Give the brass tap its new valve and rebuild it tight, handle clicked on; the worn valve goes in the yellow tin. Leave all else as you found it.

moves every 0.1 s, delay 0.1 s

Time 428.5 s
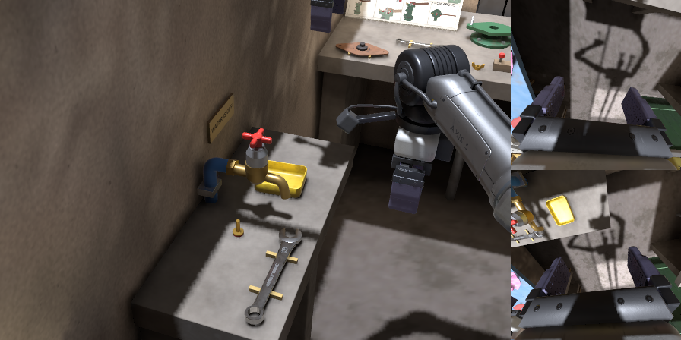C536 R534607523500600500535500594094e605577560 L555629417500600500535500594094e583596341

hold
R505500512 L491500509
R512500531 L477500523
R517500547 L467500535
R518500551 L464501538
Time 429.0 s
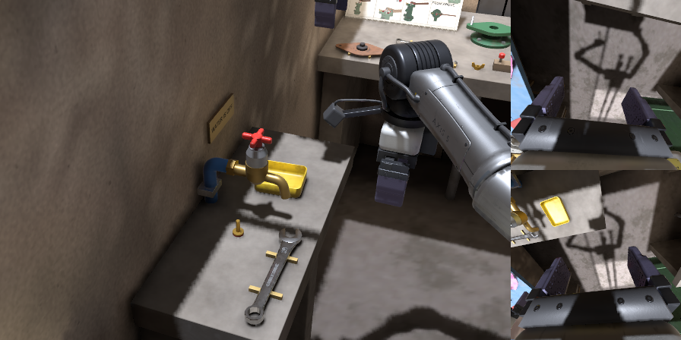C536 R538607534500600500535500594094e610578569 L547629425500600500535500594094e576596349

R515500540 L464501536
R510500525 L464501535e474497540
R505500512 L464501536e476496542
R501500505 L463501536e479497541
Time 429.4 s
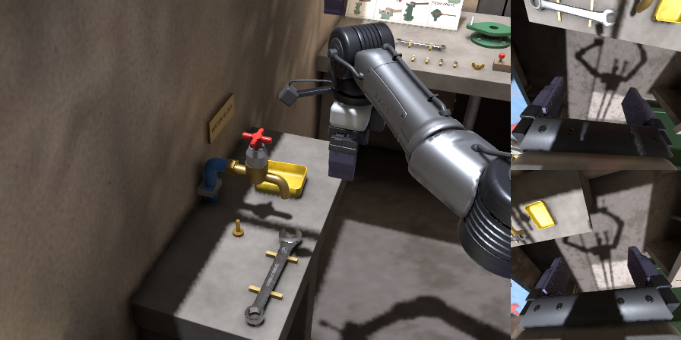C536 R542607546500600500535500594094e616579578 L532630440501600500535500594094e564595366

L464501536
L464502536
L464504536
L464504536
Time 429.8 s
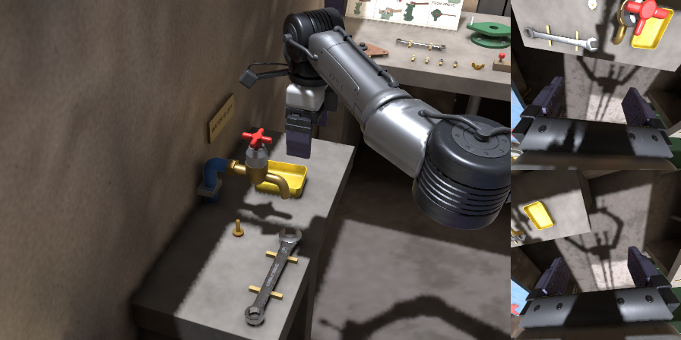C536 R542607546500600500535500594094e616579578 L517631455501600500535500594094e557595385

L464505536
L464507535
L472509528
L482509518
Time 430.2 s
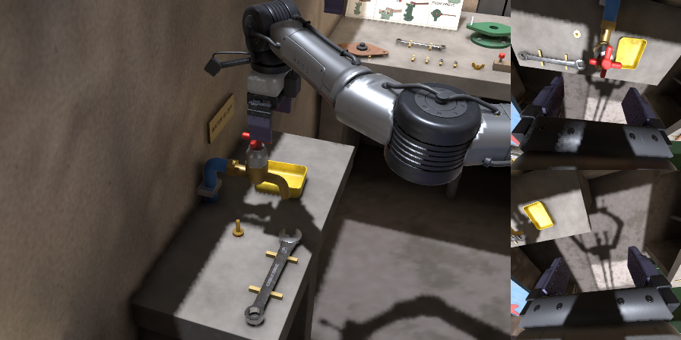C536 R542607546500600500535500594094e616579578 L503634469501600500535500594094e553596405

L491506508e500498513
L497503502
hold
hold
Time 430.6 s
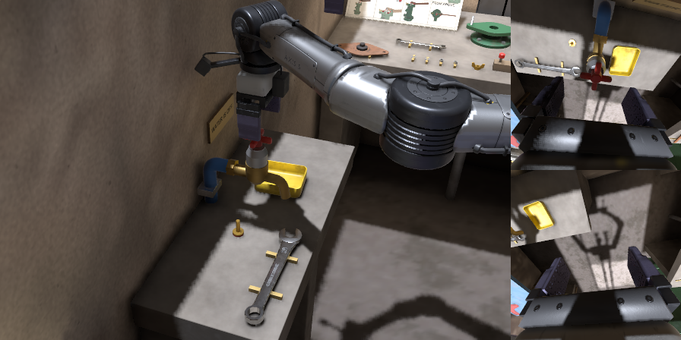C536 R542607546500600500535500594094e616578578 L500635471500600500535500594094e553595409

L499501500500500500482
L497509500500499500500
L496519501500498500500
L497526501500498500500
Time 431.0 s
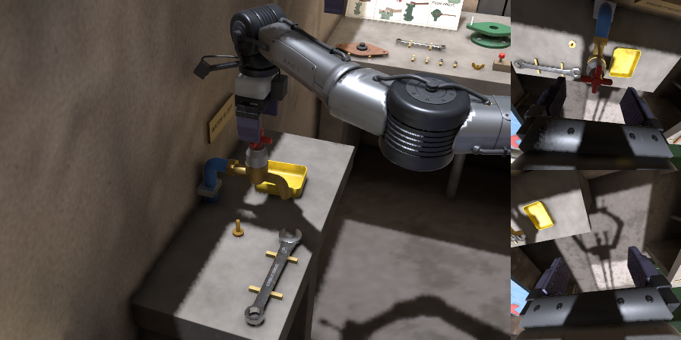C536 R542607546500600500535500594094e616578578 L499639471500600500533500594079e553597410

L499527501
L500517500
hold
hold
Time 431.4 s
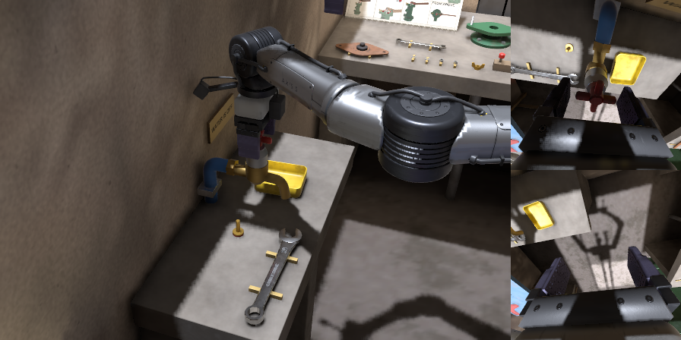C536 R542607546500600500535500594094e616578578 L499647471500600500533500595076e553601410

L500500500500500500460
L500500500500500500460
L500500500500500500460
hold
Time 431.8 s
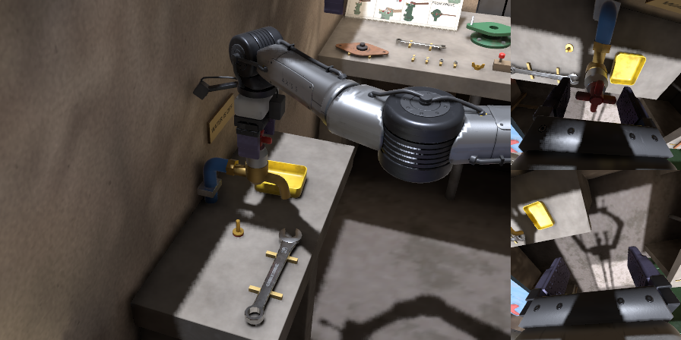C536 R542607546500600500535500594094e616578578 L499646471500600500533500595071e553601410

L500500500500500500460
L500500500500500500460
L500500500500500500490
L500500500500500500490
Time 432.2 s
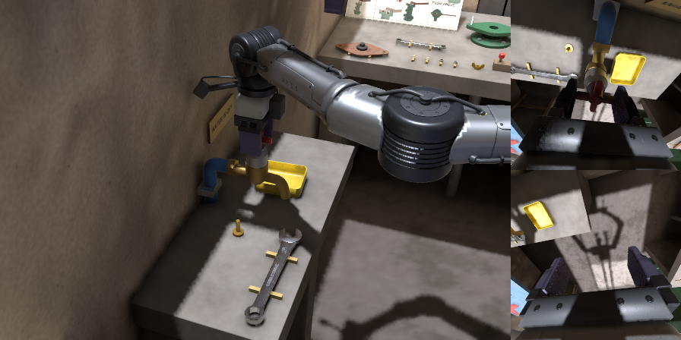C536 R542607546500600500535500594094e616578578 L499646472500600500533500595057e553601410

L500500500500500500490
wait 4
L500494500
L500488500
L500481500
L498484497
L494488484
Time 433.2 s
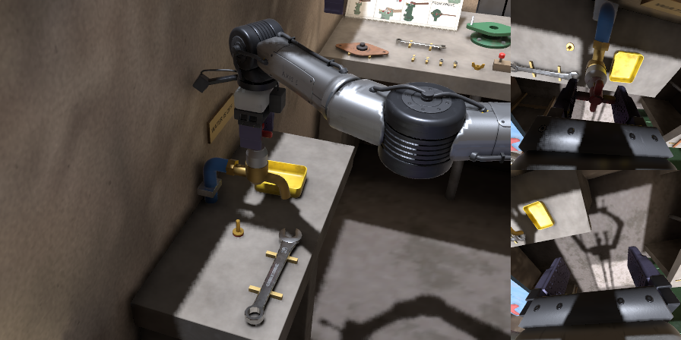C536 R542607546500600500535500594094e616578578 L499641471500600500533500595057e553599410

L489494469
L486509460e501502474
L486524459e501508476
L487534462
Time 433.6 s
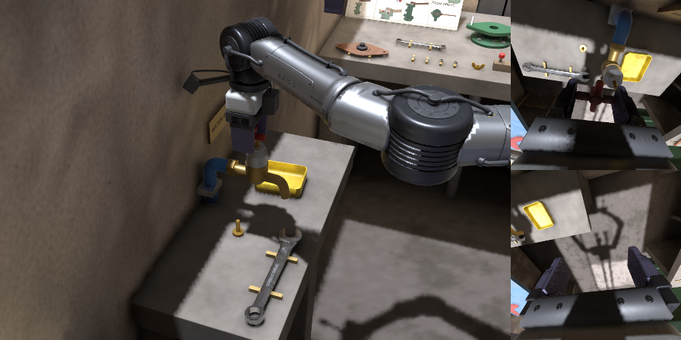C536 R542607546500600500535500594094e616579578 L494642459500600500533500595057e554600401

L488537466
L489541468
L490543471
L492546476
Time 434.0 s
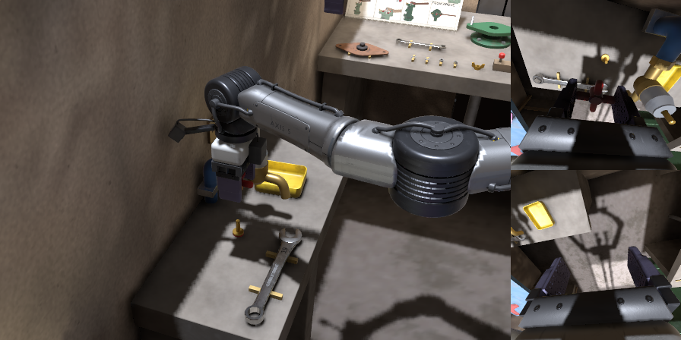C536 R542607546500600500535500594094e616579578 L490658444500600500533500595057e555608395

L493548481
L495550486
L497549491e502521508
L499536496
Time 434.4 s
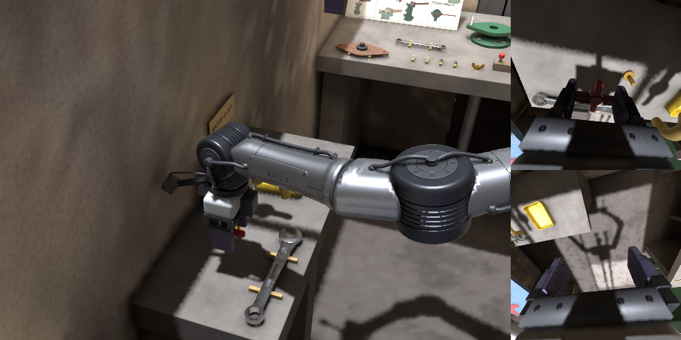C536 R542607546500600500535500594094e616579578 L487679437500600500533500595057e556618396

L499520499500500500519
L499507500
R500500500
hold
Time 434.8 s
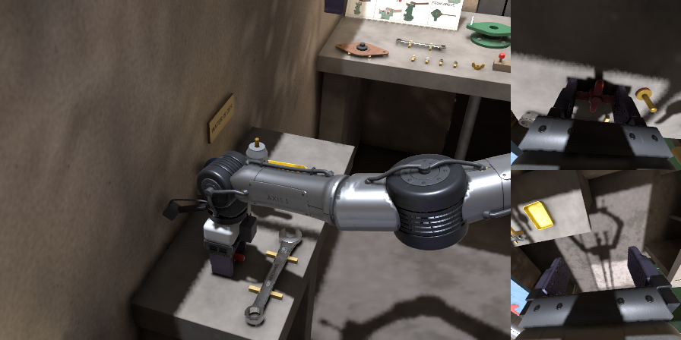C536 R542607546500600500535500594094e616579578 L487686436501600500533500595059e556620398

L501500500
hold
hold
hold
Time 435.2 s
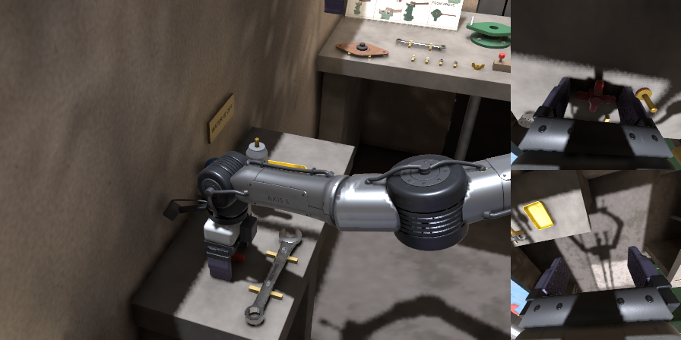C536 R542607546500600500535500594094e616579578 L487687436500600500533500595076e556620398

L500488500
L500475501500500500482
L499460502
L501453504
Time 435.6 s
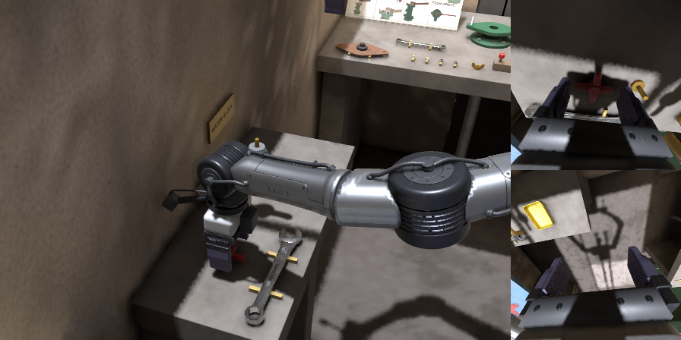C536 R543607546500600500535500594094e616579578 L487677436500600500533500595076e556616395

L503448508
L505449513e497473498
L506451519
L508453525
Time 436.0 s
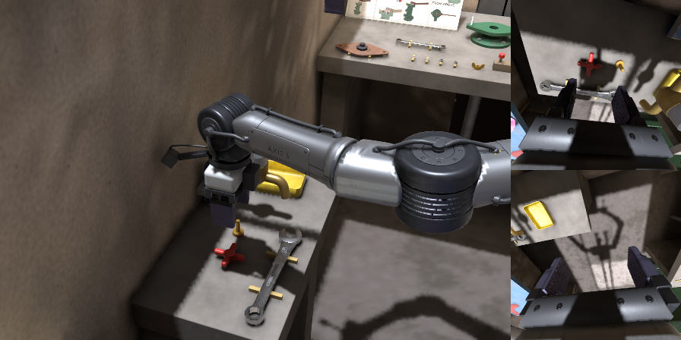C536 R543607546500600500535500594094e616579578 L489656442500600500532500595058e555605394

L511459532
L513464537
L515473542
L516482545e498489527
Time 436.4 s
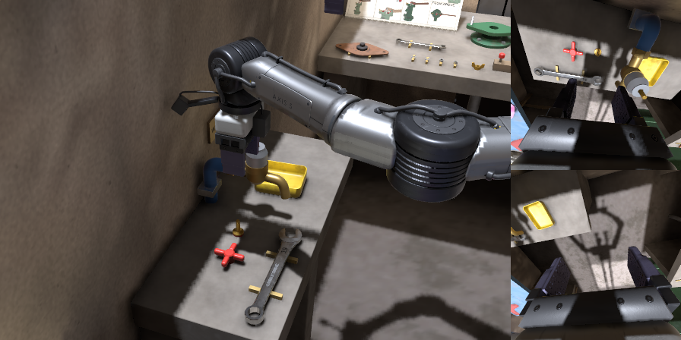C536 R542607546500600500535500594094e616579578 L494640457500600500533500595058e553599401

L515500543e498498527
L513517537e499507524
L508528522e501513513
L503529508
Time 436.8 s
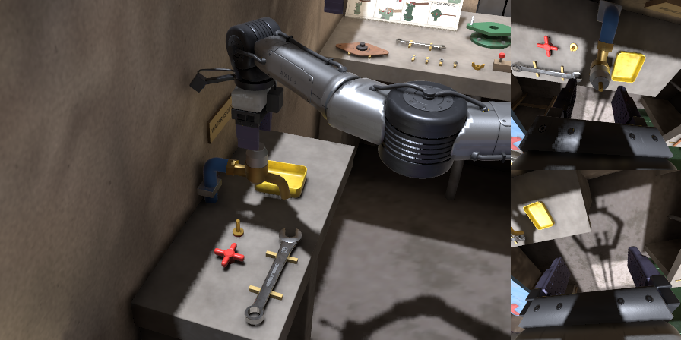C536 R543607546500600500535500594094e616579578 L499645472500600500533500595058e553600410

L500529500
L500527499
L500517500
hold
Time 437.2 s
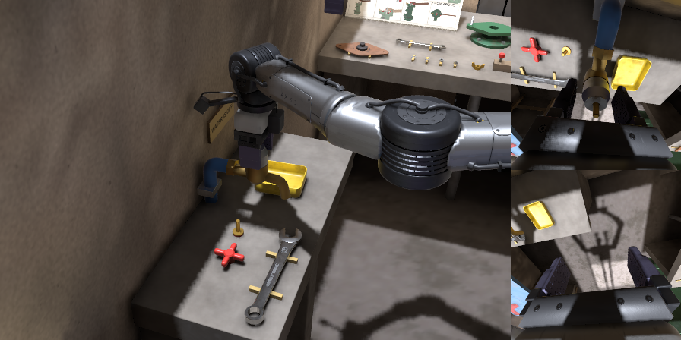C536 R543607546500600500535500594094e616579578 L499655472501600500533500595058e553606411

hold
L500500499500500500460
L500500499500500500460
L500500500500500500460
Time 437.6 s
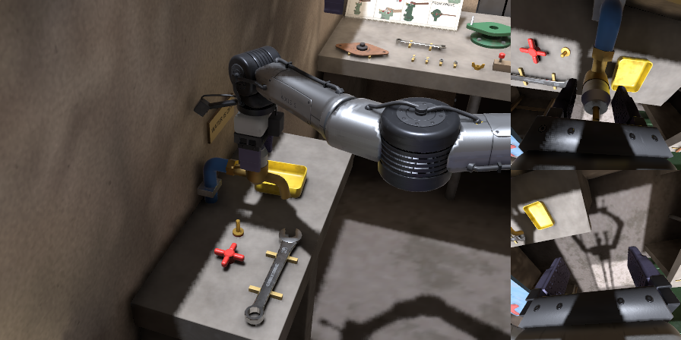C536 R542607546500600500535500594094e616579578 L499655472501600500533500595054e553606411

L500500500500500500460
L500500500500500500460
L500500500500500500490
L500500500500500500490
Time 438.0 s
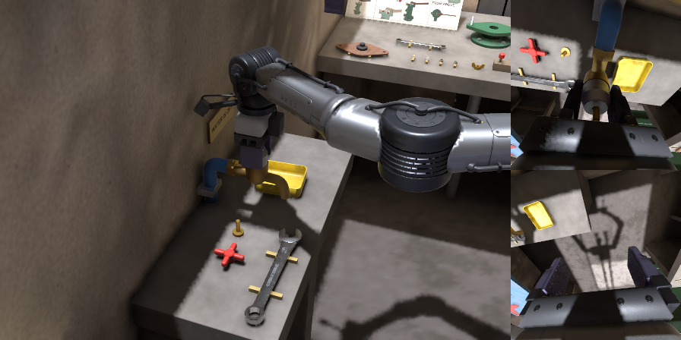C536 R542607546500600500535500594094e616579578 L499655472501600500533500595040e553606411

L500500500500500500490
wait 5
L500486500
L500472500
L500464501
L500467500
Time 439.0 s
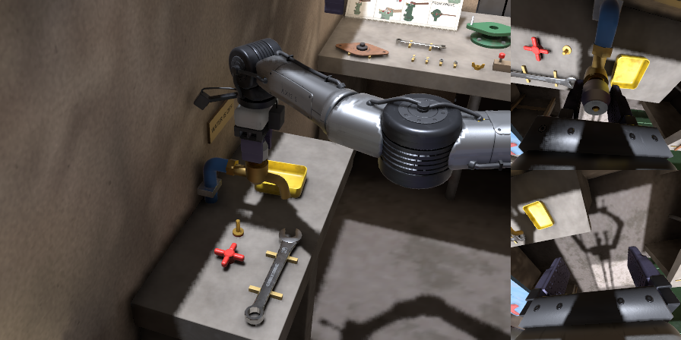C536 R543607546500600500535500594094e616579578 L499648472500600500533500595040e553602410

L500475500
Re501500500 L500485500e500489501
L500494500
hold
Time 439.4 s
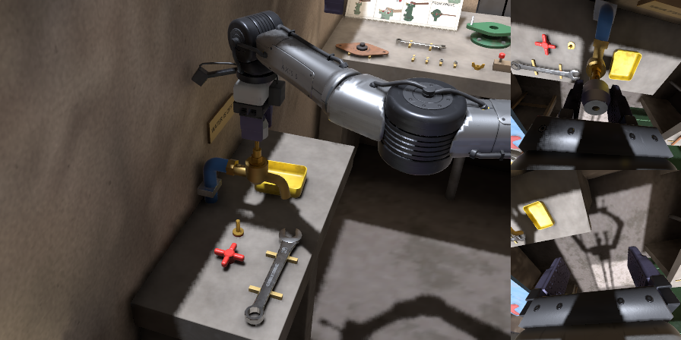C536 R543607546500600500535500594094e616579578 L499639472500600500533500595040e553597411

hold
hold
L495502483
L490505465
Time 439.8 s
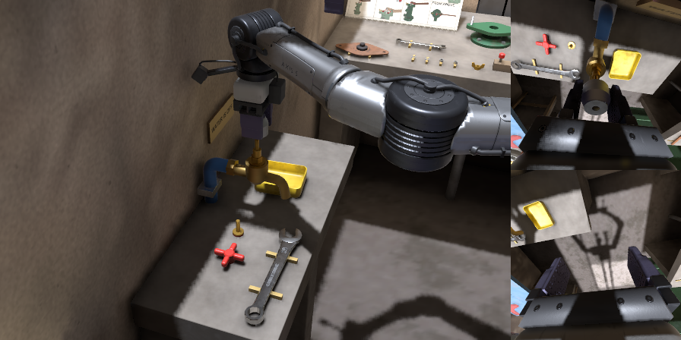C536 R543607546500600500535500594094e616578578 L499639471501600500533500595040e553597411

L488514454
L489523455
L489529458
L489531459e505511474
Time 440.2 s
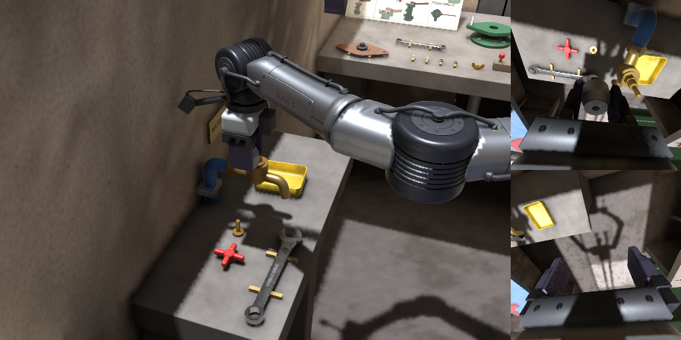C536 R543607546500600500535500594094e616579578 L494647451501600500533500595040e554602396

L489532459
L489532459
L490533460
L490534462
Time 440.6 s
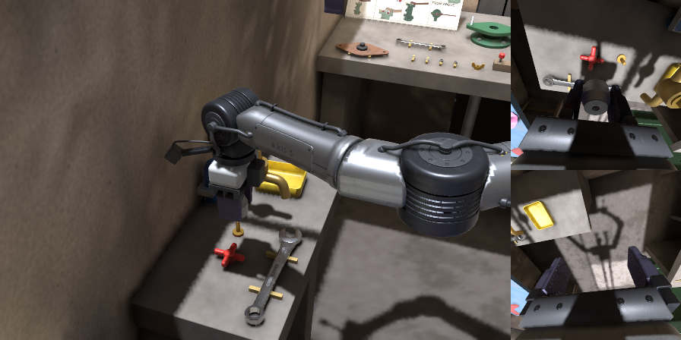C536 R542607546500600500535500594094e616579578 L489661434501600500533500595040e556608388

L490535462
L490536463
L490538465
L492539469
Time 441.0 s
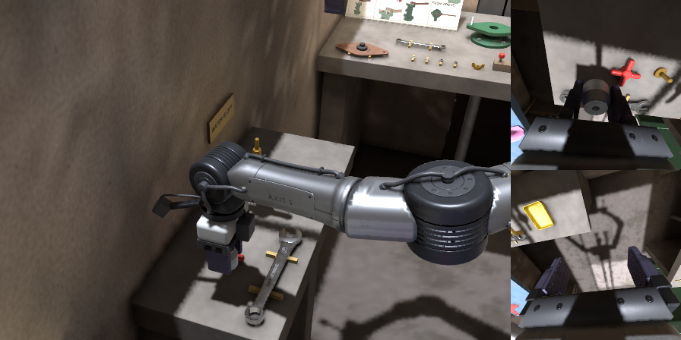C536 R542607546500600500535500594094e616579578 L485677418501600500533500595040e558616385

L495530482e502511505
L498518494500500501518
L499507501
hold
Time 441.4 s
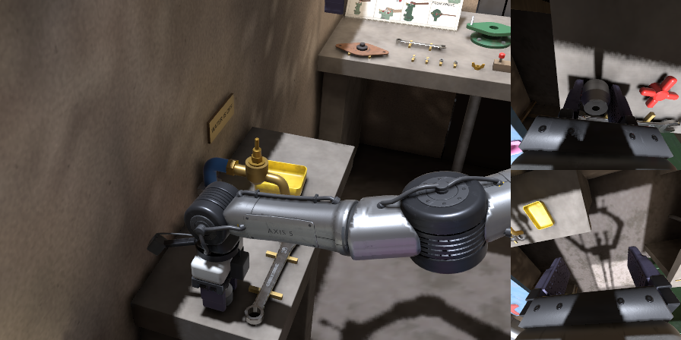C536 R542607546500600500535500594094e616578578 L484686413500600500533500595045e558619386

hold
hold
hold
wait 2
L500491500
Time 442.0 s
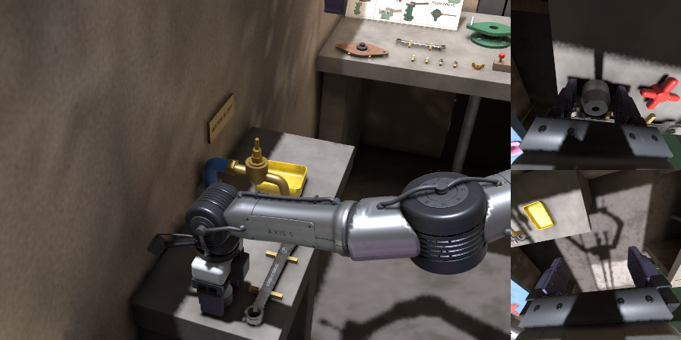C536 R542607546500600500535500594094e616578578 L484686413500600500533500595058e559619386

L500482500
L499478500
L500479500500503500484
L506480503500517500500
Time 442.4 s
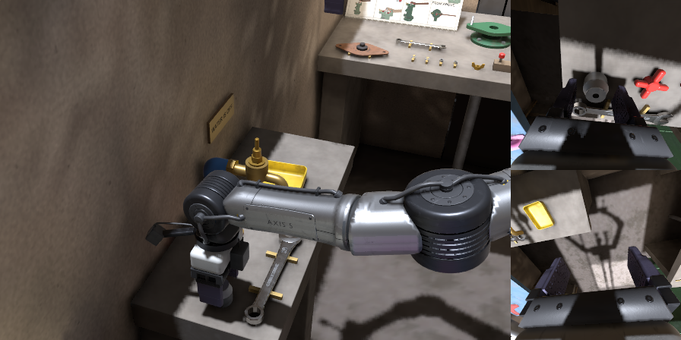C536 R542607546500600500535500594094e616578578 L484678413500600500534500594058e559615383

L512480505500532500500
L516483507500540500500
L519486508500541499500e505490483
L521488509500541499500e506491483
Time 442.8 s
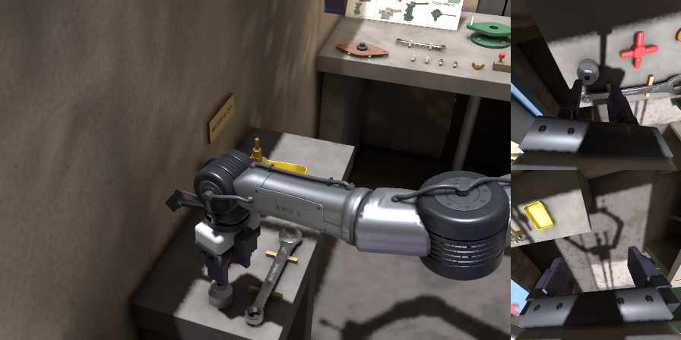C536 R543607546500600500535500594094e616579578 L490670416500600500576500565042e560612376

L521489509500541500500e505491484
L522491509500541500500
L522492509500541499500
L522492509500541499500
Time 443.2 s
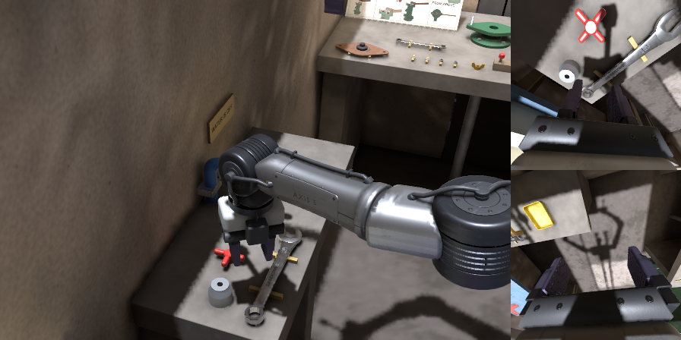C536 R543607546500600500535500594094e616579578 L499666420500600500600500510042e563609370

L521493510500539500500
L516495507500530500500
L510497504500518499500
L504498502500508499500
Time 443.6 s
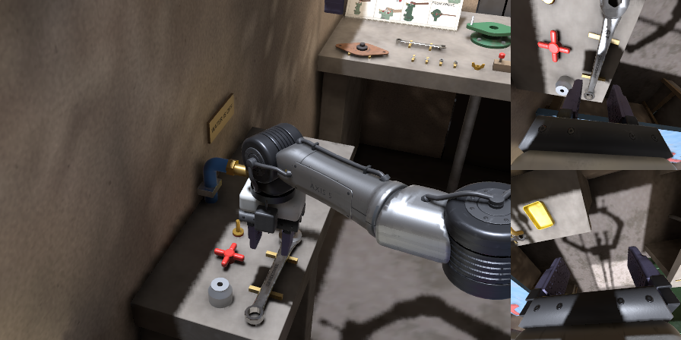C536 R543607546500600500535500594094e616579578 L506664423500600500594500466042e564608367

hold
hold
hold
L500517500
L501534501500499500500e500512504
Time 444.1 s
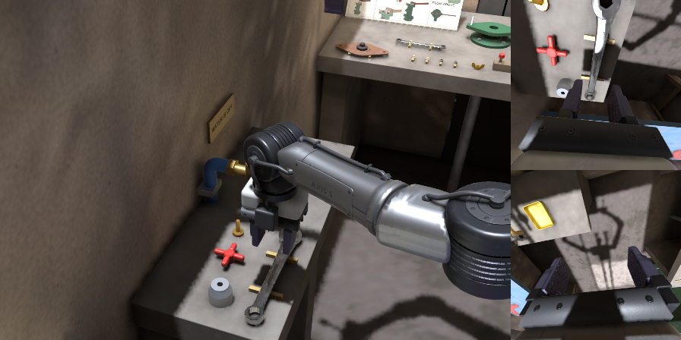C536 R542607546500600500535500594094e616579578 L506664423500600500594500465042e564609367

L502542501e500514505
L501539502501499500500e500513505
L500535500
L500527500
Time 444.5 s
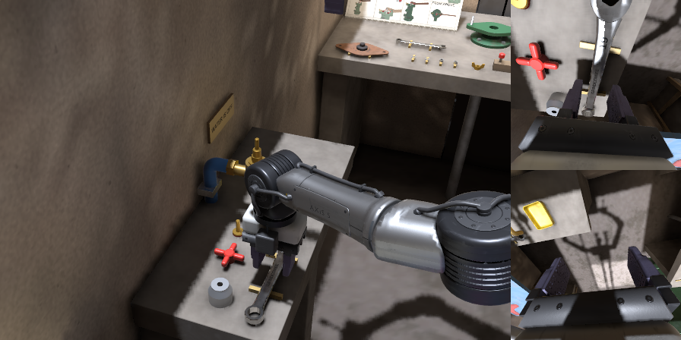C536 R543607546500600500535500594094e616579578 L507681424501600500594499466042e564615369

L500515500
hold
L500500499
L500500499500500501460
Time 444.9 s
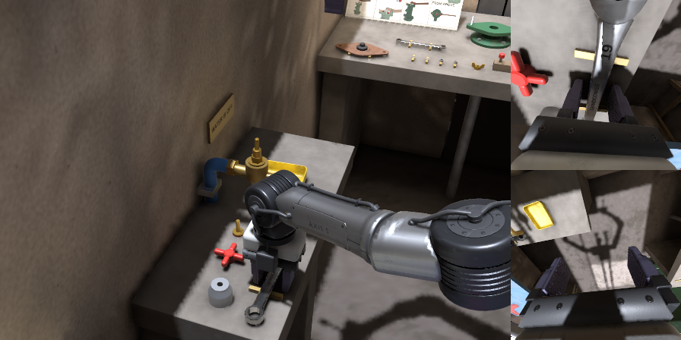C536 R543607546500600500535500594094e616579578 L507686424501600500594500466042e564617370

L500500500500500500460
L500500500500500500460
L500500501500500500461
L500500500
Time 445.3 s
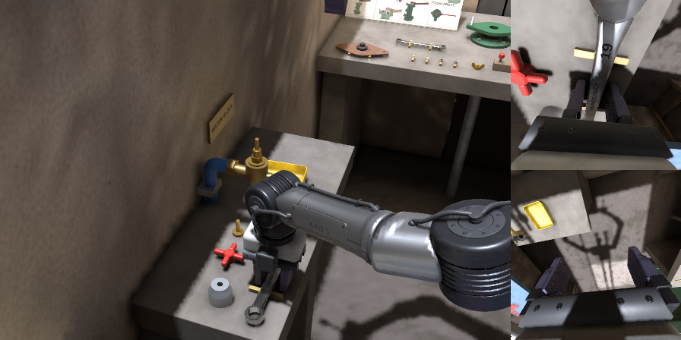C536 R542607546500600500535500594094e616579578 L507686424500600500594500466025e564617370

hold
hold
hold
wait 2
L500489500
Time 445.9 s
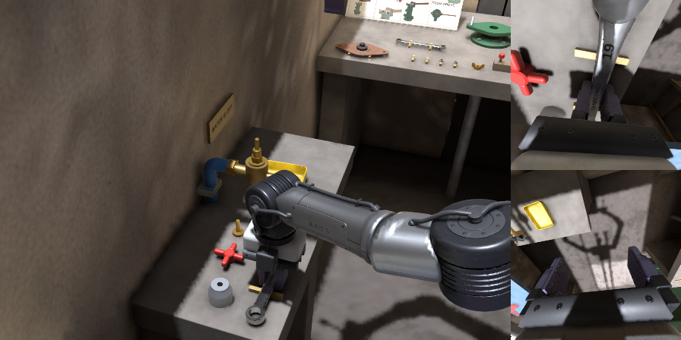C536 R542607546500600500535500594094e616579578 L507686424500600500594500466019e564617370

L500476500500499500500
L497463502500495500500
L494456505500491500500
L491455510500489500500
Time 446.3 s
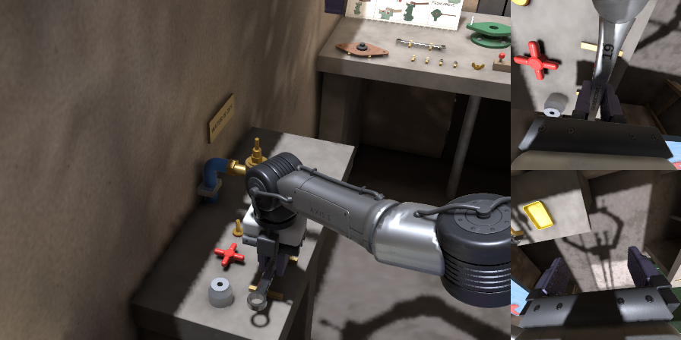C536 R543607546500600500535500594094e616579578 L506673424500600500596500472019e564612369

L489458515500488500500
L486465523500488500500e488484523
L485472528500489500500
L490484526500493500500
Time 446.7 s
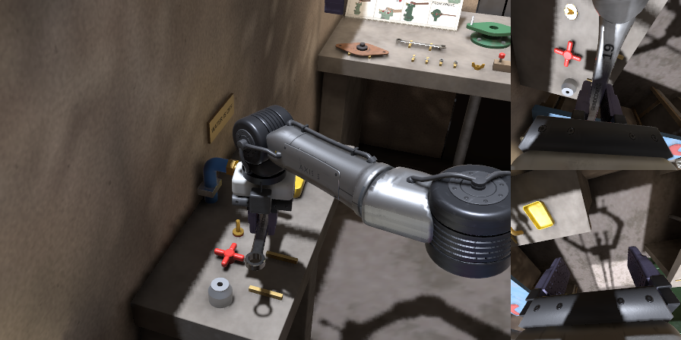C536 R543607546500600500535500594094e616578578 L500658433500600500599500489019e560606377

L495495518
L498500511
L498500508
L497499506
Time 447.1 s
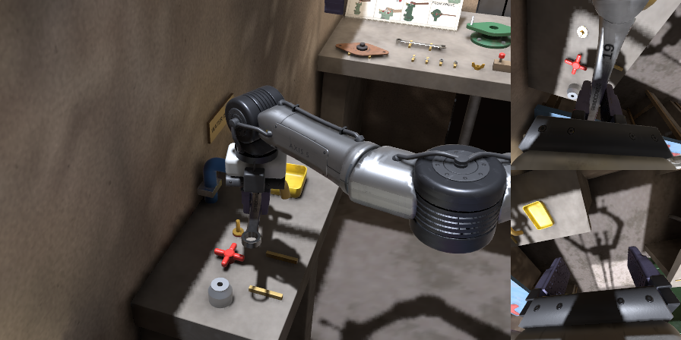C536 R543607546500600500535500594094e616578578 L499657439500600500600500492019e558606382

L497499505
L500499507501498500500
L502499509501496500500
L498499510500500500500
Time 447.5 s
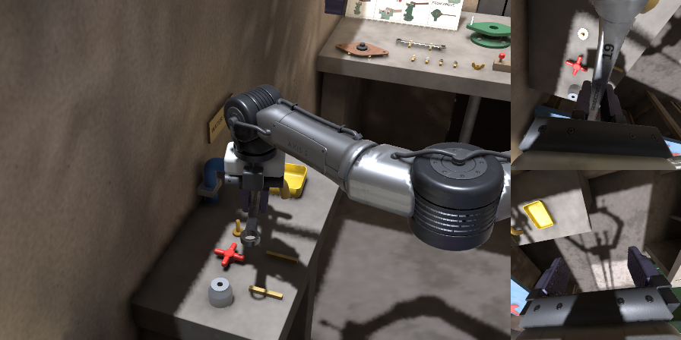C536 R543607546500600500535500594094e616578578 L499657441500600500600500494019e557606384

L493500506500506500500
L494500506
hold
hold
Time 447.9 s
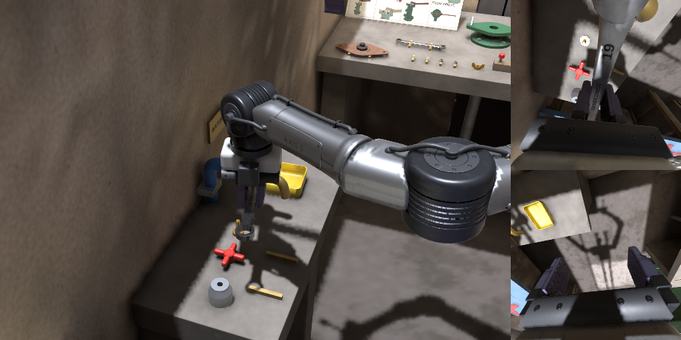C536 R543607546500600500535500594094e616578578 L497657442500600500599500489019e556606386

L499500501500501500500
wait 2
L502500503500498500500
L504500504500495500500
L502499506
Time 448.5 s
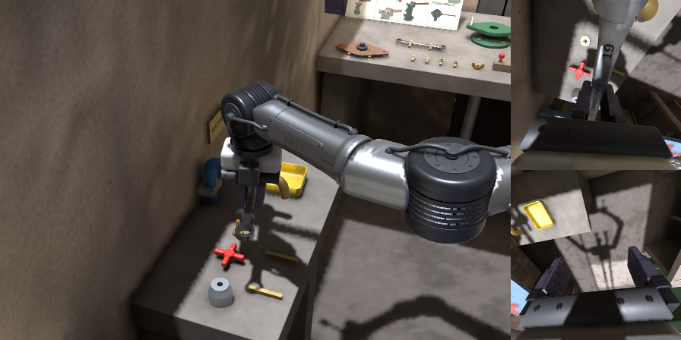C536 R543607546500600500535500594094e616578578 L498657442500600500600500490019e557606386

L500499504
L503499502500497500500
L508499502500491500500
L513499502501486500500
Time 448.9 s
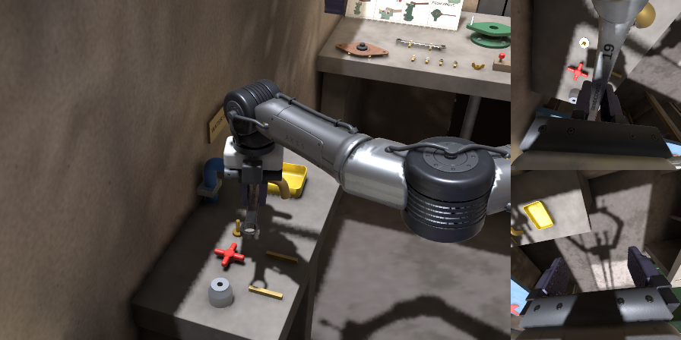C536 R542607546500600500535500594094e616578578 L499657443499600499600501495019e557606386

L517499503501483499500
L518499504501482499500e502496491
L518499505501482499500e502497492
L517499506501482499500
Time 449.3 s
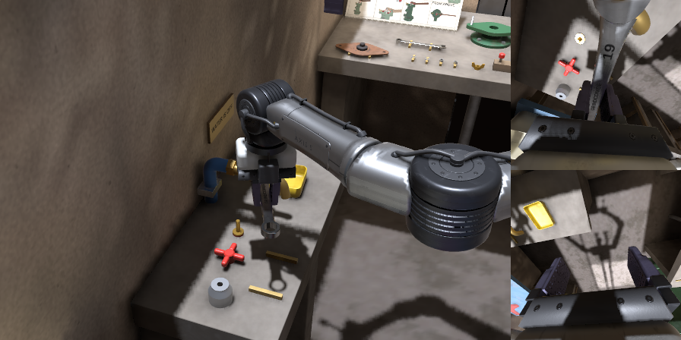C536 R542607546500600500535500594094e616579578 L504657444500600499599501516019e558605382

L517500507501482500500
L516500508501482500500
L515499508501483499500
L513499509501483499500
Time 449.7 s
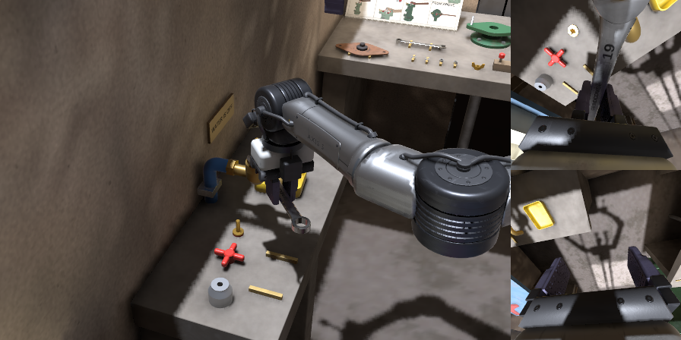C536 R543607546500600500535500594094e616578578 L511657446500600499592501540019e558606380

L512499509501484500500
L512499509500484500500
L511499509500485500500
L506499506501491500500
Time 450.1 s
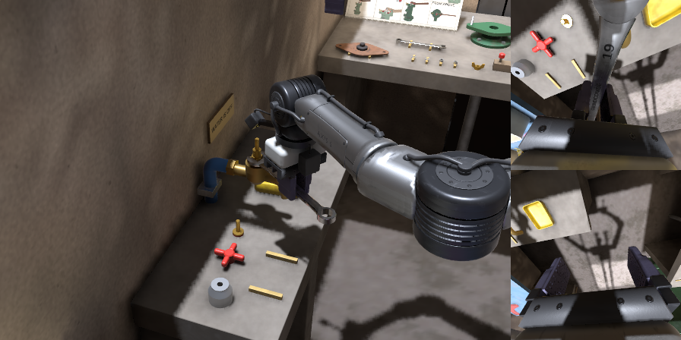C536 R543607546500600500535500594094e616578578 L517657450500600499579500561019e558607380

L502499503501497500500
hold
hold
L509499493
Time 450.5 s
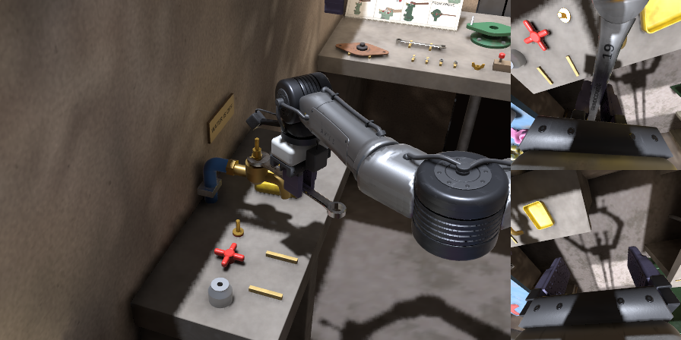C536 R543607546500600500535500594094e616578578 L518657451500600500576500565019e558607380

L518501484500503500500e508498478
L516508471500516500500e512497469
L506515463500528500500
L490522461500534500500
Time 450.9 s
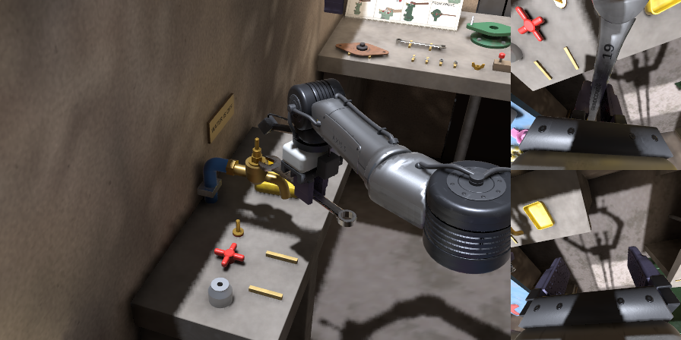C536 R543607546500600500535500594094e616579578 L523659443500600500585500553019e563607369

L476526466500535500500
L469530471500535500500
L469533475500536500500
L474538480500536500500
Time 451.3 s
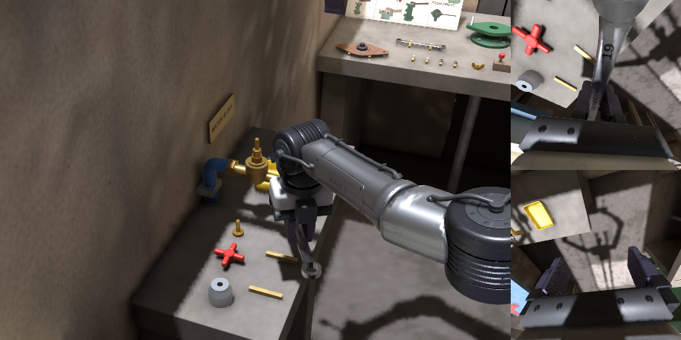C536 R542607546500600500535500594094e616579578 L514671429501600500600499504019e565611367

L479541486500533501500
L488532493500521501500e498511509
L495520498500508501523e499504505
L499508501e499502503
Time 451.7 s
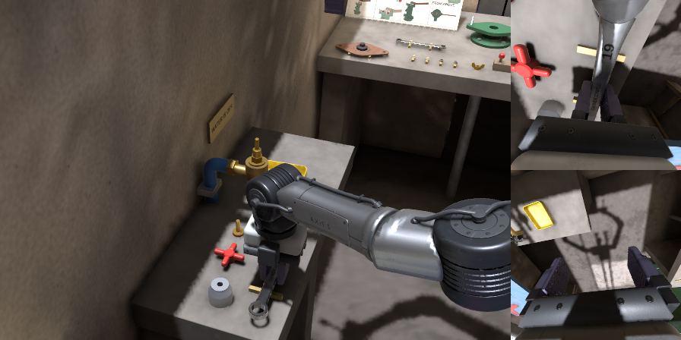C536 R543607546500600500535500594094e616578578 L507685423501600500594499466019e564616370

hold
L500501500500500500500
hold
hold
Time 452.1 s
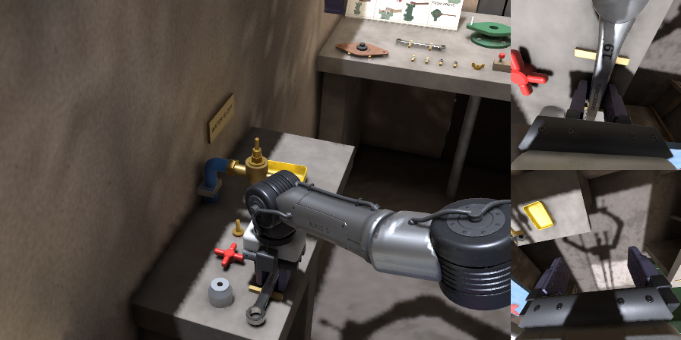C536 R543607546500600500535500594094e616578578 L507687424500600500594500466038e564617370

hold
hold
L500488500
L500476502500501500484
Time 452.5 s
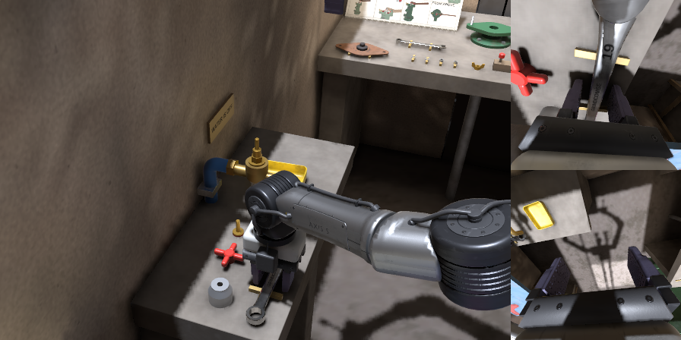C536 R543607546500600500535500594094e616578578 L507685424500600500594500466042e564616370

L497465512500508500500
L496462523500515500500
L495460531500518500500
L495461532500519500500
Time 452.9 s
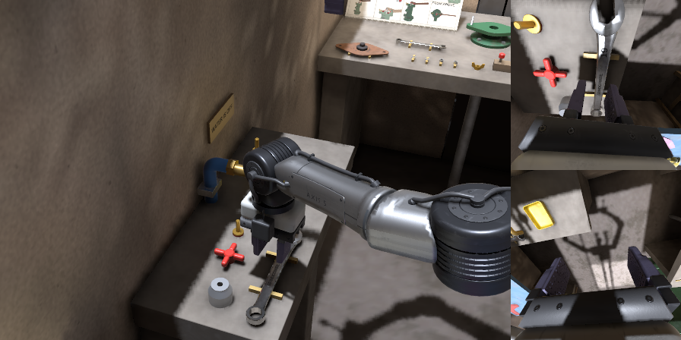C536 R542607546500600500535500594094e616578578 L505670432500600500587500450026e561611373

L495461532500519500500e489480523
L495461532500519500500
L495462532500518500500
L495463533500518500500
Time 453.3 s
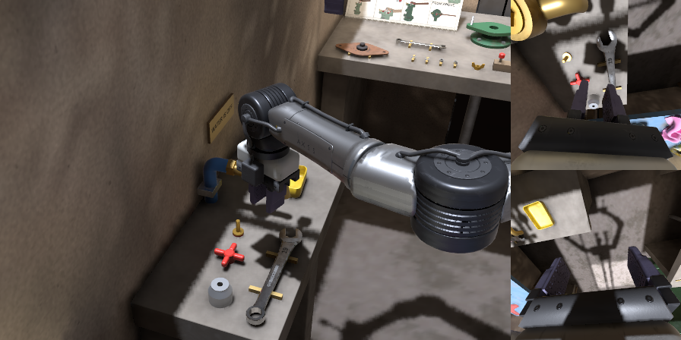C536 R542607546500600500535500594094e616579578 L503653445500600500570500428026e557603384

L495465535500519500500
L495466536500519500500
L494470539500519500500
L494477540500519500500
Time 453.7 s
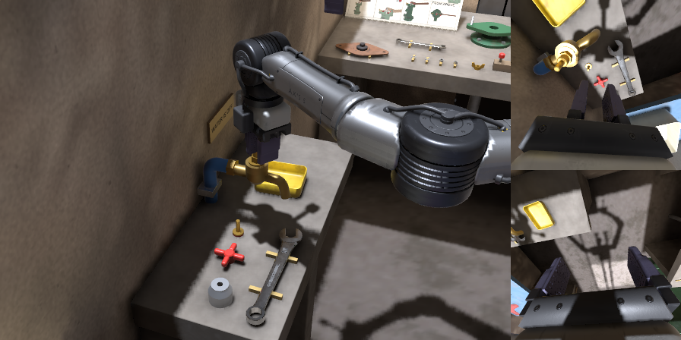C536 R542607546500600500535500594094e616579578 L501639460500600500547500412026e554597398

L495500535500518500500
L497522526500517500500
L499530513500511500500e499511514
L500525504
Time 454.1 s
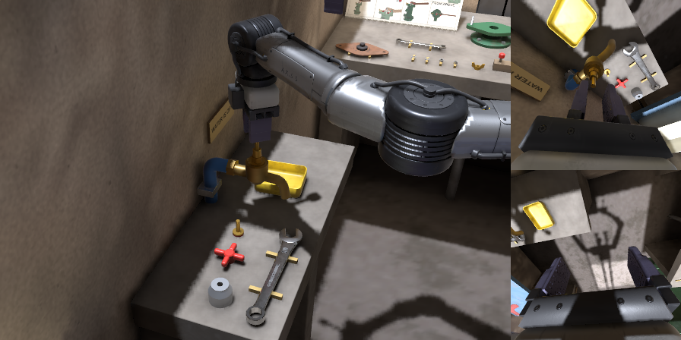C536 R543607546500600500535500594094e616579578 L499644472501600500526500403026e553599410

L499520500
L499519500
L500512500
hold
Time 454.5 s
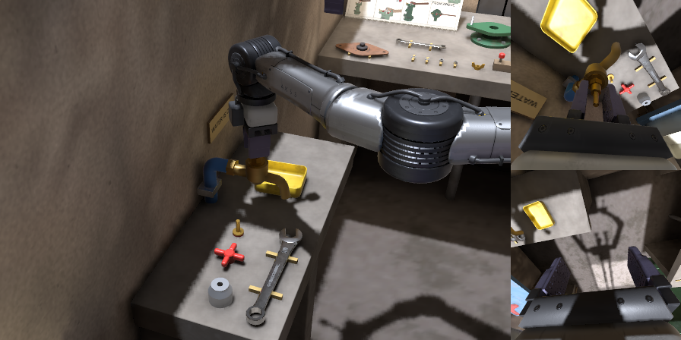C536 R543607546500600500535500594094e616579578 L499652472501600500526500403026e553603410

hold
L499500500500500500474
L500500500
hold
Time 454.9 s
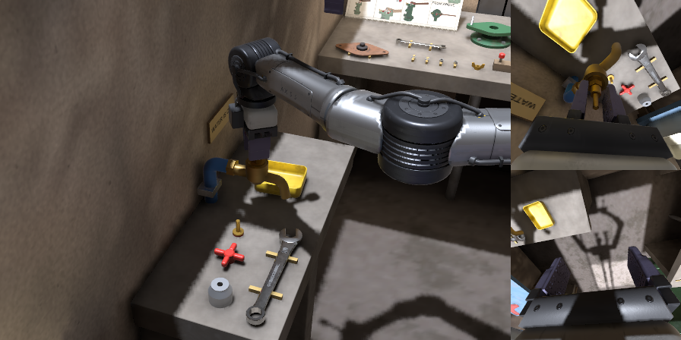C536 R542607546500600500535500594094e616579578 L499652472500600500526500403026e553603410

hold
hold
hold
hold
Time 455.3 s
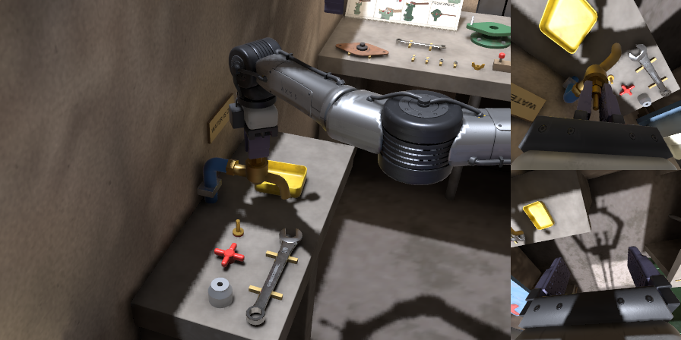C536 R543607546500600500535500594094e616579578 L499652472500600500526500403015e553603410

hold
L500500500500478500500
L500500500500457500500
L500500500500447500500e499499501
L500500500500447500500
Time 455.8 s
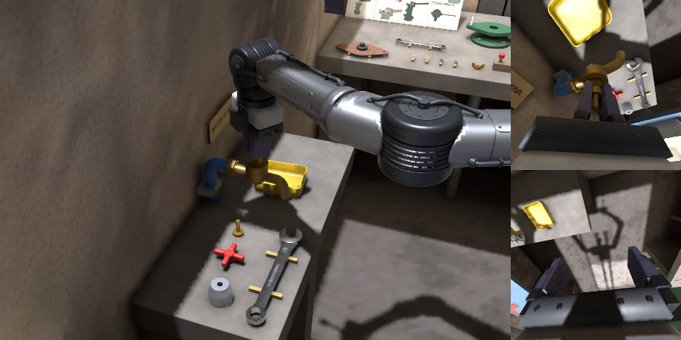C536 R543607546500600500535500594094e616579578 L499652472500600500569500427015e553603410

L500500500499447500500
L500500500499446500500
L500500500500446500500e499499501
L500500500500446500500
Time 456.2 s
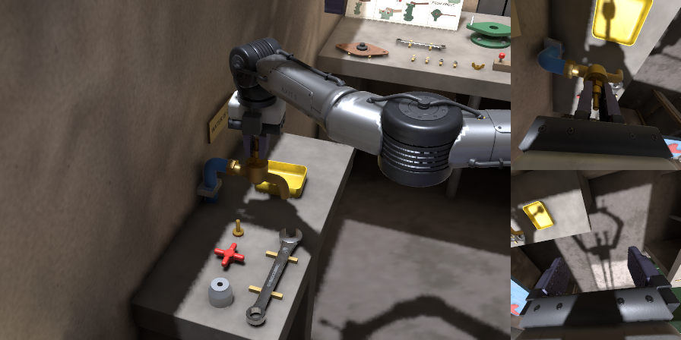C536 R542607546500600500535500594094e616579578 L499651472500600500600500496015e553603410

L500500500500446500500
L499500500500447500500
L499500500500447500500e501499499
L499500500500446500500
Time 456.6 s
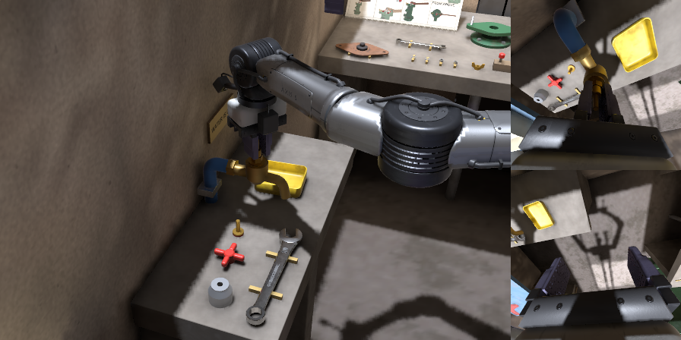C536 R543607546500600500535500594094e616579578 L499651472500600500580500560015e553604410

L499500500500446500500
L499500500500446500500e500500500
L499500500500446500500
L499500500500447500500
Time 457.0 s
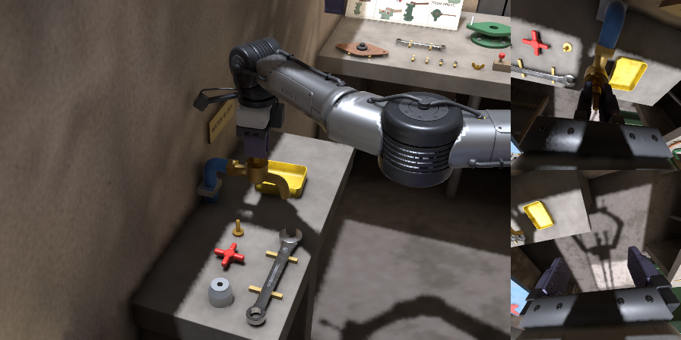C536 R543607546500600500535500594094e616578578 L499651472500600500505500600015e553603410

L499500500499447500500
L499500500499446500500e501498500
L499501500500446500500
L499501500500447500500
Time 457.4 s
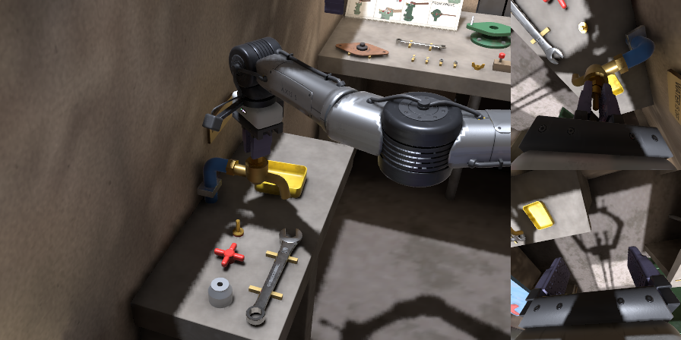C536 R543607546500600500535500594094e616578578 L499651472501600500433500575015e553603411

L499501500500446500500
L499501500500446500500e501500498
L499501499499446500500
L499501499499450500510
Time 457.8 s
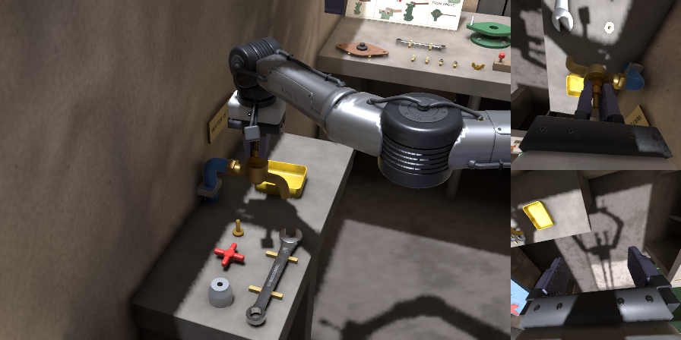C536 R543607546500600500535500594094e616579578 L499651472501600500400501506015e553604410

L500501500500468500508
L500501500500488501500
hold
L500500500500504500500
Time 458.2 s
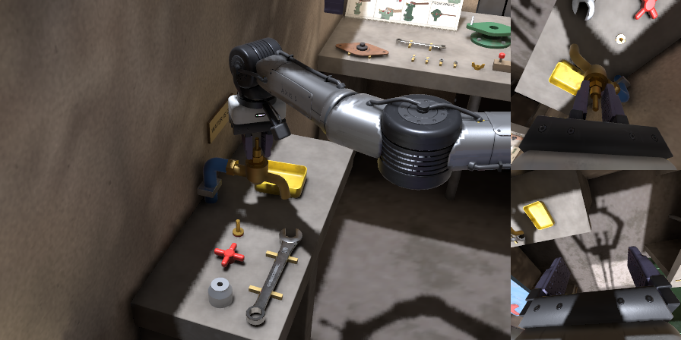C536 R542607546500600500535500594094e616579578 L499652472500600500403500478023e553604410

L500500500500522500500
L500500500500541500500e500498500
L500500500500551500500
L500499500500553500500
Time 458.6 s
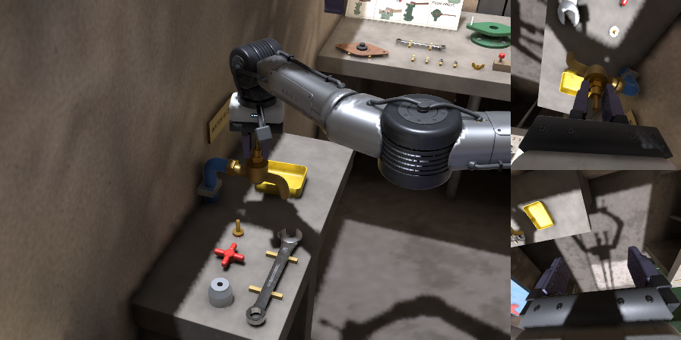C536 R542607546500600500535500594094e616578578 L499651472500600500404500526023e553604410

L500500500500554500500e499497501
L500500500500554500500
L500500500500554500500
L500500500500554500500
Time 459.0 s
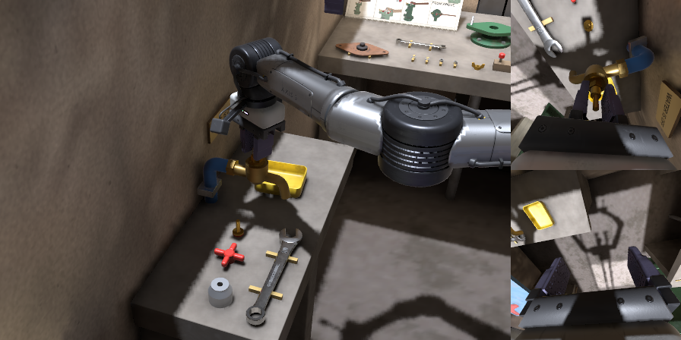C536 R542607546500600500535500594094e616579578 L499651472500600500450500587023e553603410

L500500500500553500500
L500500500500553500500e500498500
L500500500500554500500
L500500500500554500500
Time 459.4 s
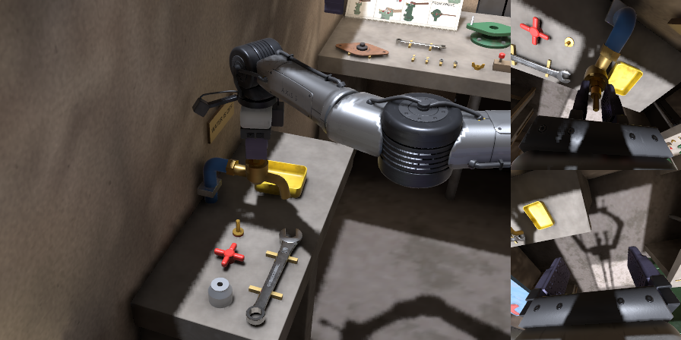C536 R542607546500600500535500594094e616578578 L499651472500600500526500597023e553603410

L500501500500553500500
L500500500500553500500e500497500
L500499500500554500500
L499499500500554500500
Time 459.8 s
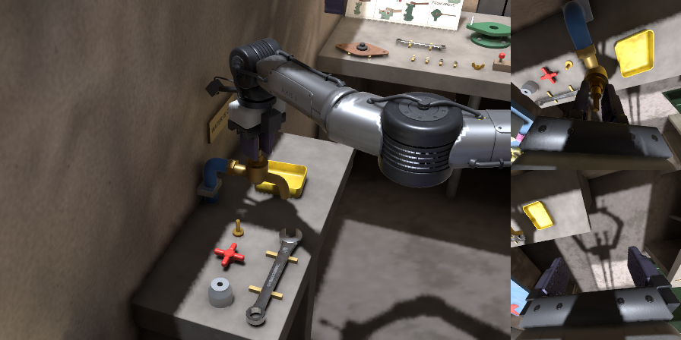C536 R543607546500600500535500594094e616579578 L499651472500600500586500551023e553603410

L500500500500553500500
L500501500500553500500e501498499
L500501500500554500500
L500500500500554500500
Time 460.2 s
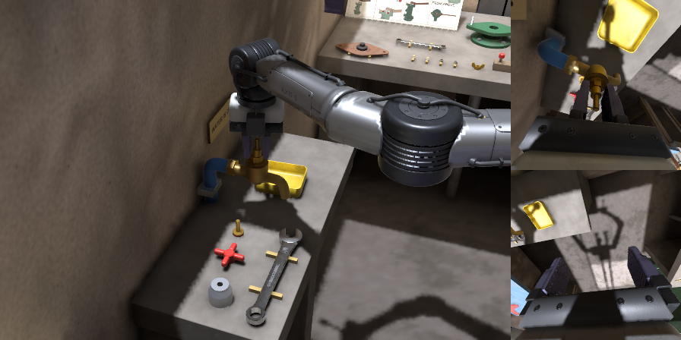C536 R543607546500600500535500594094e616578578 L499652471500600500597500475023e553603410

L500500500500553500500
L500500500500553500500e500497500
L500500500500554500500
L500499500500550500500
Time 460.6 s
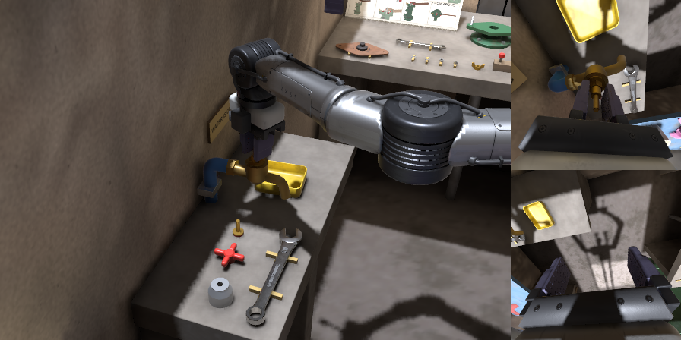C536 R543607546500600500535500594094e616579578 L499652472501600500552499414023e553603411

L500499500500532500500
L500500500500512500500
hold
L500500500500500500477
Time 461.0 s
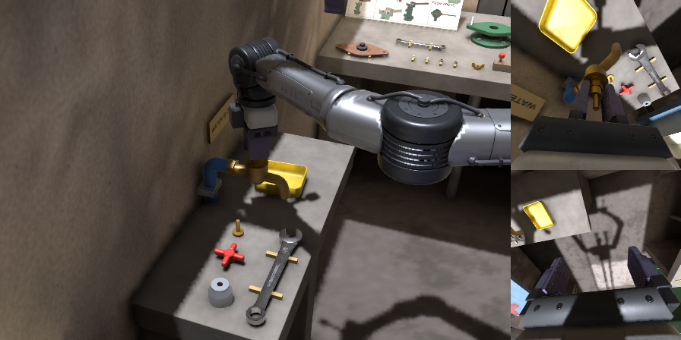C536 R542607546500600500535500594094e616579578 L499651472500600500525499403023e553603411

hold
hold
hold
hold
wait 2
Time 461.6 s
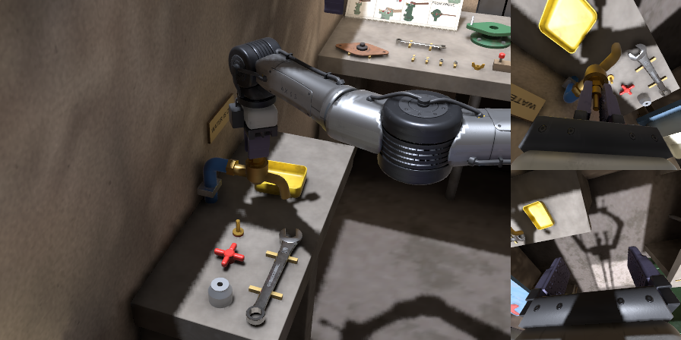C536 R542607546500600500535500594094e616579578 L499651472500600500525499403015e553603411

hold
L500500500500478500500
L500500500500457500500
L500500500500447500500e501498498
L500500500500446501500
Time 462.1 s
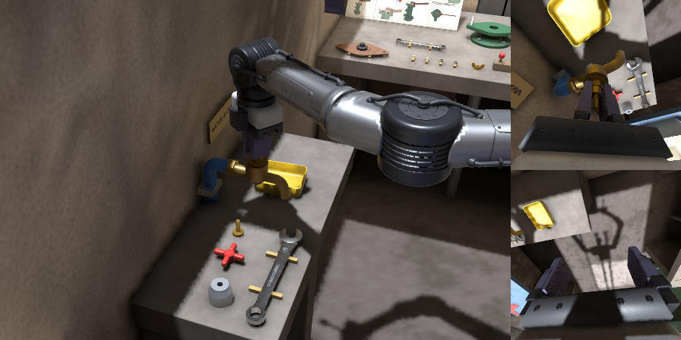C536 R543607546500600500535500594094e616579578 L499651472501600500568500427015e553603411

L500500500500446501500
L500500500500447500500
L500500500500447500500e500499500
L500500500500446500500
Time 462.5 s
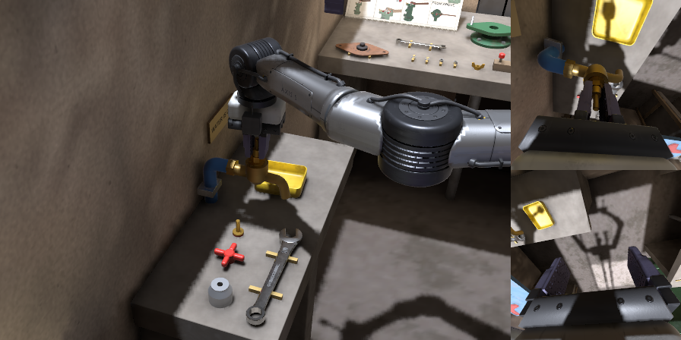C536 R543607546500600500535500594094e616579578 L499651471500600500599500486015e553603410

L500500500500446500500
L499500500500446500500
L499500500500446500500e499499502
L499500500500446500500
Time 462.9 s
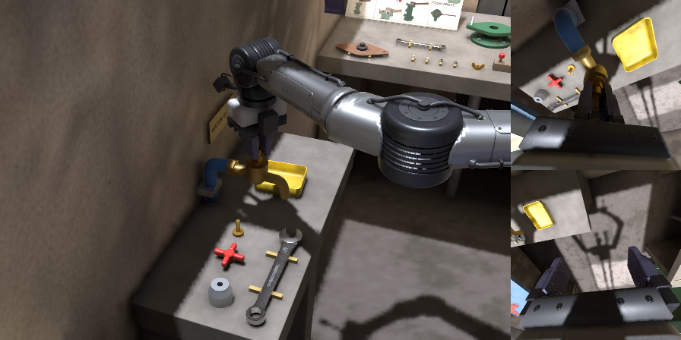C536 R543607546500600500535500594094e616578578 L499651472500600500574500568015e553603410

L499500500500447500500
L499500500500447500500e500501500
L499501500500446500500
L499501500500446500500e500499500
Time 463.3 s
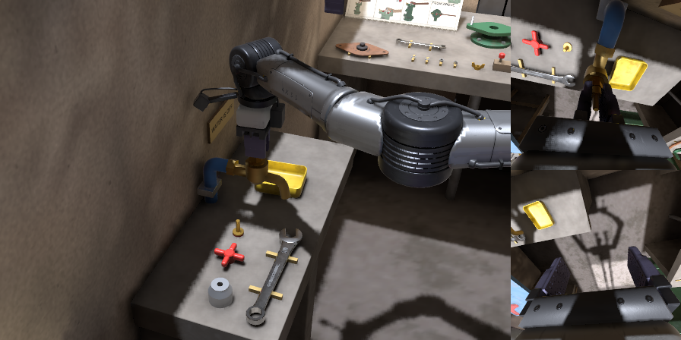C536 R543607546500600500535500594094e616578578 L499651472500600500505500600015e553604410

L499501500500446500500
L499501500500446500500
L499501500499446500500
L499501499499447500500e501499499
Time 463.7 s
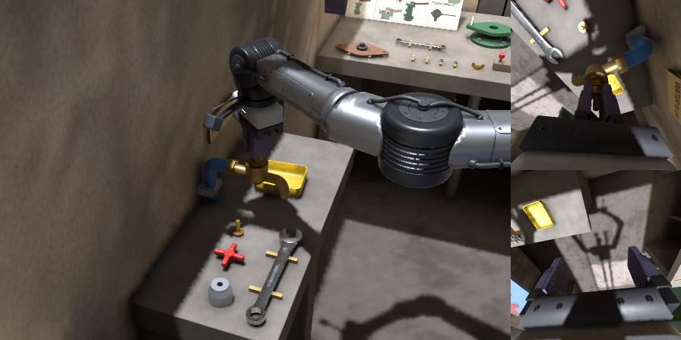C536 R543607546500600500535500594094e616578578 L499651472500600500433500574015e553604410

L499501499500447500500
L499501499500446500500
L499501499500446500500
L499501499500450500510e499499501
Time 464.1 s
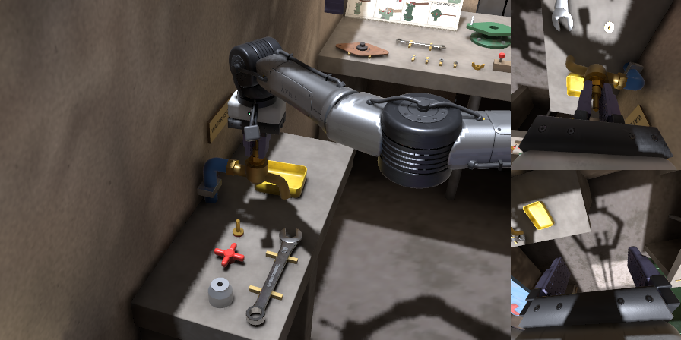C536 R543607546500600500535500594094e616579578 L499651472500600500400500506015e553604410

L499501499499468500508
hold
L500501500500498500500
L501500500500503500500
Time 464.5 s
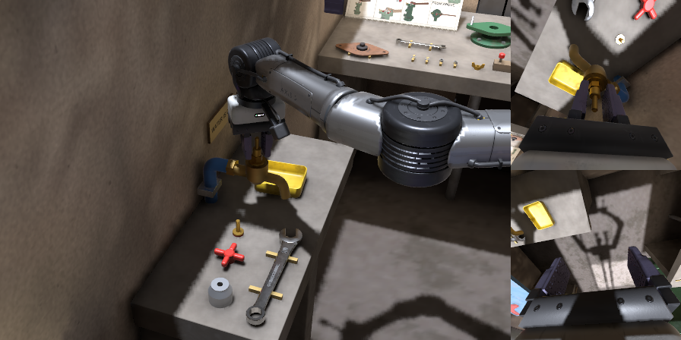C536 R542607546500600500535500594094e616578578 L499652472500600500403500478025e553604411

L501500500500522500500
L500500500500542500500
L500500500500552500500
L500500500500553500500e499497501
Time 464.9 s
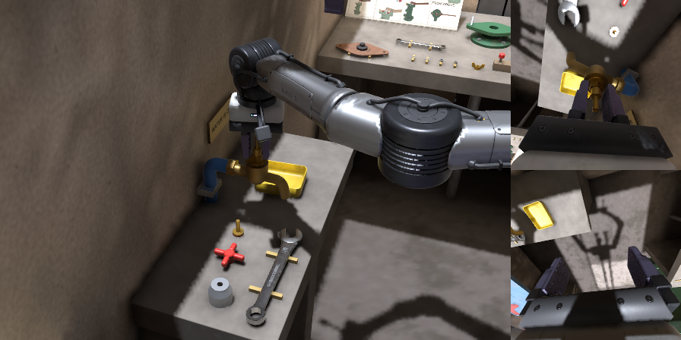C536 R542607546500600500535500594094e616578578 L499652472500600500404500527023e553604410

L500500500500553500500
L499499500501554500500
L500500500500554500500
L500500500500553500500e500498500
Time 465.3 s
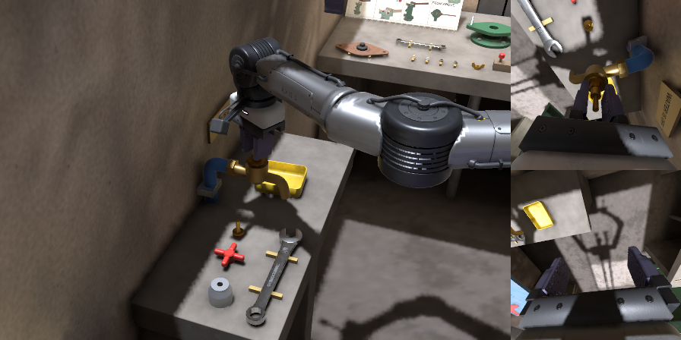C536 R542607546500600500535500594094e616579578 L499651471500600500450500587023e553604410

L500500500500553500500
L500500500500554500500
L500501500500554500500
L500500500500554500500e500498500
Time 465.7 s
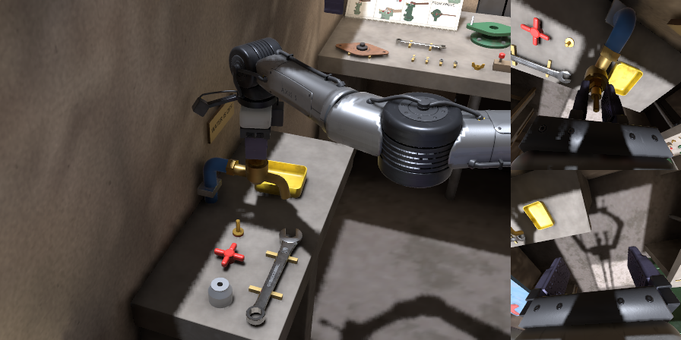C536 R542607546500600500535500594094e616579578 L499652472500600500526500597023e553604410

L500500500500553500500
L500499500500553500500
L500500500500553500500
L500500500500554500500e500496500
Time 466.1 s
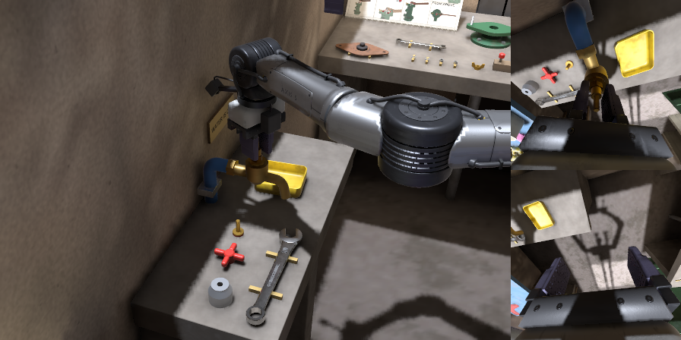C536 R542607546500600500535500594094e616579578 L499651472500600500586500551023e553604410

L500501500500554500500
L500500500500554500500
L500500500500553500500
L500499501500553500500
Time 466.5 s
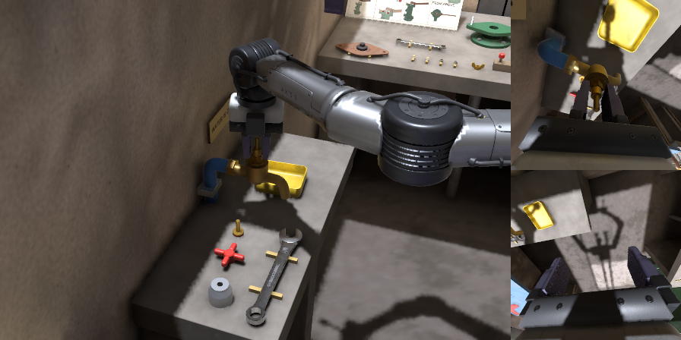C536 R542607546500600500535500594094e616579578 L499652471500600500597500476023e553603410

L500500500500554500500e500497500
L500500500500554500500
L500500500500553500500
L500500500500550500500
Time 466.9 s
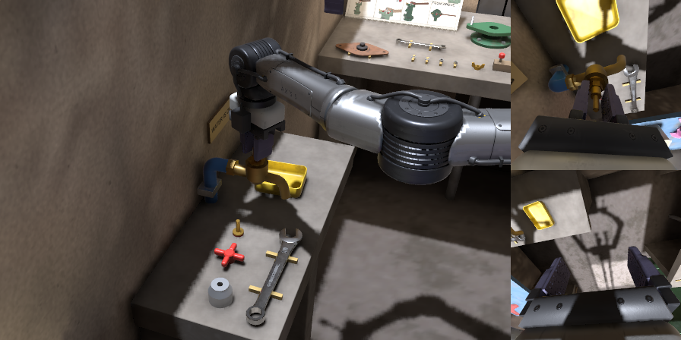C536 R542607546500600500535500594094e616579578 L499651472500600500552500414023e553603411

L500500500500532500500
hold
L500500500500502500500
L500500500500500500477
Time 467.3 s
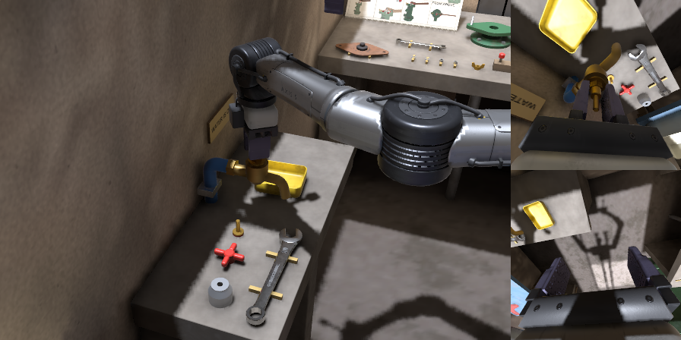C536 R542607546500600500535500594094e616579578 L499651472500600500525500403023e553603410

hold
hold
hold
hold
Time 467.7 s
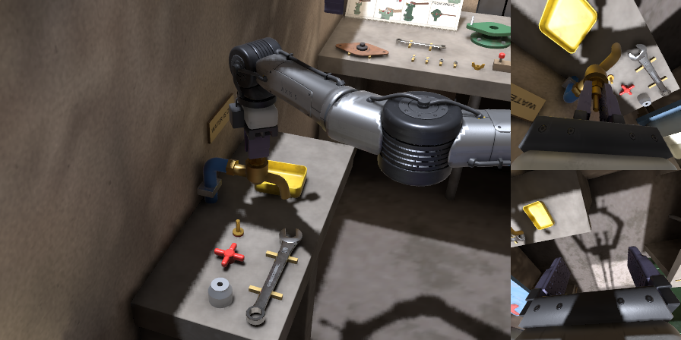C536 R542607546500600500535500594094e616579578 L499652472500600500526500403016e553603411

hold
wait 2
L500500500500478500500e500498500
L500500500500457500500
L500500500500447500500
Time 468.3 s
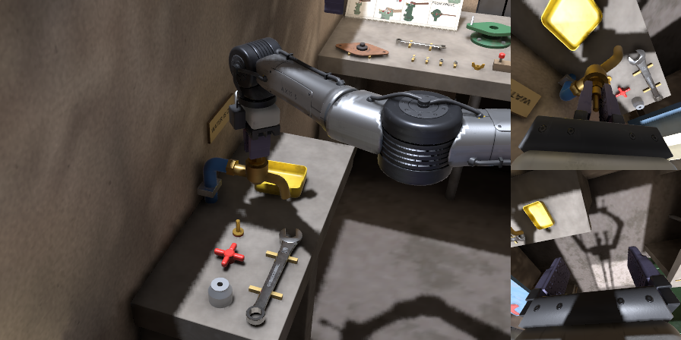C536 R542607546500600500535500594094e616578578 L499651472500600500553500415015e553603411

L500500500500447500500e501499498
L500500500500447500500
L500500500500446500500
L500500500500446500500
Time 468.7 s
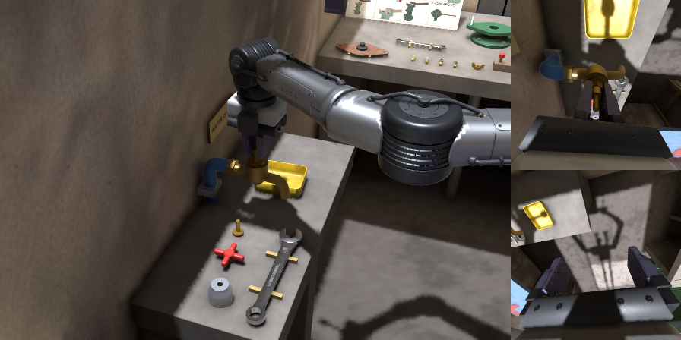C536 R543607546500600500535500594094e616578578 L499651472500600500597500477015e553603410

L500500500500446500500e500498499
L500500500500446500500
L499500500499446500500
L499500500499447500500
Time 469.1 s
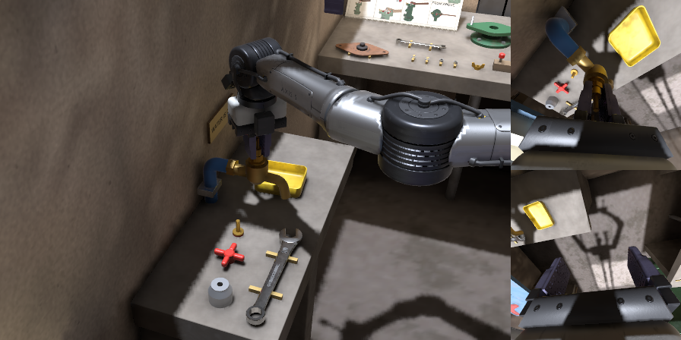C536 R543607546500600500535500594094e616579578 L499651472500600500585500552015e553603410

L499500500500447500500
L499500500500446500500e500500500
L499500500500446500500
L499500500500446501500
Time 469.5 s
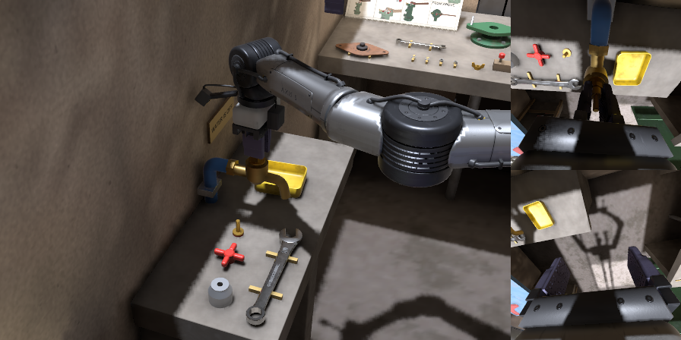C536 R543607546500600500535500594094e616578578 L499651472501600500524500597015e553603410

L499500500499447500500e501500500
L499501500500447500500
L499501500500446500500e500499500
L499501500500446500500
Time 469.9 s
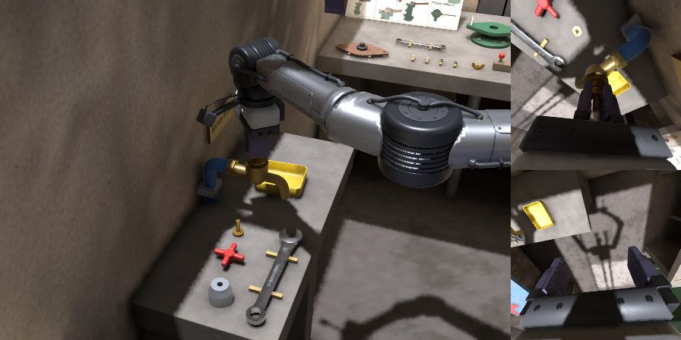C536 R543607546500600500535500594094e616578578 L499651472501600500449500586015e553604410

L499501500500446500500
L499501499499446500500e500499500
L499501499499446500500
L499501499499447500500
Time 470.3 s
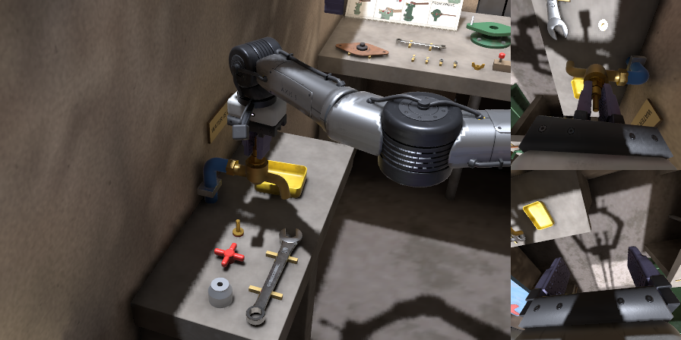C536 R543607546500600500535500594094e616579578 L499651472501600500406500535015e553603410

L499501500500450500510
L500501500500468500508
hold
L500501499500498500500
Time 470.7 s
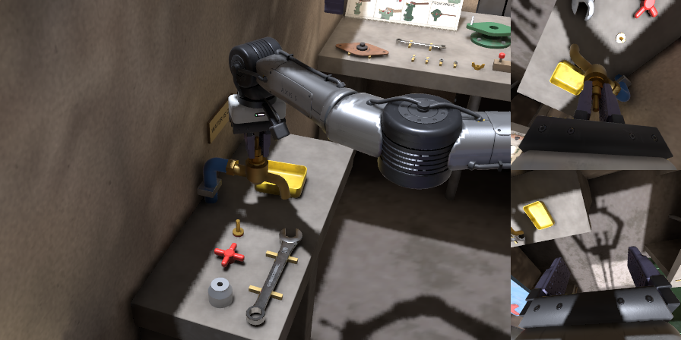C536 R542607546500600500535500594094e616579578 L499651472500600500402501478015e553604410

hold
L500500500
L500500501500504500500
L500500501500522500500
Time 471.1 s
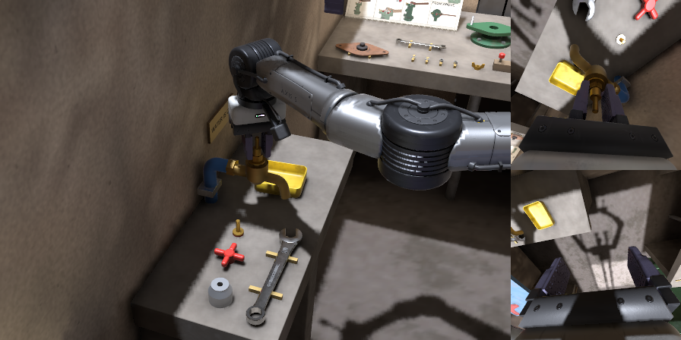C536 R542607546500600500535500594094e616579578 L499652472500600500402500480023e553604410

L500500500500541500500e499497502
L500500500500551500500
L499499500500553501500
L500500500500554500500
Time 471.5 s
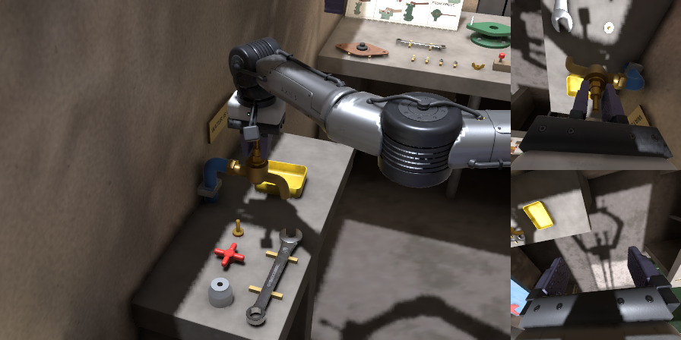C536 R542607546500600500535500594094e616579578 L499652472500600500410500544023e553604410

L500500500500554500500e500497500
L500500500500554500500
L500499500500553500500
L500501499500553500500
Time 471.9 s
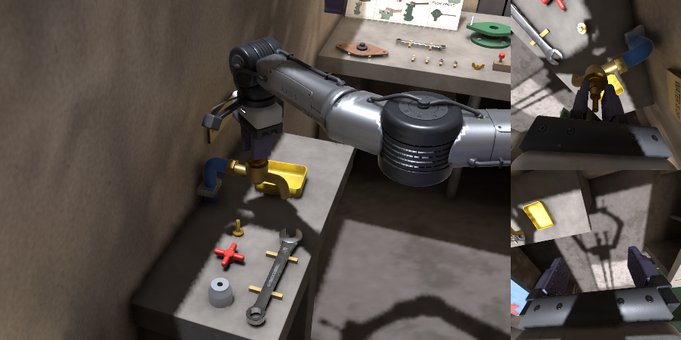C536 R542607546500600500535500594094e616578578 L499651472500600500468500595023e553603410

L500501500500554500500e500498500
L500500500500554500500
L500499500500553500500
L500500500500553500500
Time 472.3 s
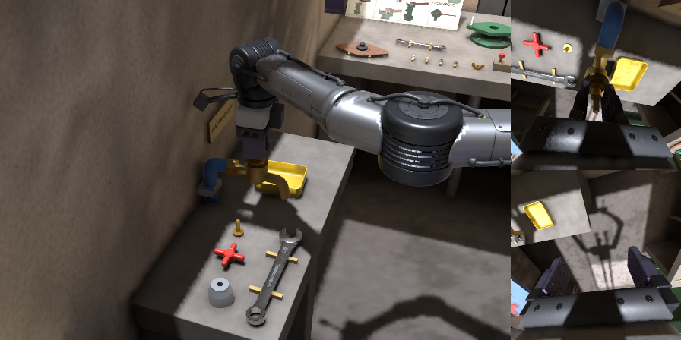C536 R542607546500600500535500594094e616579578 L499651472500600500544500590023e553603410

L500500500500554500500e500497500
L500500500500554500500
L500500500500554500500
L500500500500554500500
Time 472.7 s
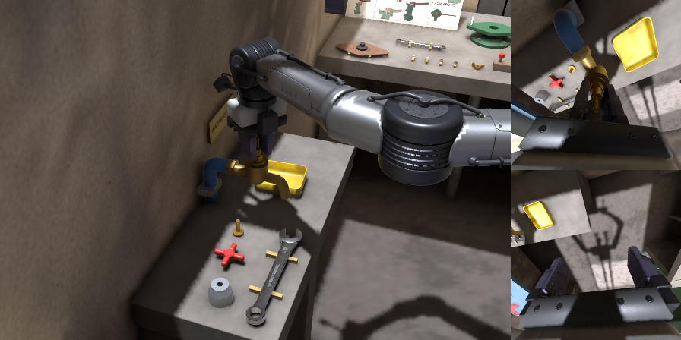C536 R542607546500600500535500594094e616579578 L499652471500600500594500533023e553603410

L500500500500553500500
L500500500500553500500e500497500
L500500500500554500500
L500499500500554500500
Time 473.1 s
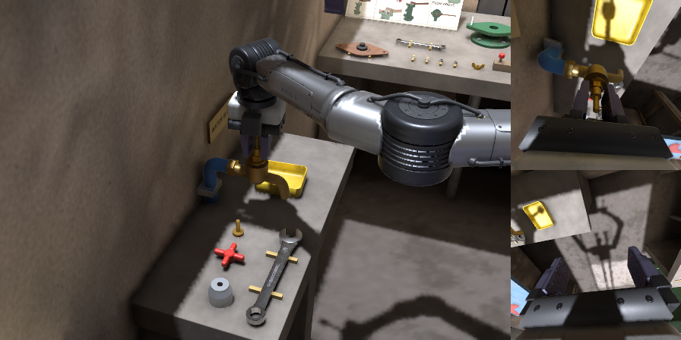C536 R542607546500600500535500594094e616579578 L499651471500600500590500457023e553603410

L500500500500554500500
L500500500500553500500
L500500500500550500500e500498500
L500500500500532500500
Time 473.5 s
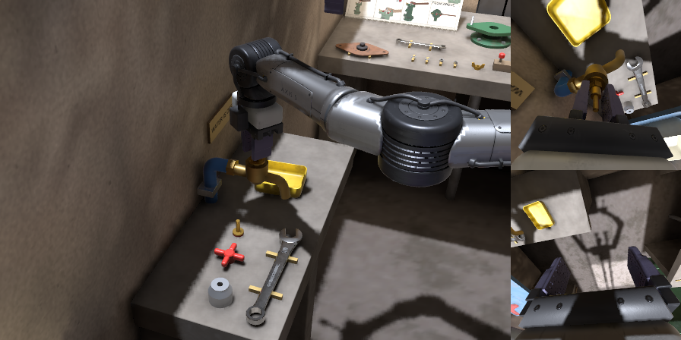C536 R543607546500600500535500594094e616578578 L499651471500600500536500407023e553603410

hold
hold
L500500500500500500477
hold
hold
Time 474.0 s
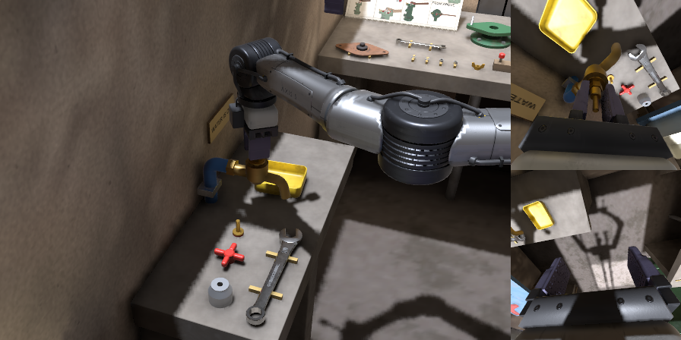C536 R543607546500600500535500594094e616578578 L499651471500600500525500403023e553603410

hold
hold
hold
hold
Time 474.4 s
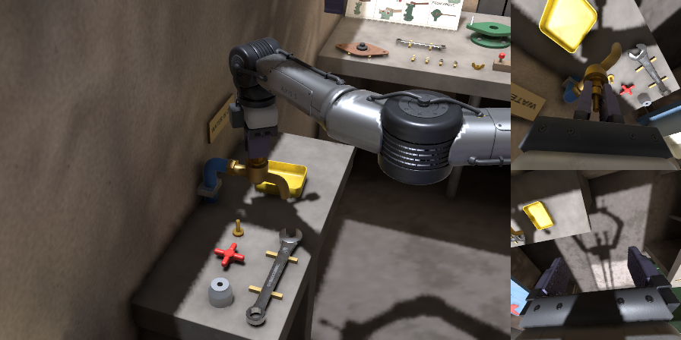C536 R542607546500600500535500594094e616578578 L499651472500600500526500403015e553603410

hold
L500499500
L500497500500496500500
L500497500500478500500
L500497500500459500500
L500497500500449500500e501497498
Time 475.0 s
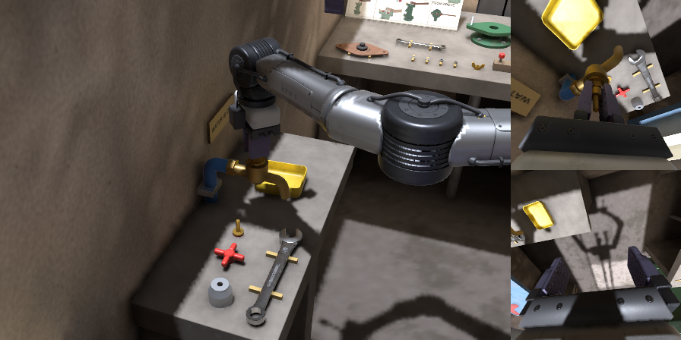C536 R543607546500600500535500594094e616578578 L499651472500600500553500415015e553603410

L500497500500447500500
L500497500500446500500
L500497500500446500500
L500497500500446500500e500498499
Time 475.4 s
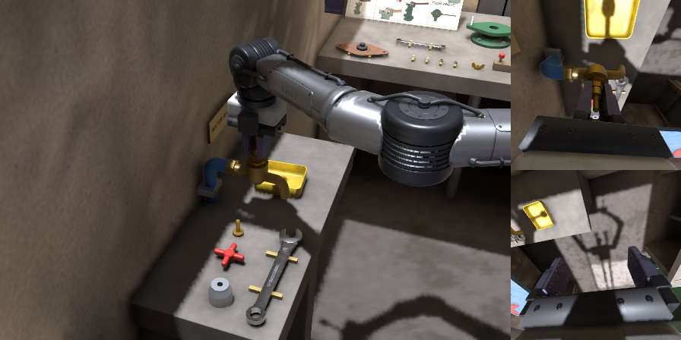C536 R543607546500600500535500594094e616578578 L499651471500600500597500477015e553603410

L500497500500446500500
L500497500500447500500
L499497500500447500500e500498500
L499497500500446500500
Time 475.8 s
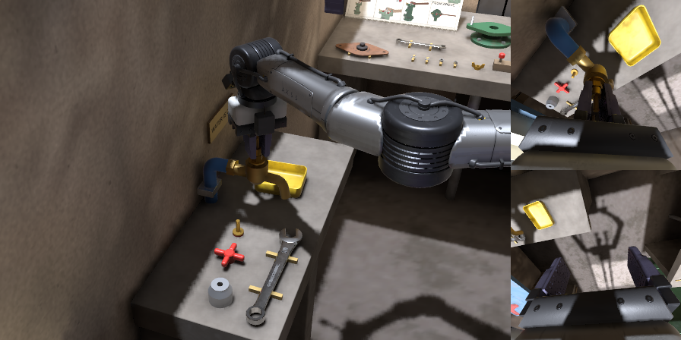C536 R543607546500600500535500594094e616578578 L499651471500600500586500552015e553603410

L499497500500446500500
L499498500500446500500e499497501
L499498500500446500500
L499498500500446500500
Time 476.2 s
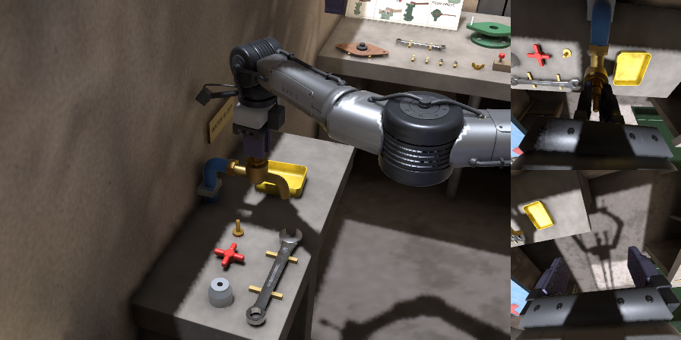C536 R543607546500600500535500594094e616579578 L499651472500600500524500597015e553603410

L499498500500447500500
L499498500500447500500
L499498500500446500500e499498502
L499498500500446500500
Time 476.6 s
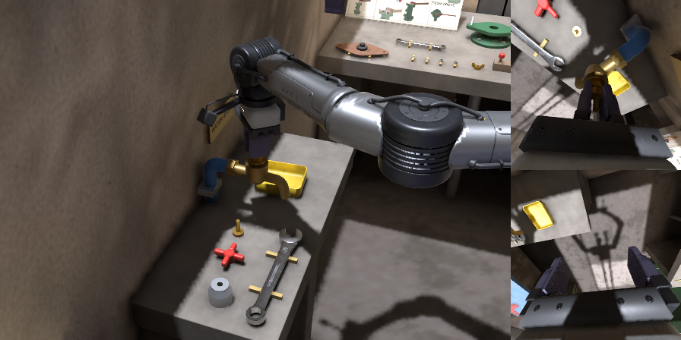C536 R543607546500600500535500594094e616579578 L499651472500600500449500586015e553603410

L499498499500446500500
L499498499500447500500
L499498499500447500500e499498501
L499498499500446500500
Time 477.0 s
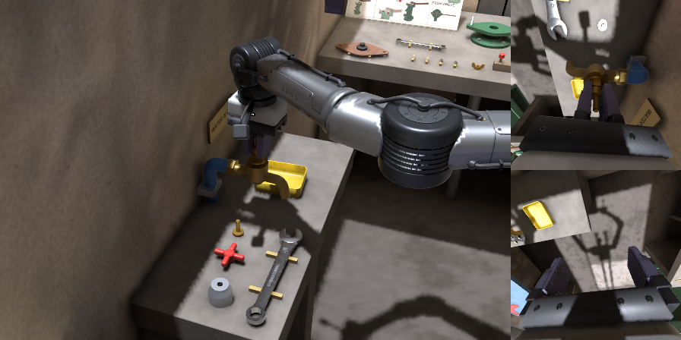C536 R543607546500600500535500594094e616578578 L499651472500600500403500526015e553603410

L500499499500450500500
L500501500500468499500
hold
L500500501500498500500
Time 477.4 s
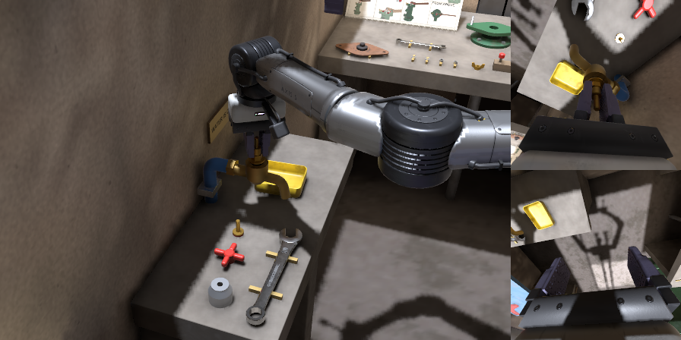C536 R543607546500600500535500594094e616578578 L499651471501600500402501478016e553604410

hold
hold
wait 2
L500487500
L501476502500503500500
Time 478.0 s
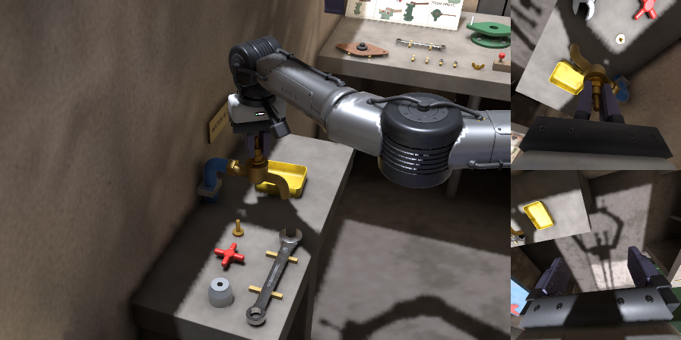C536 R543607546500600500535500594094e616578578 L499651471500600500403500478015e553603410

L506478512500517500500e500487506
L513491524500532500500e500491513
L517506532500540500500
L518517533500542500500
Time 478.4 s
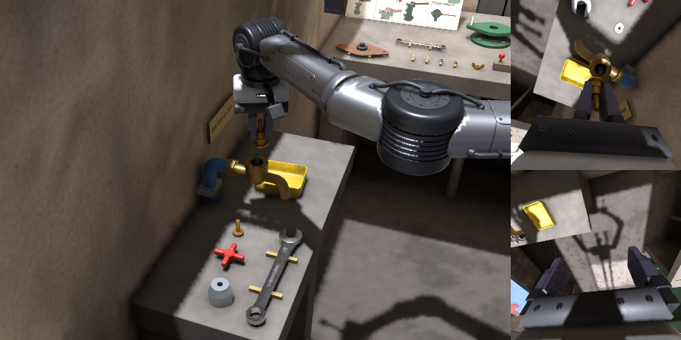C536 R542607546500600500535500594094e616579578 L502644478500600500400500509015e553600415

L518523532500541500500
L517525531500541500500
L516525530500541500500
L517526530500542500500e505511522
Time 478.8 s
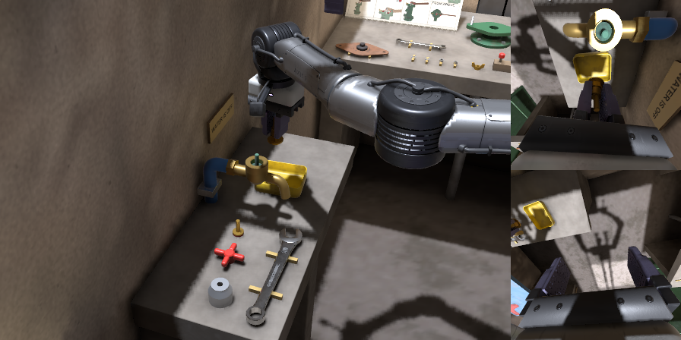C536 R542607546500600500535500594094e616579578 L510653492500600500423500564015e554606424

L516527529500542500500e506511523
L515528528500541500500e507513524
L515529528501541500500e508516524
L515530527501542500500e509515525
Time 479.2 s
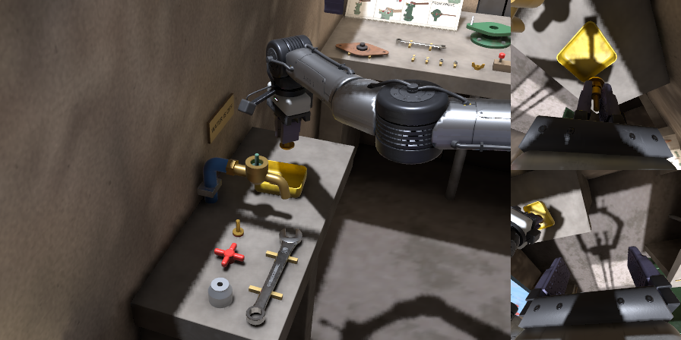C536 R542607546500600500535500594094e616579578 L516665504500600500473500596015e557611435

L514532525500542500500
L512532521500539500500
L507525513500525500500
L502516504500509501517
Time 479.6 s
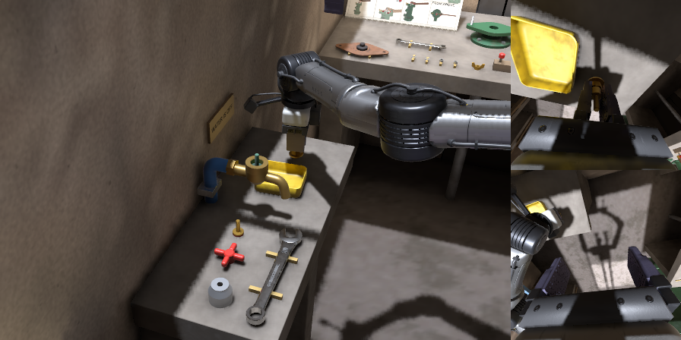C536 R543607546500600500535500594094e616578578 L522678514501600500530500595015e561618444

L499507500500501501500
hold
hold
hold
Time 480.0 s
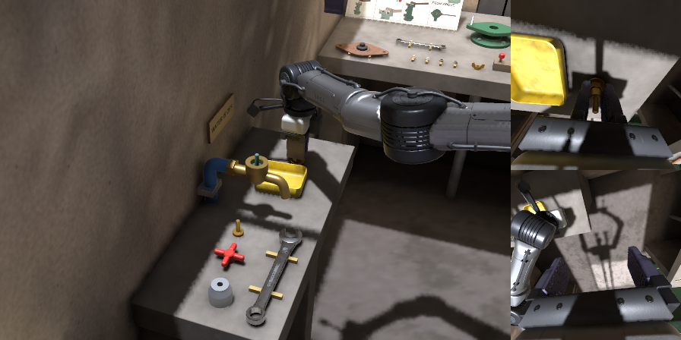C536 R542607546500600500535500594094e616578578 L522681514500600500533500594030e562619445

hold
hold
hold
L500481500
L499462498500500500488
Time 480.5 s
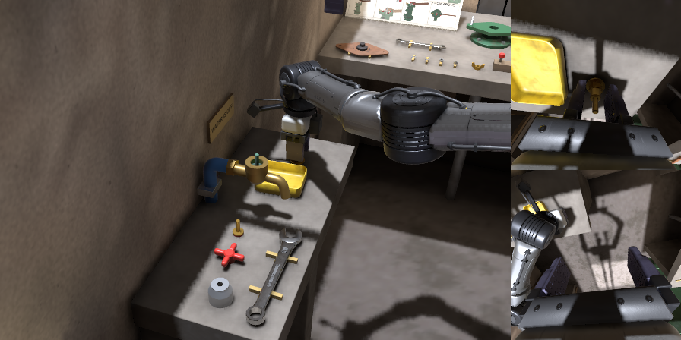C536 R543607546500600500535500594094e616578578 L522679514500600500533500595032e561618444

L491455486e488474481
L484460473e487476473
L480465463e487480468
L479469460e490484465
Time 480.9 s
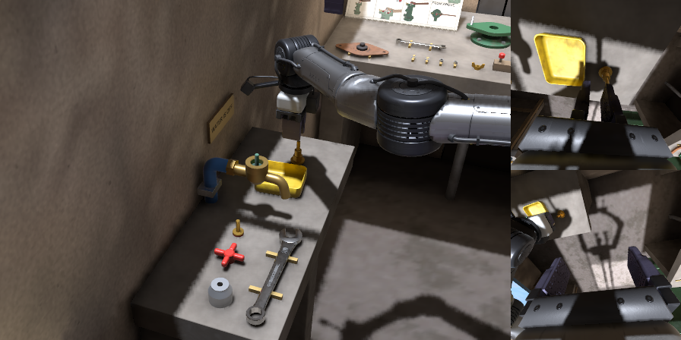C536 R542607546500600500535500594094e616578578 L517661505500600500533500595020e556608433

L478473459e492484465
L477475458
L476477456
L476481456
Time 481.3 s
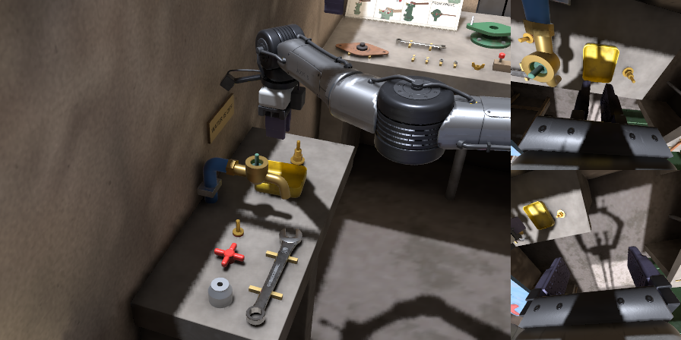C536 R542607546500600500535500594094e616579578 L507651487500600500533500594020e553602419

L477493458
L479506462
L488519476
L496523491
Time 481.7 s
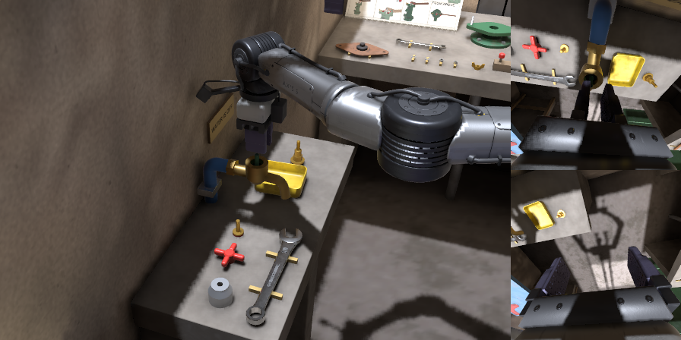C536 R542607546500600500535500594094e616579578 L499652472500600500533500595020e553603410

L500517500
hold
hold
L500500500500500500480
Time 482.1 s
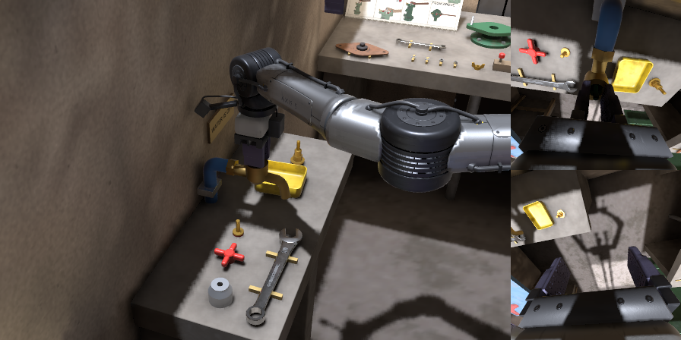C536 R542607546500600500535500594094e616579578 L499656472500600500533500594020e553606410

hold
hold
L500500500
hold
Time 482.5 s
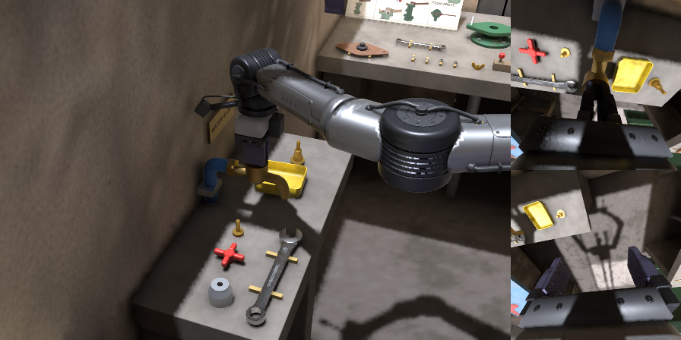C536 R543607546500600500535500594094e616579578 L499656472500600500533500594007e553606410

hold
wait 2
L500487500e499490500
L502477503e499486501
L510481518e500490508
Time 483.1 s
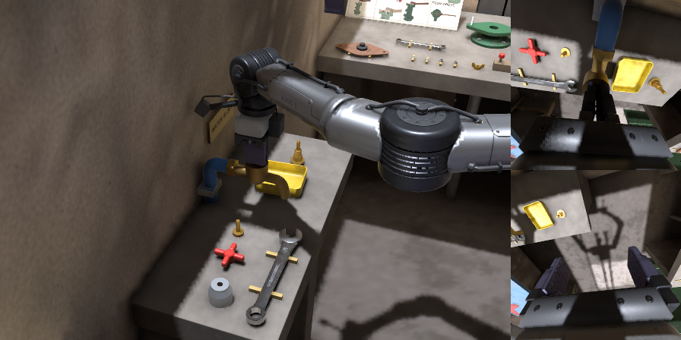C536 R543607546500600500535500594094e616578578 L499653472500600500533500594007e553603410

L520498534e500498519
L525517541
L524530538
L519543530
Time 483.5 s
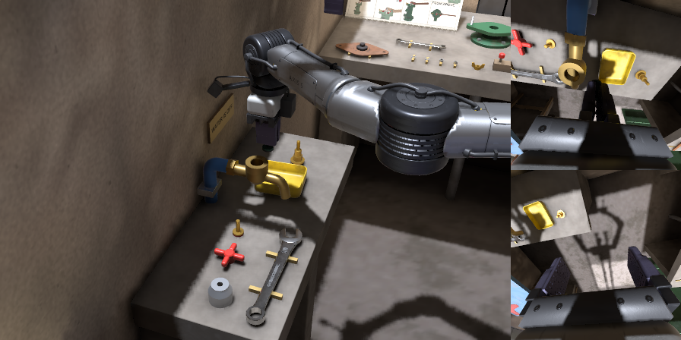C536 R543607546500600500535500594094e616579578 L507654485500600500533500594007e554605419

L513547522
L508538512
L503524505
L500510500
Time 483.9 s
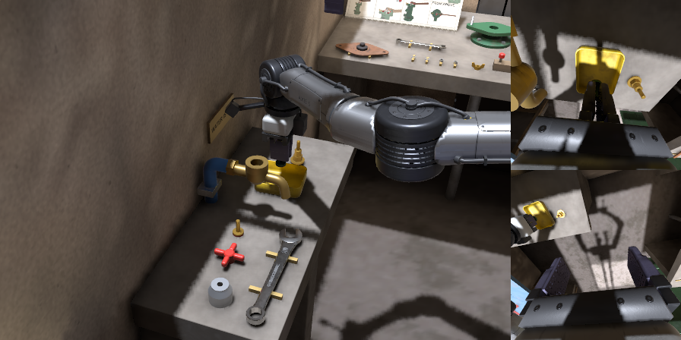C536 R543607546500600500535500594094e616579578 L512670493500600500533500594007e555613424

L499503500
hold
hold
L500511500
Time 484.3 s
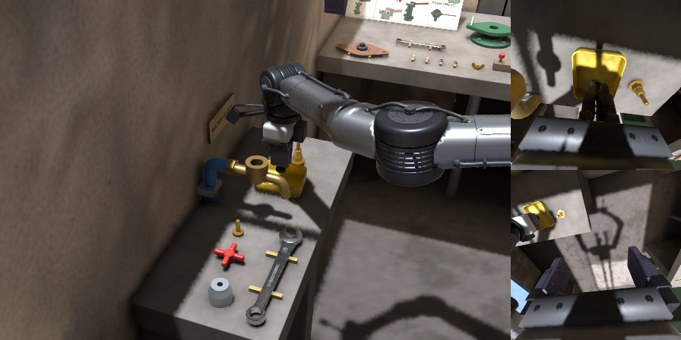C536 R542607546500600500535500594094e616579578 L512673493500600500533500595007e555615425

L500522499e502508504
L501523499
L500515500500500500514
L500508500
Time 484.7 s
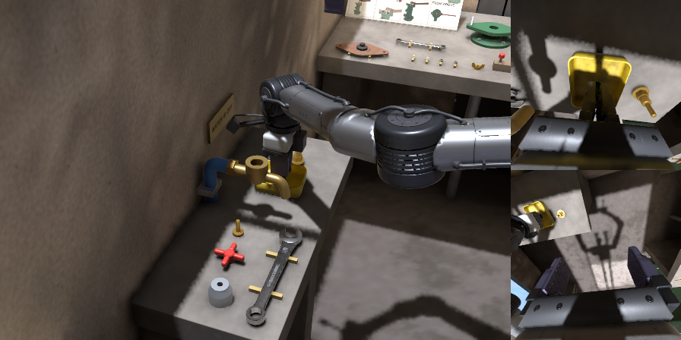C536 R543607546500600500535500594094e616579578 L512680493500600500533500594007e556618427

hold
hold
hold
hold
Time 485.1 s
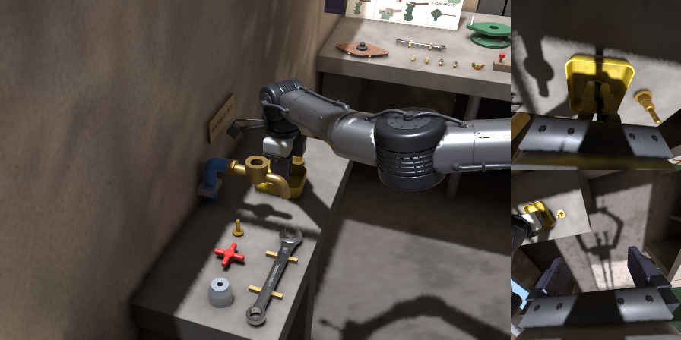C536 R542607546500600500535500594094e616579578 L512681493500600500533500594018e556618427

hold
hold
L500483500
L499466500500501500500
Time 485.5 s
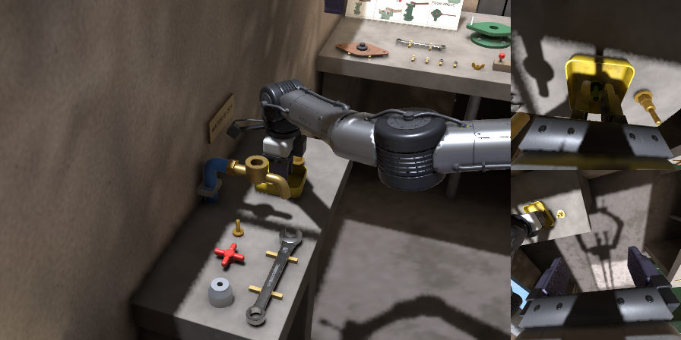C536 R543607546500600500535500594094e616579578 L512679493500600500533500594021e556617426

L497454497500508500500
L495453492500515500500
L492453485500519500500e495472484
L488457477500520500500
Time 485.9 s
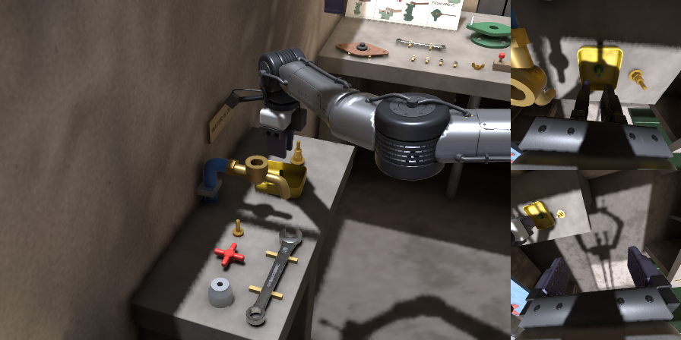C536 R543607546500600500535500594094e616579578 L510660490500600500549500587021e554607421

L483464469500520499500
L480471464500520499500
L477482460500519500500
L476492458500519500500
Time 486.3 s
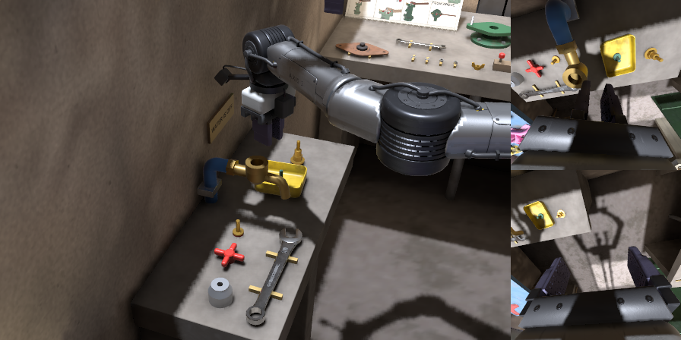C536 R542607546500600500535500594094e616579578 L502647475500600500572500569021e553601411

L477506458500519500500
L478518460500520500500e500506483
L482532467500520500500e500511489
L486540474500520500500
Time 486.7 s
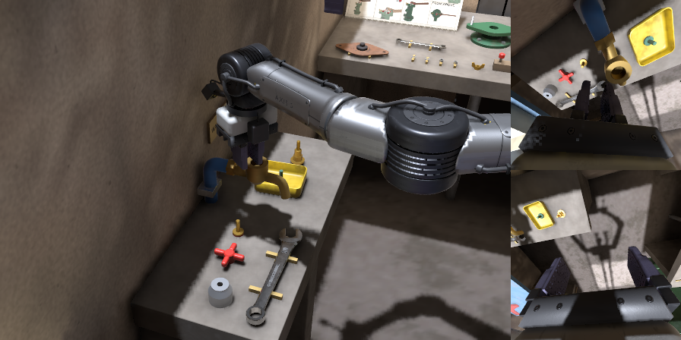C536 R542607546500600500535500594094e616578578 L493653459501600501589499546021e553603404

L491547483499519500500
L494546489500518501500
L497536496500514501500
L499522498500509501500
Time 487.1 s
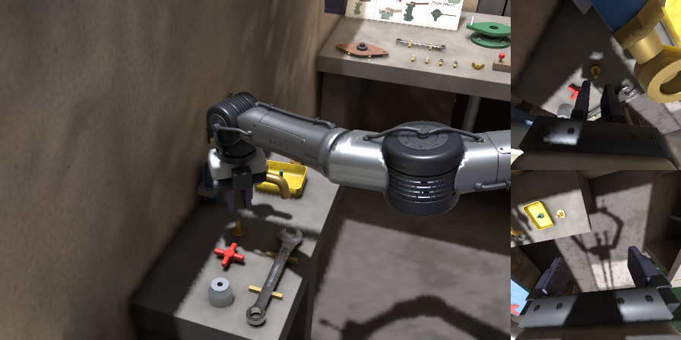C536 R543607546500600500535500594094e616578578 L490672453500600500597500522021e554613404

L500509500
L500502500500501500500
L500500500
hold
L500501500
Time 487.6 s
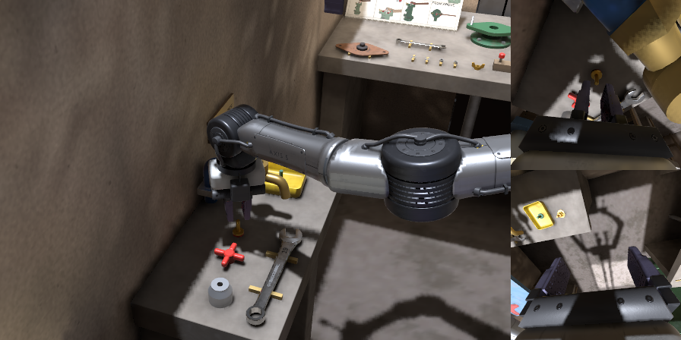C536 R542607546500600500535500594094e616578578 L490674453500600500598500519021e554614405

L500508501
L500515501
L501519502
L501517502
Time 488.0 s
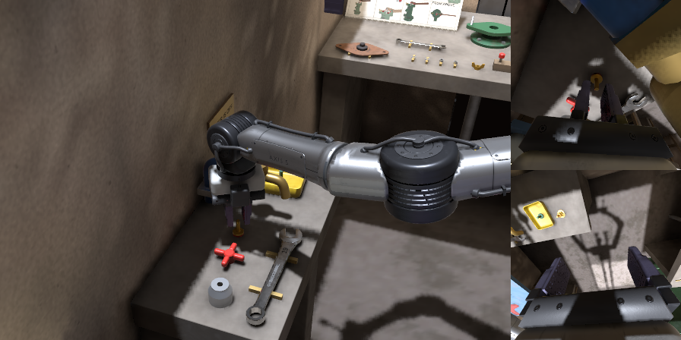C536 R543607546500600500535500594094e616578578 L490679454500600500598500519021e555617406

L500511501
hold
hold
L500499500500500500480
hold
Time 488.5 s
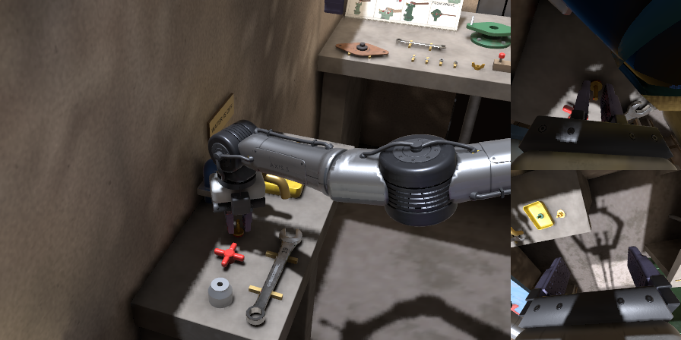C536 R542607546500600500535500594094e616578578 L490682454500600500598500519021e555618407

L500500500
hold
hold
hold
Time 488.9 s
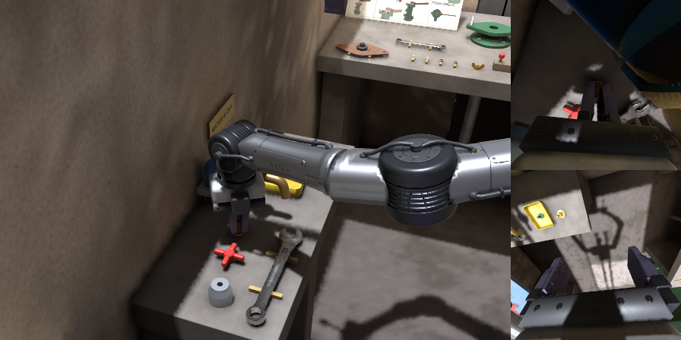C536 R542607546500600500535500594094e616578578 L490682454500600500598500519007e555618407

hold
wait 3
L500492500
L500485500
L499480500
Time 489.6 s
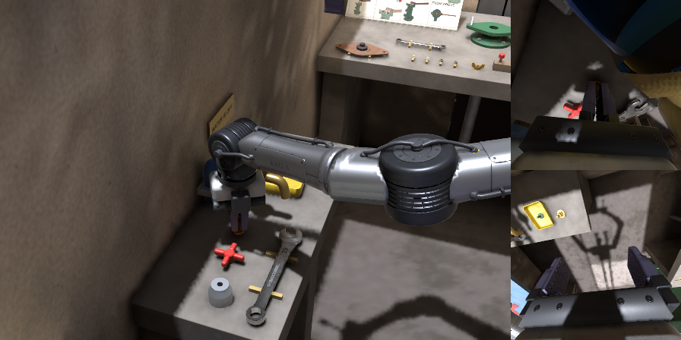C536 R543607546500600500535500594094e616578578 L490679454500600500598500519006e555617406

L500478500500497500500e498485494
L501465503500483500500
L502451505500467500500
L506445513500458500500
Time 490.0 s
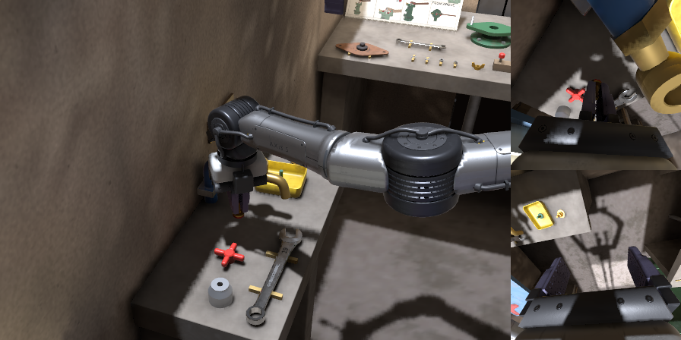C536 R543607546500600500535500594094e616579578 L491665455500600500591500542006e554609404

L510449521500456500500
L517463533500456499500e498481514
L520477539500459499500e499487519
L516495530500469500500e499496515
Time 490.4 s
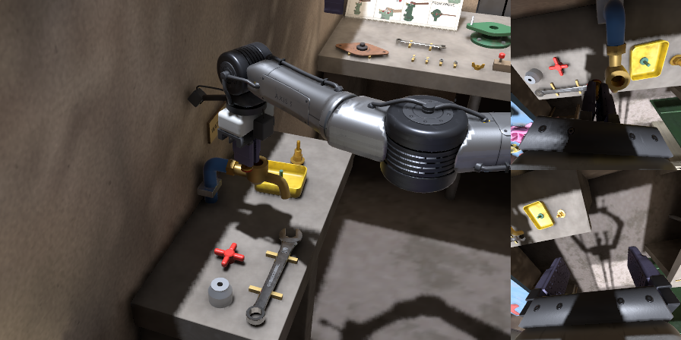C536 R542607546500600500535500594094e616578578 L497648467500600500549500587006e553601408

L509506516500481500500
L503508505500491499500
hold
hold
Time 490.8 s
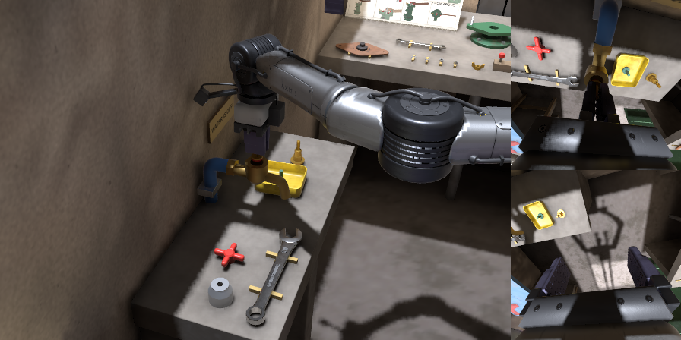C536 R543607546500600500535500594094e616579578 L499650472501600500533500594006e553602411

L500500500500500501500
hold
hold
L500501499
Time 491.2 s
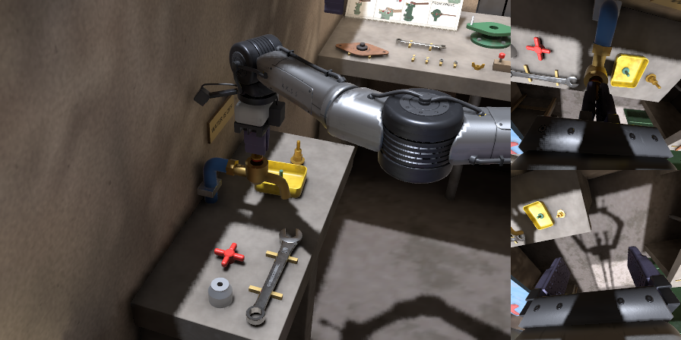C536 R543607546500600500535500594094e616579578 L499650472500600500533500594006e553602410

L500503499
L501506500
L501509500
L500512500
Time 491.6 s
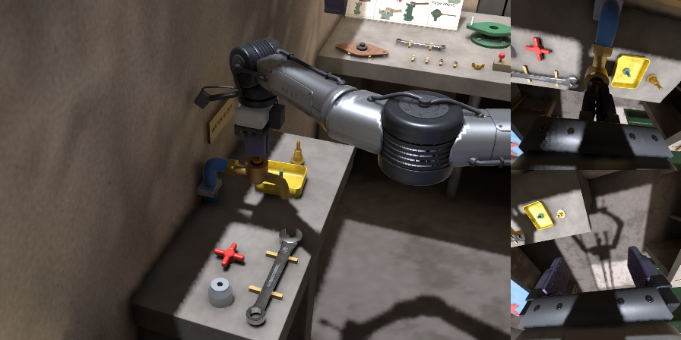C536 R542607546500600500535500594094e616579578 L499652471500600500533500594006e553603410

L500513500
L500510500
hold
hold
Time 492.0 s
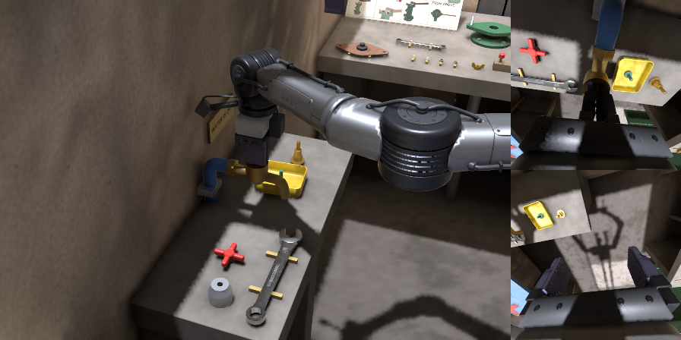C536 R543607546500600500535500594094e616579578 L499656471500600500533500594006e553605410

L500501500500500500526
hold
hold
L500500500
hold
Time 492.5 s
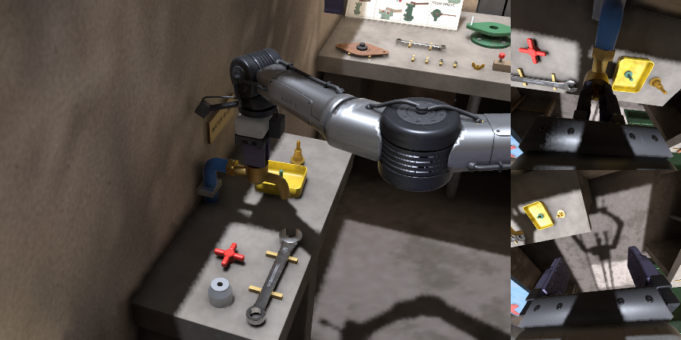C536 R543607546500600500535500594094e616579578 L499656471500600500533500594025e553605410

hold
hold
hold
L500488500
L501477502
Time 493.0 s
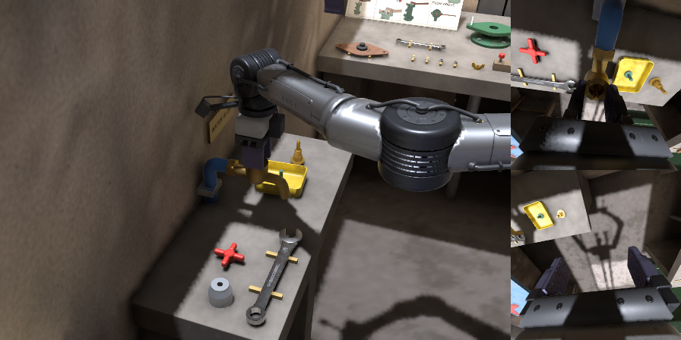C536 R543607546500600500535500594094e616579578 L499656471500600500533500594032e553605410

L507474515
L516482530
L523494541e500494526
L524507544e502500529
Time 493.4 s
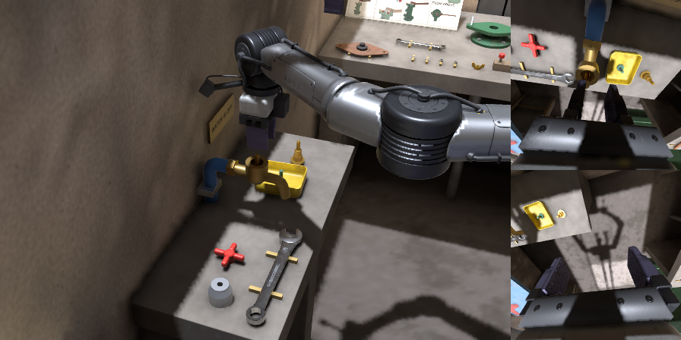C536 R542607546500600500535500594094e616579578 L504647480500600500533500594032e553601416

L524515544500501500500e503506532
L523520543e505511532
L523523541e506511532
L522526540
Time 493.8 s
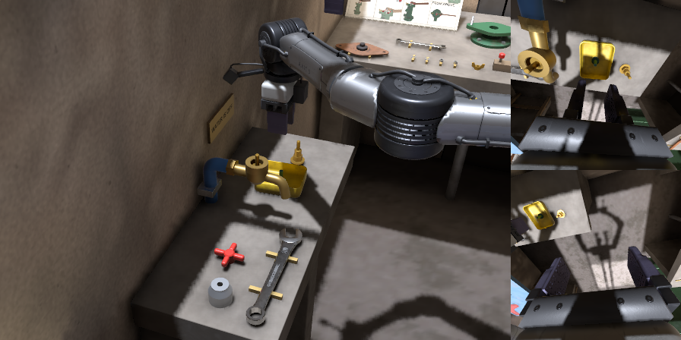C536 R542607546500600500535500594094e616579578 L513653498500600500534500594032e555604429

L520530537
L517533532500501500500
L511528520
L506519510
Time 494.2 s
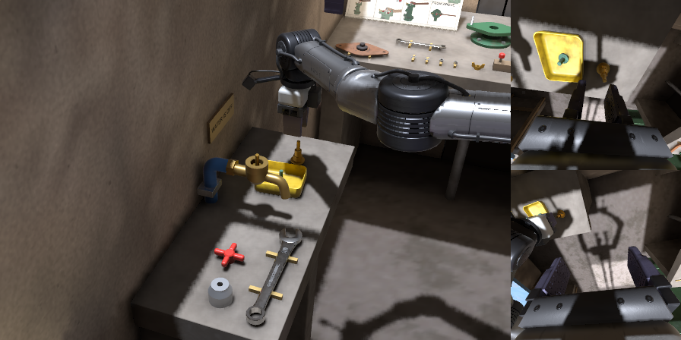C536 R543607546500600500535500594094e616579578 L521666513500600499535500594032e559611442

L501509502
hold
hold
hold
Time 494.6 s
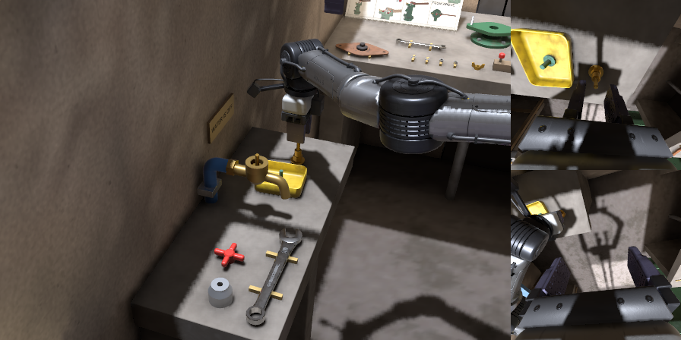C536 R542607546500600500535500594094e616579578 L522669514500600500535500594032e560613442

L500501500500513500500
L500503499500527500500
L501504500500533500500
L501505500500531500500
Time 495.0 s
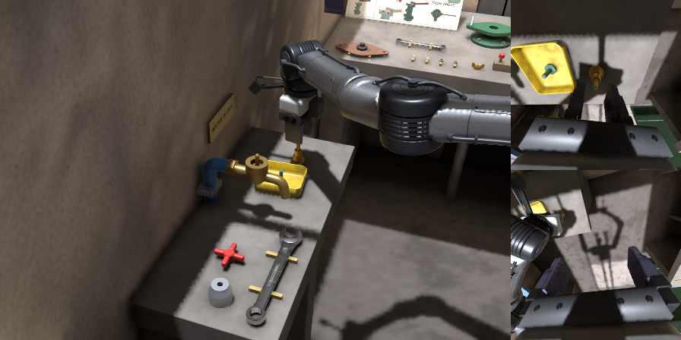C536 R542607546500600500535500594094e616579578 L522670514500600500562500579032e560613442

L501512500500520500500e501502502
L500520500
L500523500
L500522500500500500468
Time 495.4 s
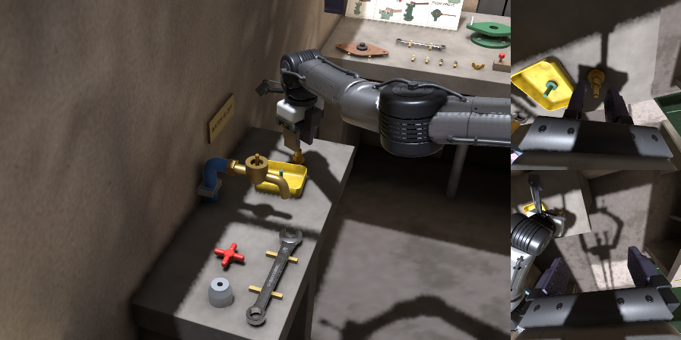C536 R542607546500600500535500594094e616579578 L522677514500600500575500567032e561616444

L500514500
hold
hold
hold
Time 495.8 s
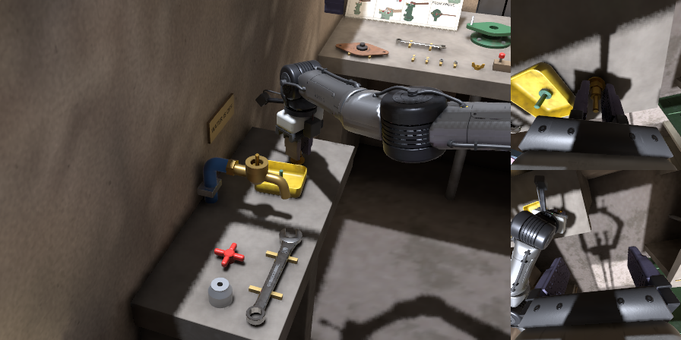C536 R542607546500600500535500594094e616579578 L522681514500600500575500566016e561618444

hold
hold
hold
L500490500
L500480499500497500500
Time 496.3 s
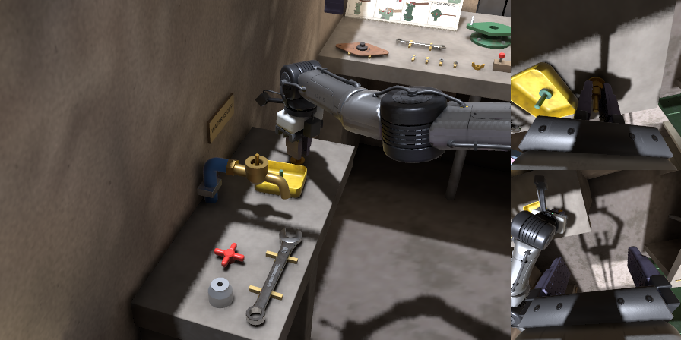C536 R543607546500600500535500594094e616579578 L522680514500600500575500567015e561618444

L497472495500482500500
L493471489500466499500
L490471484501459500500e491484482
L489474480500457500500e492484478
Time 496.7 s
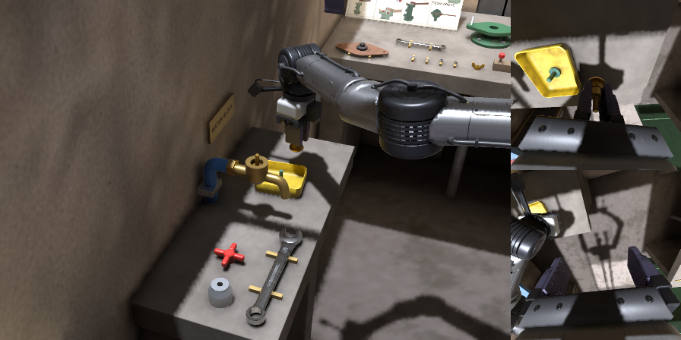C536 R543607546500600500535500594094e616578578 L520668510500600500543500590015e558612438

L488477477500456500500e492487478
L487478476500456499500e493490480
L487479476500457500500e494489479
L486480475500457500500e494490481
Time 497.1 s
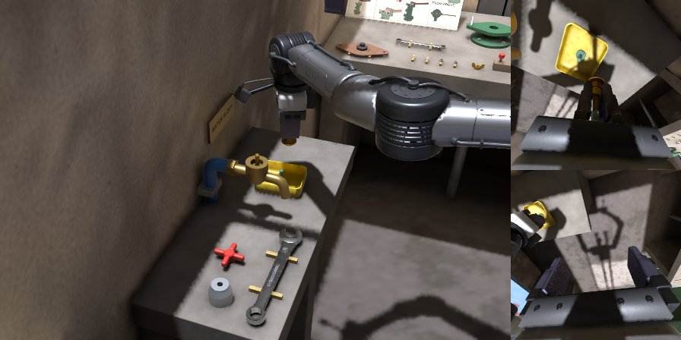C536 R543607546500600500535500594094e616578578 L515658500500600500481500598015e555607429

L486481474500456500500e495492480
L486482474500456500500e496490480
L486483474500457500500
L485483473500457500500
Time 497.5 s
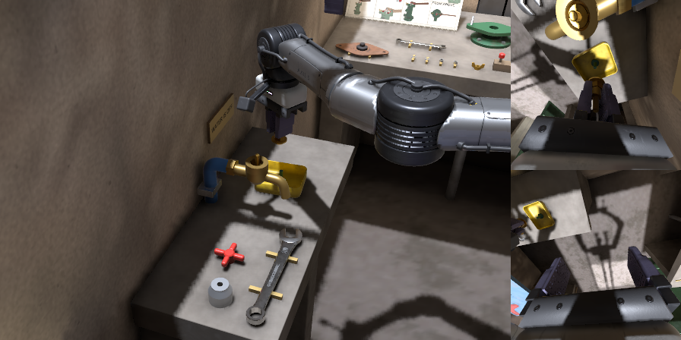C536 R543607546500600500535500594094e616579578 L509651489500600500426500567015e554603421

L485484473500456500500
L485486472500457500500
L484488471500457500500e498491483
L485491473499459500500
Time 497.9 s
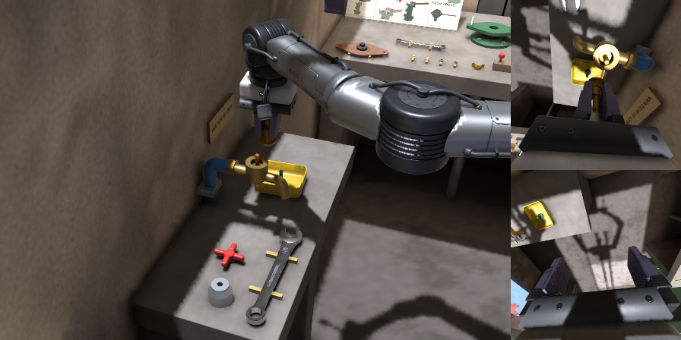C536 R543607546500600500535500594094e616579578 L503645477500600500401500511015e553600413

L489496480500469500500
L494501489500481500500
L498502496500491500500
L499501499
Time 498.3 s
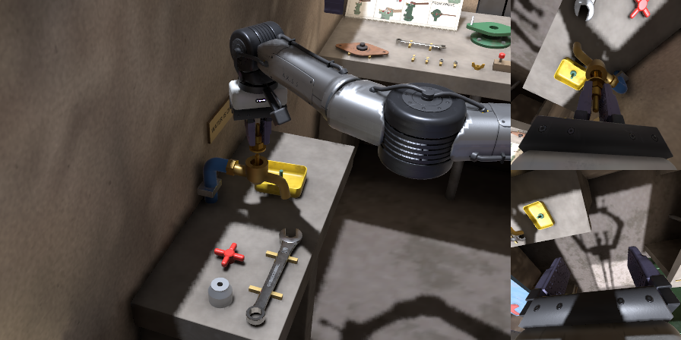C536 R543607546500600500535500594094e616579578 L499644471500600500402500478015e553600410

hold
L500500500
hold
L500501501
L500503501
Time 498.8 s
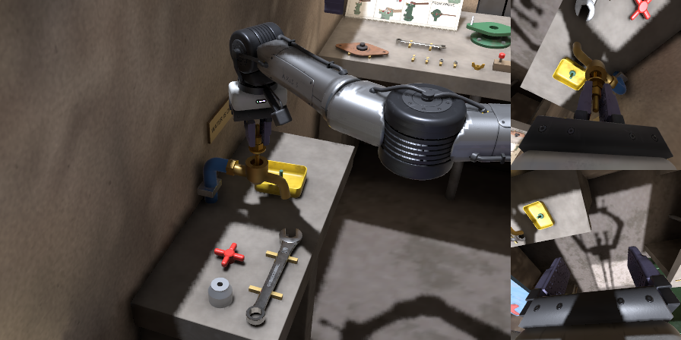C536 R543607546500600500535500594094e616579578 L499645471500600500402500478015e553600410

L500506501
L500508500
L500510500
L500510500
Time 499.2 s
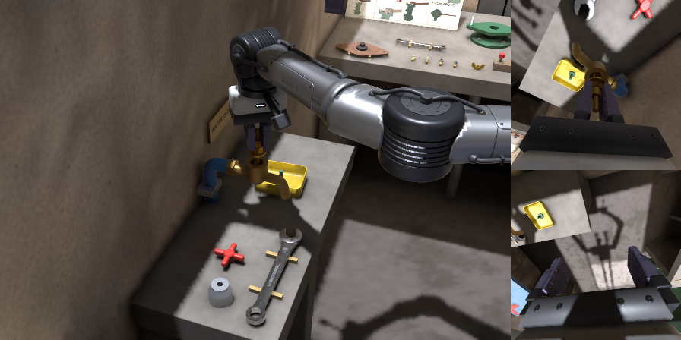C536 R543607546500600500535500594094e616579578 L499648472500600500402500478015e553602410

L500510500
L500509500
L500506500
hold
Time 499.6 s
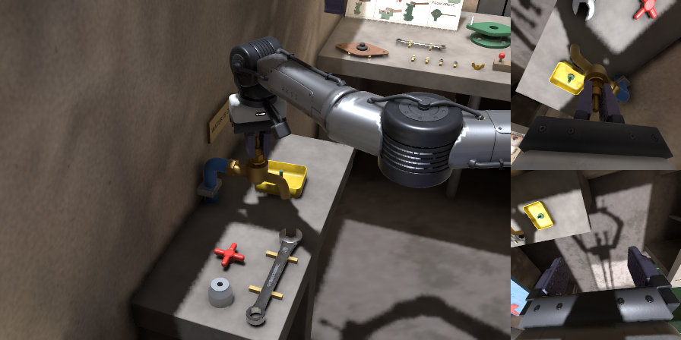C536 R542607546500600500535500594094e616579578 L499651472500600500402500478015e553603410

hold
L501502500500521500500
L501502500500543500500
L501502500500553500500e499497501
L501502500500554500500
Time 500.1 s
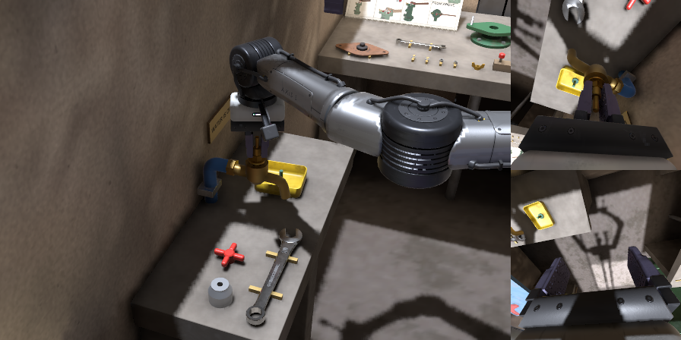C536 R542607546500600500535500594094e616579578 L499651472500600500401500517015e553603410

L501501500500554500500
L501501500500554500500
L501501500500554500500
L501501500500554500500e500499500
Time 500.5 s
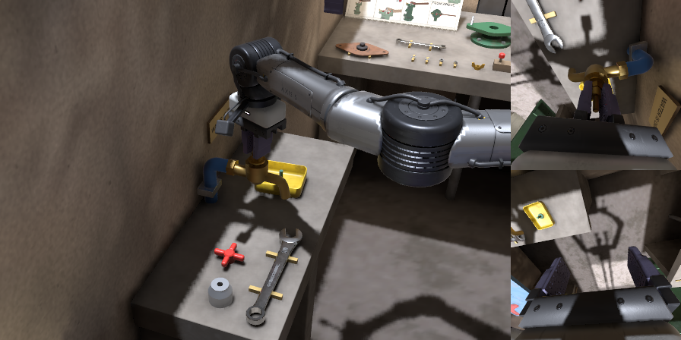C536 R542607546500600500535500594094e616579578 L499651472500600500442500581015e553604410

L501501500500554500500
L501501500500553500500
L501501500500553500500
L501501500500554500500e499498501
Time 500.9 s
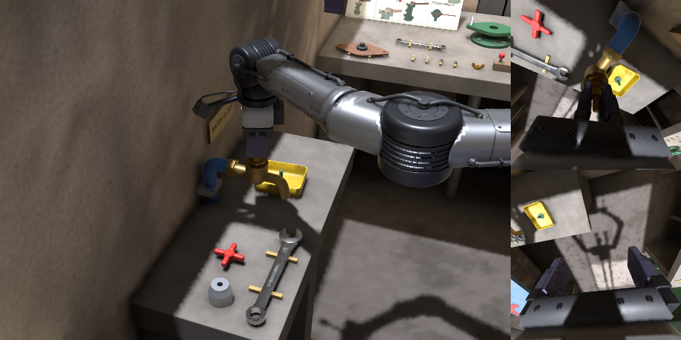C536 R542607546500600500535500594094e616578578 L499651472500600500516500599015e553604410

L501501500500554500500
L501501500500553500500
L501501500500553500500
L501501500500554500500e500499500
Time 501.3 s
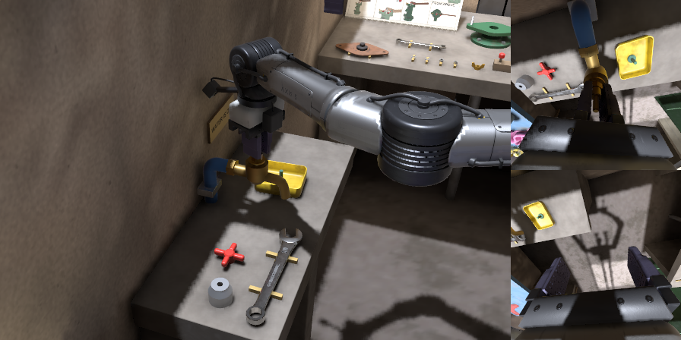C536 R542607546500600500535500594094e616579578 L499651472500600500581500559015e553603410

L501501500500554500500
L501501500500554500500
L501501500500553500500e499498501
L501501500500553500500
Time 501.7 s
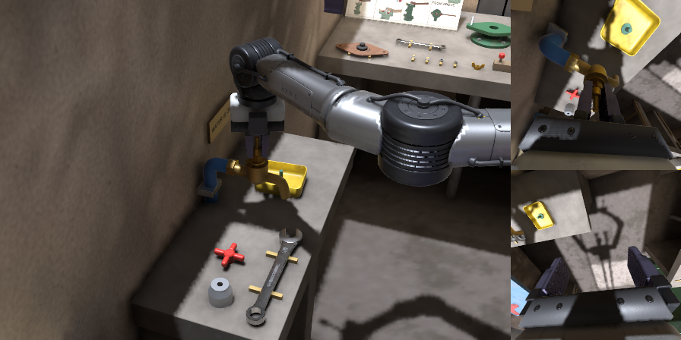C536 R542607546500600500535500594094e616578578 L499651472500600500599500485015e553603410

L501501500500554500500
L501501500500554500500
L501501500500554500500e499498501
L501501500500550500510
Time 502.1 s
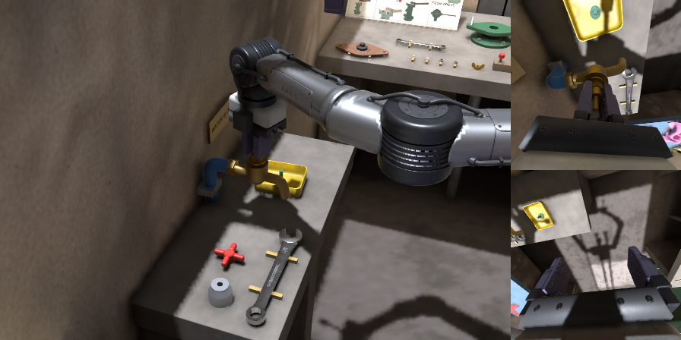C536 R542607546500600500535500594094e616579578 L499651472500600500560500420015e553602410

L501501500500532500508
hold
L501501500500502500500
hold
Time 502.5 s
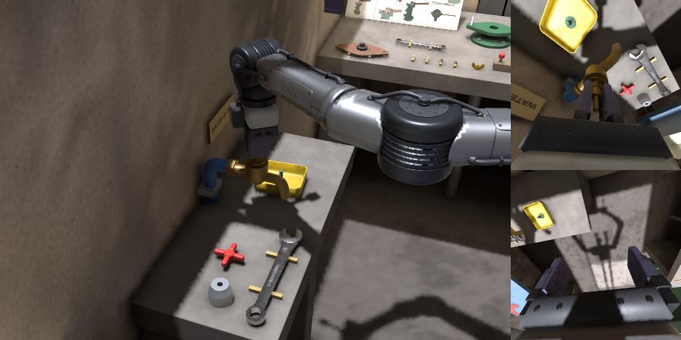C536 R542607546500600500535500594094e616579578 L499651472500600500526500403019e553602410

hold
L499499500500496500500
L499499500500478500500
L500500500500459500500
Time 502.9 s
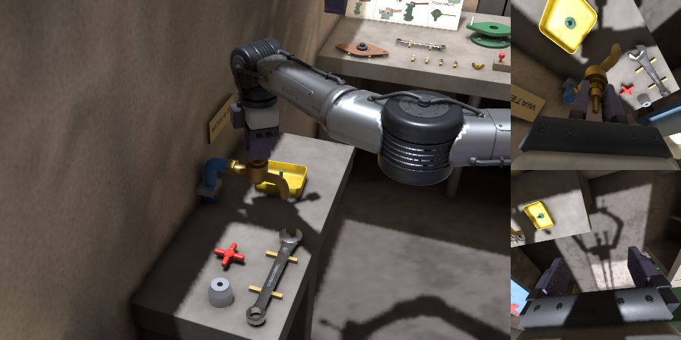C536 R542607546500600500535500594094e616579578 L499652472500600500531500405023e553603410

L500500500500449500500e500499500
L500500500500446500500
L499499500500446500500
L500500500500447500500e500501500
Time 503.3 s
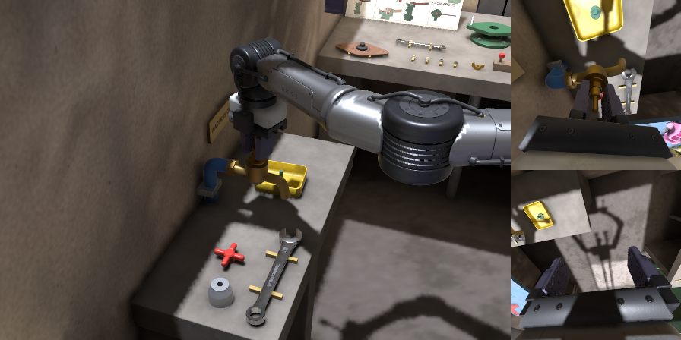C536 R542607546500600500535500594094e616579578 L499652472500600500587500450023e553603410

L500500500500446500500
L500500500500446500500e500499500
L500500500500447500500
L500500500500447500500
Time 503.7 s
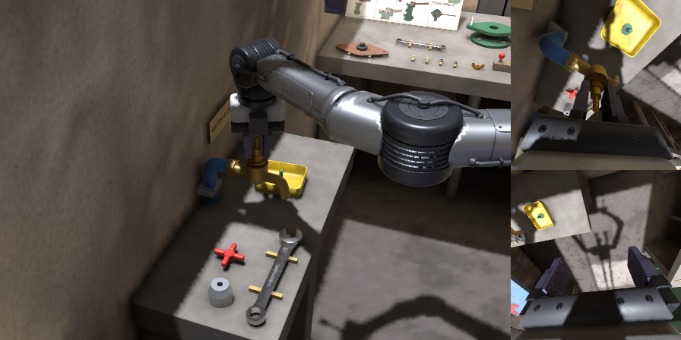C536 R543607546500600500535500594094e616578578 L499651472500600500597500525023e553603410

L500501500500446500500e499499501
L500500500500446500500
L500499500500446500500
L500499500500447500500
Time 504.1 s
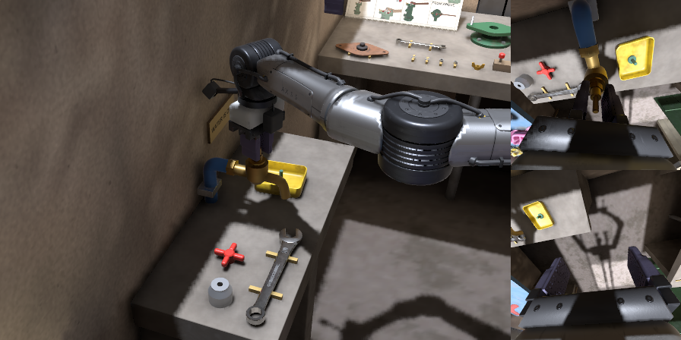C536 R543607546500600500535500594094e616579578 L499651472500600500551500586023e553603410

L500500500500447500500e500500500
L500500500500446500500
L500500500500446500500
L500501500500447500500e500499500
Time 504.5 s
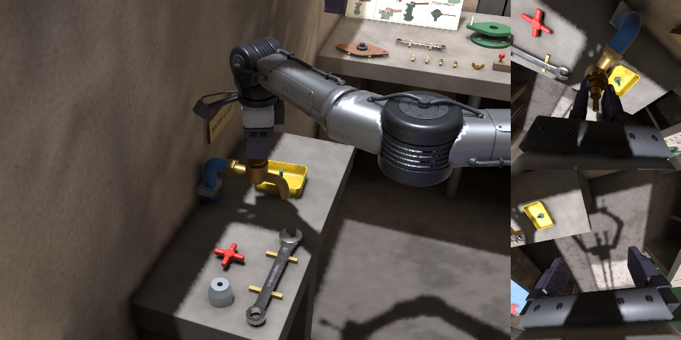C536 R542607546500600500535500594094e616578578 L499651472500600500476500597023e553603410

L500500500500447500500
L499499500500446500500
L500500500500446500500
L500500500500447500500e500500500
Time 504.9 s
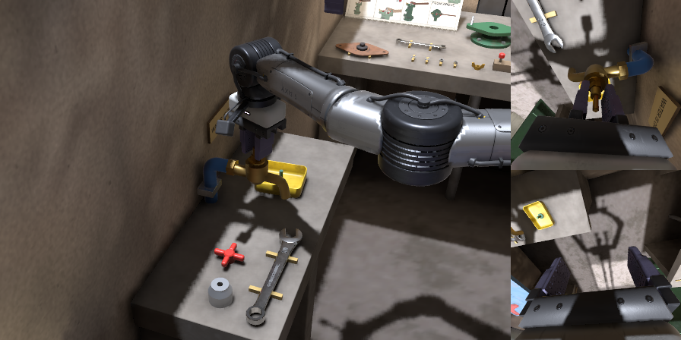C536 R542607546500600500535500594094e616578578 L499651472500600500415500552023e553604411

L500500500500447500500
L499499500500450500477
L500501500500468500500
L500500500500488500500
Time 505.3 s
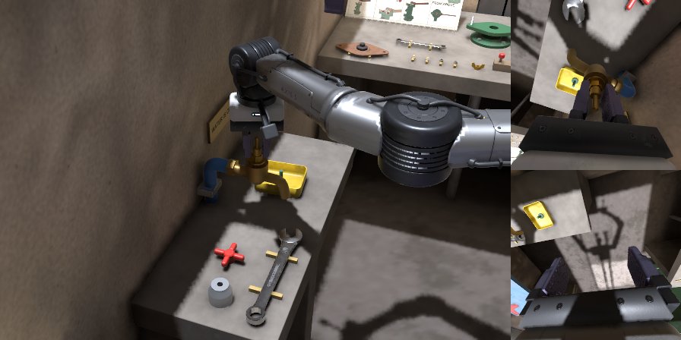C536 R542607546500600500535500594094e616578578 L499651472500600500402500482022e553604411

L500500500500498500500
hold
hold
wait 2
L500500500500522500500e500495499
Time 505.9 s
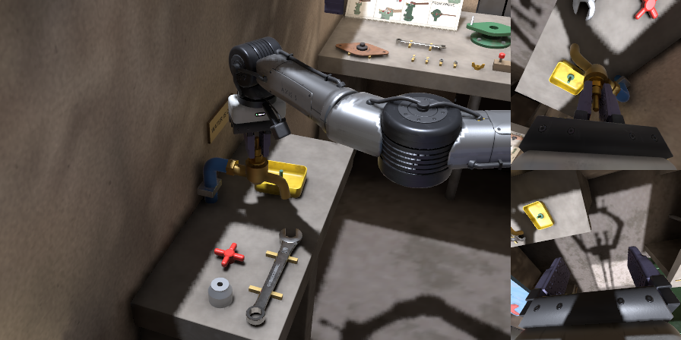C536 R543607546500600500535500594094e616578578 L499651472500600500403500478015e553604411

L500500500500543500500
L500500499500553500500
L499500500500554500500
L499500500500554500500
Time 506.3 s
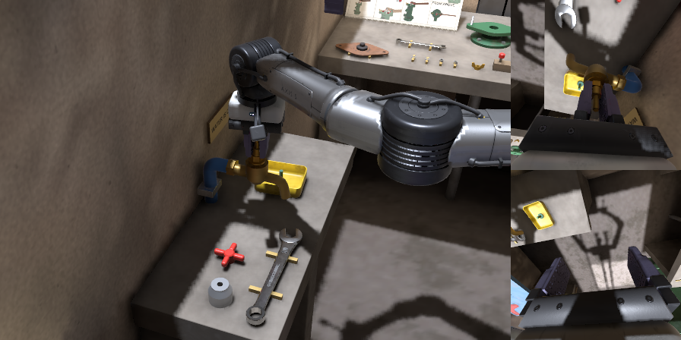C536 R543607546500600500535500594094e616579578 L499651472500600500407500536015e553603411

L499500500501554500500e501498498
L499500500500554500500
L499500500500553500500
L499500500500553500500
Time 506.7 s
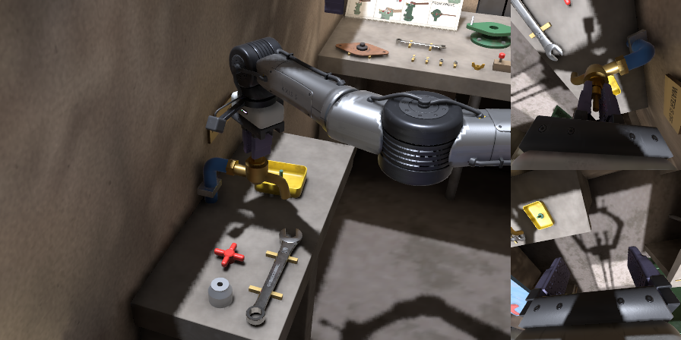C536 R543607546500600500535500594094e616579578 L499651472500600500459500591015e553603411

L499500500500554500500e500497500
L499500500500554500500
L499500500500553500500
L499499500501553500500
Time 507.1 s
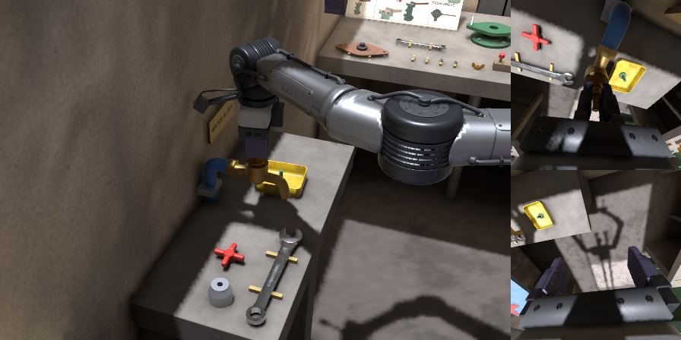C536 R543607546500600500535500594094e616579578 L499651472500600500535500594015e553603410

L499499500501554500500e500499499
L499499501500554500500
L499499501500554500500
L499499501500554500500
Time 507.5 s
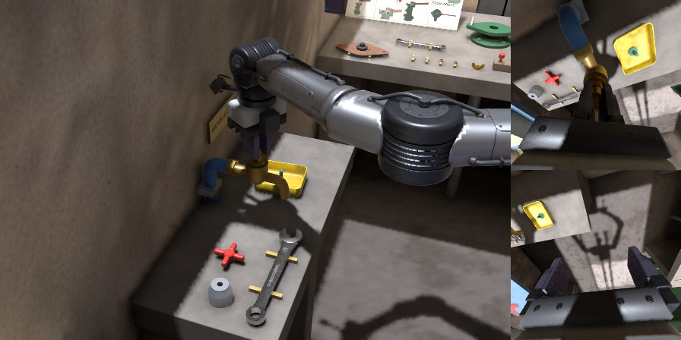C536 R543607546500600500535500594094e616579578 L499651471500600500591500542015e553603410

L499499501501554500500e499497501
L499499501501554500500
L500499501500553500500
L500499501500553500500
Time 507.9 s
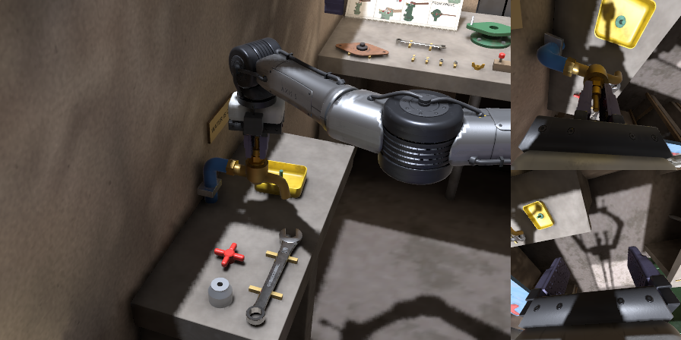C536 R543607546500600500535500594094e616579578 L499652471500600500594500466015e553603410

L500499501500554500500e501498499
L500499501501554500500
L500499501501550500510
L500499500500532500508
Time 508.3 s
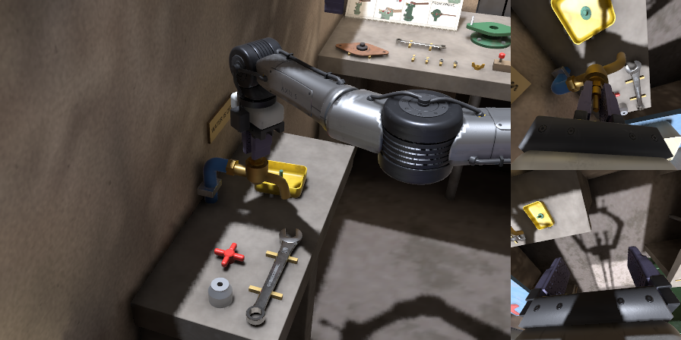C536 R542607546500600500535500594094e616578578 L499652472500600500544500410015e553603410

L500499500500513500500
hold
hold
hold
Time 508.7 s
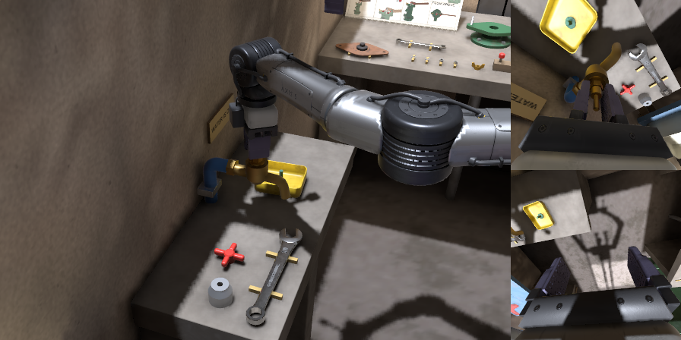C536 R542607546500600500535500594094e616578578 L499651472500600500525500403023e553603410

L500500500500496500500
L500500500500478500500e499498501
L500500500500458500500
L500500500500448500500
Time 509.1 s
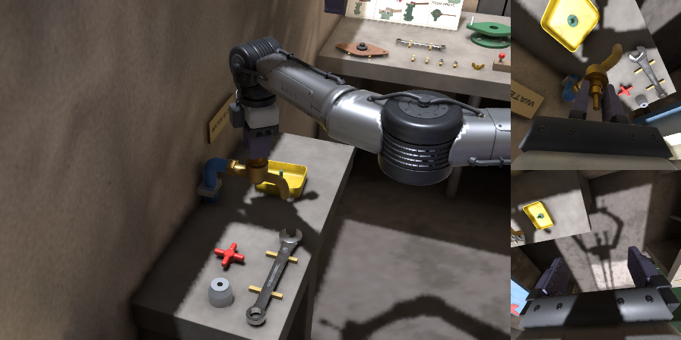C536 R542607546500600500535500594094e616579578 L499651472500600500545500411023e553603410

L500500500500447500500e500499500
L500501500500447500500
L500500500500446500500
L500500500500446500500
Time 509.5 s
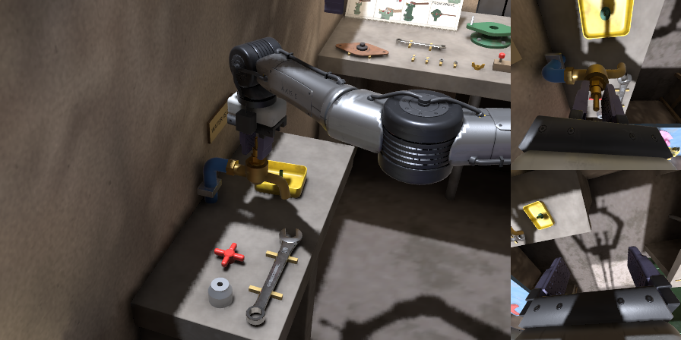C536 R542607546500600500535500594094e616579578 L499651472500600500595500467023e553603410

L500499500500447500500e500497500
L500500500500447500500
L500500500500446500500
L500500500500446500500
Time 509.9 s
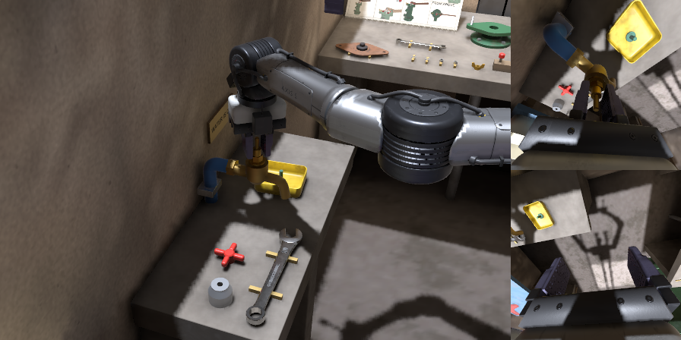C536 R542607546500600500535500594094e616579578 L499651472500600500590500543023e553603410

L500500500500447500500e499499502
L500500500500447500500
L500500500500446500500
L500500500500446500500
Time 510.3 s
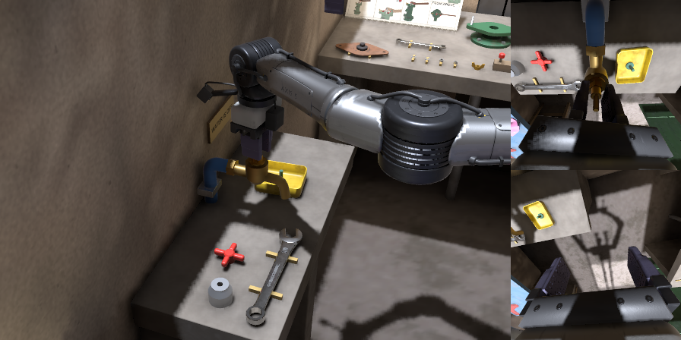C536 R542607546500600500535500594094e616579578 L499651472500600500534500594023e553603410

L500500500500447500500e501499499
L500500500500447500500
L500500500500446500500
L500501500500446500500e500501500
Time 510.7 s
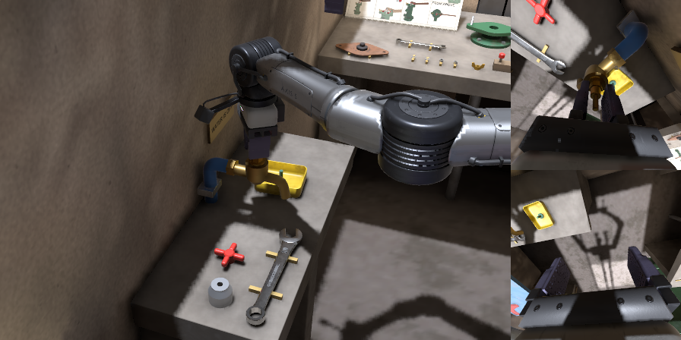C536 R542607546500600500535500594094e616578578 L499651472500600500458500591023e553603411

L501500500500447500500
L500500500500447500500
L500500500500446500500e501499498
L500500500500446500500
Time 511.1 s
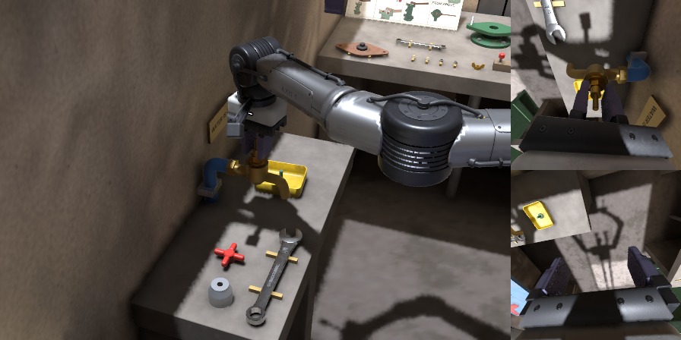C536 R542607546500600500535500594094e616578578 L499651472500600500406500535023e553603411

L500499500500450500500
L500501500500468500500
hold
L500500500
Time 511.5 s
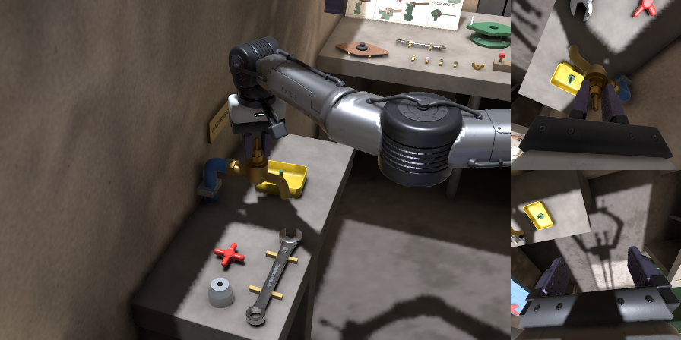C536 R542607546500600500535500594094e616578578 L499651472500600500403500478023e553604411

L500499500500500500477
hold
L500500500
hold
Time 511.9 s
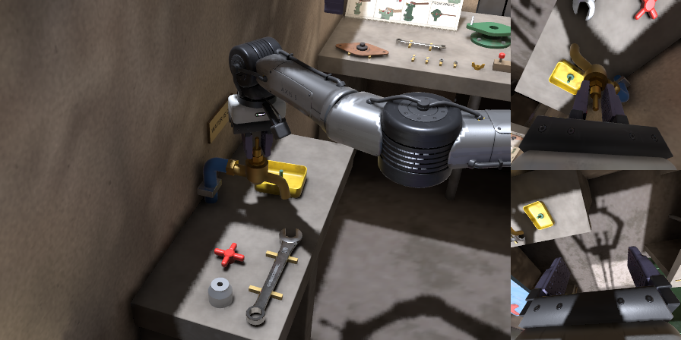C536 R542607546500600500535500594094e616578578 L499651472500600500403500477020e553604410

hold
hold
hold
hold
L500500500500522500500
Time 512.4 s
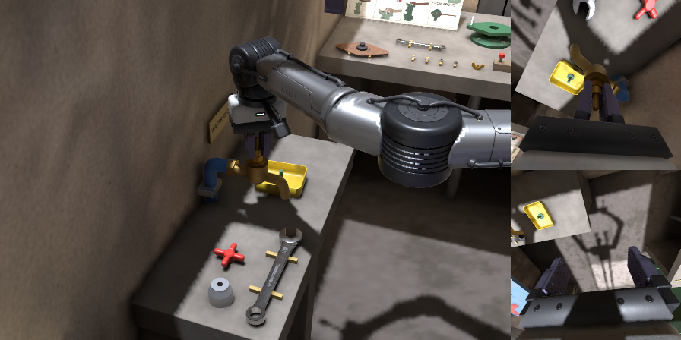C536 R543607546500600500535500594094e616578578 L499651472500600500403500477015e553604410

L500500500500544500500e500498500
L500500500500553500500
L499500500500553500500
L499500500500554500500e501498499
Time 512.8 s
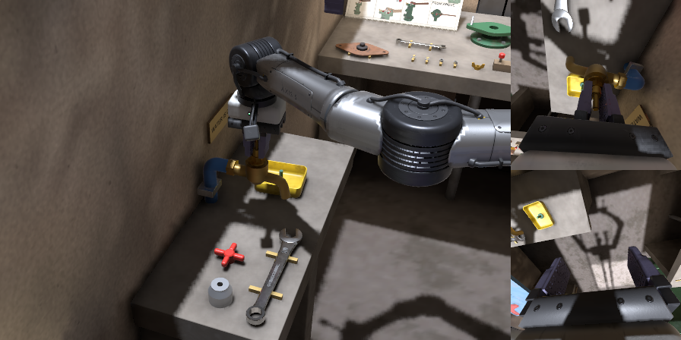C536 R543607546500600500535500594094e616578578 L499651472500600500411500545015e553604411

L499500500500554500500
L499500500500554500500
L499500500500553500500
L499500500500553500500e500497500
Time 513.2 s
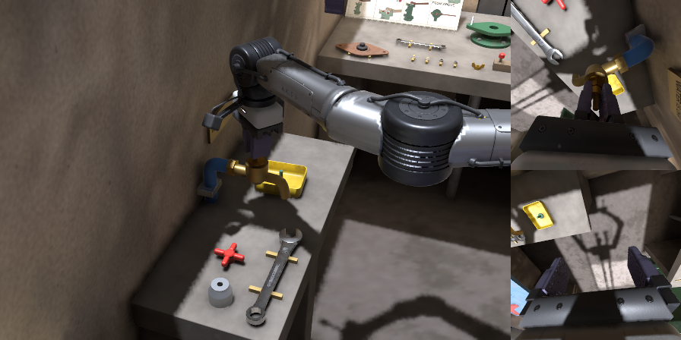C536 R543607546500600500535500594094e616578578 L499651472500600500468500595015e553603411

L499500500500554500500
L499500500500554500500
L499500500500553500500
L499500500500553500500
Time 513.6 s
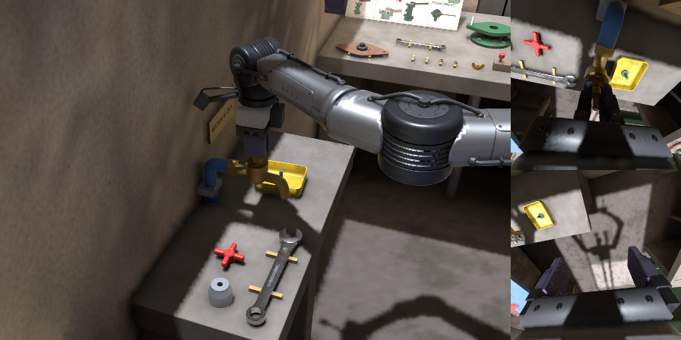C536 R543607546500600500535500594094e616579578 L499651472500600500544500590015e553603410

L499500500500554500500e500498500
L499500500500554500500
L499500500500554500500
L499500500500554500500
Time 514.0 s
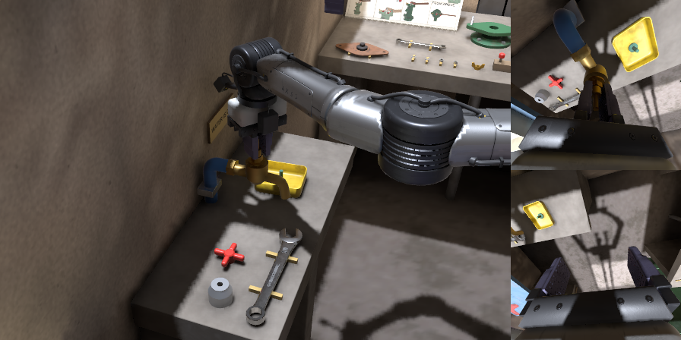C536 R543607546500600500535500594094e616579578 L499651472500600500594500533015e553603410

L499500501500553500500e500497501
L499500501500553499500
L500500500500554499500
L500499500501554500500
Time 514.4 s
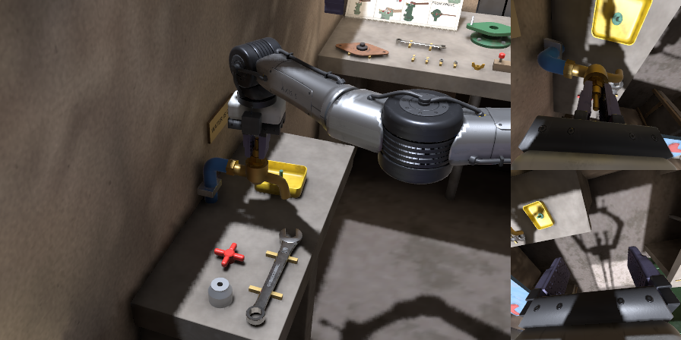C536 R543607546500600500535500594094e616579578 L499651472500600500590500457015e553603411

L500499500501554500500e500497498
L500499500500554500500
L500499501500550500510
L500499500500532500508
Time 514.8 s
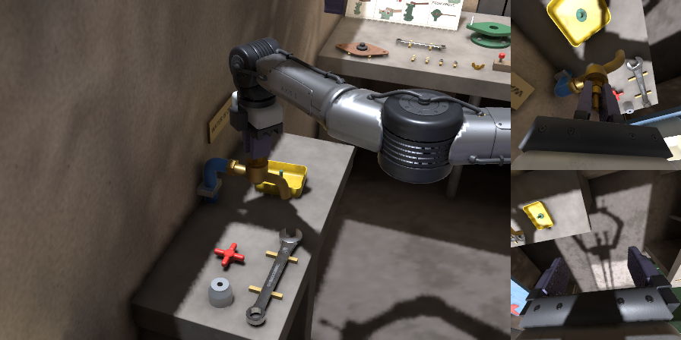C536 R543607546500600500535500594094e616579578 L499651472500600500536500407015e553602410

hold
hold
L500500500500496500500
L500501500500478500500
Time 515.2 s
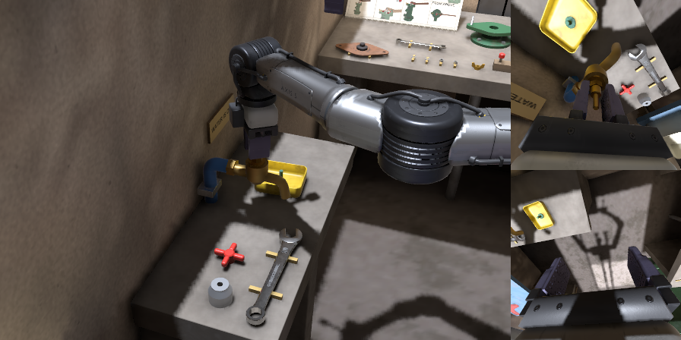C536 R542607546500600500535500594094e616579578 L499651472500600500527500404023e553602410

L500501500500459500500
L500500500500449500500e500499500
L500500500500447500500
L500500500500446500500
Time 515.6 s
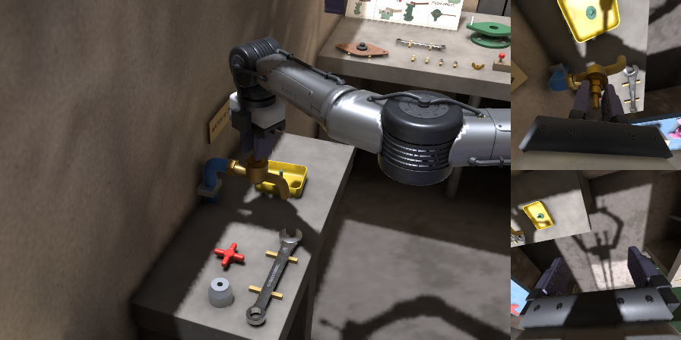C536 R542607546500600500535500594094e616578578 L499651472500600500581500441023e553602410

L500501500500446500500e499500501
L500500500500446500500
L500499500500446500500
L500499500500447500500
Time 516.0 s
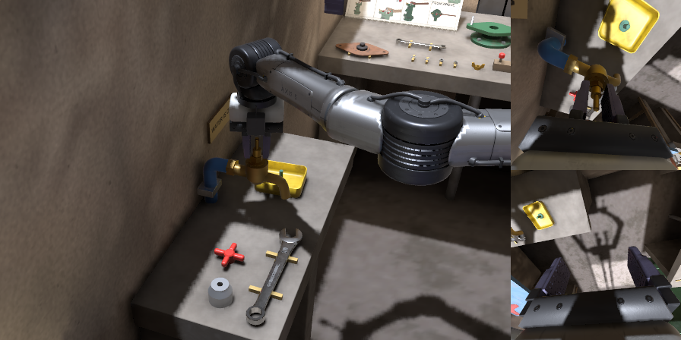C536 R543607546500600500535500594094e616579578 L499651472500600500599500516023e553603410

L500500500500447500500e500499500
L500501500500446500500
L500500500500446500500
L500501500500447500500e500500500
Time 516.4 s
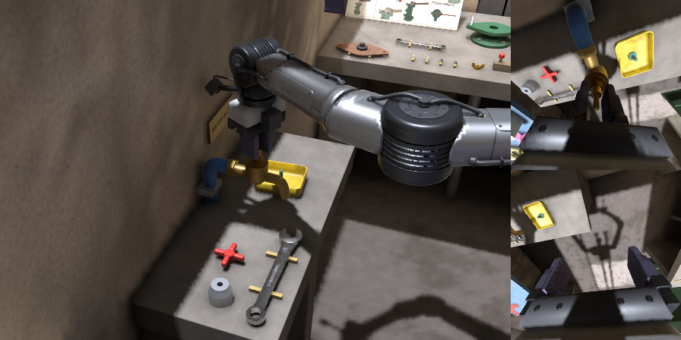C536 R542607546500600500535500594094e616578578 L499651472500600500559500581023e553603410

L500500500500447500500
L500500500500446500500
L500500500500446499500e500500501
L500500500500447500500
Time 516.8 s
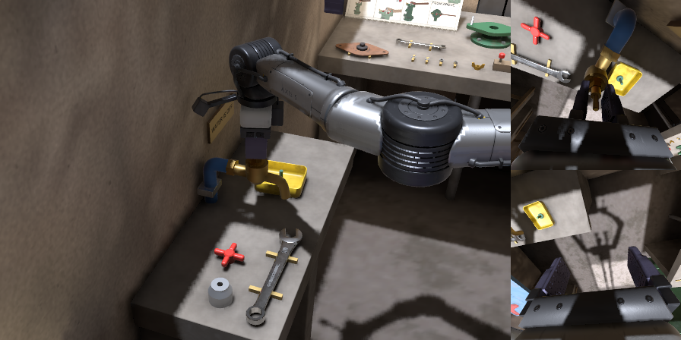C536 R543607546500600500535500594094e616578578 L499651472500600500485500599023e553603410

L500499500500447500500
L500500500500446500500e499499501
L500500500500446500500
L500500500500447500500
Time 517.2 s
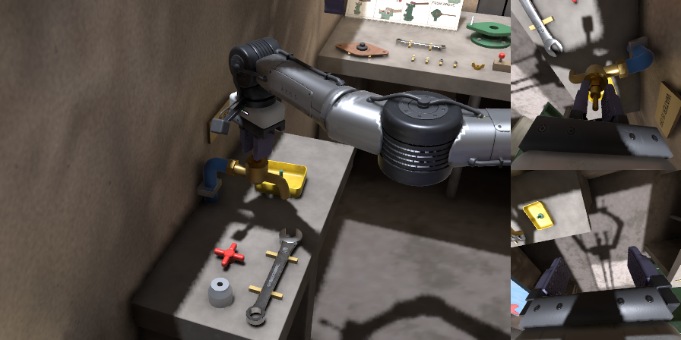C536 R543607546500600500535500594094e616578578 L499651472500600500426500568023e553603410

L500500500500447500500
L500500500500446500500e499499501
L500500500500450500500
L500500500500468500500
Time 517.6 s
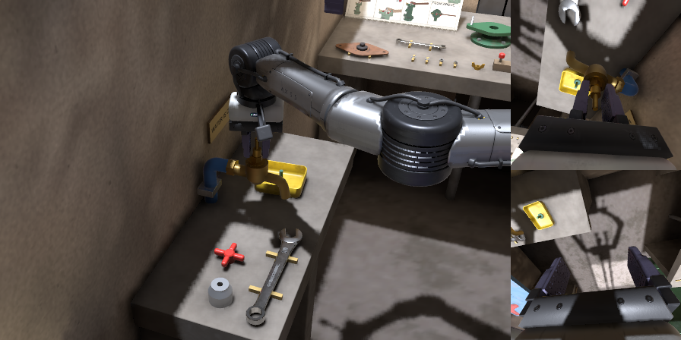C536 R542607546500600500535500594094e616579578 L499651472500600500401500489023e553603410

hold
hold
L500500500500500500477
hold
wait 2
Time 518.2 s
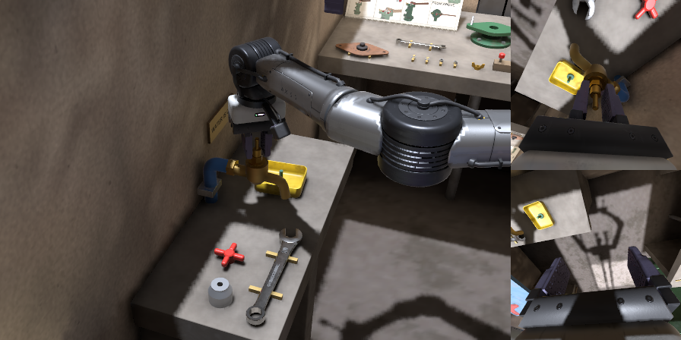C536 R542607546500600500535500594094e616579578 L499651472500600500403500478023e553603410

hold
hold
hold
hold
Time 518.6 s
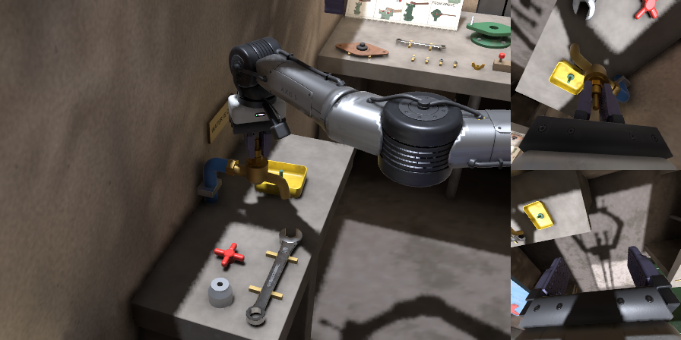C536 R543607546500600500535500594094e616579578 L499651472500600500403501478015e553603410

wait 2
L500500500500522500500
L500500500500543500500
L500500500500553500500e500496500
L499500500500553500500
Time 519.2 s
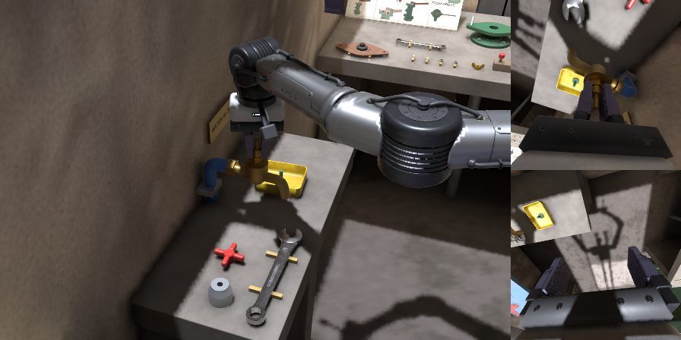C536 R543607546500600500535500594094e616579578 L499651472500600500401500517015e553603410

L499500500500554500500
L499500500500554500500
L499500500500554500500
L499500500501553500500e500497499
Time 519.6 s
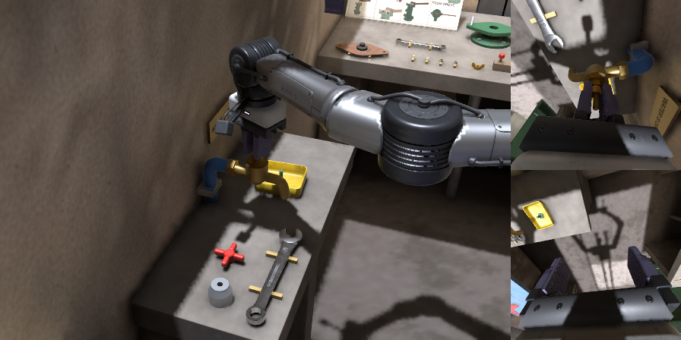C536 R543607546500600500535500594094e616579578 L499651472500600500442501582015e553603411

L499500500501553500500
L499499500500554500500
L499499500500554501500
L499499500501554500500
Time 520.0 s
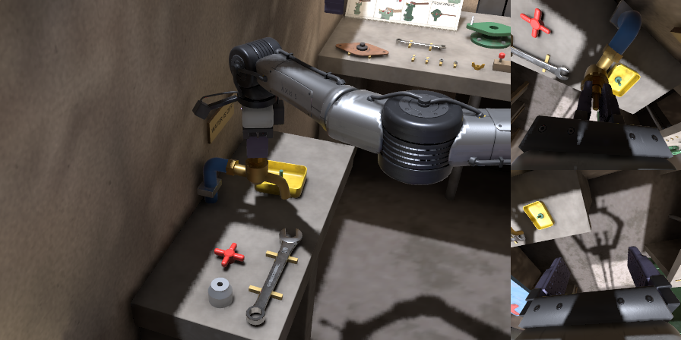C536 R543607546500600500535500594094e616579578 L499651472501600500516500599015e553603410

L499499500500554500500e501498499
L499499500500553500500
L499499501500553500500
L499499501500554500500
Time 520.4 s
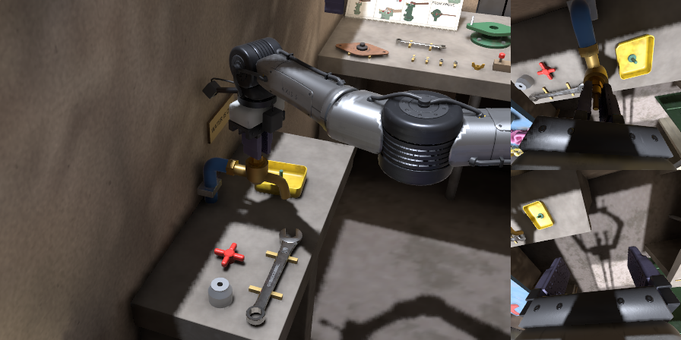C536 R543607546500600500535500594094e616578578 L499651472500600500581500559015e553603411

L499499501501554500500e501497498
L499499501501554500500
L499499500500554500500
L500499501500553500500
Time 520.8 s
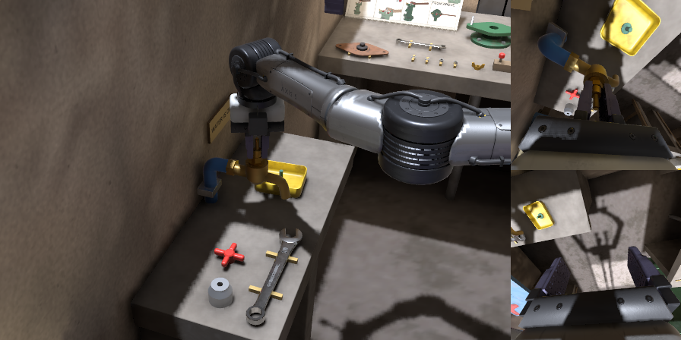C536 R543607546500600500535500594094e616579578 L499652472500600500599500485015e553603410

L500499501500553500500e501498499
L500499501500554500500
L500499501500554500500
L500499500501550500500
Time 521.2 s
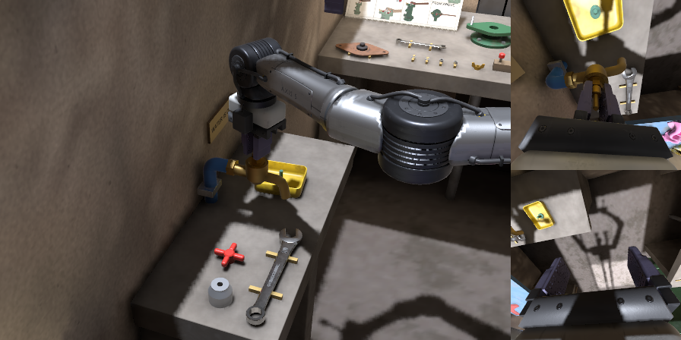C536 R542607546500600500535500594094e616578578 L499652472500600500560500420015e553603411

L500499500500532500500
L499499500500513500500
hold
hold
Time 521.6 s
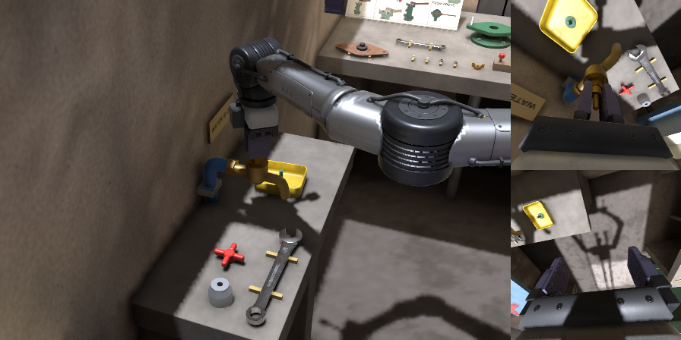C536 R543607546500600500535500594094e616578578 L499652472500600500526500403015e553603411

hold
hold
L500499500500500500519
hold
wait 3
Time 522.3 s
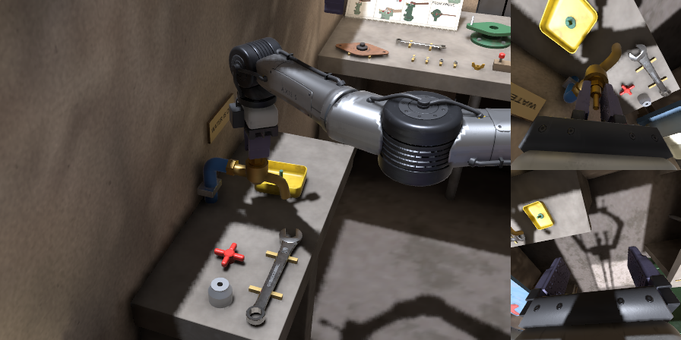C536 R542607546500600500535500594094e616578578 L499651472500600500526500403028e553603410

hold
hold
hold
L500496500
L500488500
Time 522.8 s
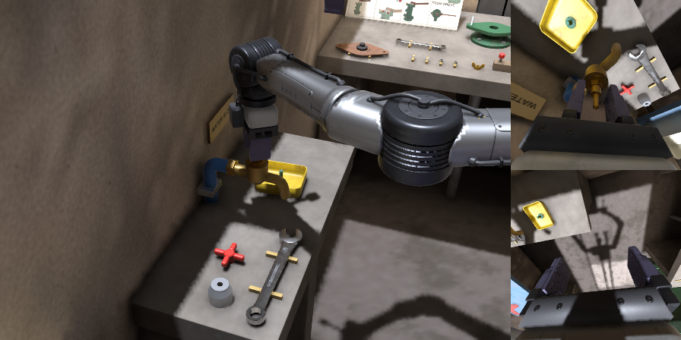C536 R543607546500600500535500594094e616578578 L499651472500600500526500403034e553603410

L499481500e500487499
L499479500
L501476494500496500508
L503470484500487500500
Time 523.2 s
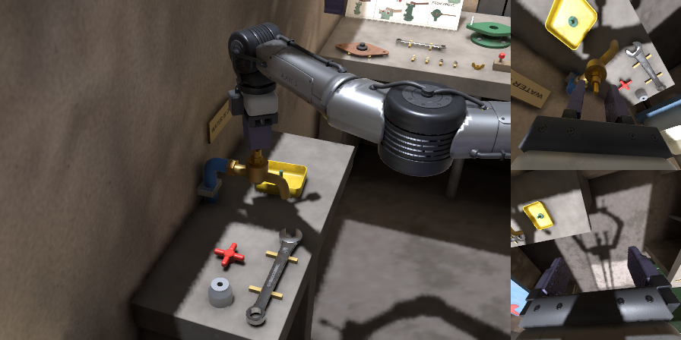C536 R542607546500600500535500594094e616579578 L499642471500600500528500404034e553598409

L504474470500481500500
L505487458500479500500
L507503452500479500500e505500454
L508512453500479499500
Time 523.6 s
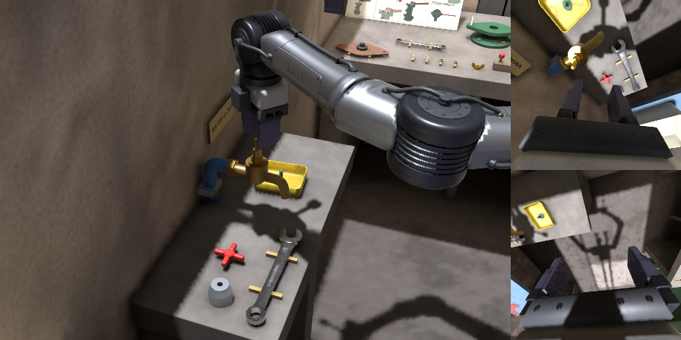C536 R542607546500600500535500594094e616579578 L501636455500600500554500416042e555595393

L508517455500479499500
L507522456500479500500
L506527458500480500500
L506531461500480500500
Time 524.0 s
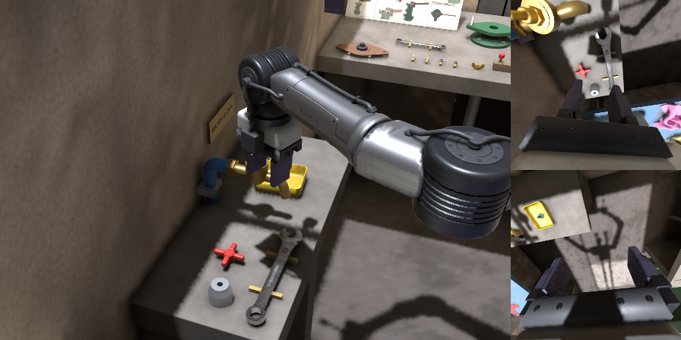C536 R542607546500600500535500594094e616579578 L505645437500600500577500436042e560600376

L505535466500479499500
L504539471500479499500e509512481
L503536480500483500500
L502525490500488501500
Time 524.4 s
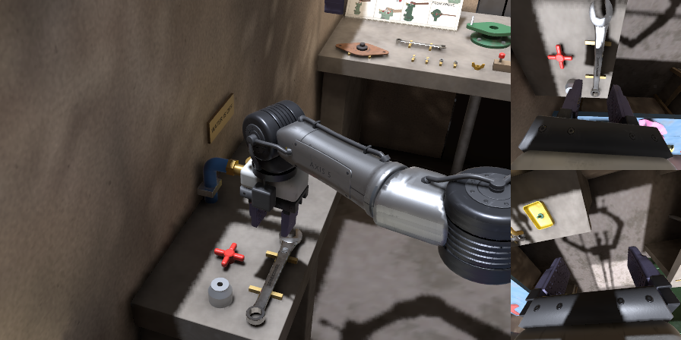C536 R543607546500600500535500594094e616578578 L507660424500600500592500461042e564605367

L501514497500493500500
L499505500
L499501500
hold
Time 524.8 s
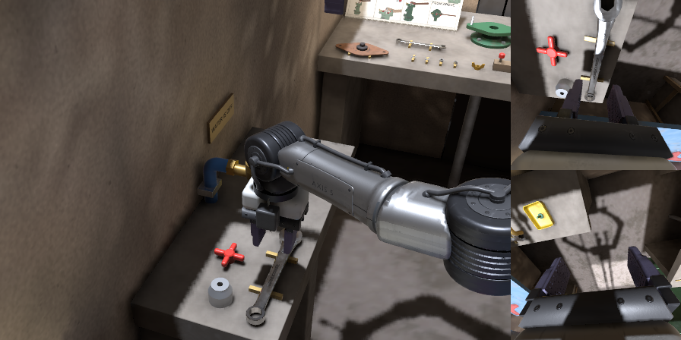C536 R542607546500600500535500594094e616578578 L507664424500600500594500466042e564607367

hold
L501516500
L501533500
L502542500
L501539500500499500500
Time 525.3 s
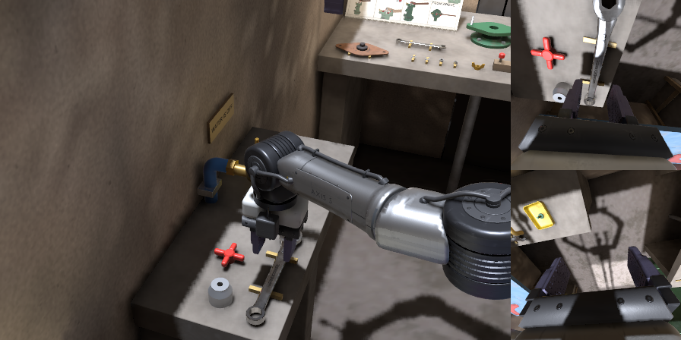C536 R542607546500600500535500594094e616578578 L507673424501600500594500466042e564611368

L500534499
L500527499
L500516500
hold
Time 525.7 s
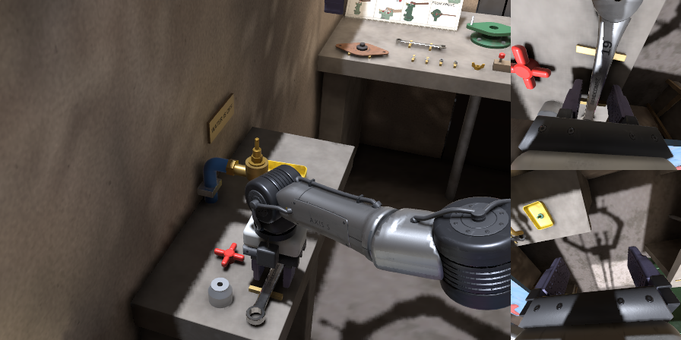C536 R542607546500600500535500594094e616578578 L507686423501600500594499467042e564617370

hold
L500500499500500500460
L500500500500500500460
L500500500500500500460
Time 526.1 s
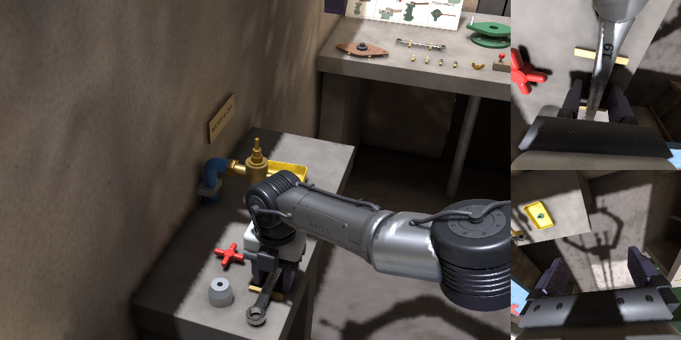C536 R542607546500600500535500594094e616578578 L507686423501600500594500467040e564617370

L500500500500500500460
hold
hold
hold
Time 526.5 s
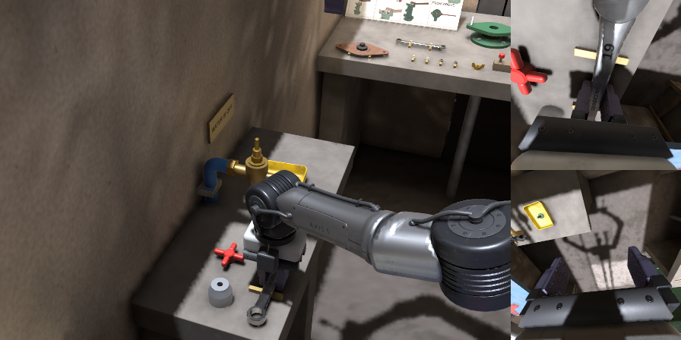C536 R542607546500600500535500594094e616578578 L507686423501600500594500467019e564617370

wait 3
L500488500e499492498
L501475501500498500500e499485495
L504461504500487501500
L509455509500475500500
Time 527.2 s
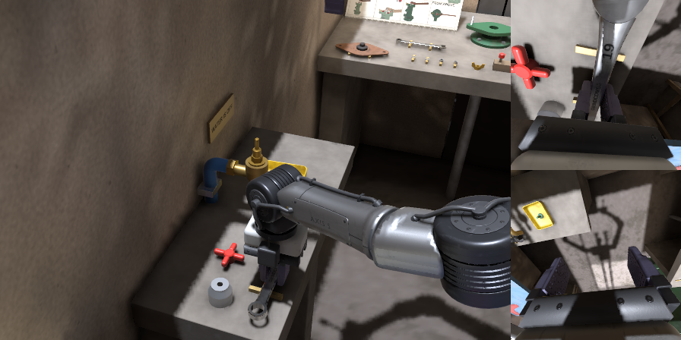C536 R543607546500600500535500594094e616579578 L508680424500600500595500470019e564612368

L515455516500469500500
L519459523500468499500
L516466530500468499500
L510472535500470500500e491489517
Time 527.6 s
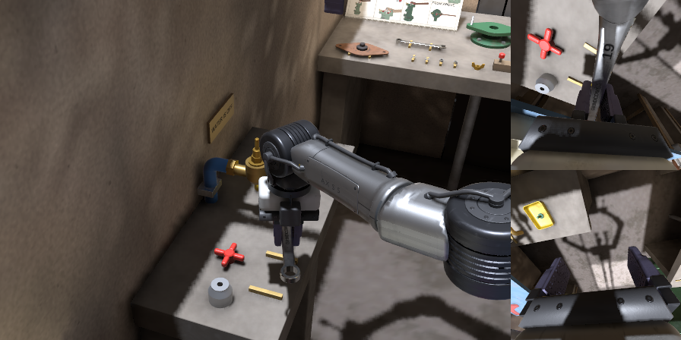C536 R543607546500600500535500594094e616579578 L514662431500600500599500514019e564606368

L502484529500481500500e490491520
L496494518e492497517
L494500509
L494500507
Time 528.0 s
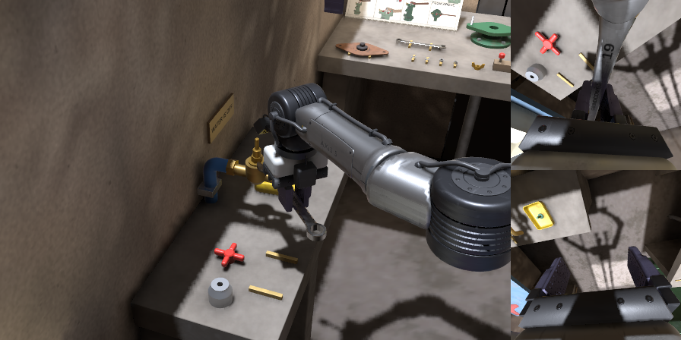C536 R542607546500600500535500594094e616579578 L514657441500600500593500536019e560605375

L495499504
L495499504501500500500
L497499506501498500500
L498499509501497501500
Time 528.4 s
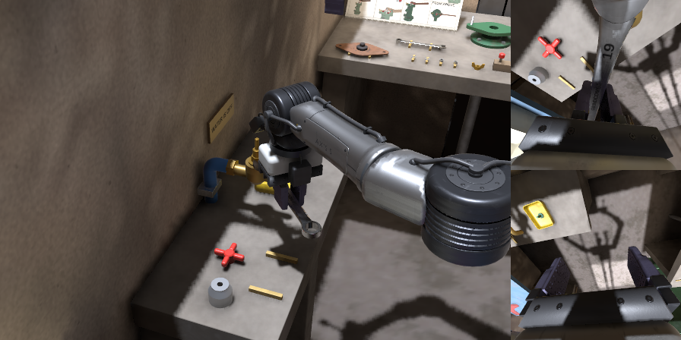C536 R543607546500600500535500594094e616579578 L513657442501600500593499536019e560605376

L493499509500500501500
L491499504500506500500
L492499502
hold
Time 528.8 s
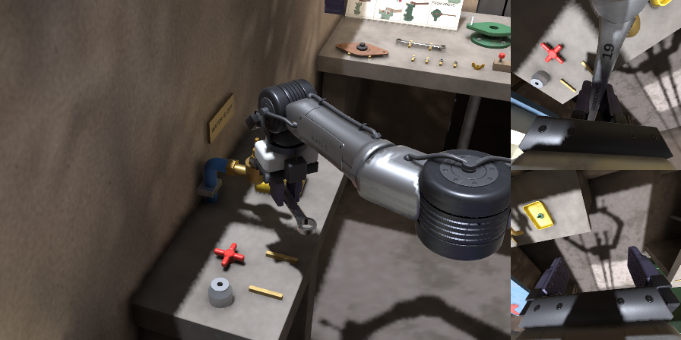C536 R542607546500600500535500594094e616579578 L510656444501600500594500534019e559605379

hold
hold
L501499503500498500500
L502499505500495500500
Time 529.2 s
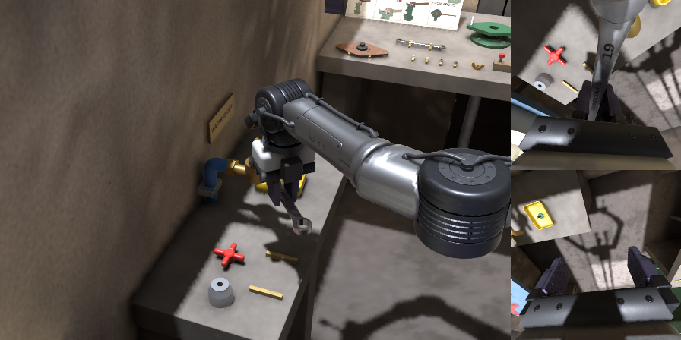C536 R543607546500600500535500594094e616579578 L510656444500600500594500534019e559605379

L500500506
L496500503501501500500
L490500501501508500500
L485499499500514500500
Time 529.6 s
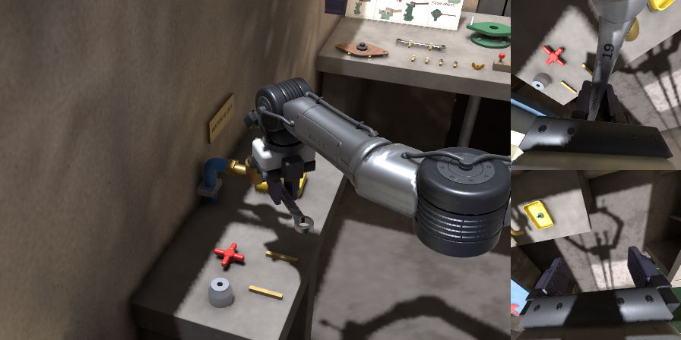C536 R543607546500600500535500594094e616579578 L509657445501600500595499532019e558605380

L483499497500518501500
L481499498500519501500
L481500499501519501500
L481500500501519500500
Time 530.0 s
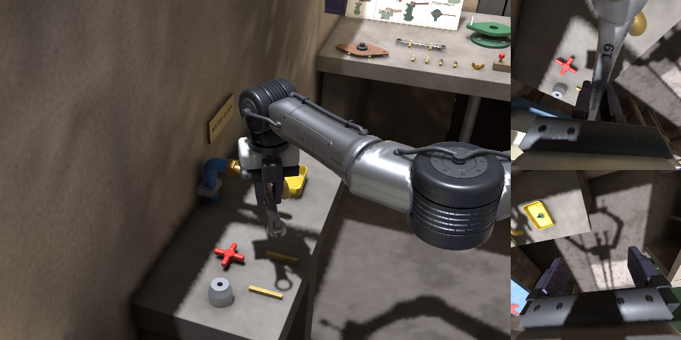C536 R543607546500600500535500594094e616579578 L503656444500600499599500510019e557605383

L483500501501516500500e497496511
L486500502500513501500e498497509
L488499502500511501500e497499510
L489500502501511501500
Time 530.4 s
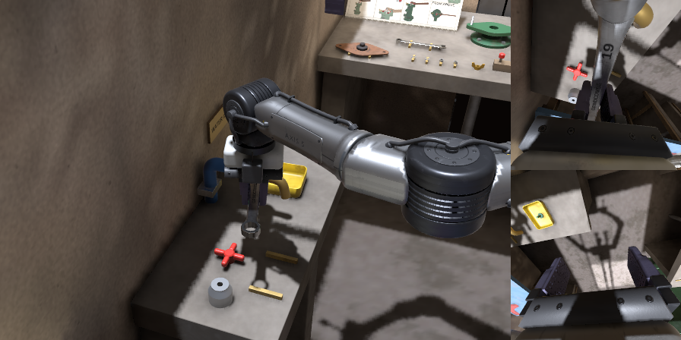C536 R543607546500600500535500594094e616579578 L497656443501600499599499490019e556605388

L491500502501508501500
hold
hold
hold
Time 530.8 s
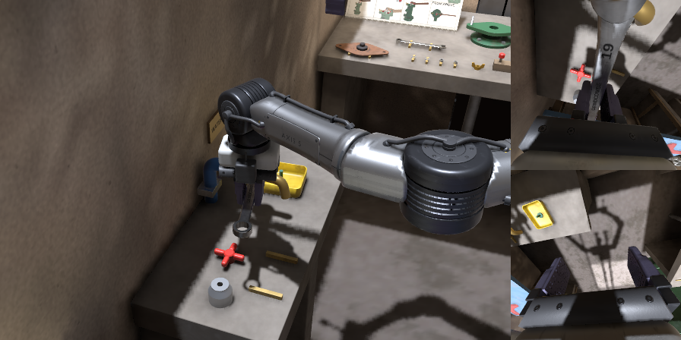C536 R543608546500600500535500594094e616578578 L496657444501600500599499486019e556605389

L500499501500499501500
L504499499500495501500
L506499489500495501500
L507501475
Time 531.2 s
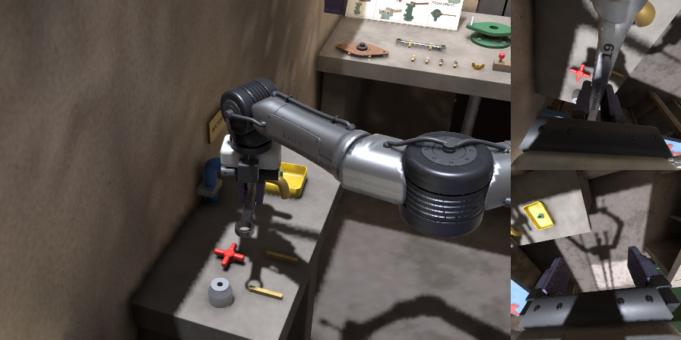C536 R542607547500600500535500594094e616578578 L498656442500600500600500490019e556605386

L511508461500504500500
L515516456500509499500
L517531465500511499500
L516544479500512500500e511514479
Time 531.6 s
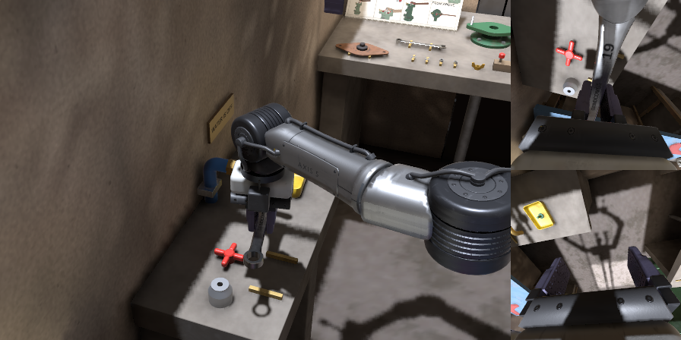C536 R542607546500600500535500594094e616578578 L503663426500600500598500481019e562608371

L512553490500512500500e506519492
L506552496500511500500e502521502
L502539498500507500500e500516505
L500522500500503500523
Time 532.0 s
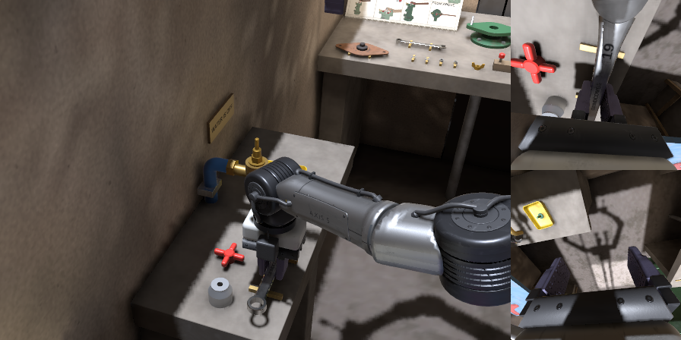C536 R543607546500600500535500594094e616578578 L507684424500600500594499466019e564615370

L500508500
hold
hold
hold
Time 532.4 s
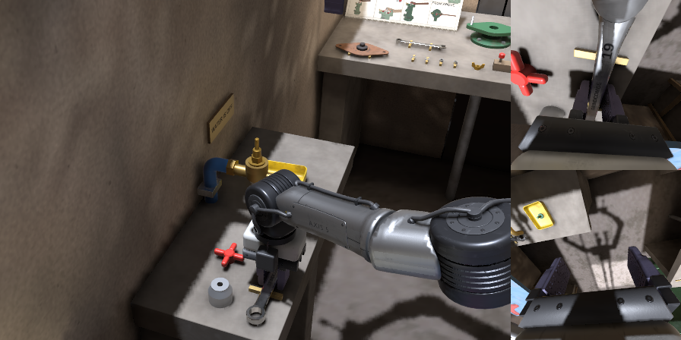C536 R542607546500600500535500594094e616578578 L507686424501600500594499466028e564616370

hold
L499500500
hold
hold
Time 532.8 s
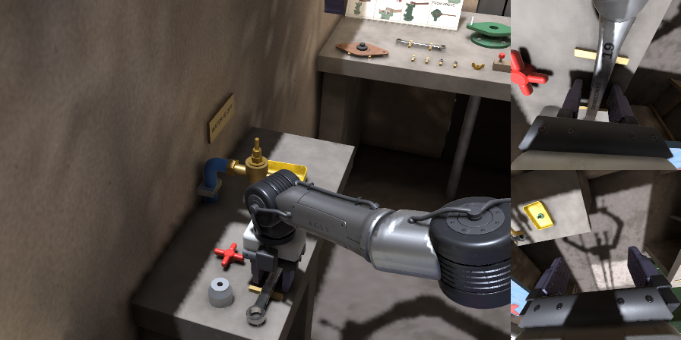C536 R542607546500600500535500594094e616578578 L507686424500600500594499466042e564616370

hold
L500489500
L499477500500497500516
L494474497500483500500
L488479495500468500500
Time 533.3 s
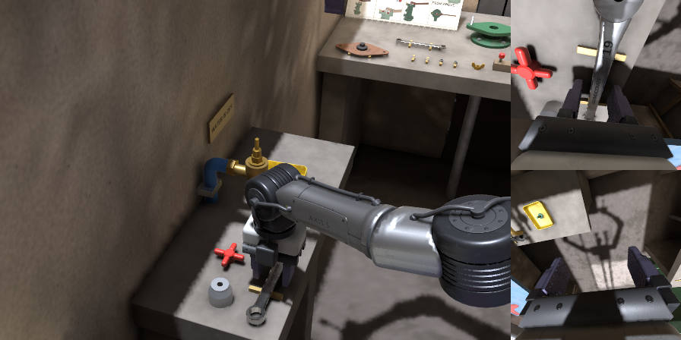C536 R543607546500600500535500594094e616578578 L506680424500600500595500470042e564614369

L483485492500461500500
L480488492500459500500e496493507
L479491490500459500500
L477492490500459500500
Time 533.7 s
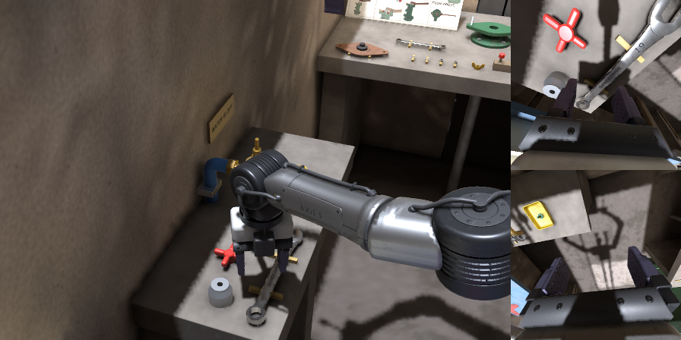C536 R543607546500600500535500594094e616579578 L499674420500600500597500526058e562611372

L477496489500460500500
L477498490500460500500
L477502490499459500500
L478504491499461500500
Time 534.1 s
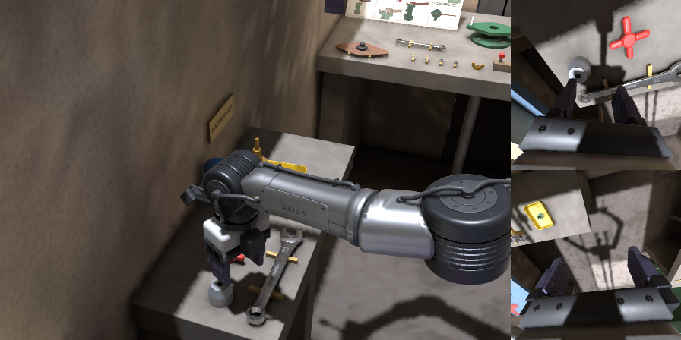C536 R543607546500600500535500594094e616579578 L489672416501600501566499576058e560613379

L486506494499471501500
L494506497500483501500e498501506
L498505498500492501500e499498502
L499502499
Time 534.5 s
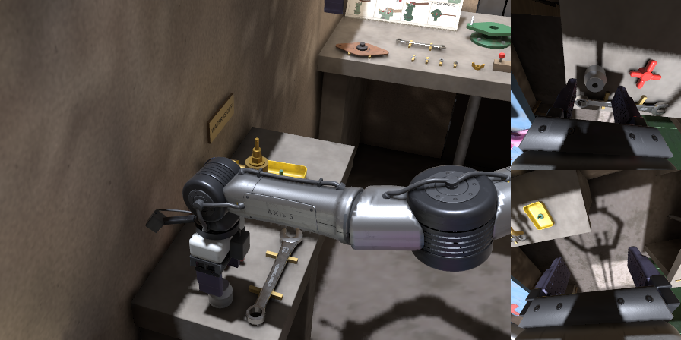C536 R543607546500600500535500594094e616578578 L484675413500600500534500594058e558613383

L500500501500500500500
L500499501
hold
L500501500
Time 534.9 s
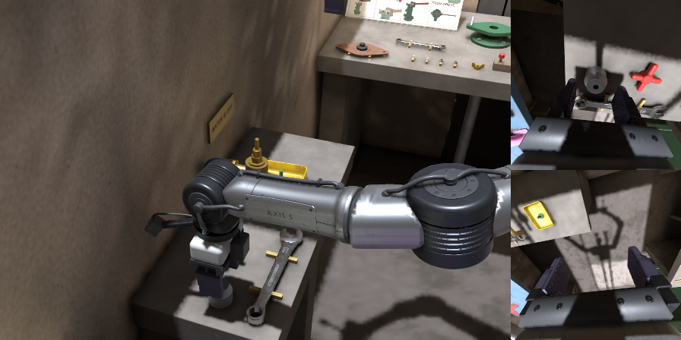C536 R543607546500600500535500594094e616578578 L484675413500600500533500595058e558613383

L500510500
L500520500
L501525500
L501524500
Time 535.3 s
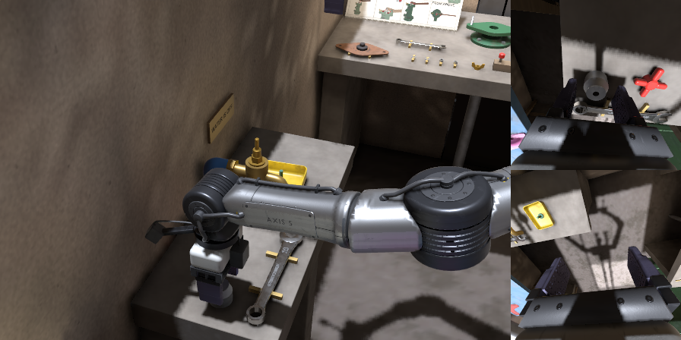C536 R542607546500600500535500594094e616578578 L484682413500600500533500594058e558617385

L500515500
hold
hold
L499499499500500500460
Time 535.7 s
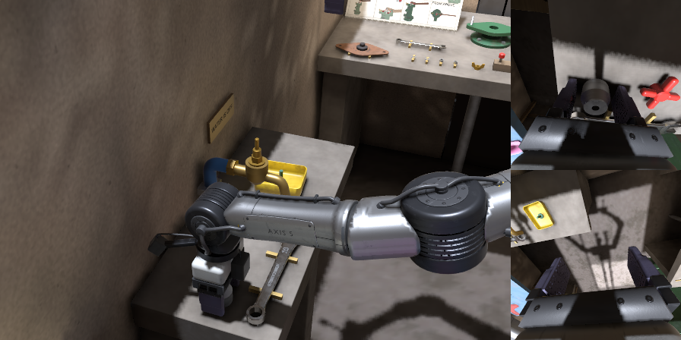C536 R542607546500600500535500594094e616578578 L484685413500600500533500594058e558619386

L500500499500500500460
L500500500500500500460
L500500500500500500460
L500500500500500500460
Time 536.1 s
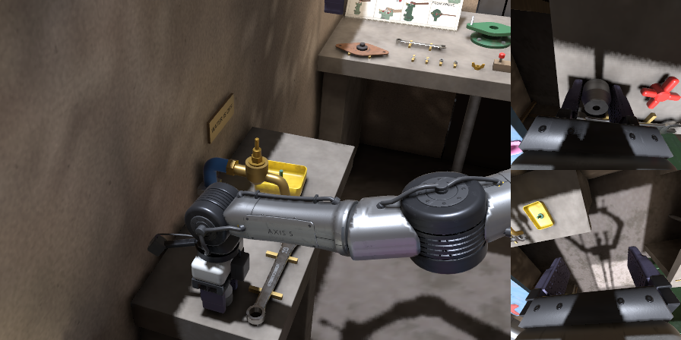C536 R543607546500600500535500594094e616578578 L484685413500600500533500594041e558619386

L500500500500500500490
L500500500500500500490
L500500500500500500490
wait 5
L500490500
L500479503
L503467514
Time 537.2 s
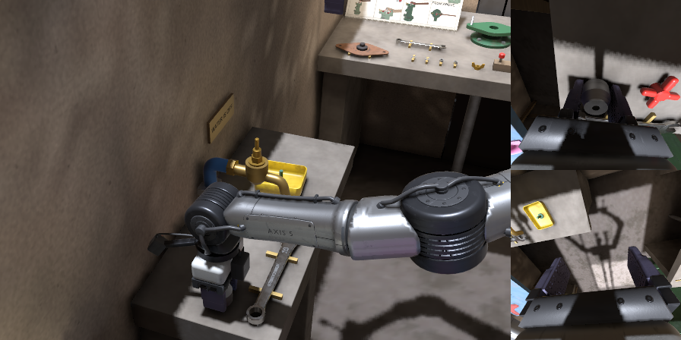C536 R543607546500600500535500594094e616578578 L484683413500600500533500594040e558617385

L507461528
L510459538e496479503
L511462542e495479509
L512464543
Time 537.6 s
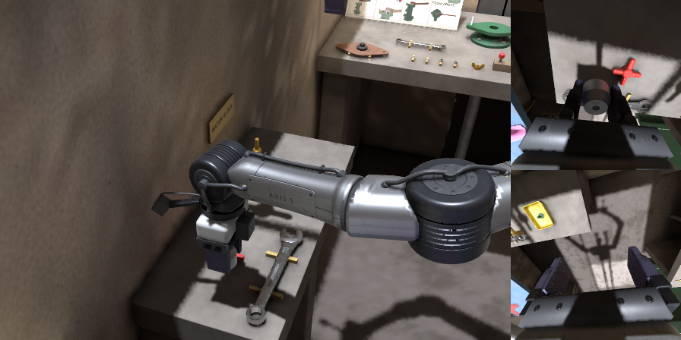C536 R543607546500600500535500594094e616579578 L487667425500600500533500594040e557609385

L512464543
L512465545
L512466546
L512468547
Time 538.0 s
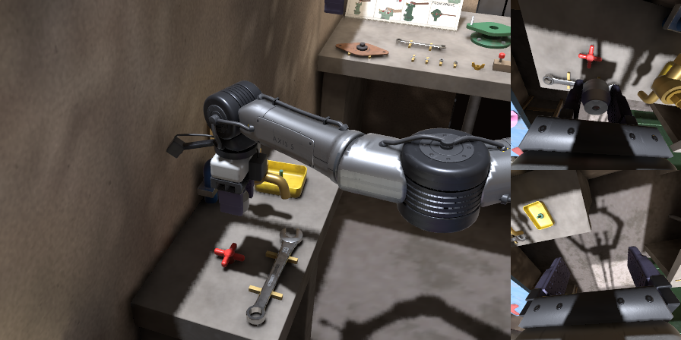C536 R543607546500600500535500594094e616579578 L492652444500600500533500594040e555603393

L513471547e495485528
L514474549e497483532
L513479548e498488534
L509491535
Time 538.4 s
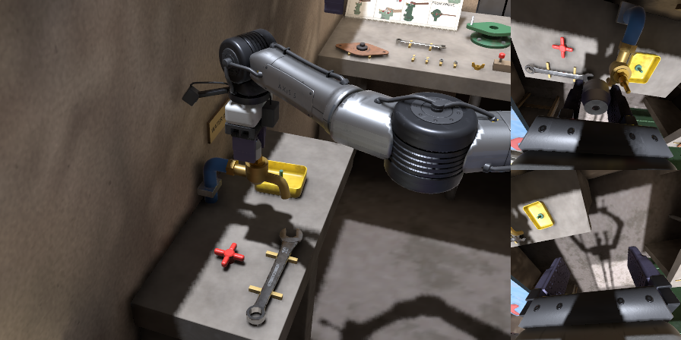C536 R542607546500600500535500594094e616579578 L497641461500600500533500594040e553598403

L505503519
L502507506
hold
hold
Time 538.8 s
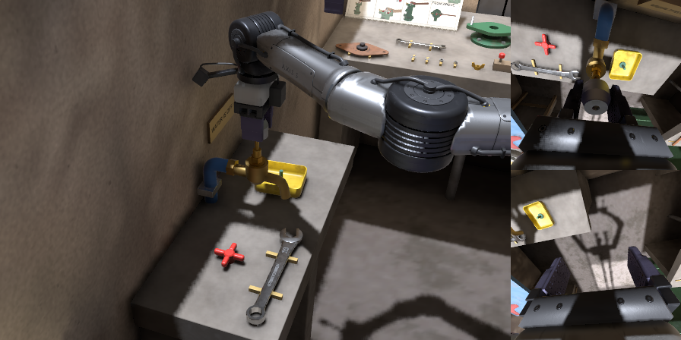C536 R543607546500600500535500594094e616578578 L499640472500600500533500594040e553597410

hold
L500502499
L500504499
L500506500
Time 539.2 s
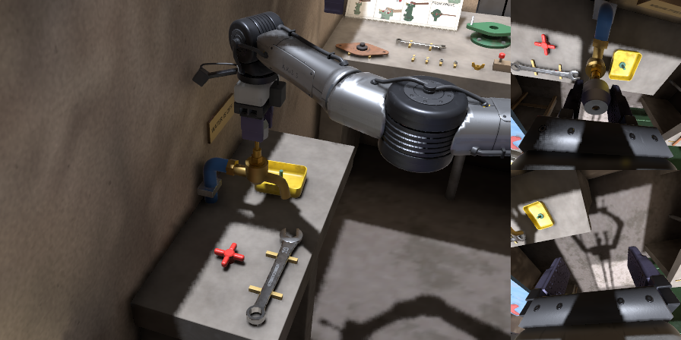C536 R542607546500600500535500594094e616578578 L499641472500600500533500594040e553598410

L500509500
L500517500
L500525500
L500529500
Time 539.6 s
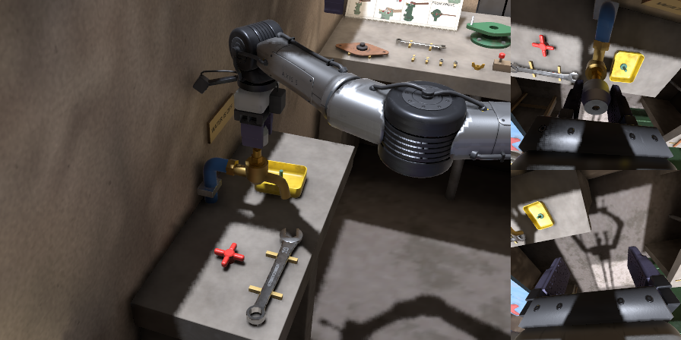C536 R542607546500600500535500594094e616578578 L499646471500600500533500594040e553602410

L500527500
L500517500
hold
hold
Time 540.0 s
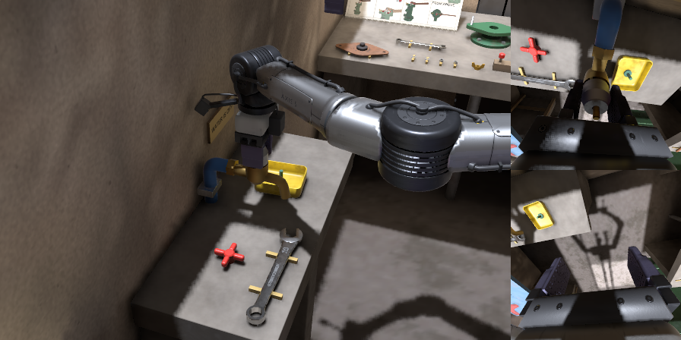C536 R543607546500600500535500594094e616578578 L499655472500600500533500594040e553606410

hold
L500500500500500500518
hold
hold
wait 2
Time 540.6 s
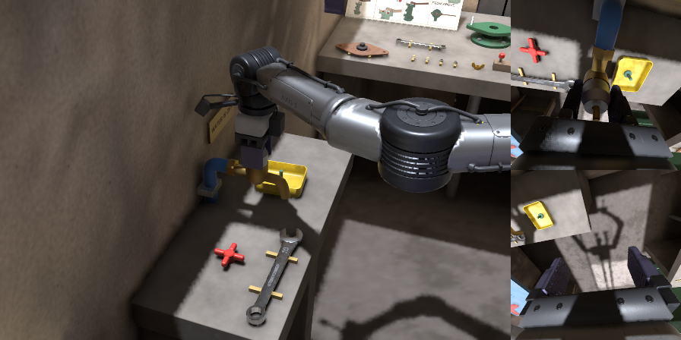C536 R542607546500600500535500594094e616578578 L499655472500600500533500594051e553606410

hold
hold
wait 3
L500486500
L500473500e499483499
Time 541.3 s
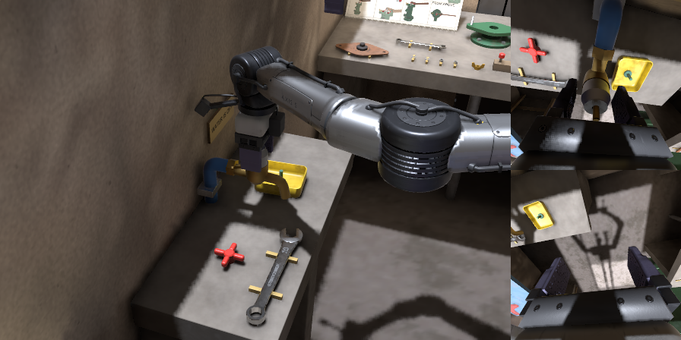C536 R543607546500600500535500594094e616578578 L499655471500600500533500594058e553605410

L499465500
L498468496500500500518
L493475481
L487486462
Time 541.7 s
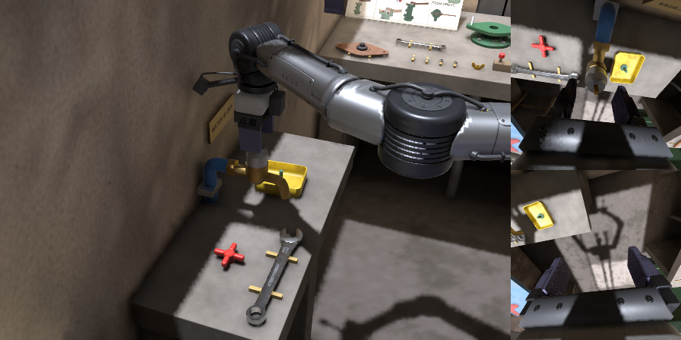C536 R542607546500600500535500594094e616579578 L499641470500600500533500594058e553598408

L482502451
L482515450
L484529455e503512476
L486537461e503514481
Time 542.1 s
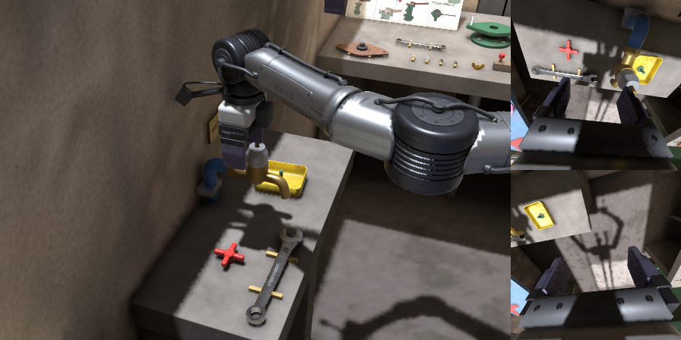C536 R542607546500600500535500594094e616578578 L492644451500600500533500594076e554600396

L489545469e503517487
L491550475e503523493
L494553483
L496552489
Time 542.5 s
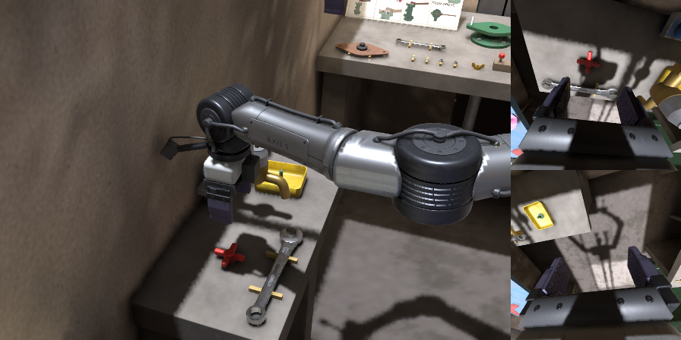C536 R543607546500600500535500594094e616578578 L487663438501600500533500594076e555609394

L499540495
L500524498
L499510500
hold
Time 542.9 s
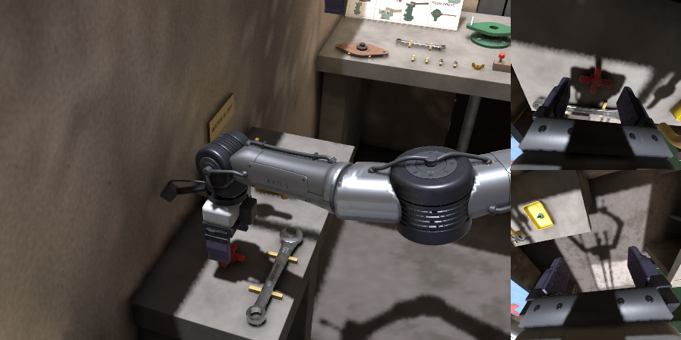C536 R543607546500600500535500594094e616578578 L487678436500600500533500594076e556616395

L500500501
hold
L500502500
L500508500
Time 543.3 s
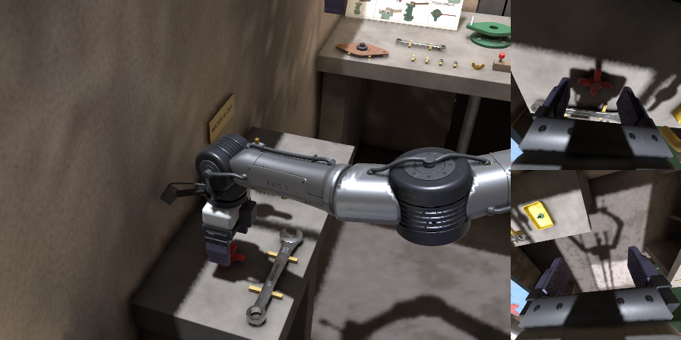C536 R543607546500600500535500594094e616578578 L487678436500600500533500594076e556616395

L500516500
L501520500
L501519500
L500512500
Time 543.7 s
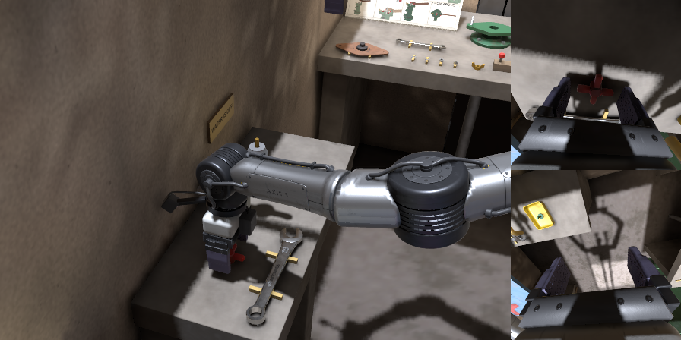C536 R543607546500600500535500594094e616578578 L487684436500600500533500594076e556620398

hold
L500499500500501500500
L500499500500501500460
L500500500500500500460
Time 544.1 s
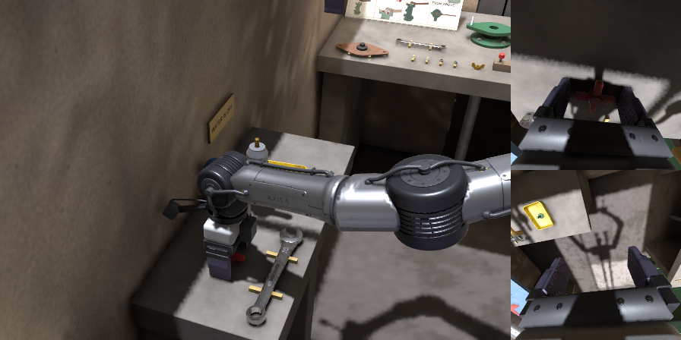C536 R542607546500600500535500594094e616578578 L487686436500600500534500594076e556620398

L500500500500500500460
hold
L500500500500500500460
L500500500500500500460
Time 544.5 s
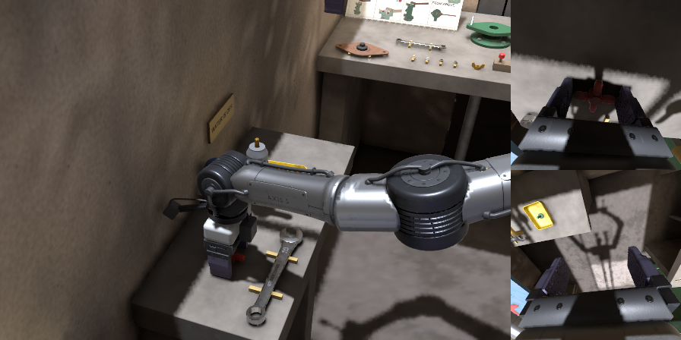C536 R542607546500600500535500594094e616578578 L487686436500600500534500594061e556620398

L500500500500500500460
L500500500500500500490
L500500500500500500490
L500500500500500500490
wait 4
L500491500
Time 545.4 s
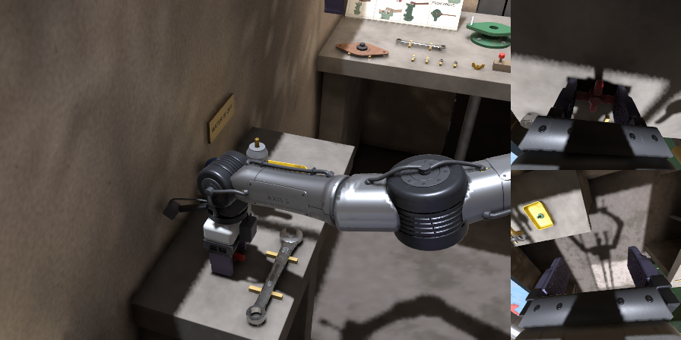C536 R542607546500600500535500594094e616578578 L487686436500600500534500594057e556620398

L500479500
L501461503e496477490
L502450508
L504445515
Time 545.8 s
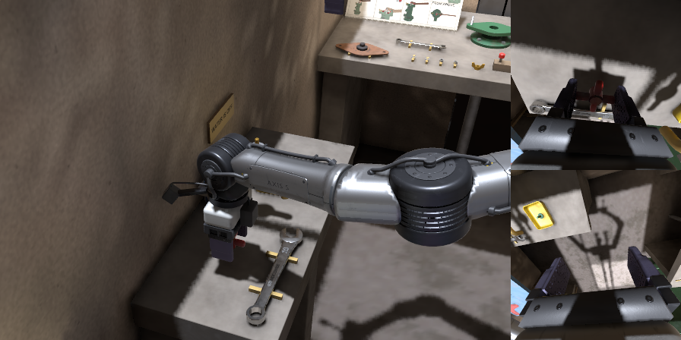C536 R543607546500600500535500594094e616579578 L487672438500600500534500594057e555612394

L508447522
L511450528500499500500
L512454533
L513459538e496477519
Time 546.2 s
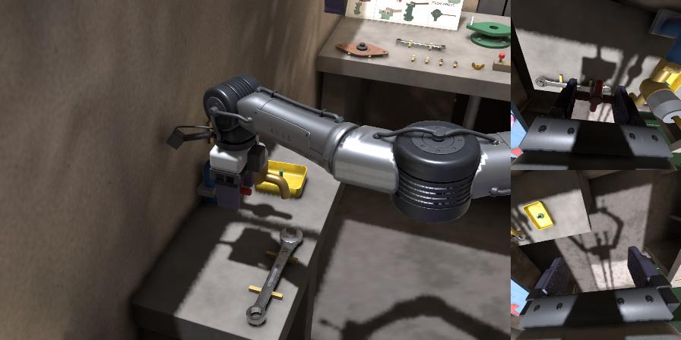C536 R542607546500600500535500594094e616579578 L491651449500600500533500595057e554603396

L514463542
L516473546
L517483547
L512498534
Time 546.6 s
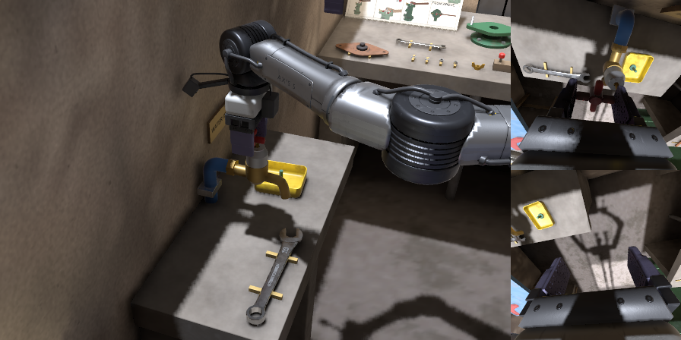C536 R542607546500600500535500594094e616579578 L498639467500600500533500594057e553597407

L506507516
L501508503
L500504500
L500501501
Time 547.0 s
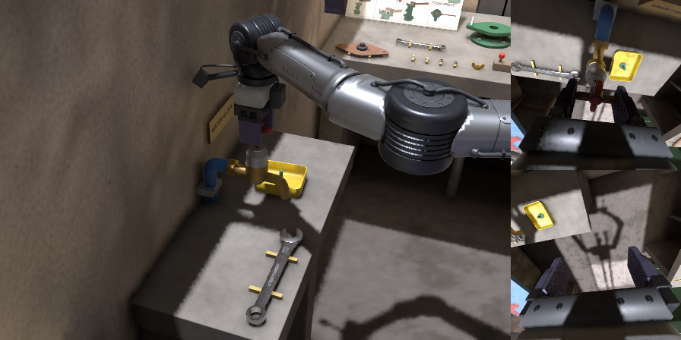C536 R543607546500600500535500594094e616579578 L499641471500600500533500594057e553598410

hold
hold
hold
L500501499
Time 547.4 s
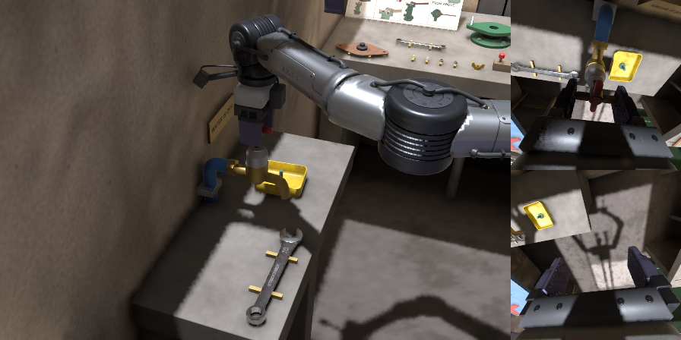C536 R542607546500600500535500594094e616579578 L499641472500600500533500594057e553598410

L500503499
L500506499
L500508500
L500510500
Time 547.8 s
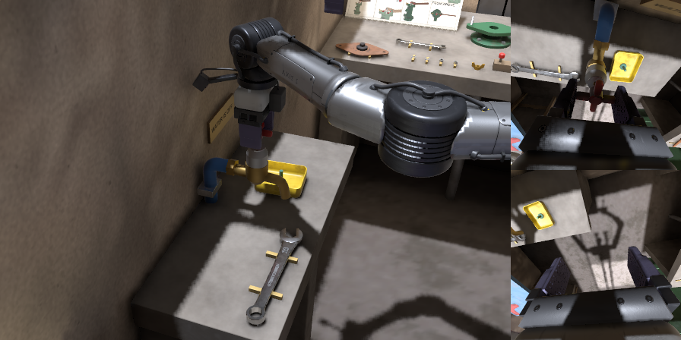C536 R542607546500600500535500594094e616579578 L499644471500600500533500594057e553600410

L500509500
L500506500
hold
hold
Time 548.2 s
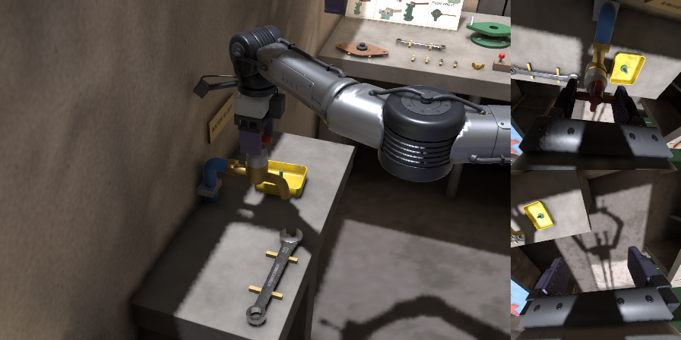C536 R542607546500600500535500594094e616579578 L499646472500600500533500594057e553601410

hold
L500503500
L500507500
L500510500
L501513499
L501514499
hold
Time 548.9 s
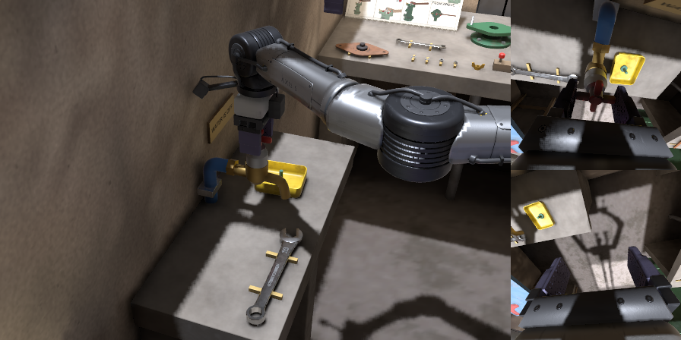C536 R542607546500600500535500594094e616579578 L499646472500600501533499594057e553601410

hold
L500505499
L500498499e499494502
L500497499e499494502
hold
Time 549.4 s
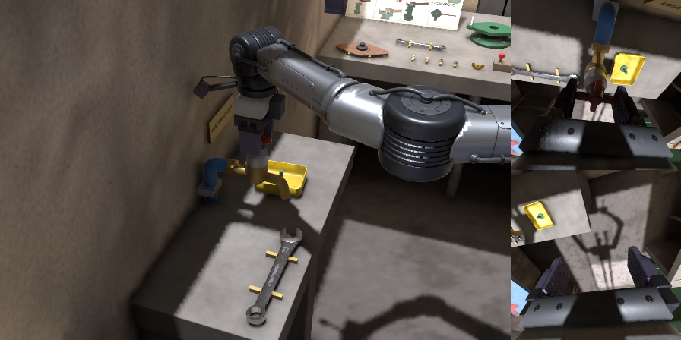C536 R543607546500600500535500594094e616579578 L499646472500600501533499594057e553600410

hold
L500498499
L500500499499500499519
hold
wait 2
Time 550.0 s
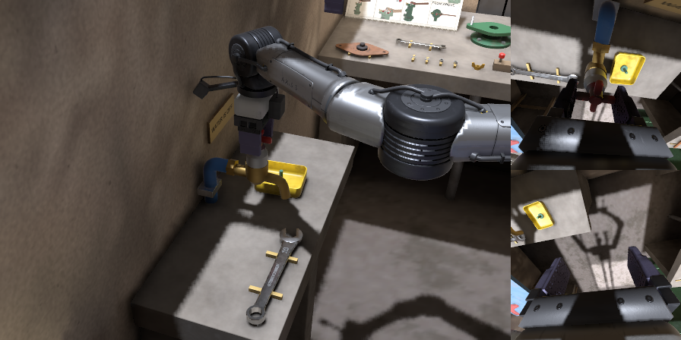C536 R542607546500600500535500594094e616578578 L499646472500600500533499594057e553600410

hold
hold
hold
hold
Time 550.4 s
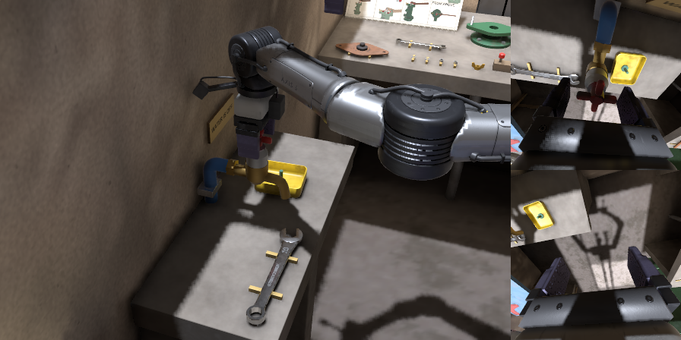C536 R542607546500600500535500594094e616578578 L499646471501600500533500594076e553600410

L500498500
L500486500
L502474499
L511470491
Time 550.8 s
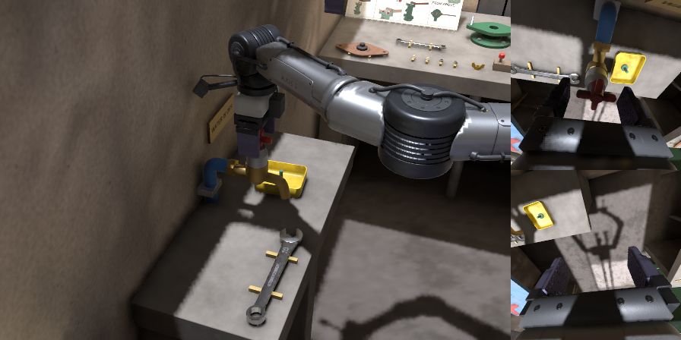C536 R543607546500600500535500594094e616578578 L499643471501600500533500594076e553598410

L521474482
L529480474
L533485472500500500500e506492455
L535489471
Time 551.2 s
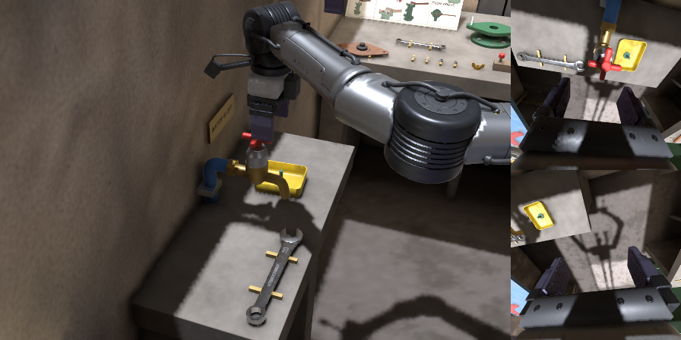C536 R542607546500600500535500594094e616578578 L509632464500600500533500594076e555594394

L534490473
L526494479
L516496487
L507499494
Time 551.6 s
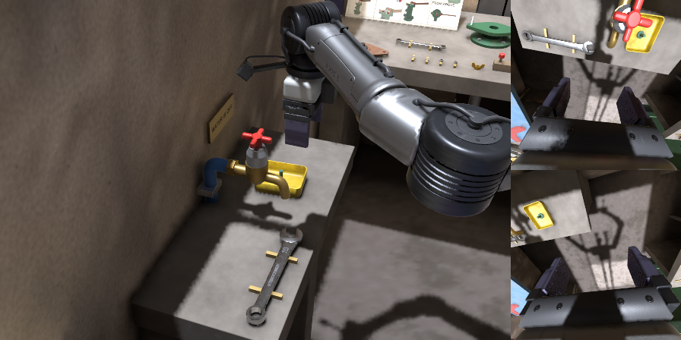C536 R543607546500600500535500594094e616578578 L521629454500600500533500594076e558593381

hold
hold
hold
hold
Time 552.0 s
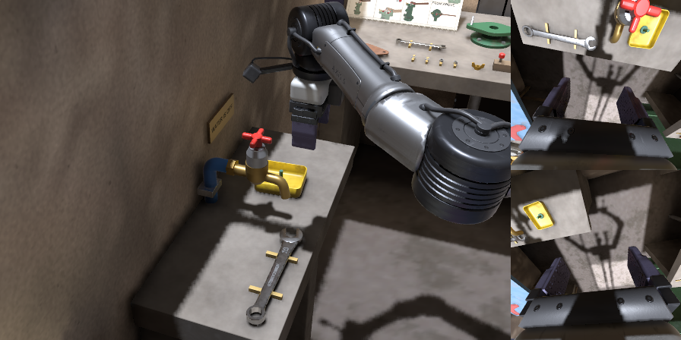C536 R542607546500600500535500594094e616578578 L522629453500600500533500594076e558593381

hold
hold
hold
hold
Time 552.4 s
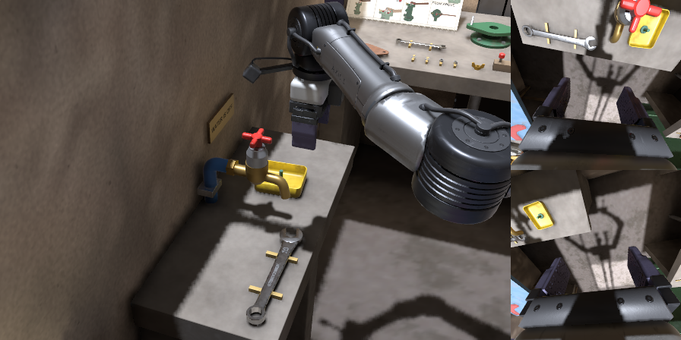C536 R542607546500600500535500594094e616578578 L522629453500600500533500594076e558593381

hold
hold
hold
hold
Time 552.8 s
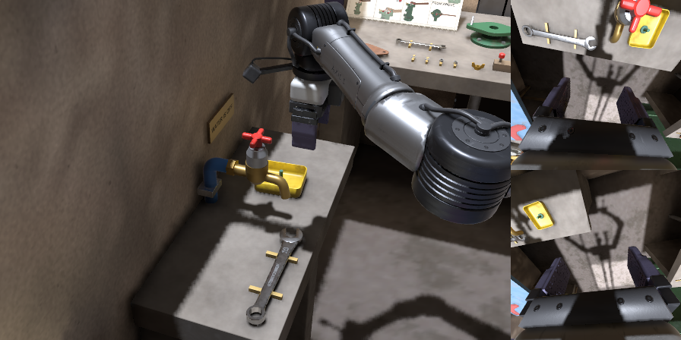C536 R542607546500600500535500594094e616578578 L522629453500600500533500594076e558593381

done
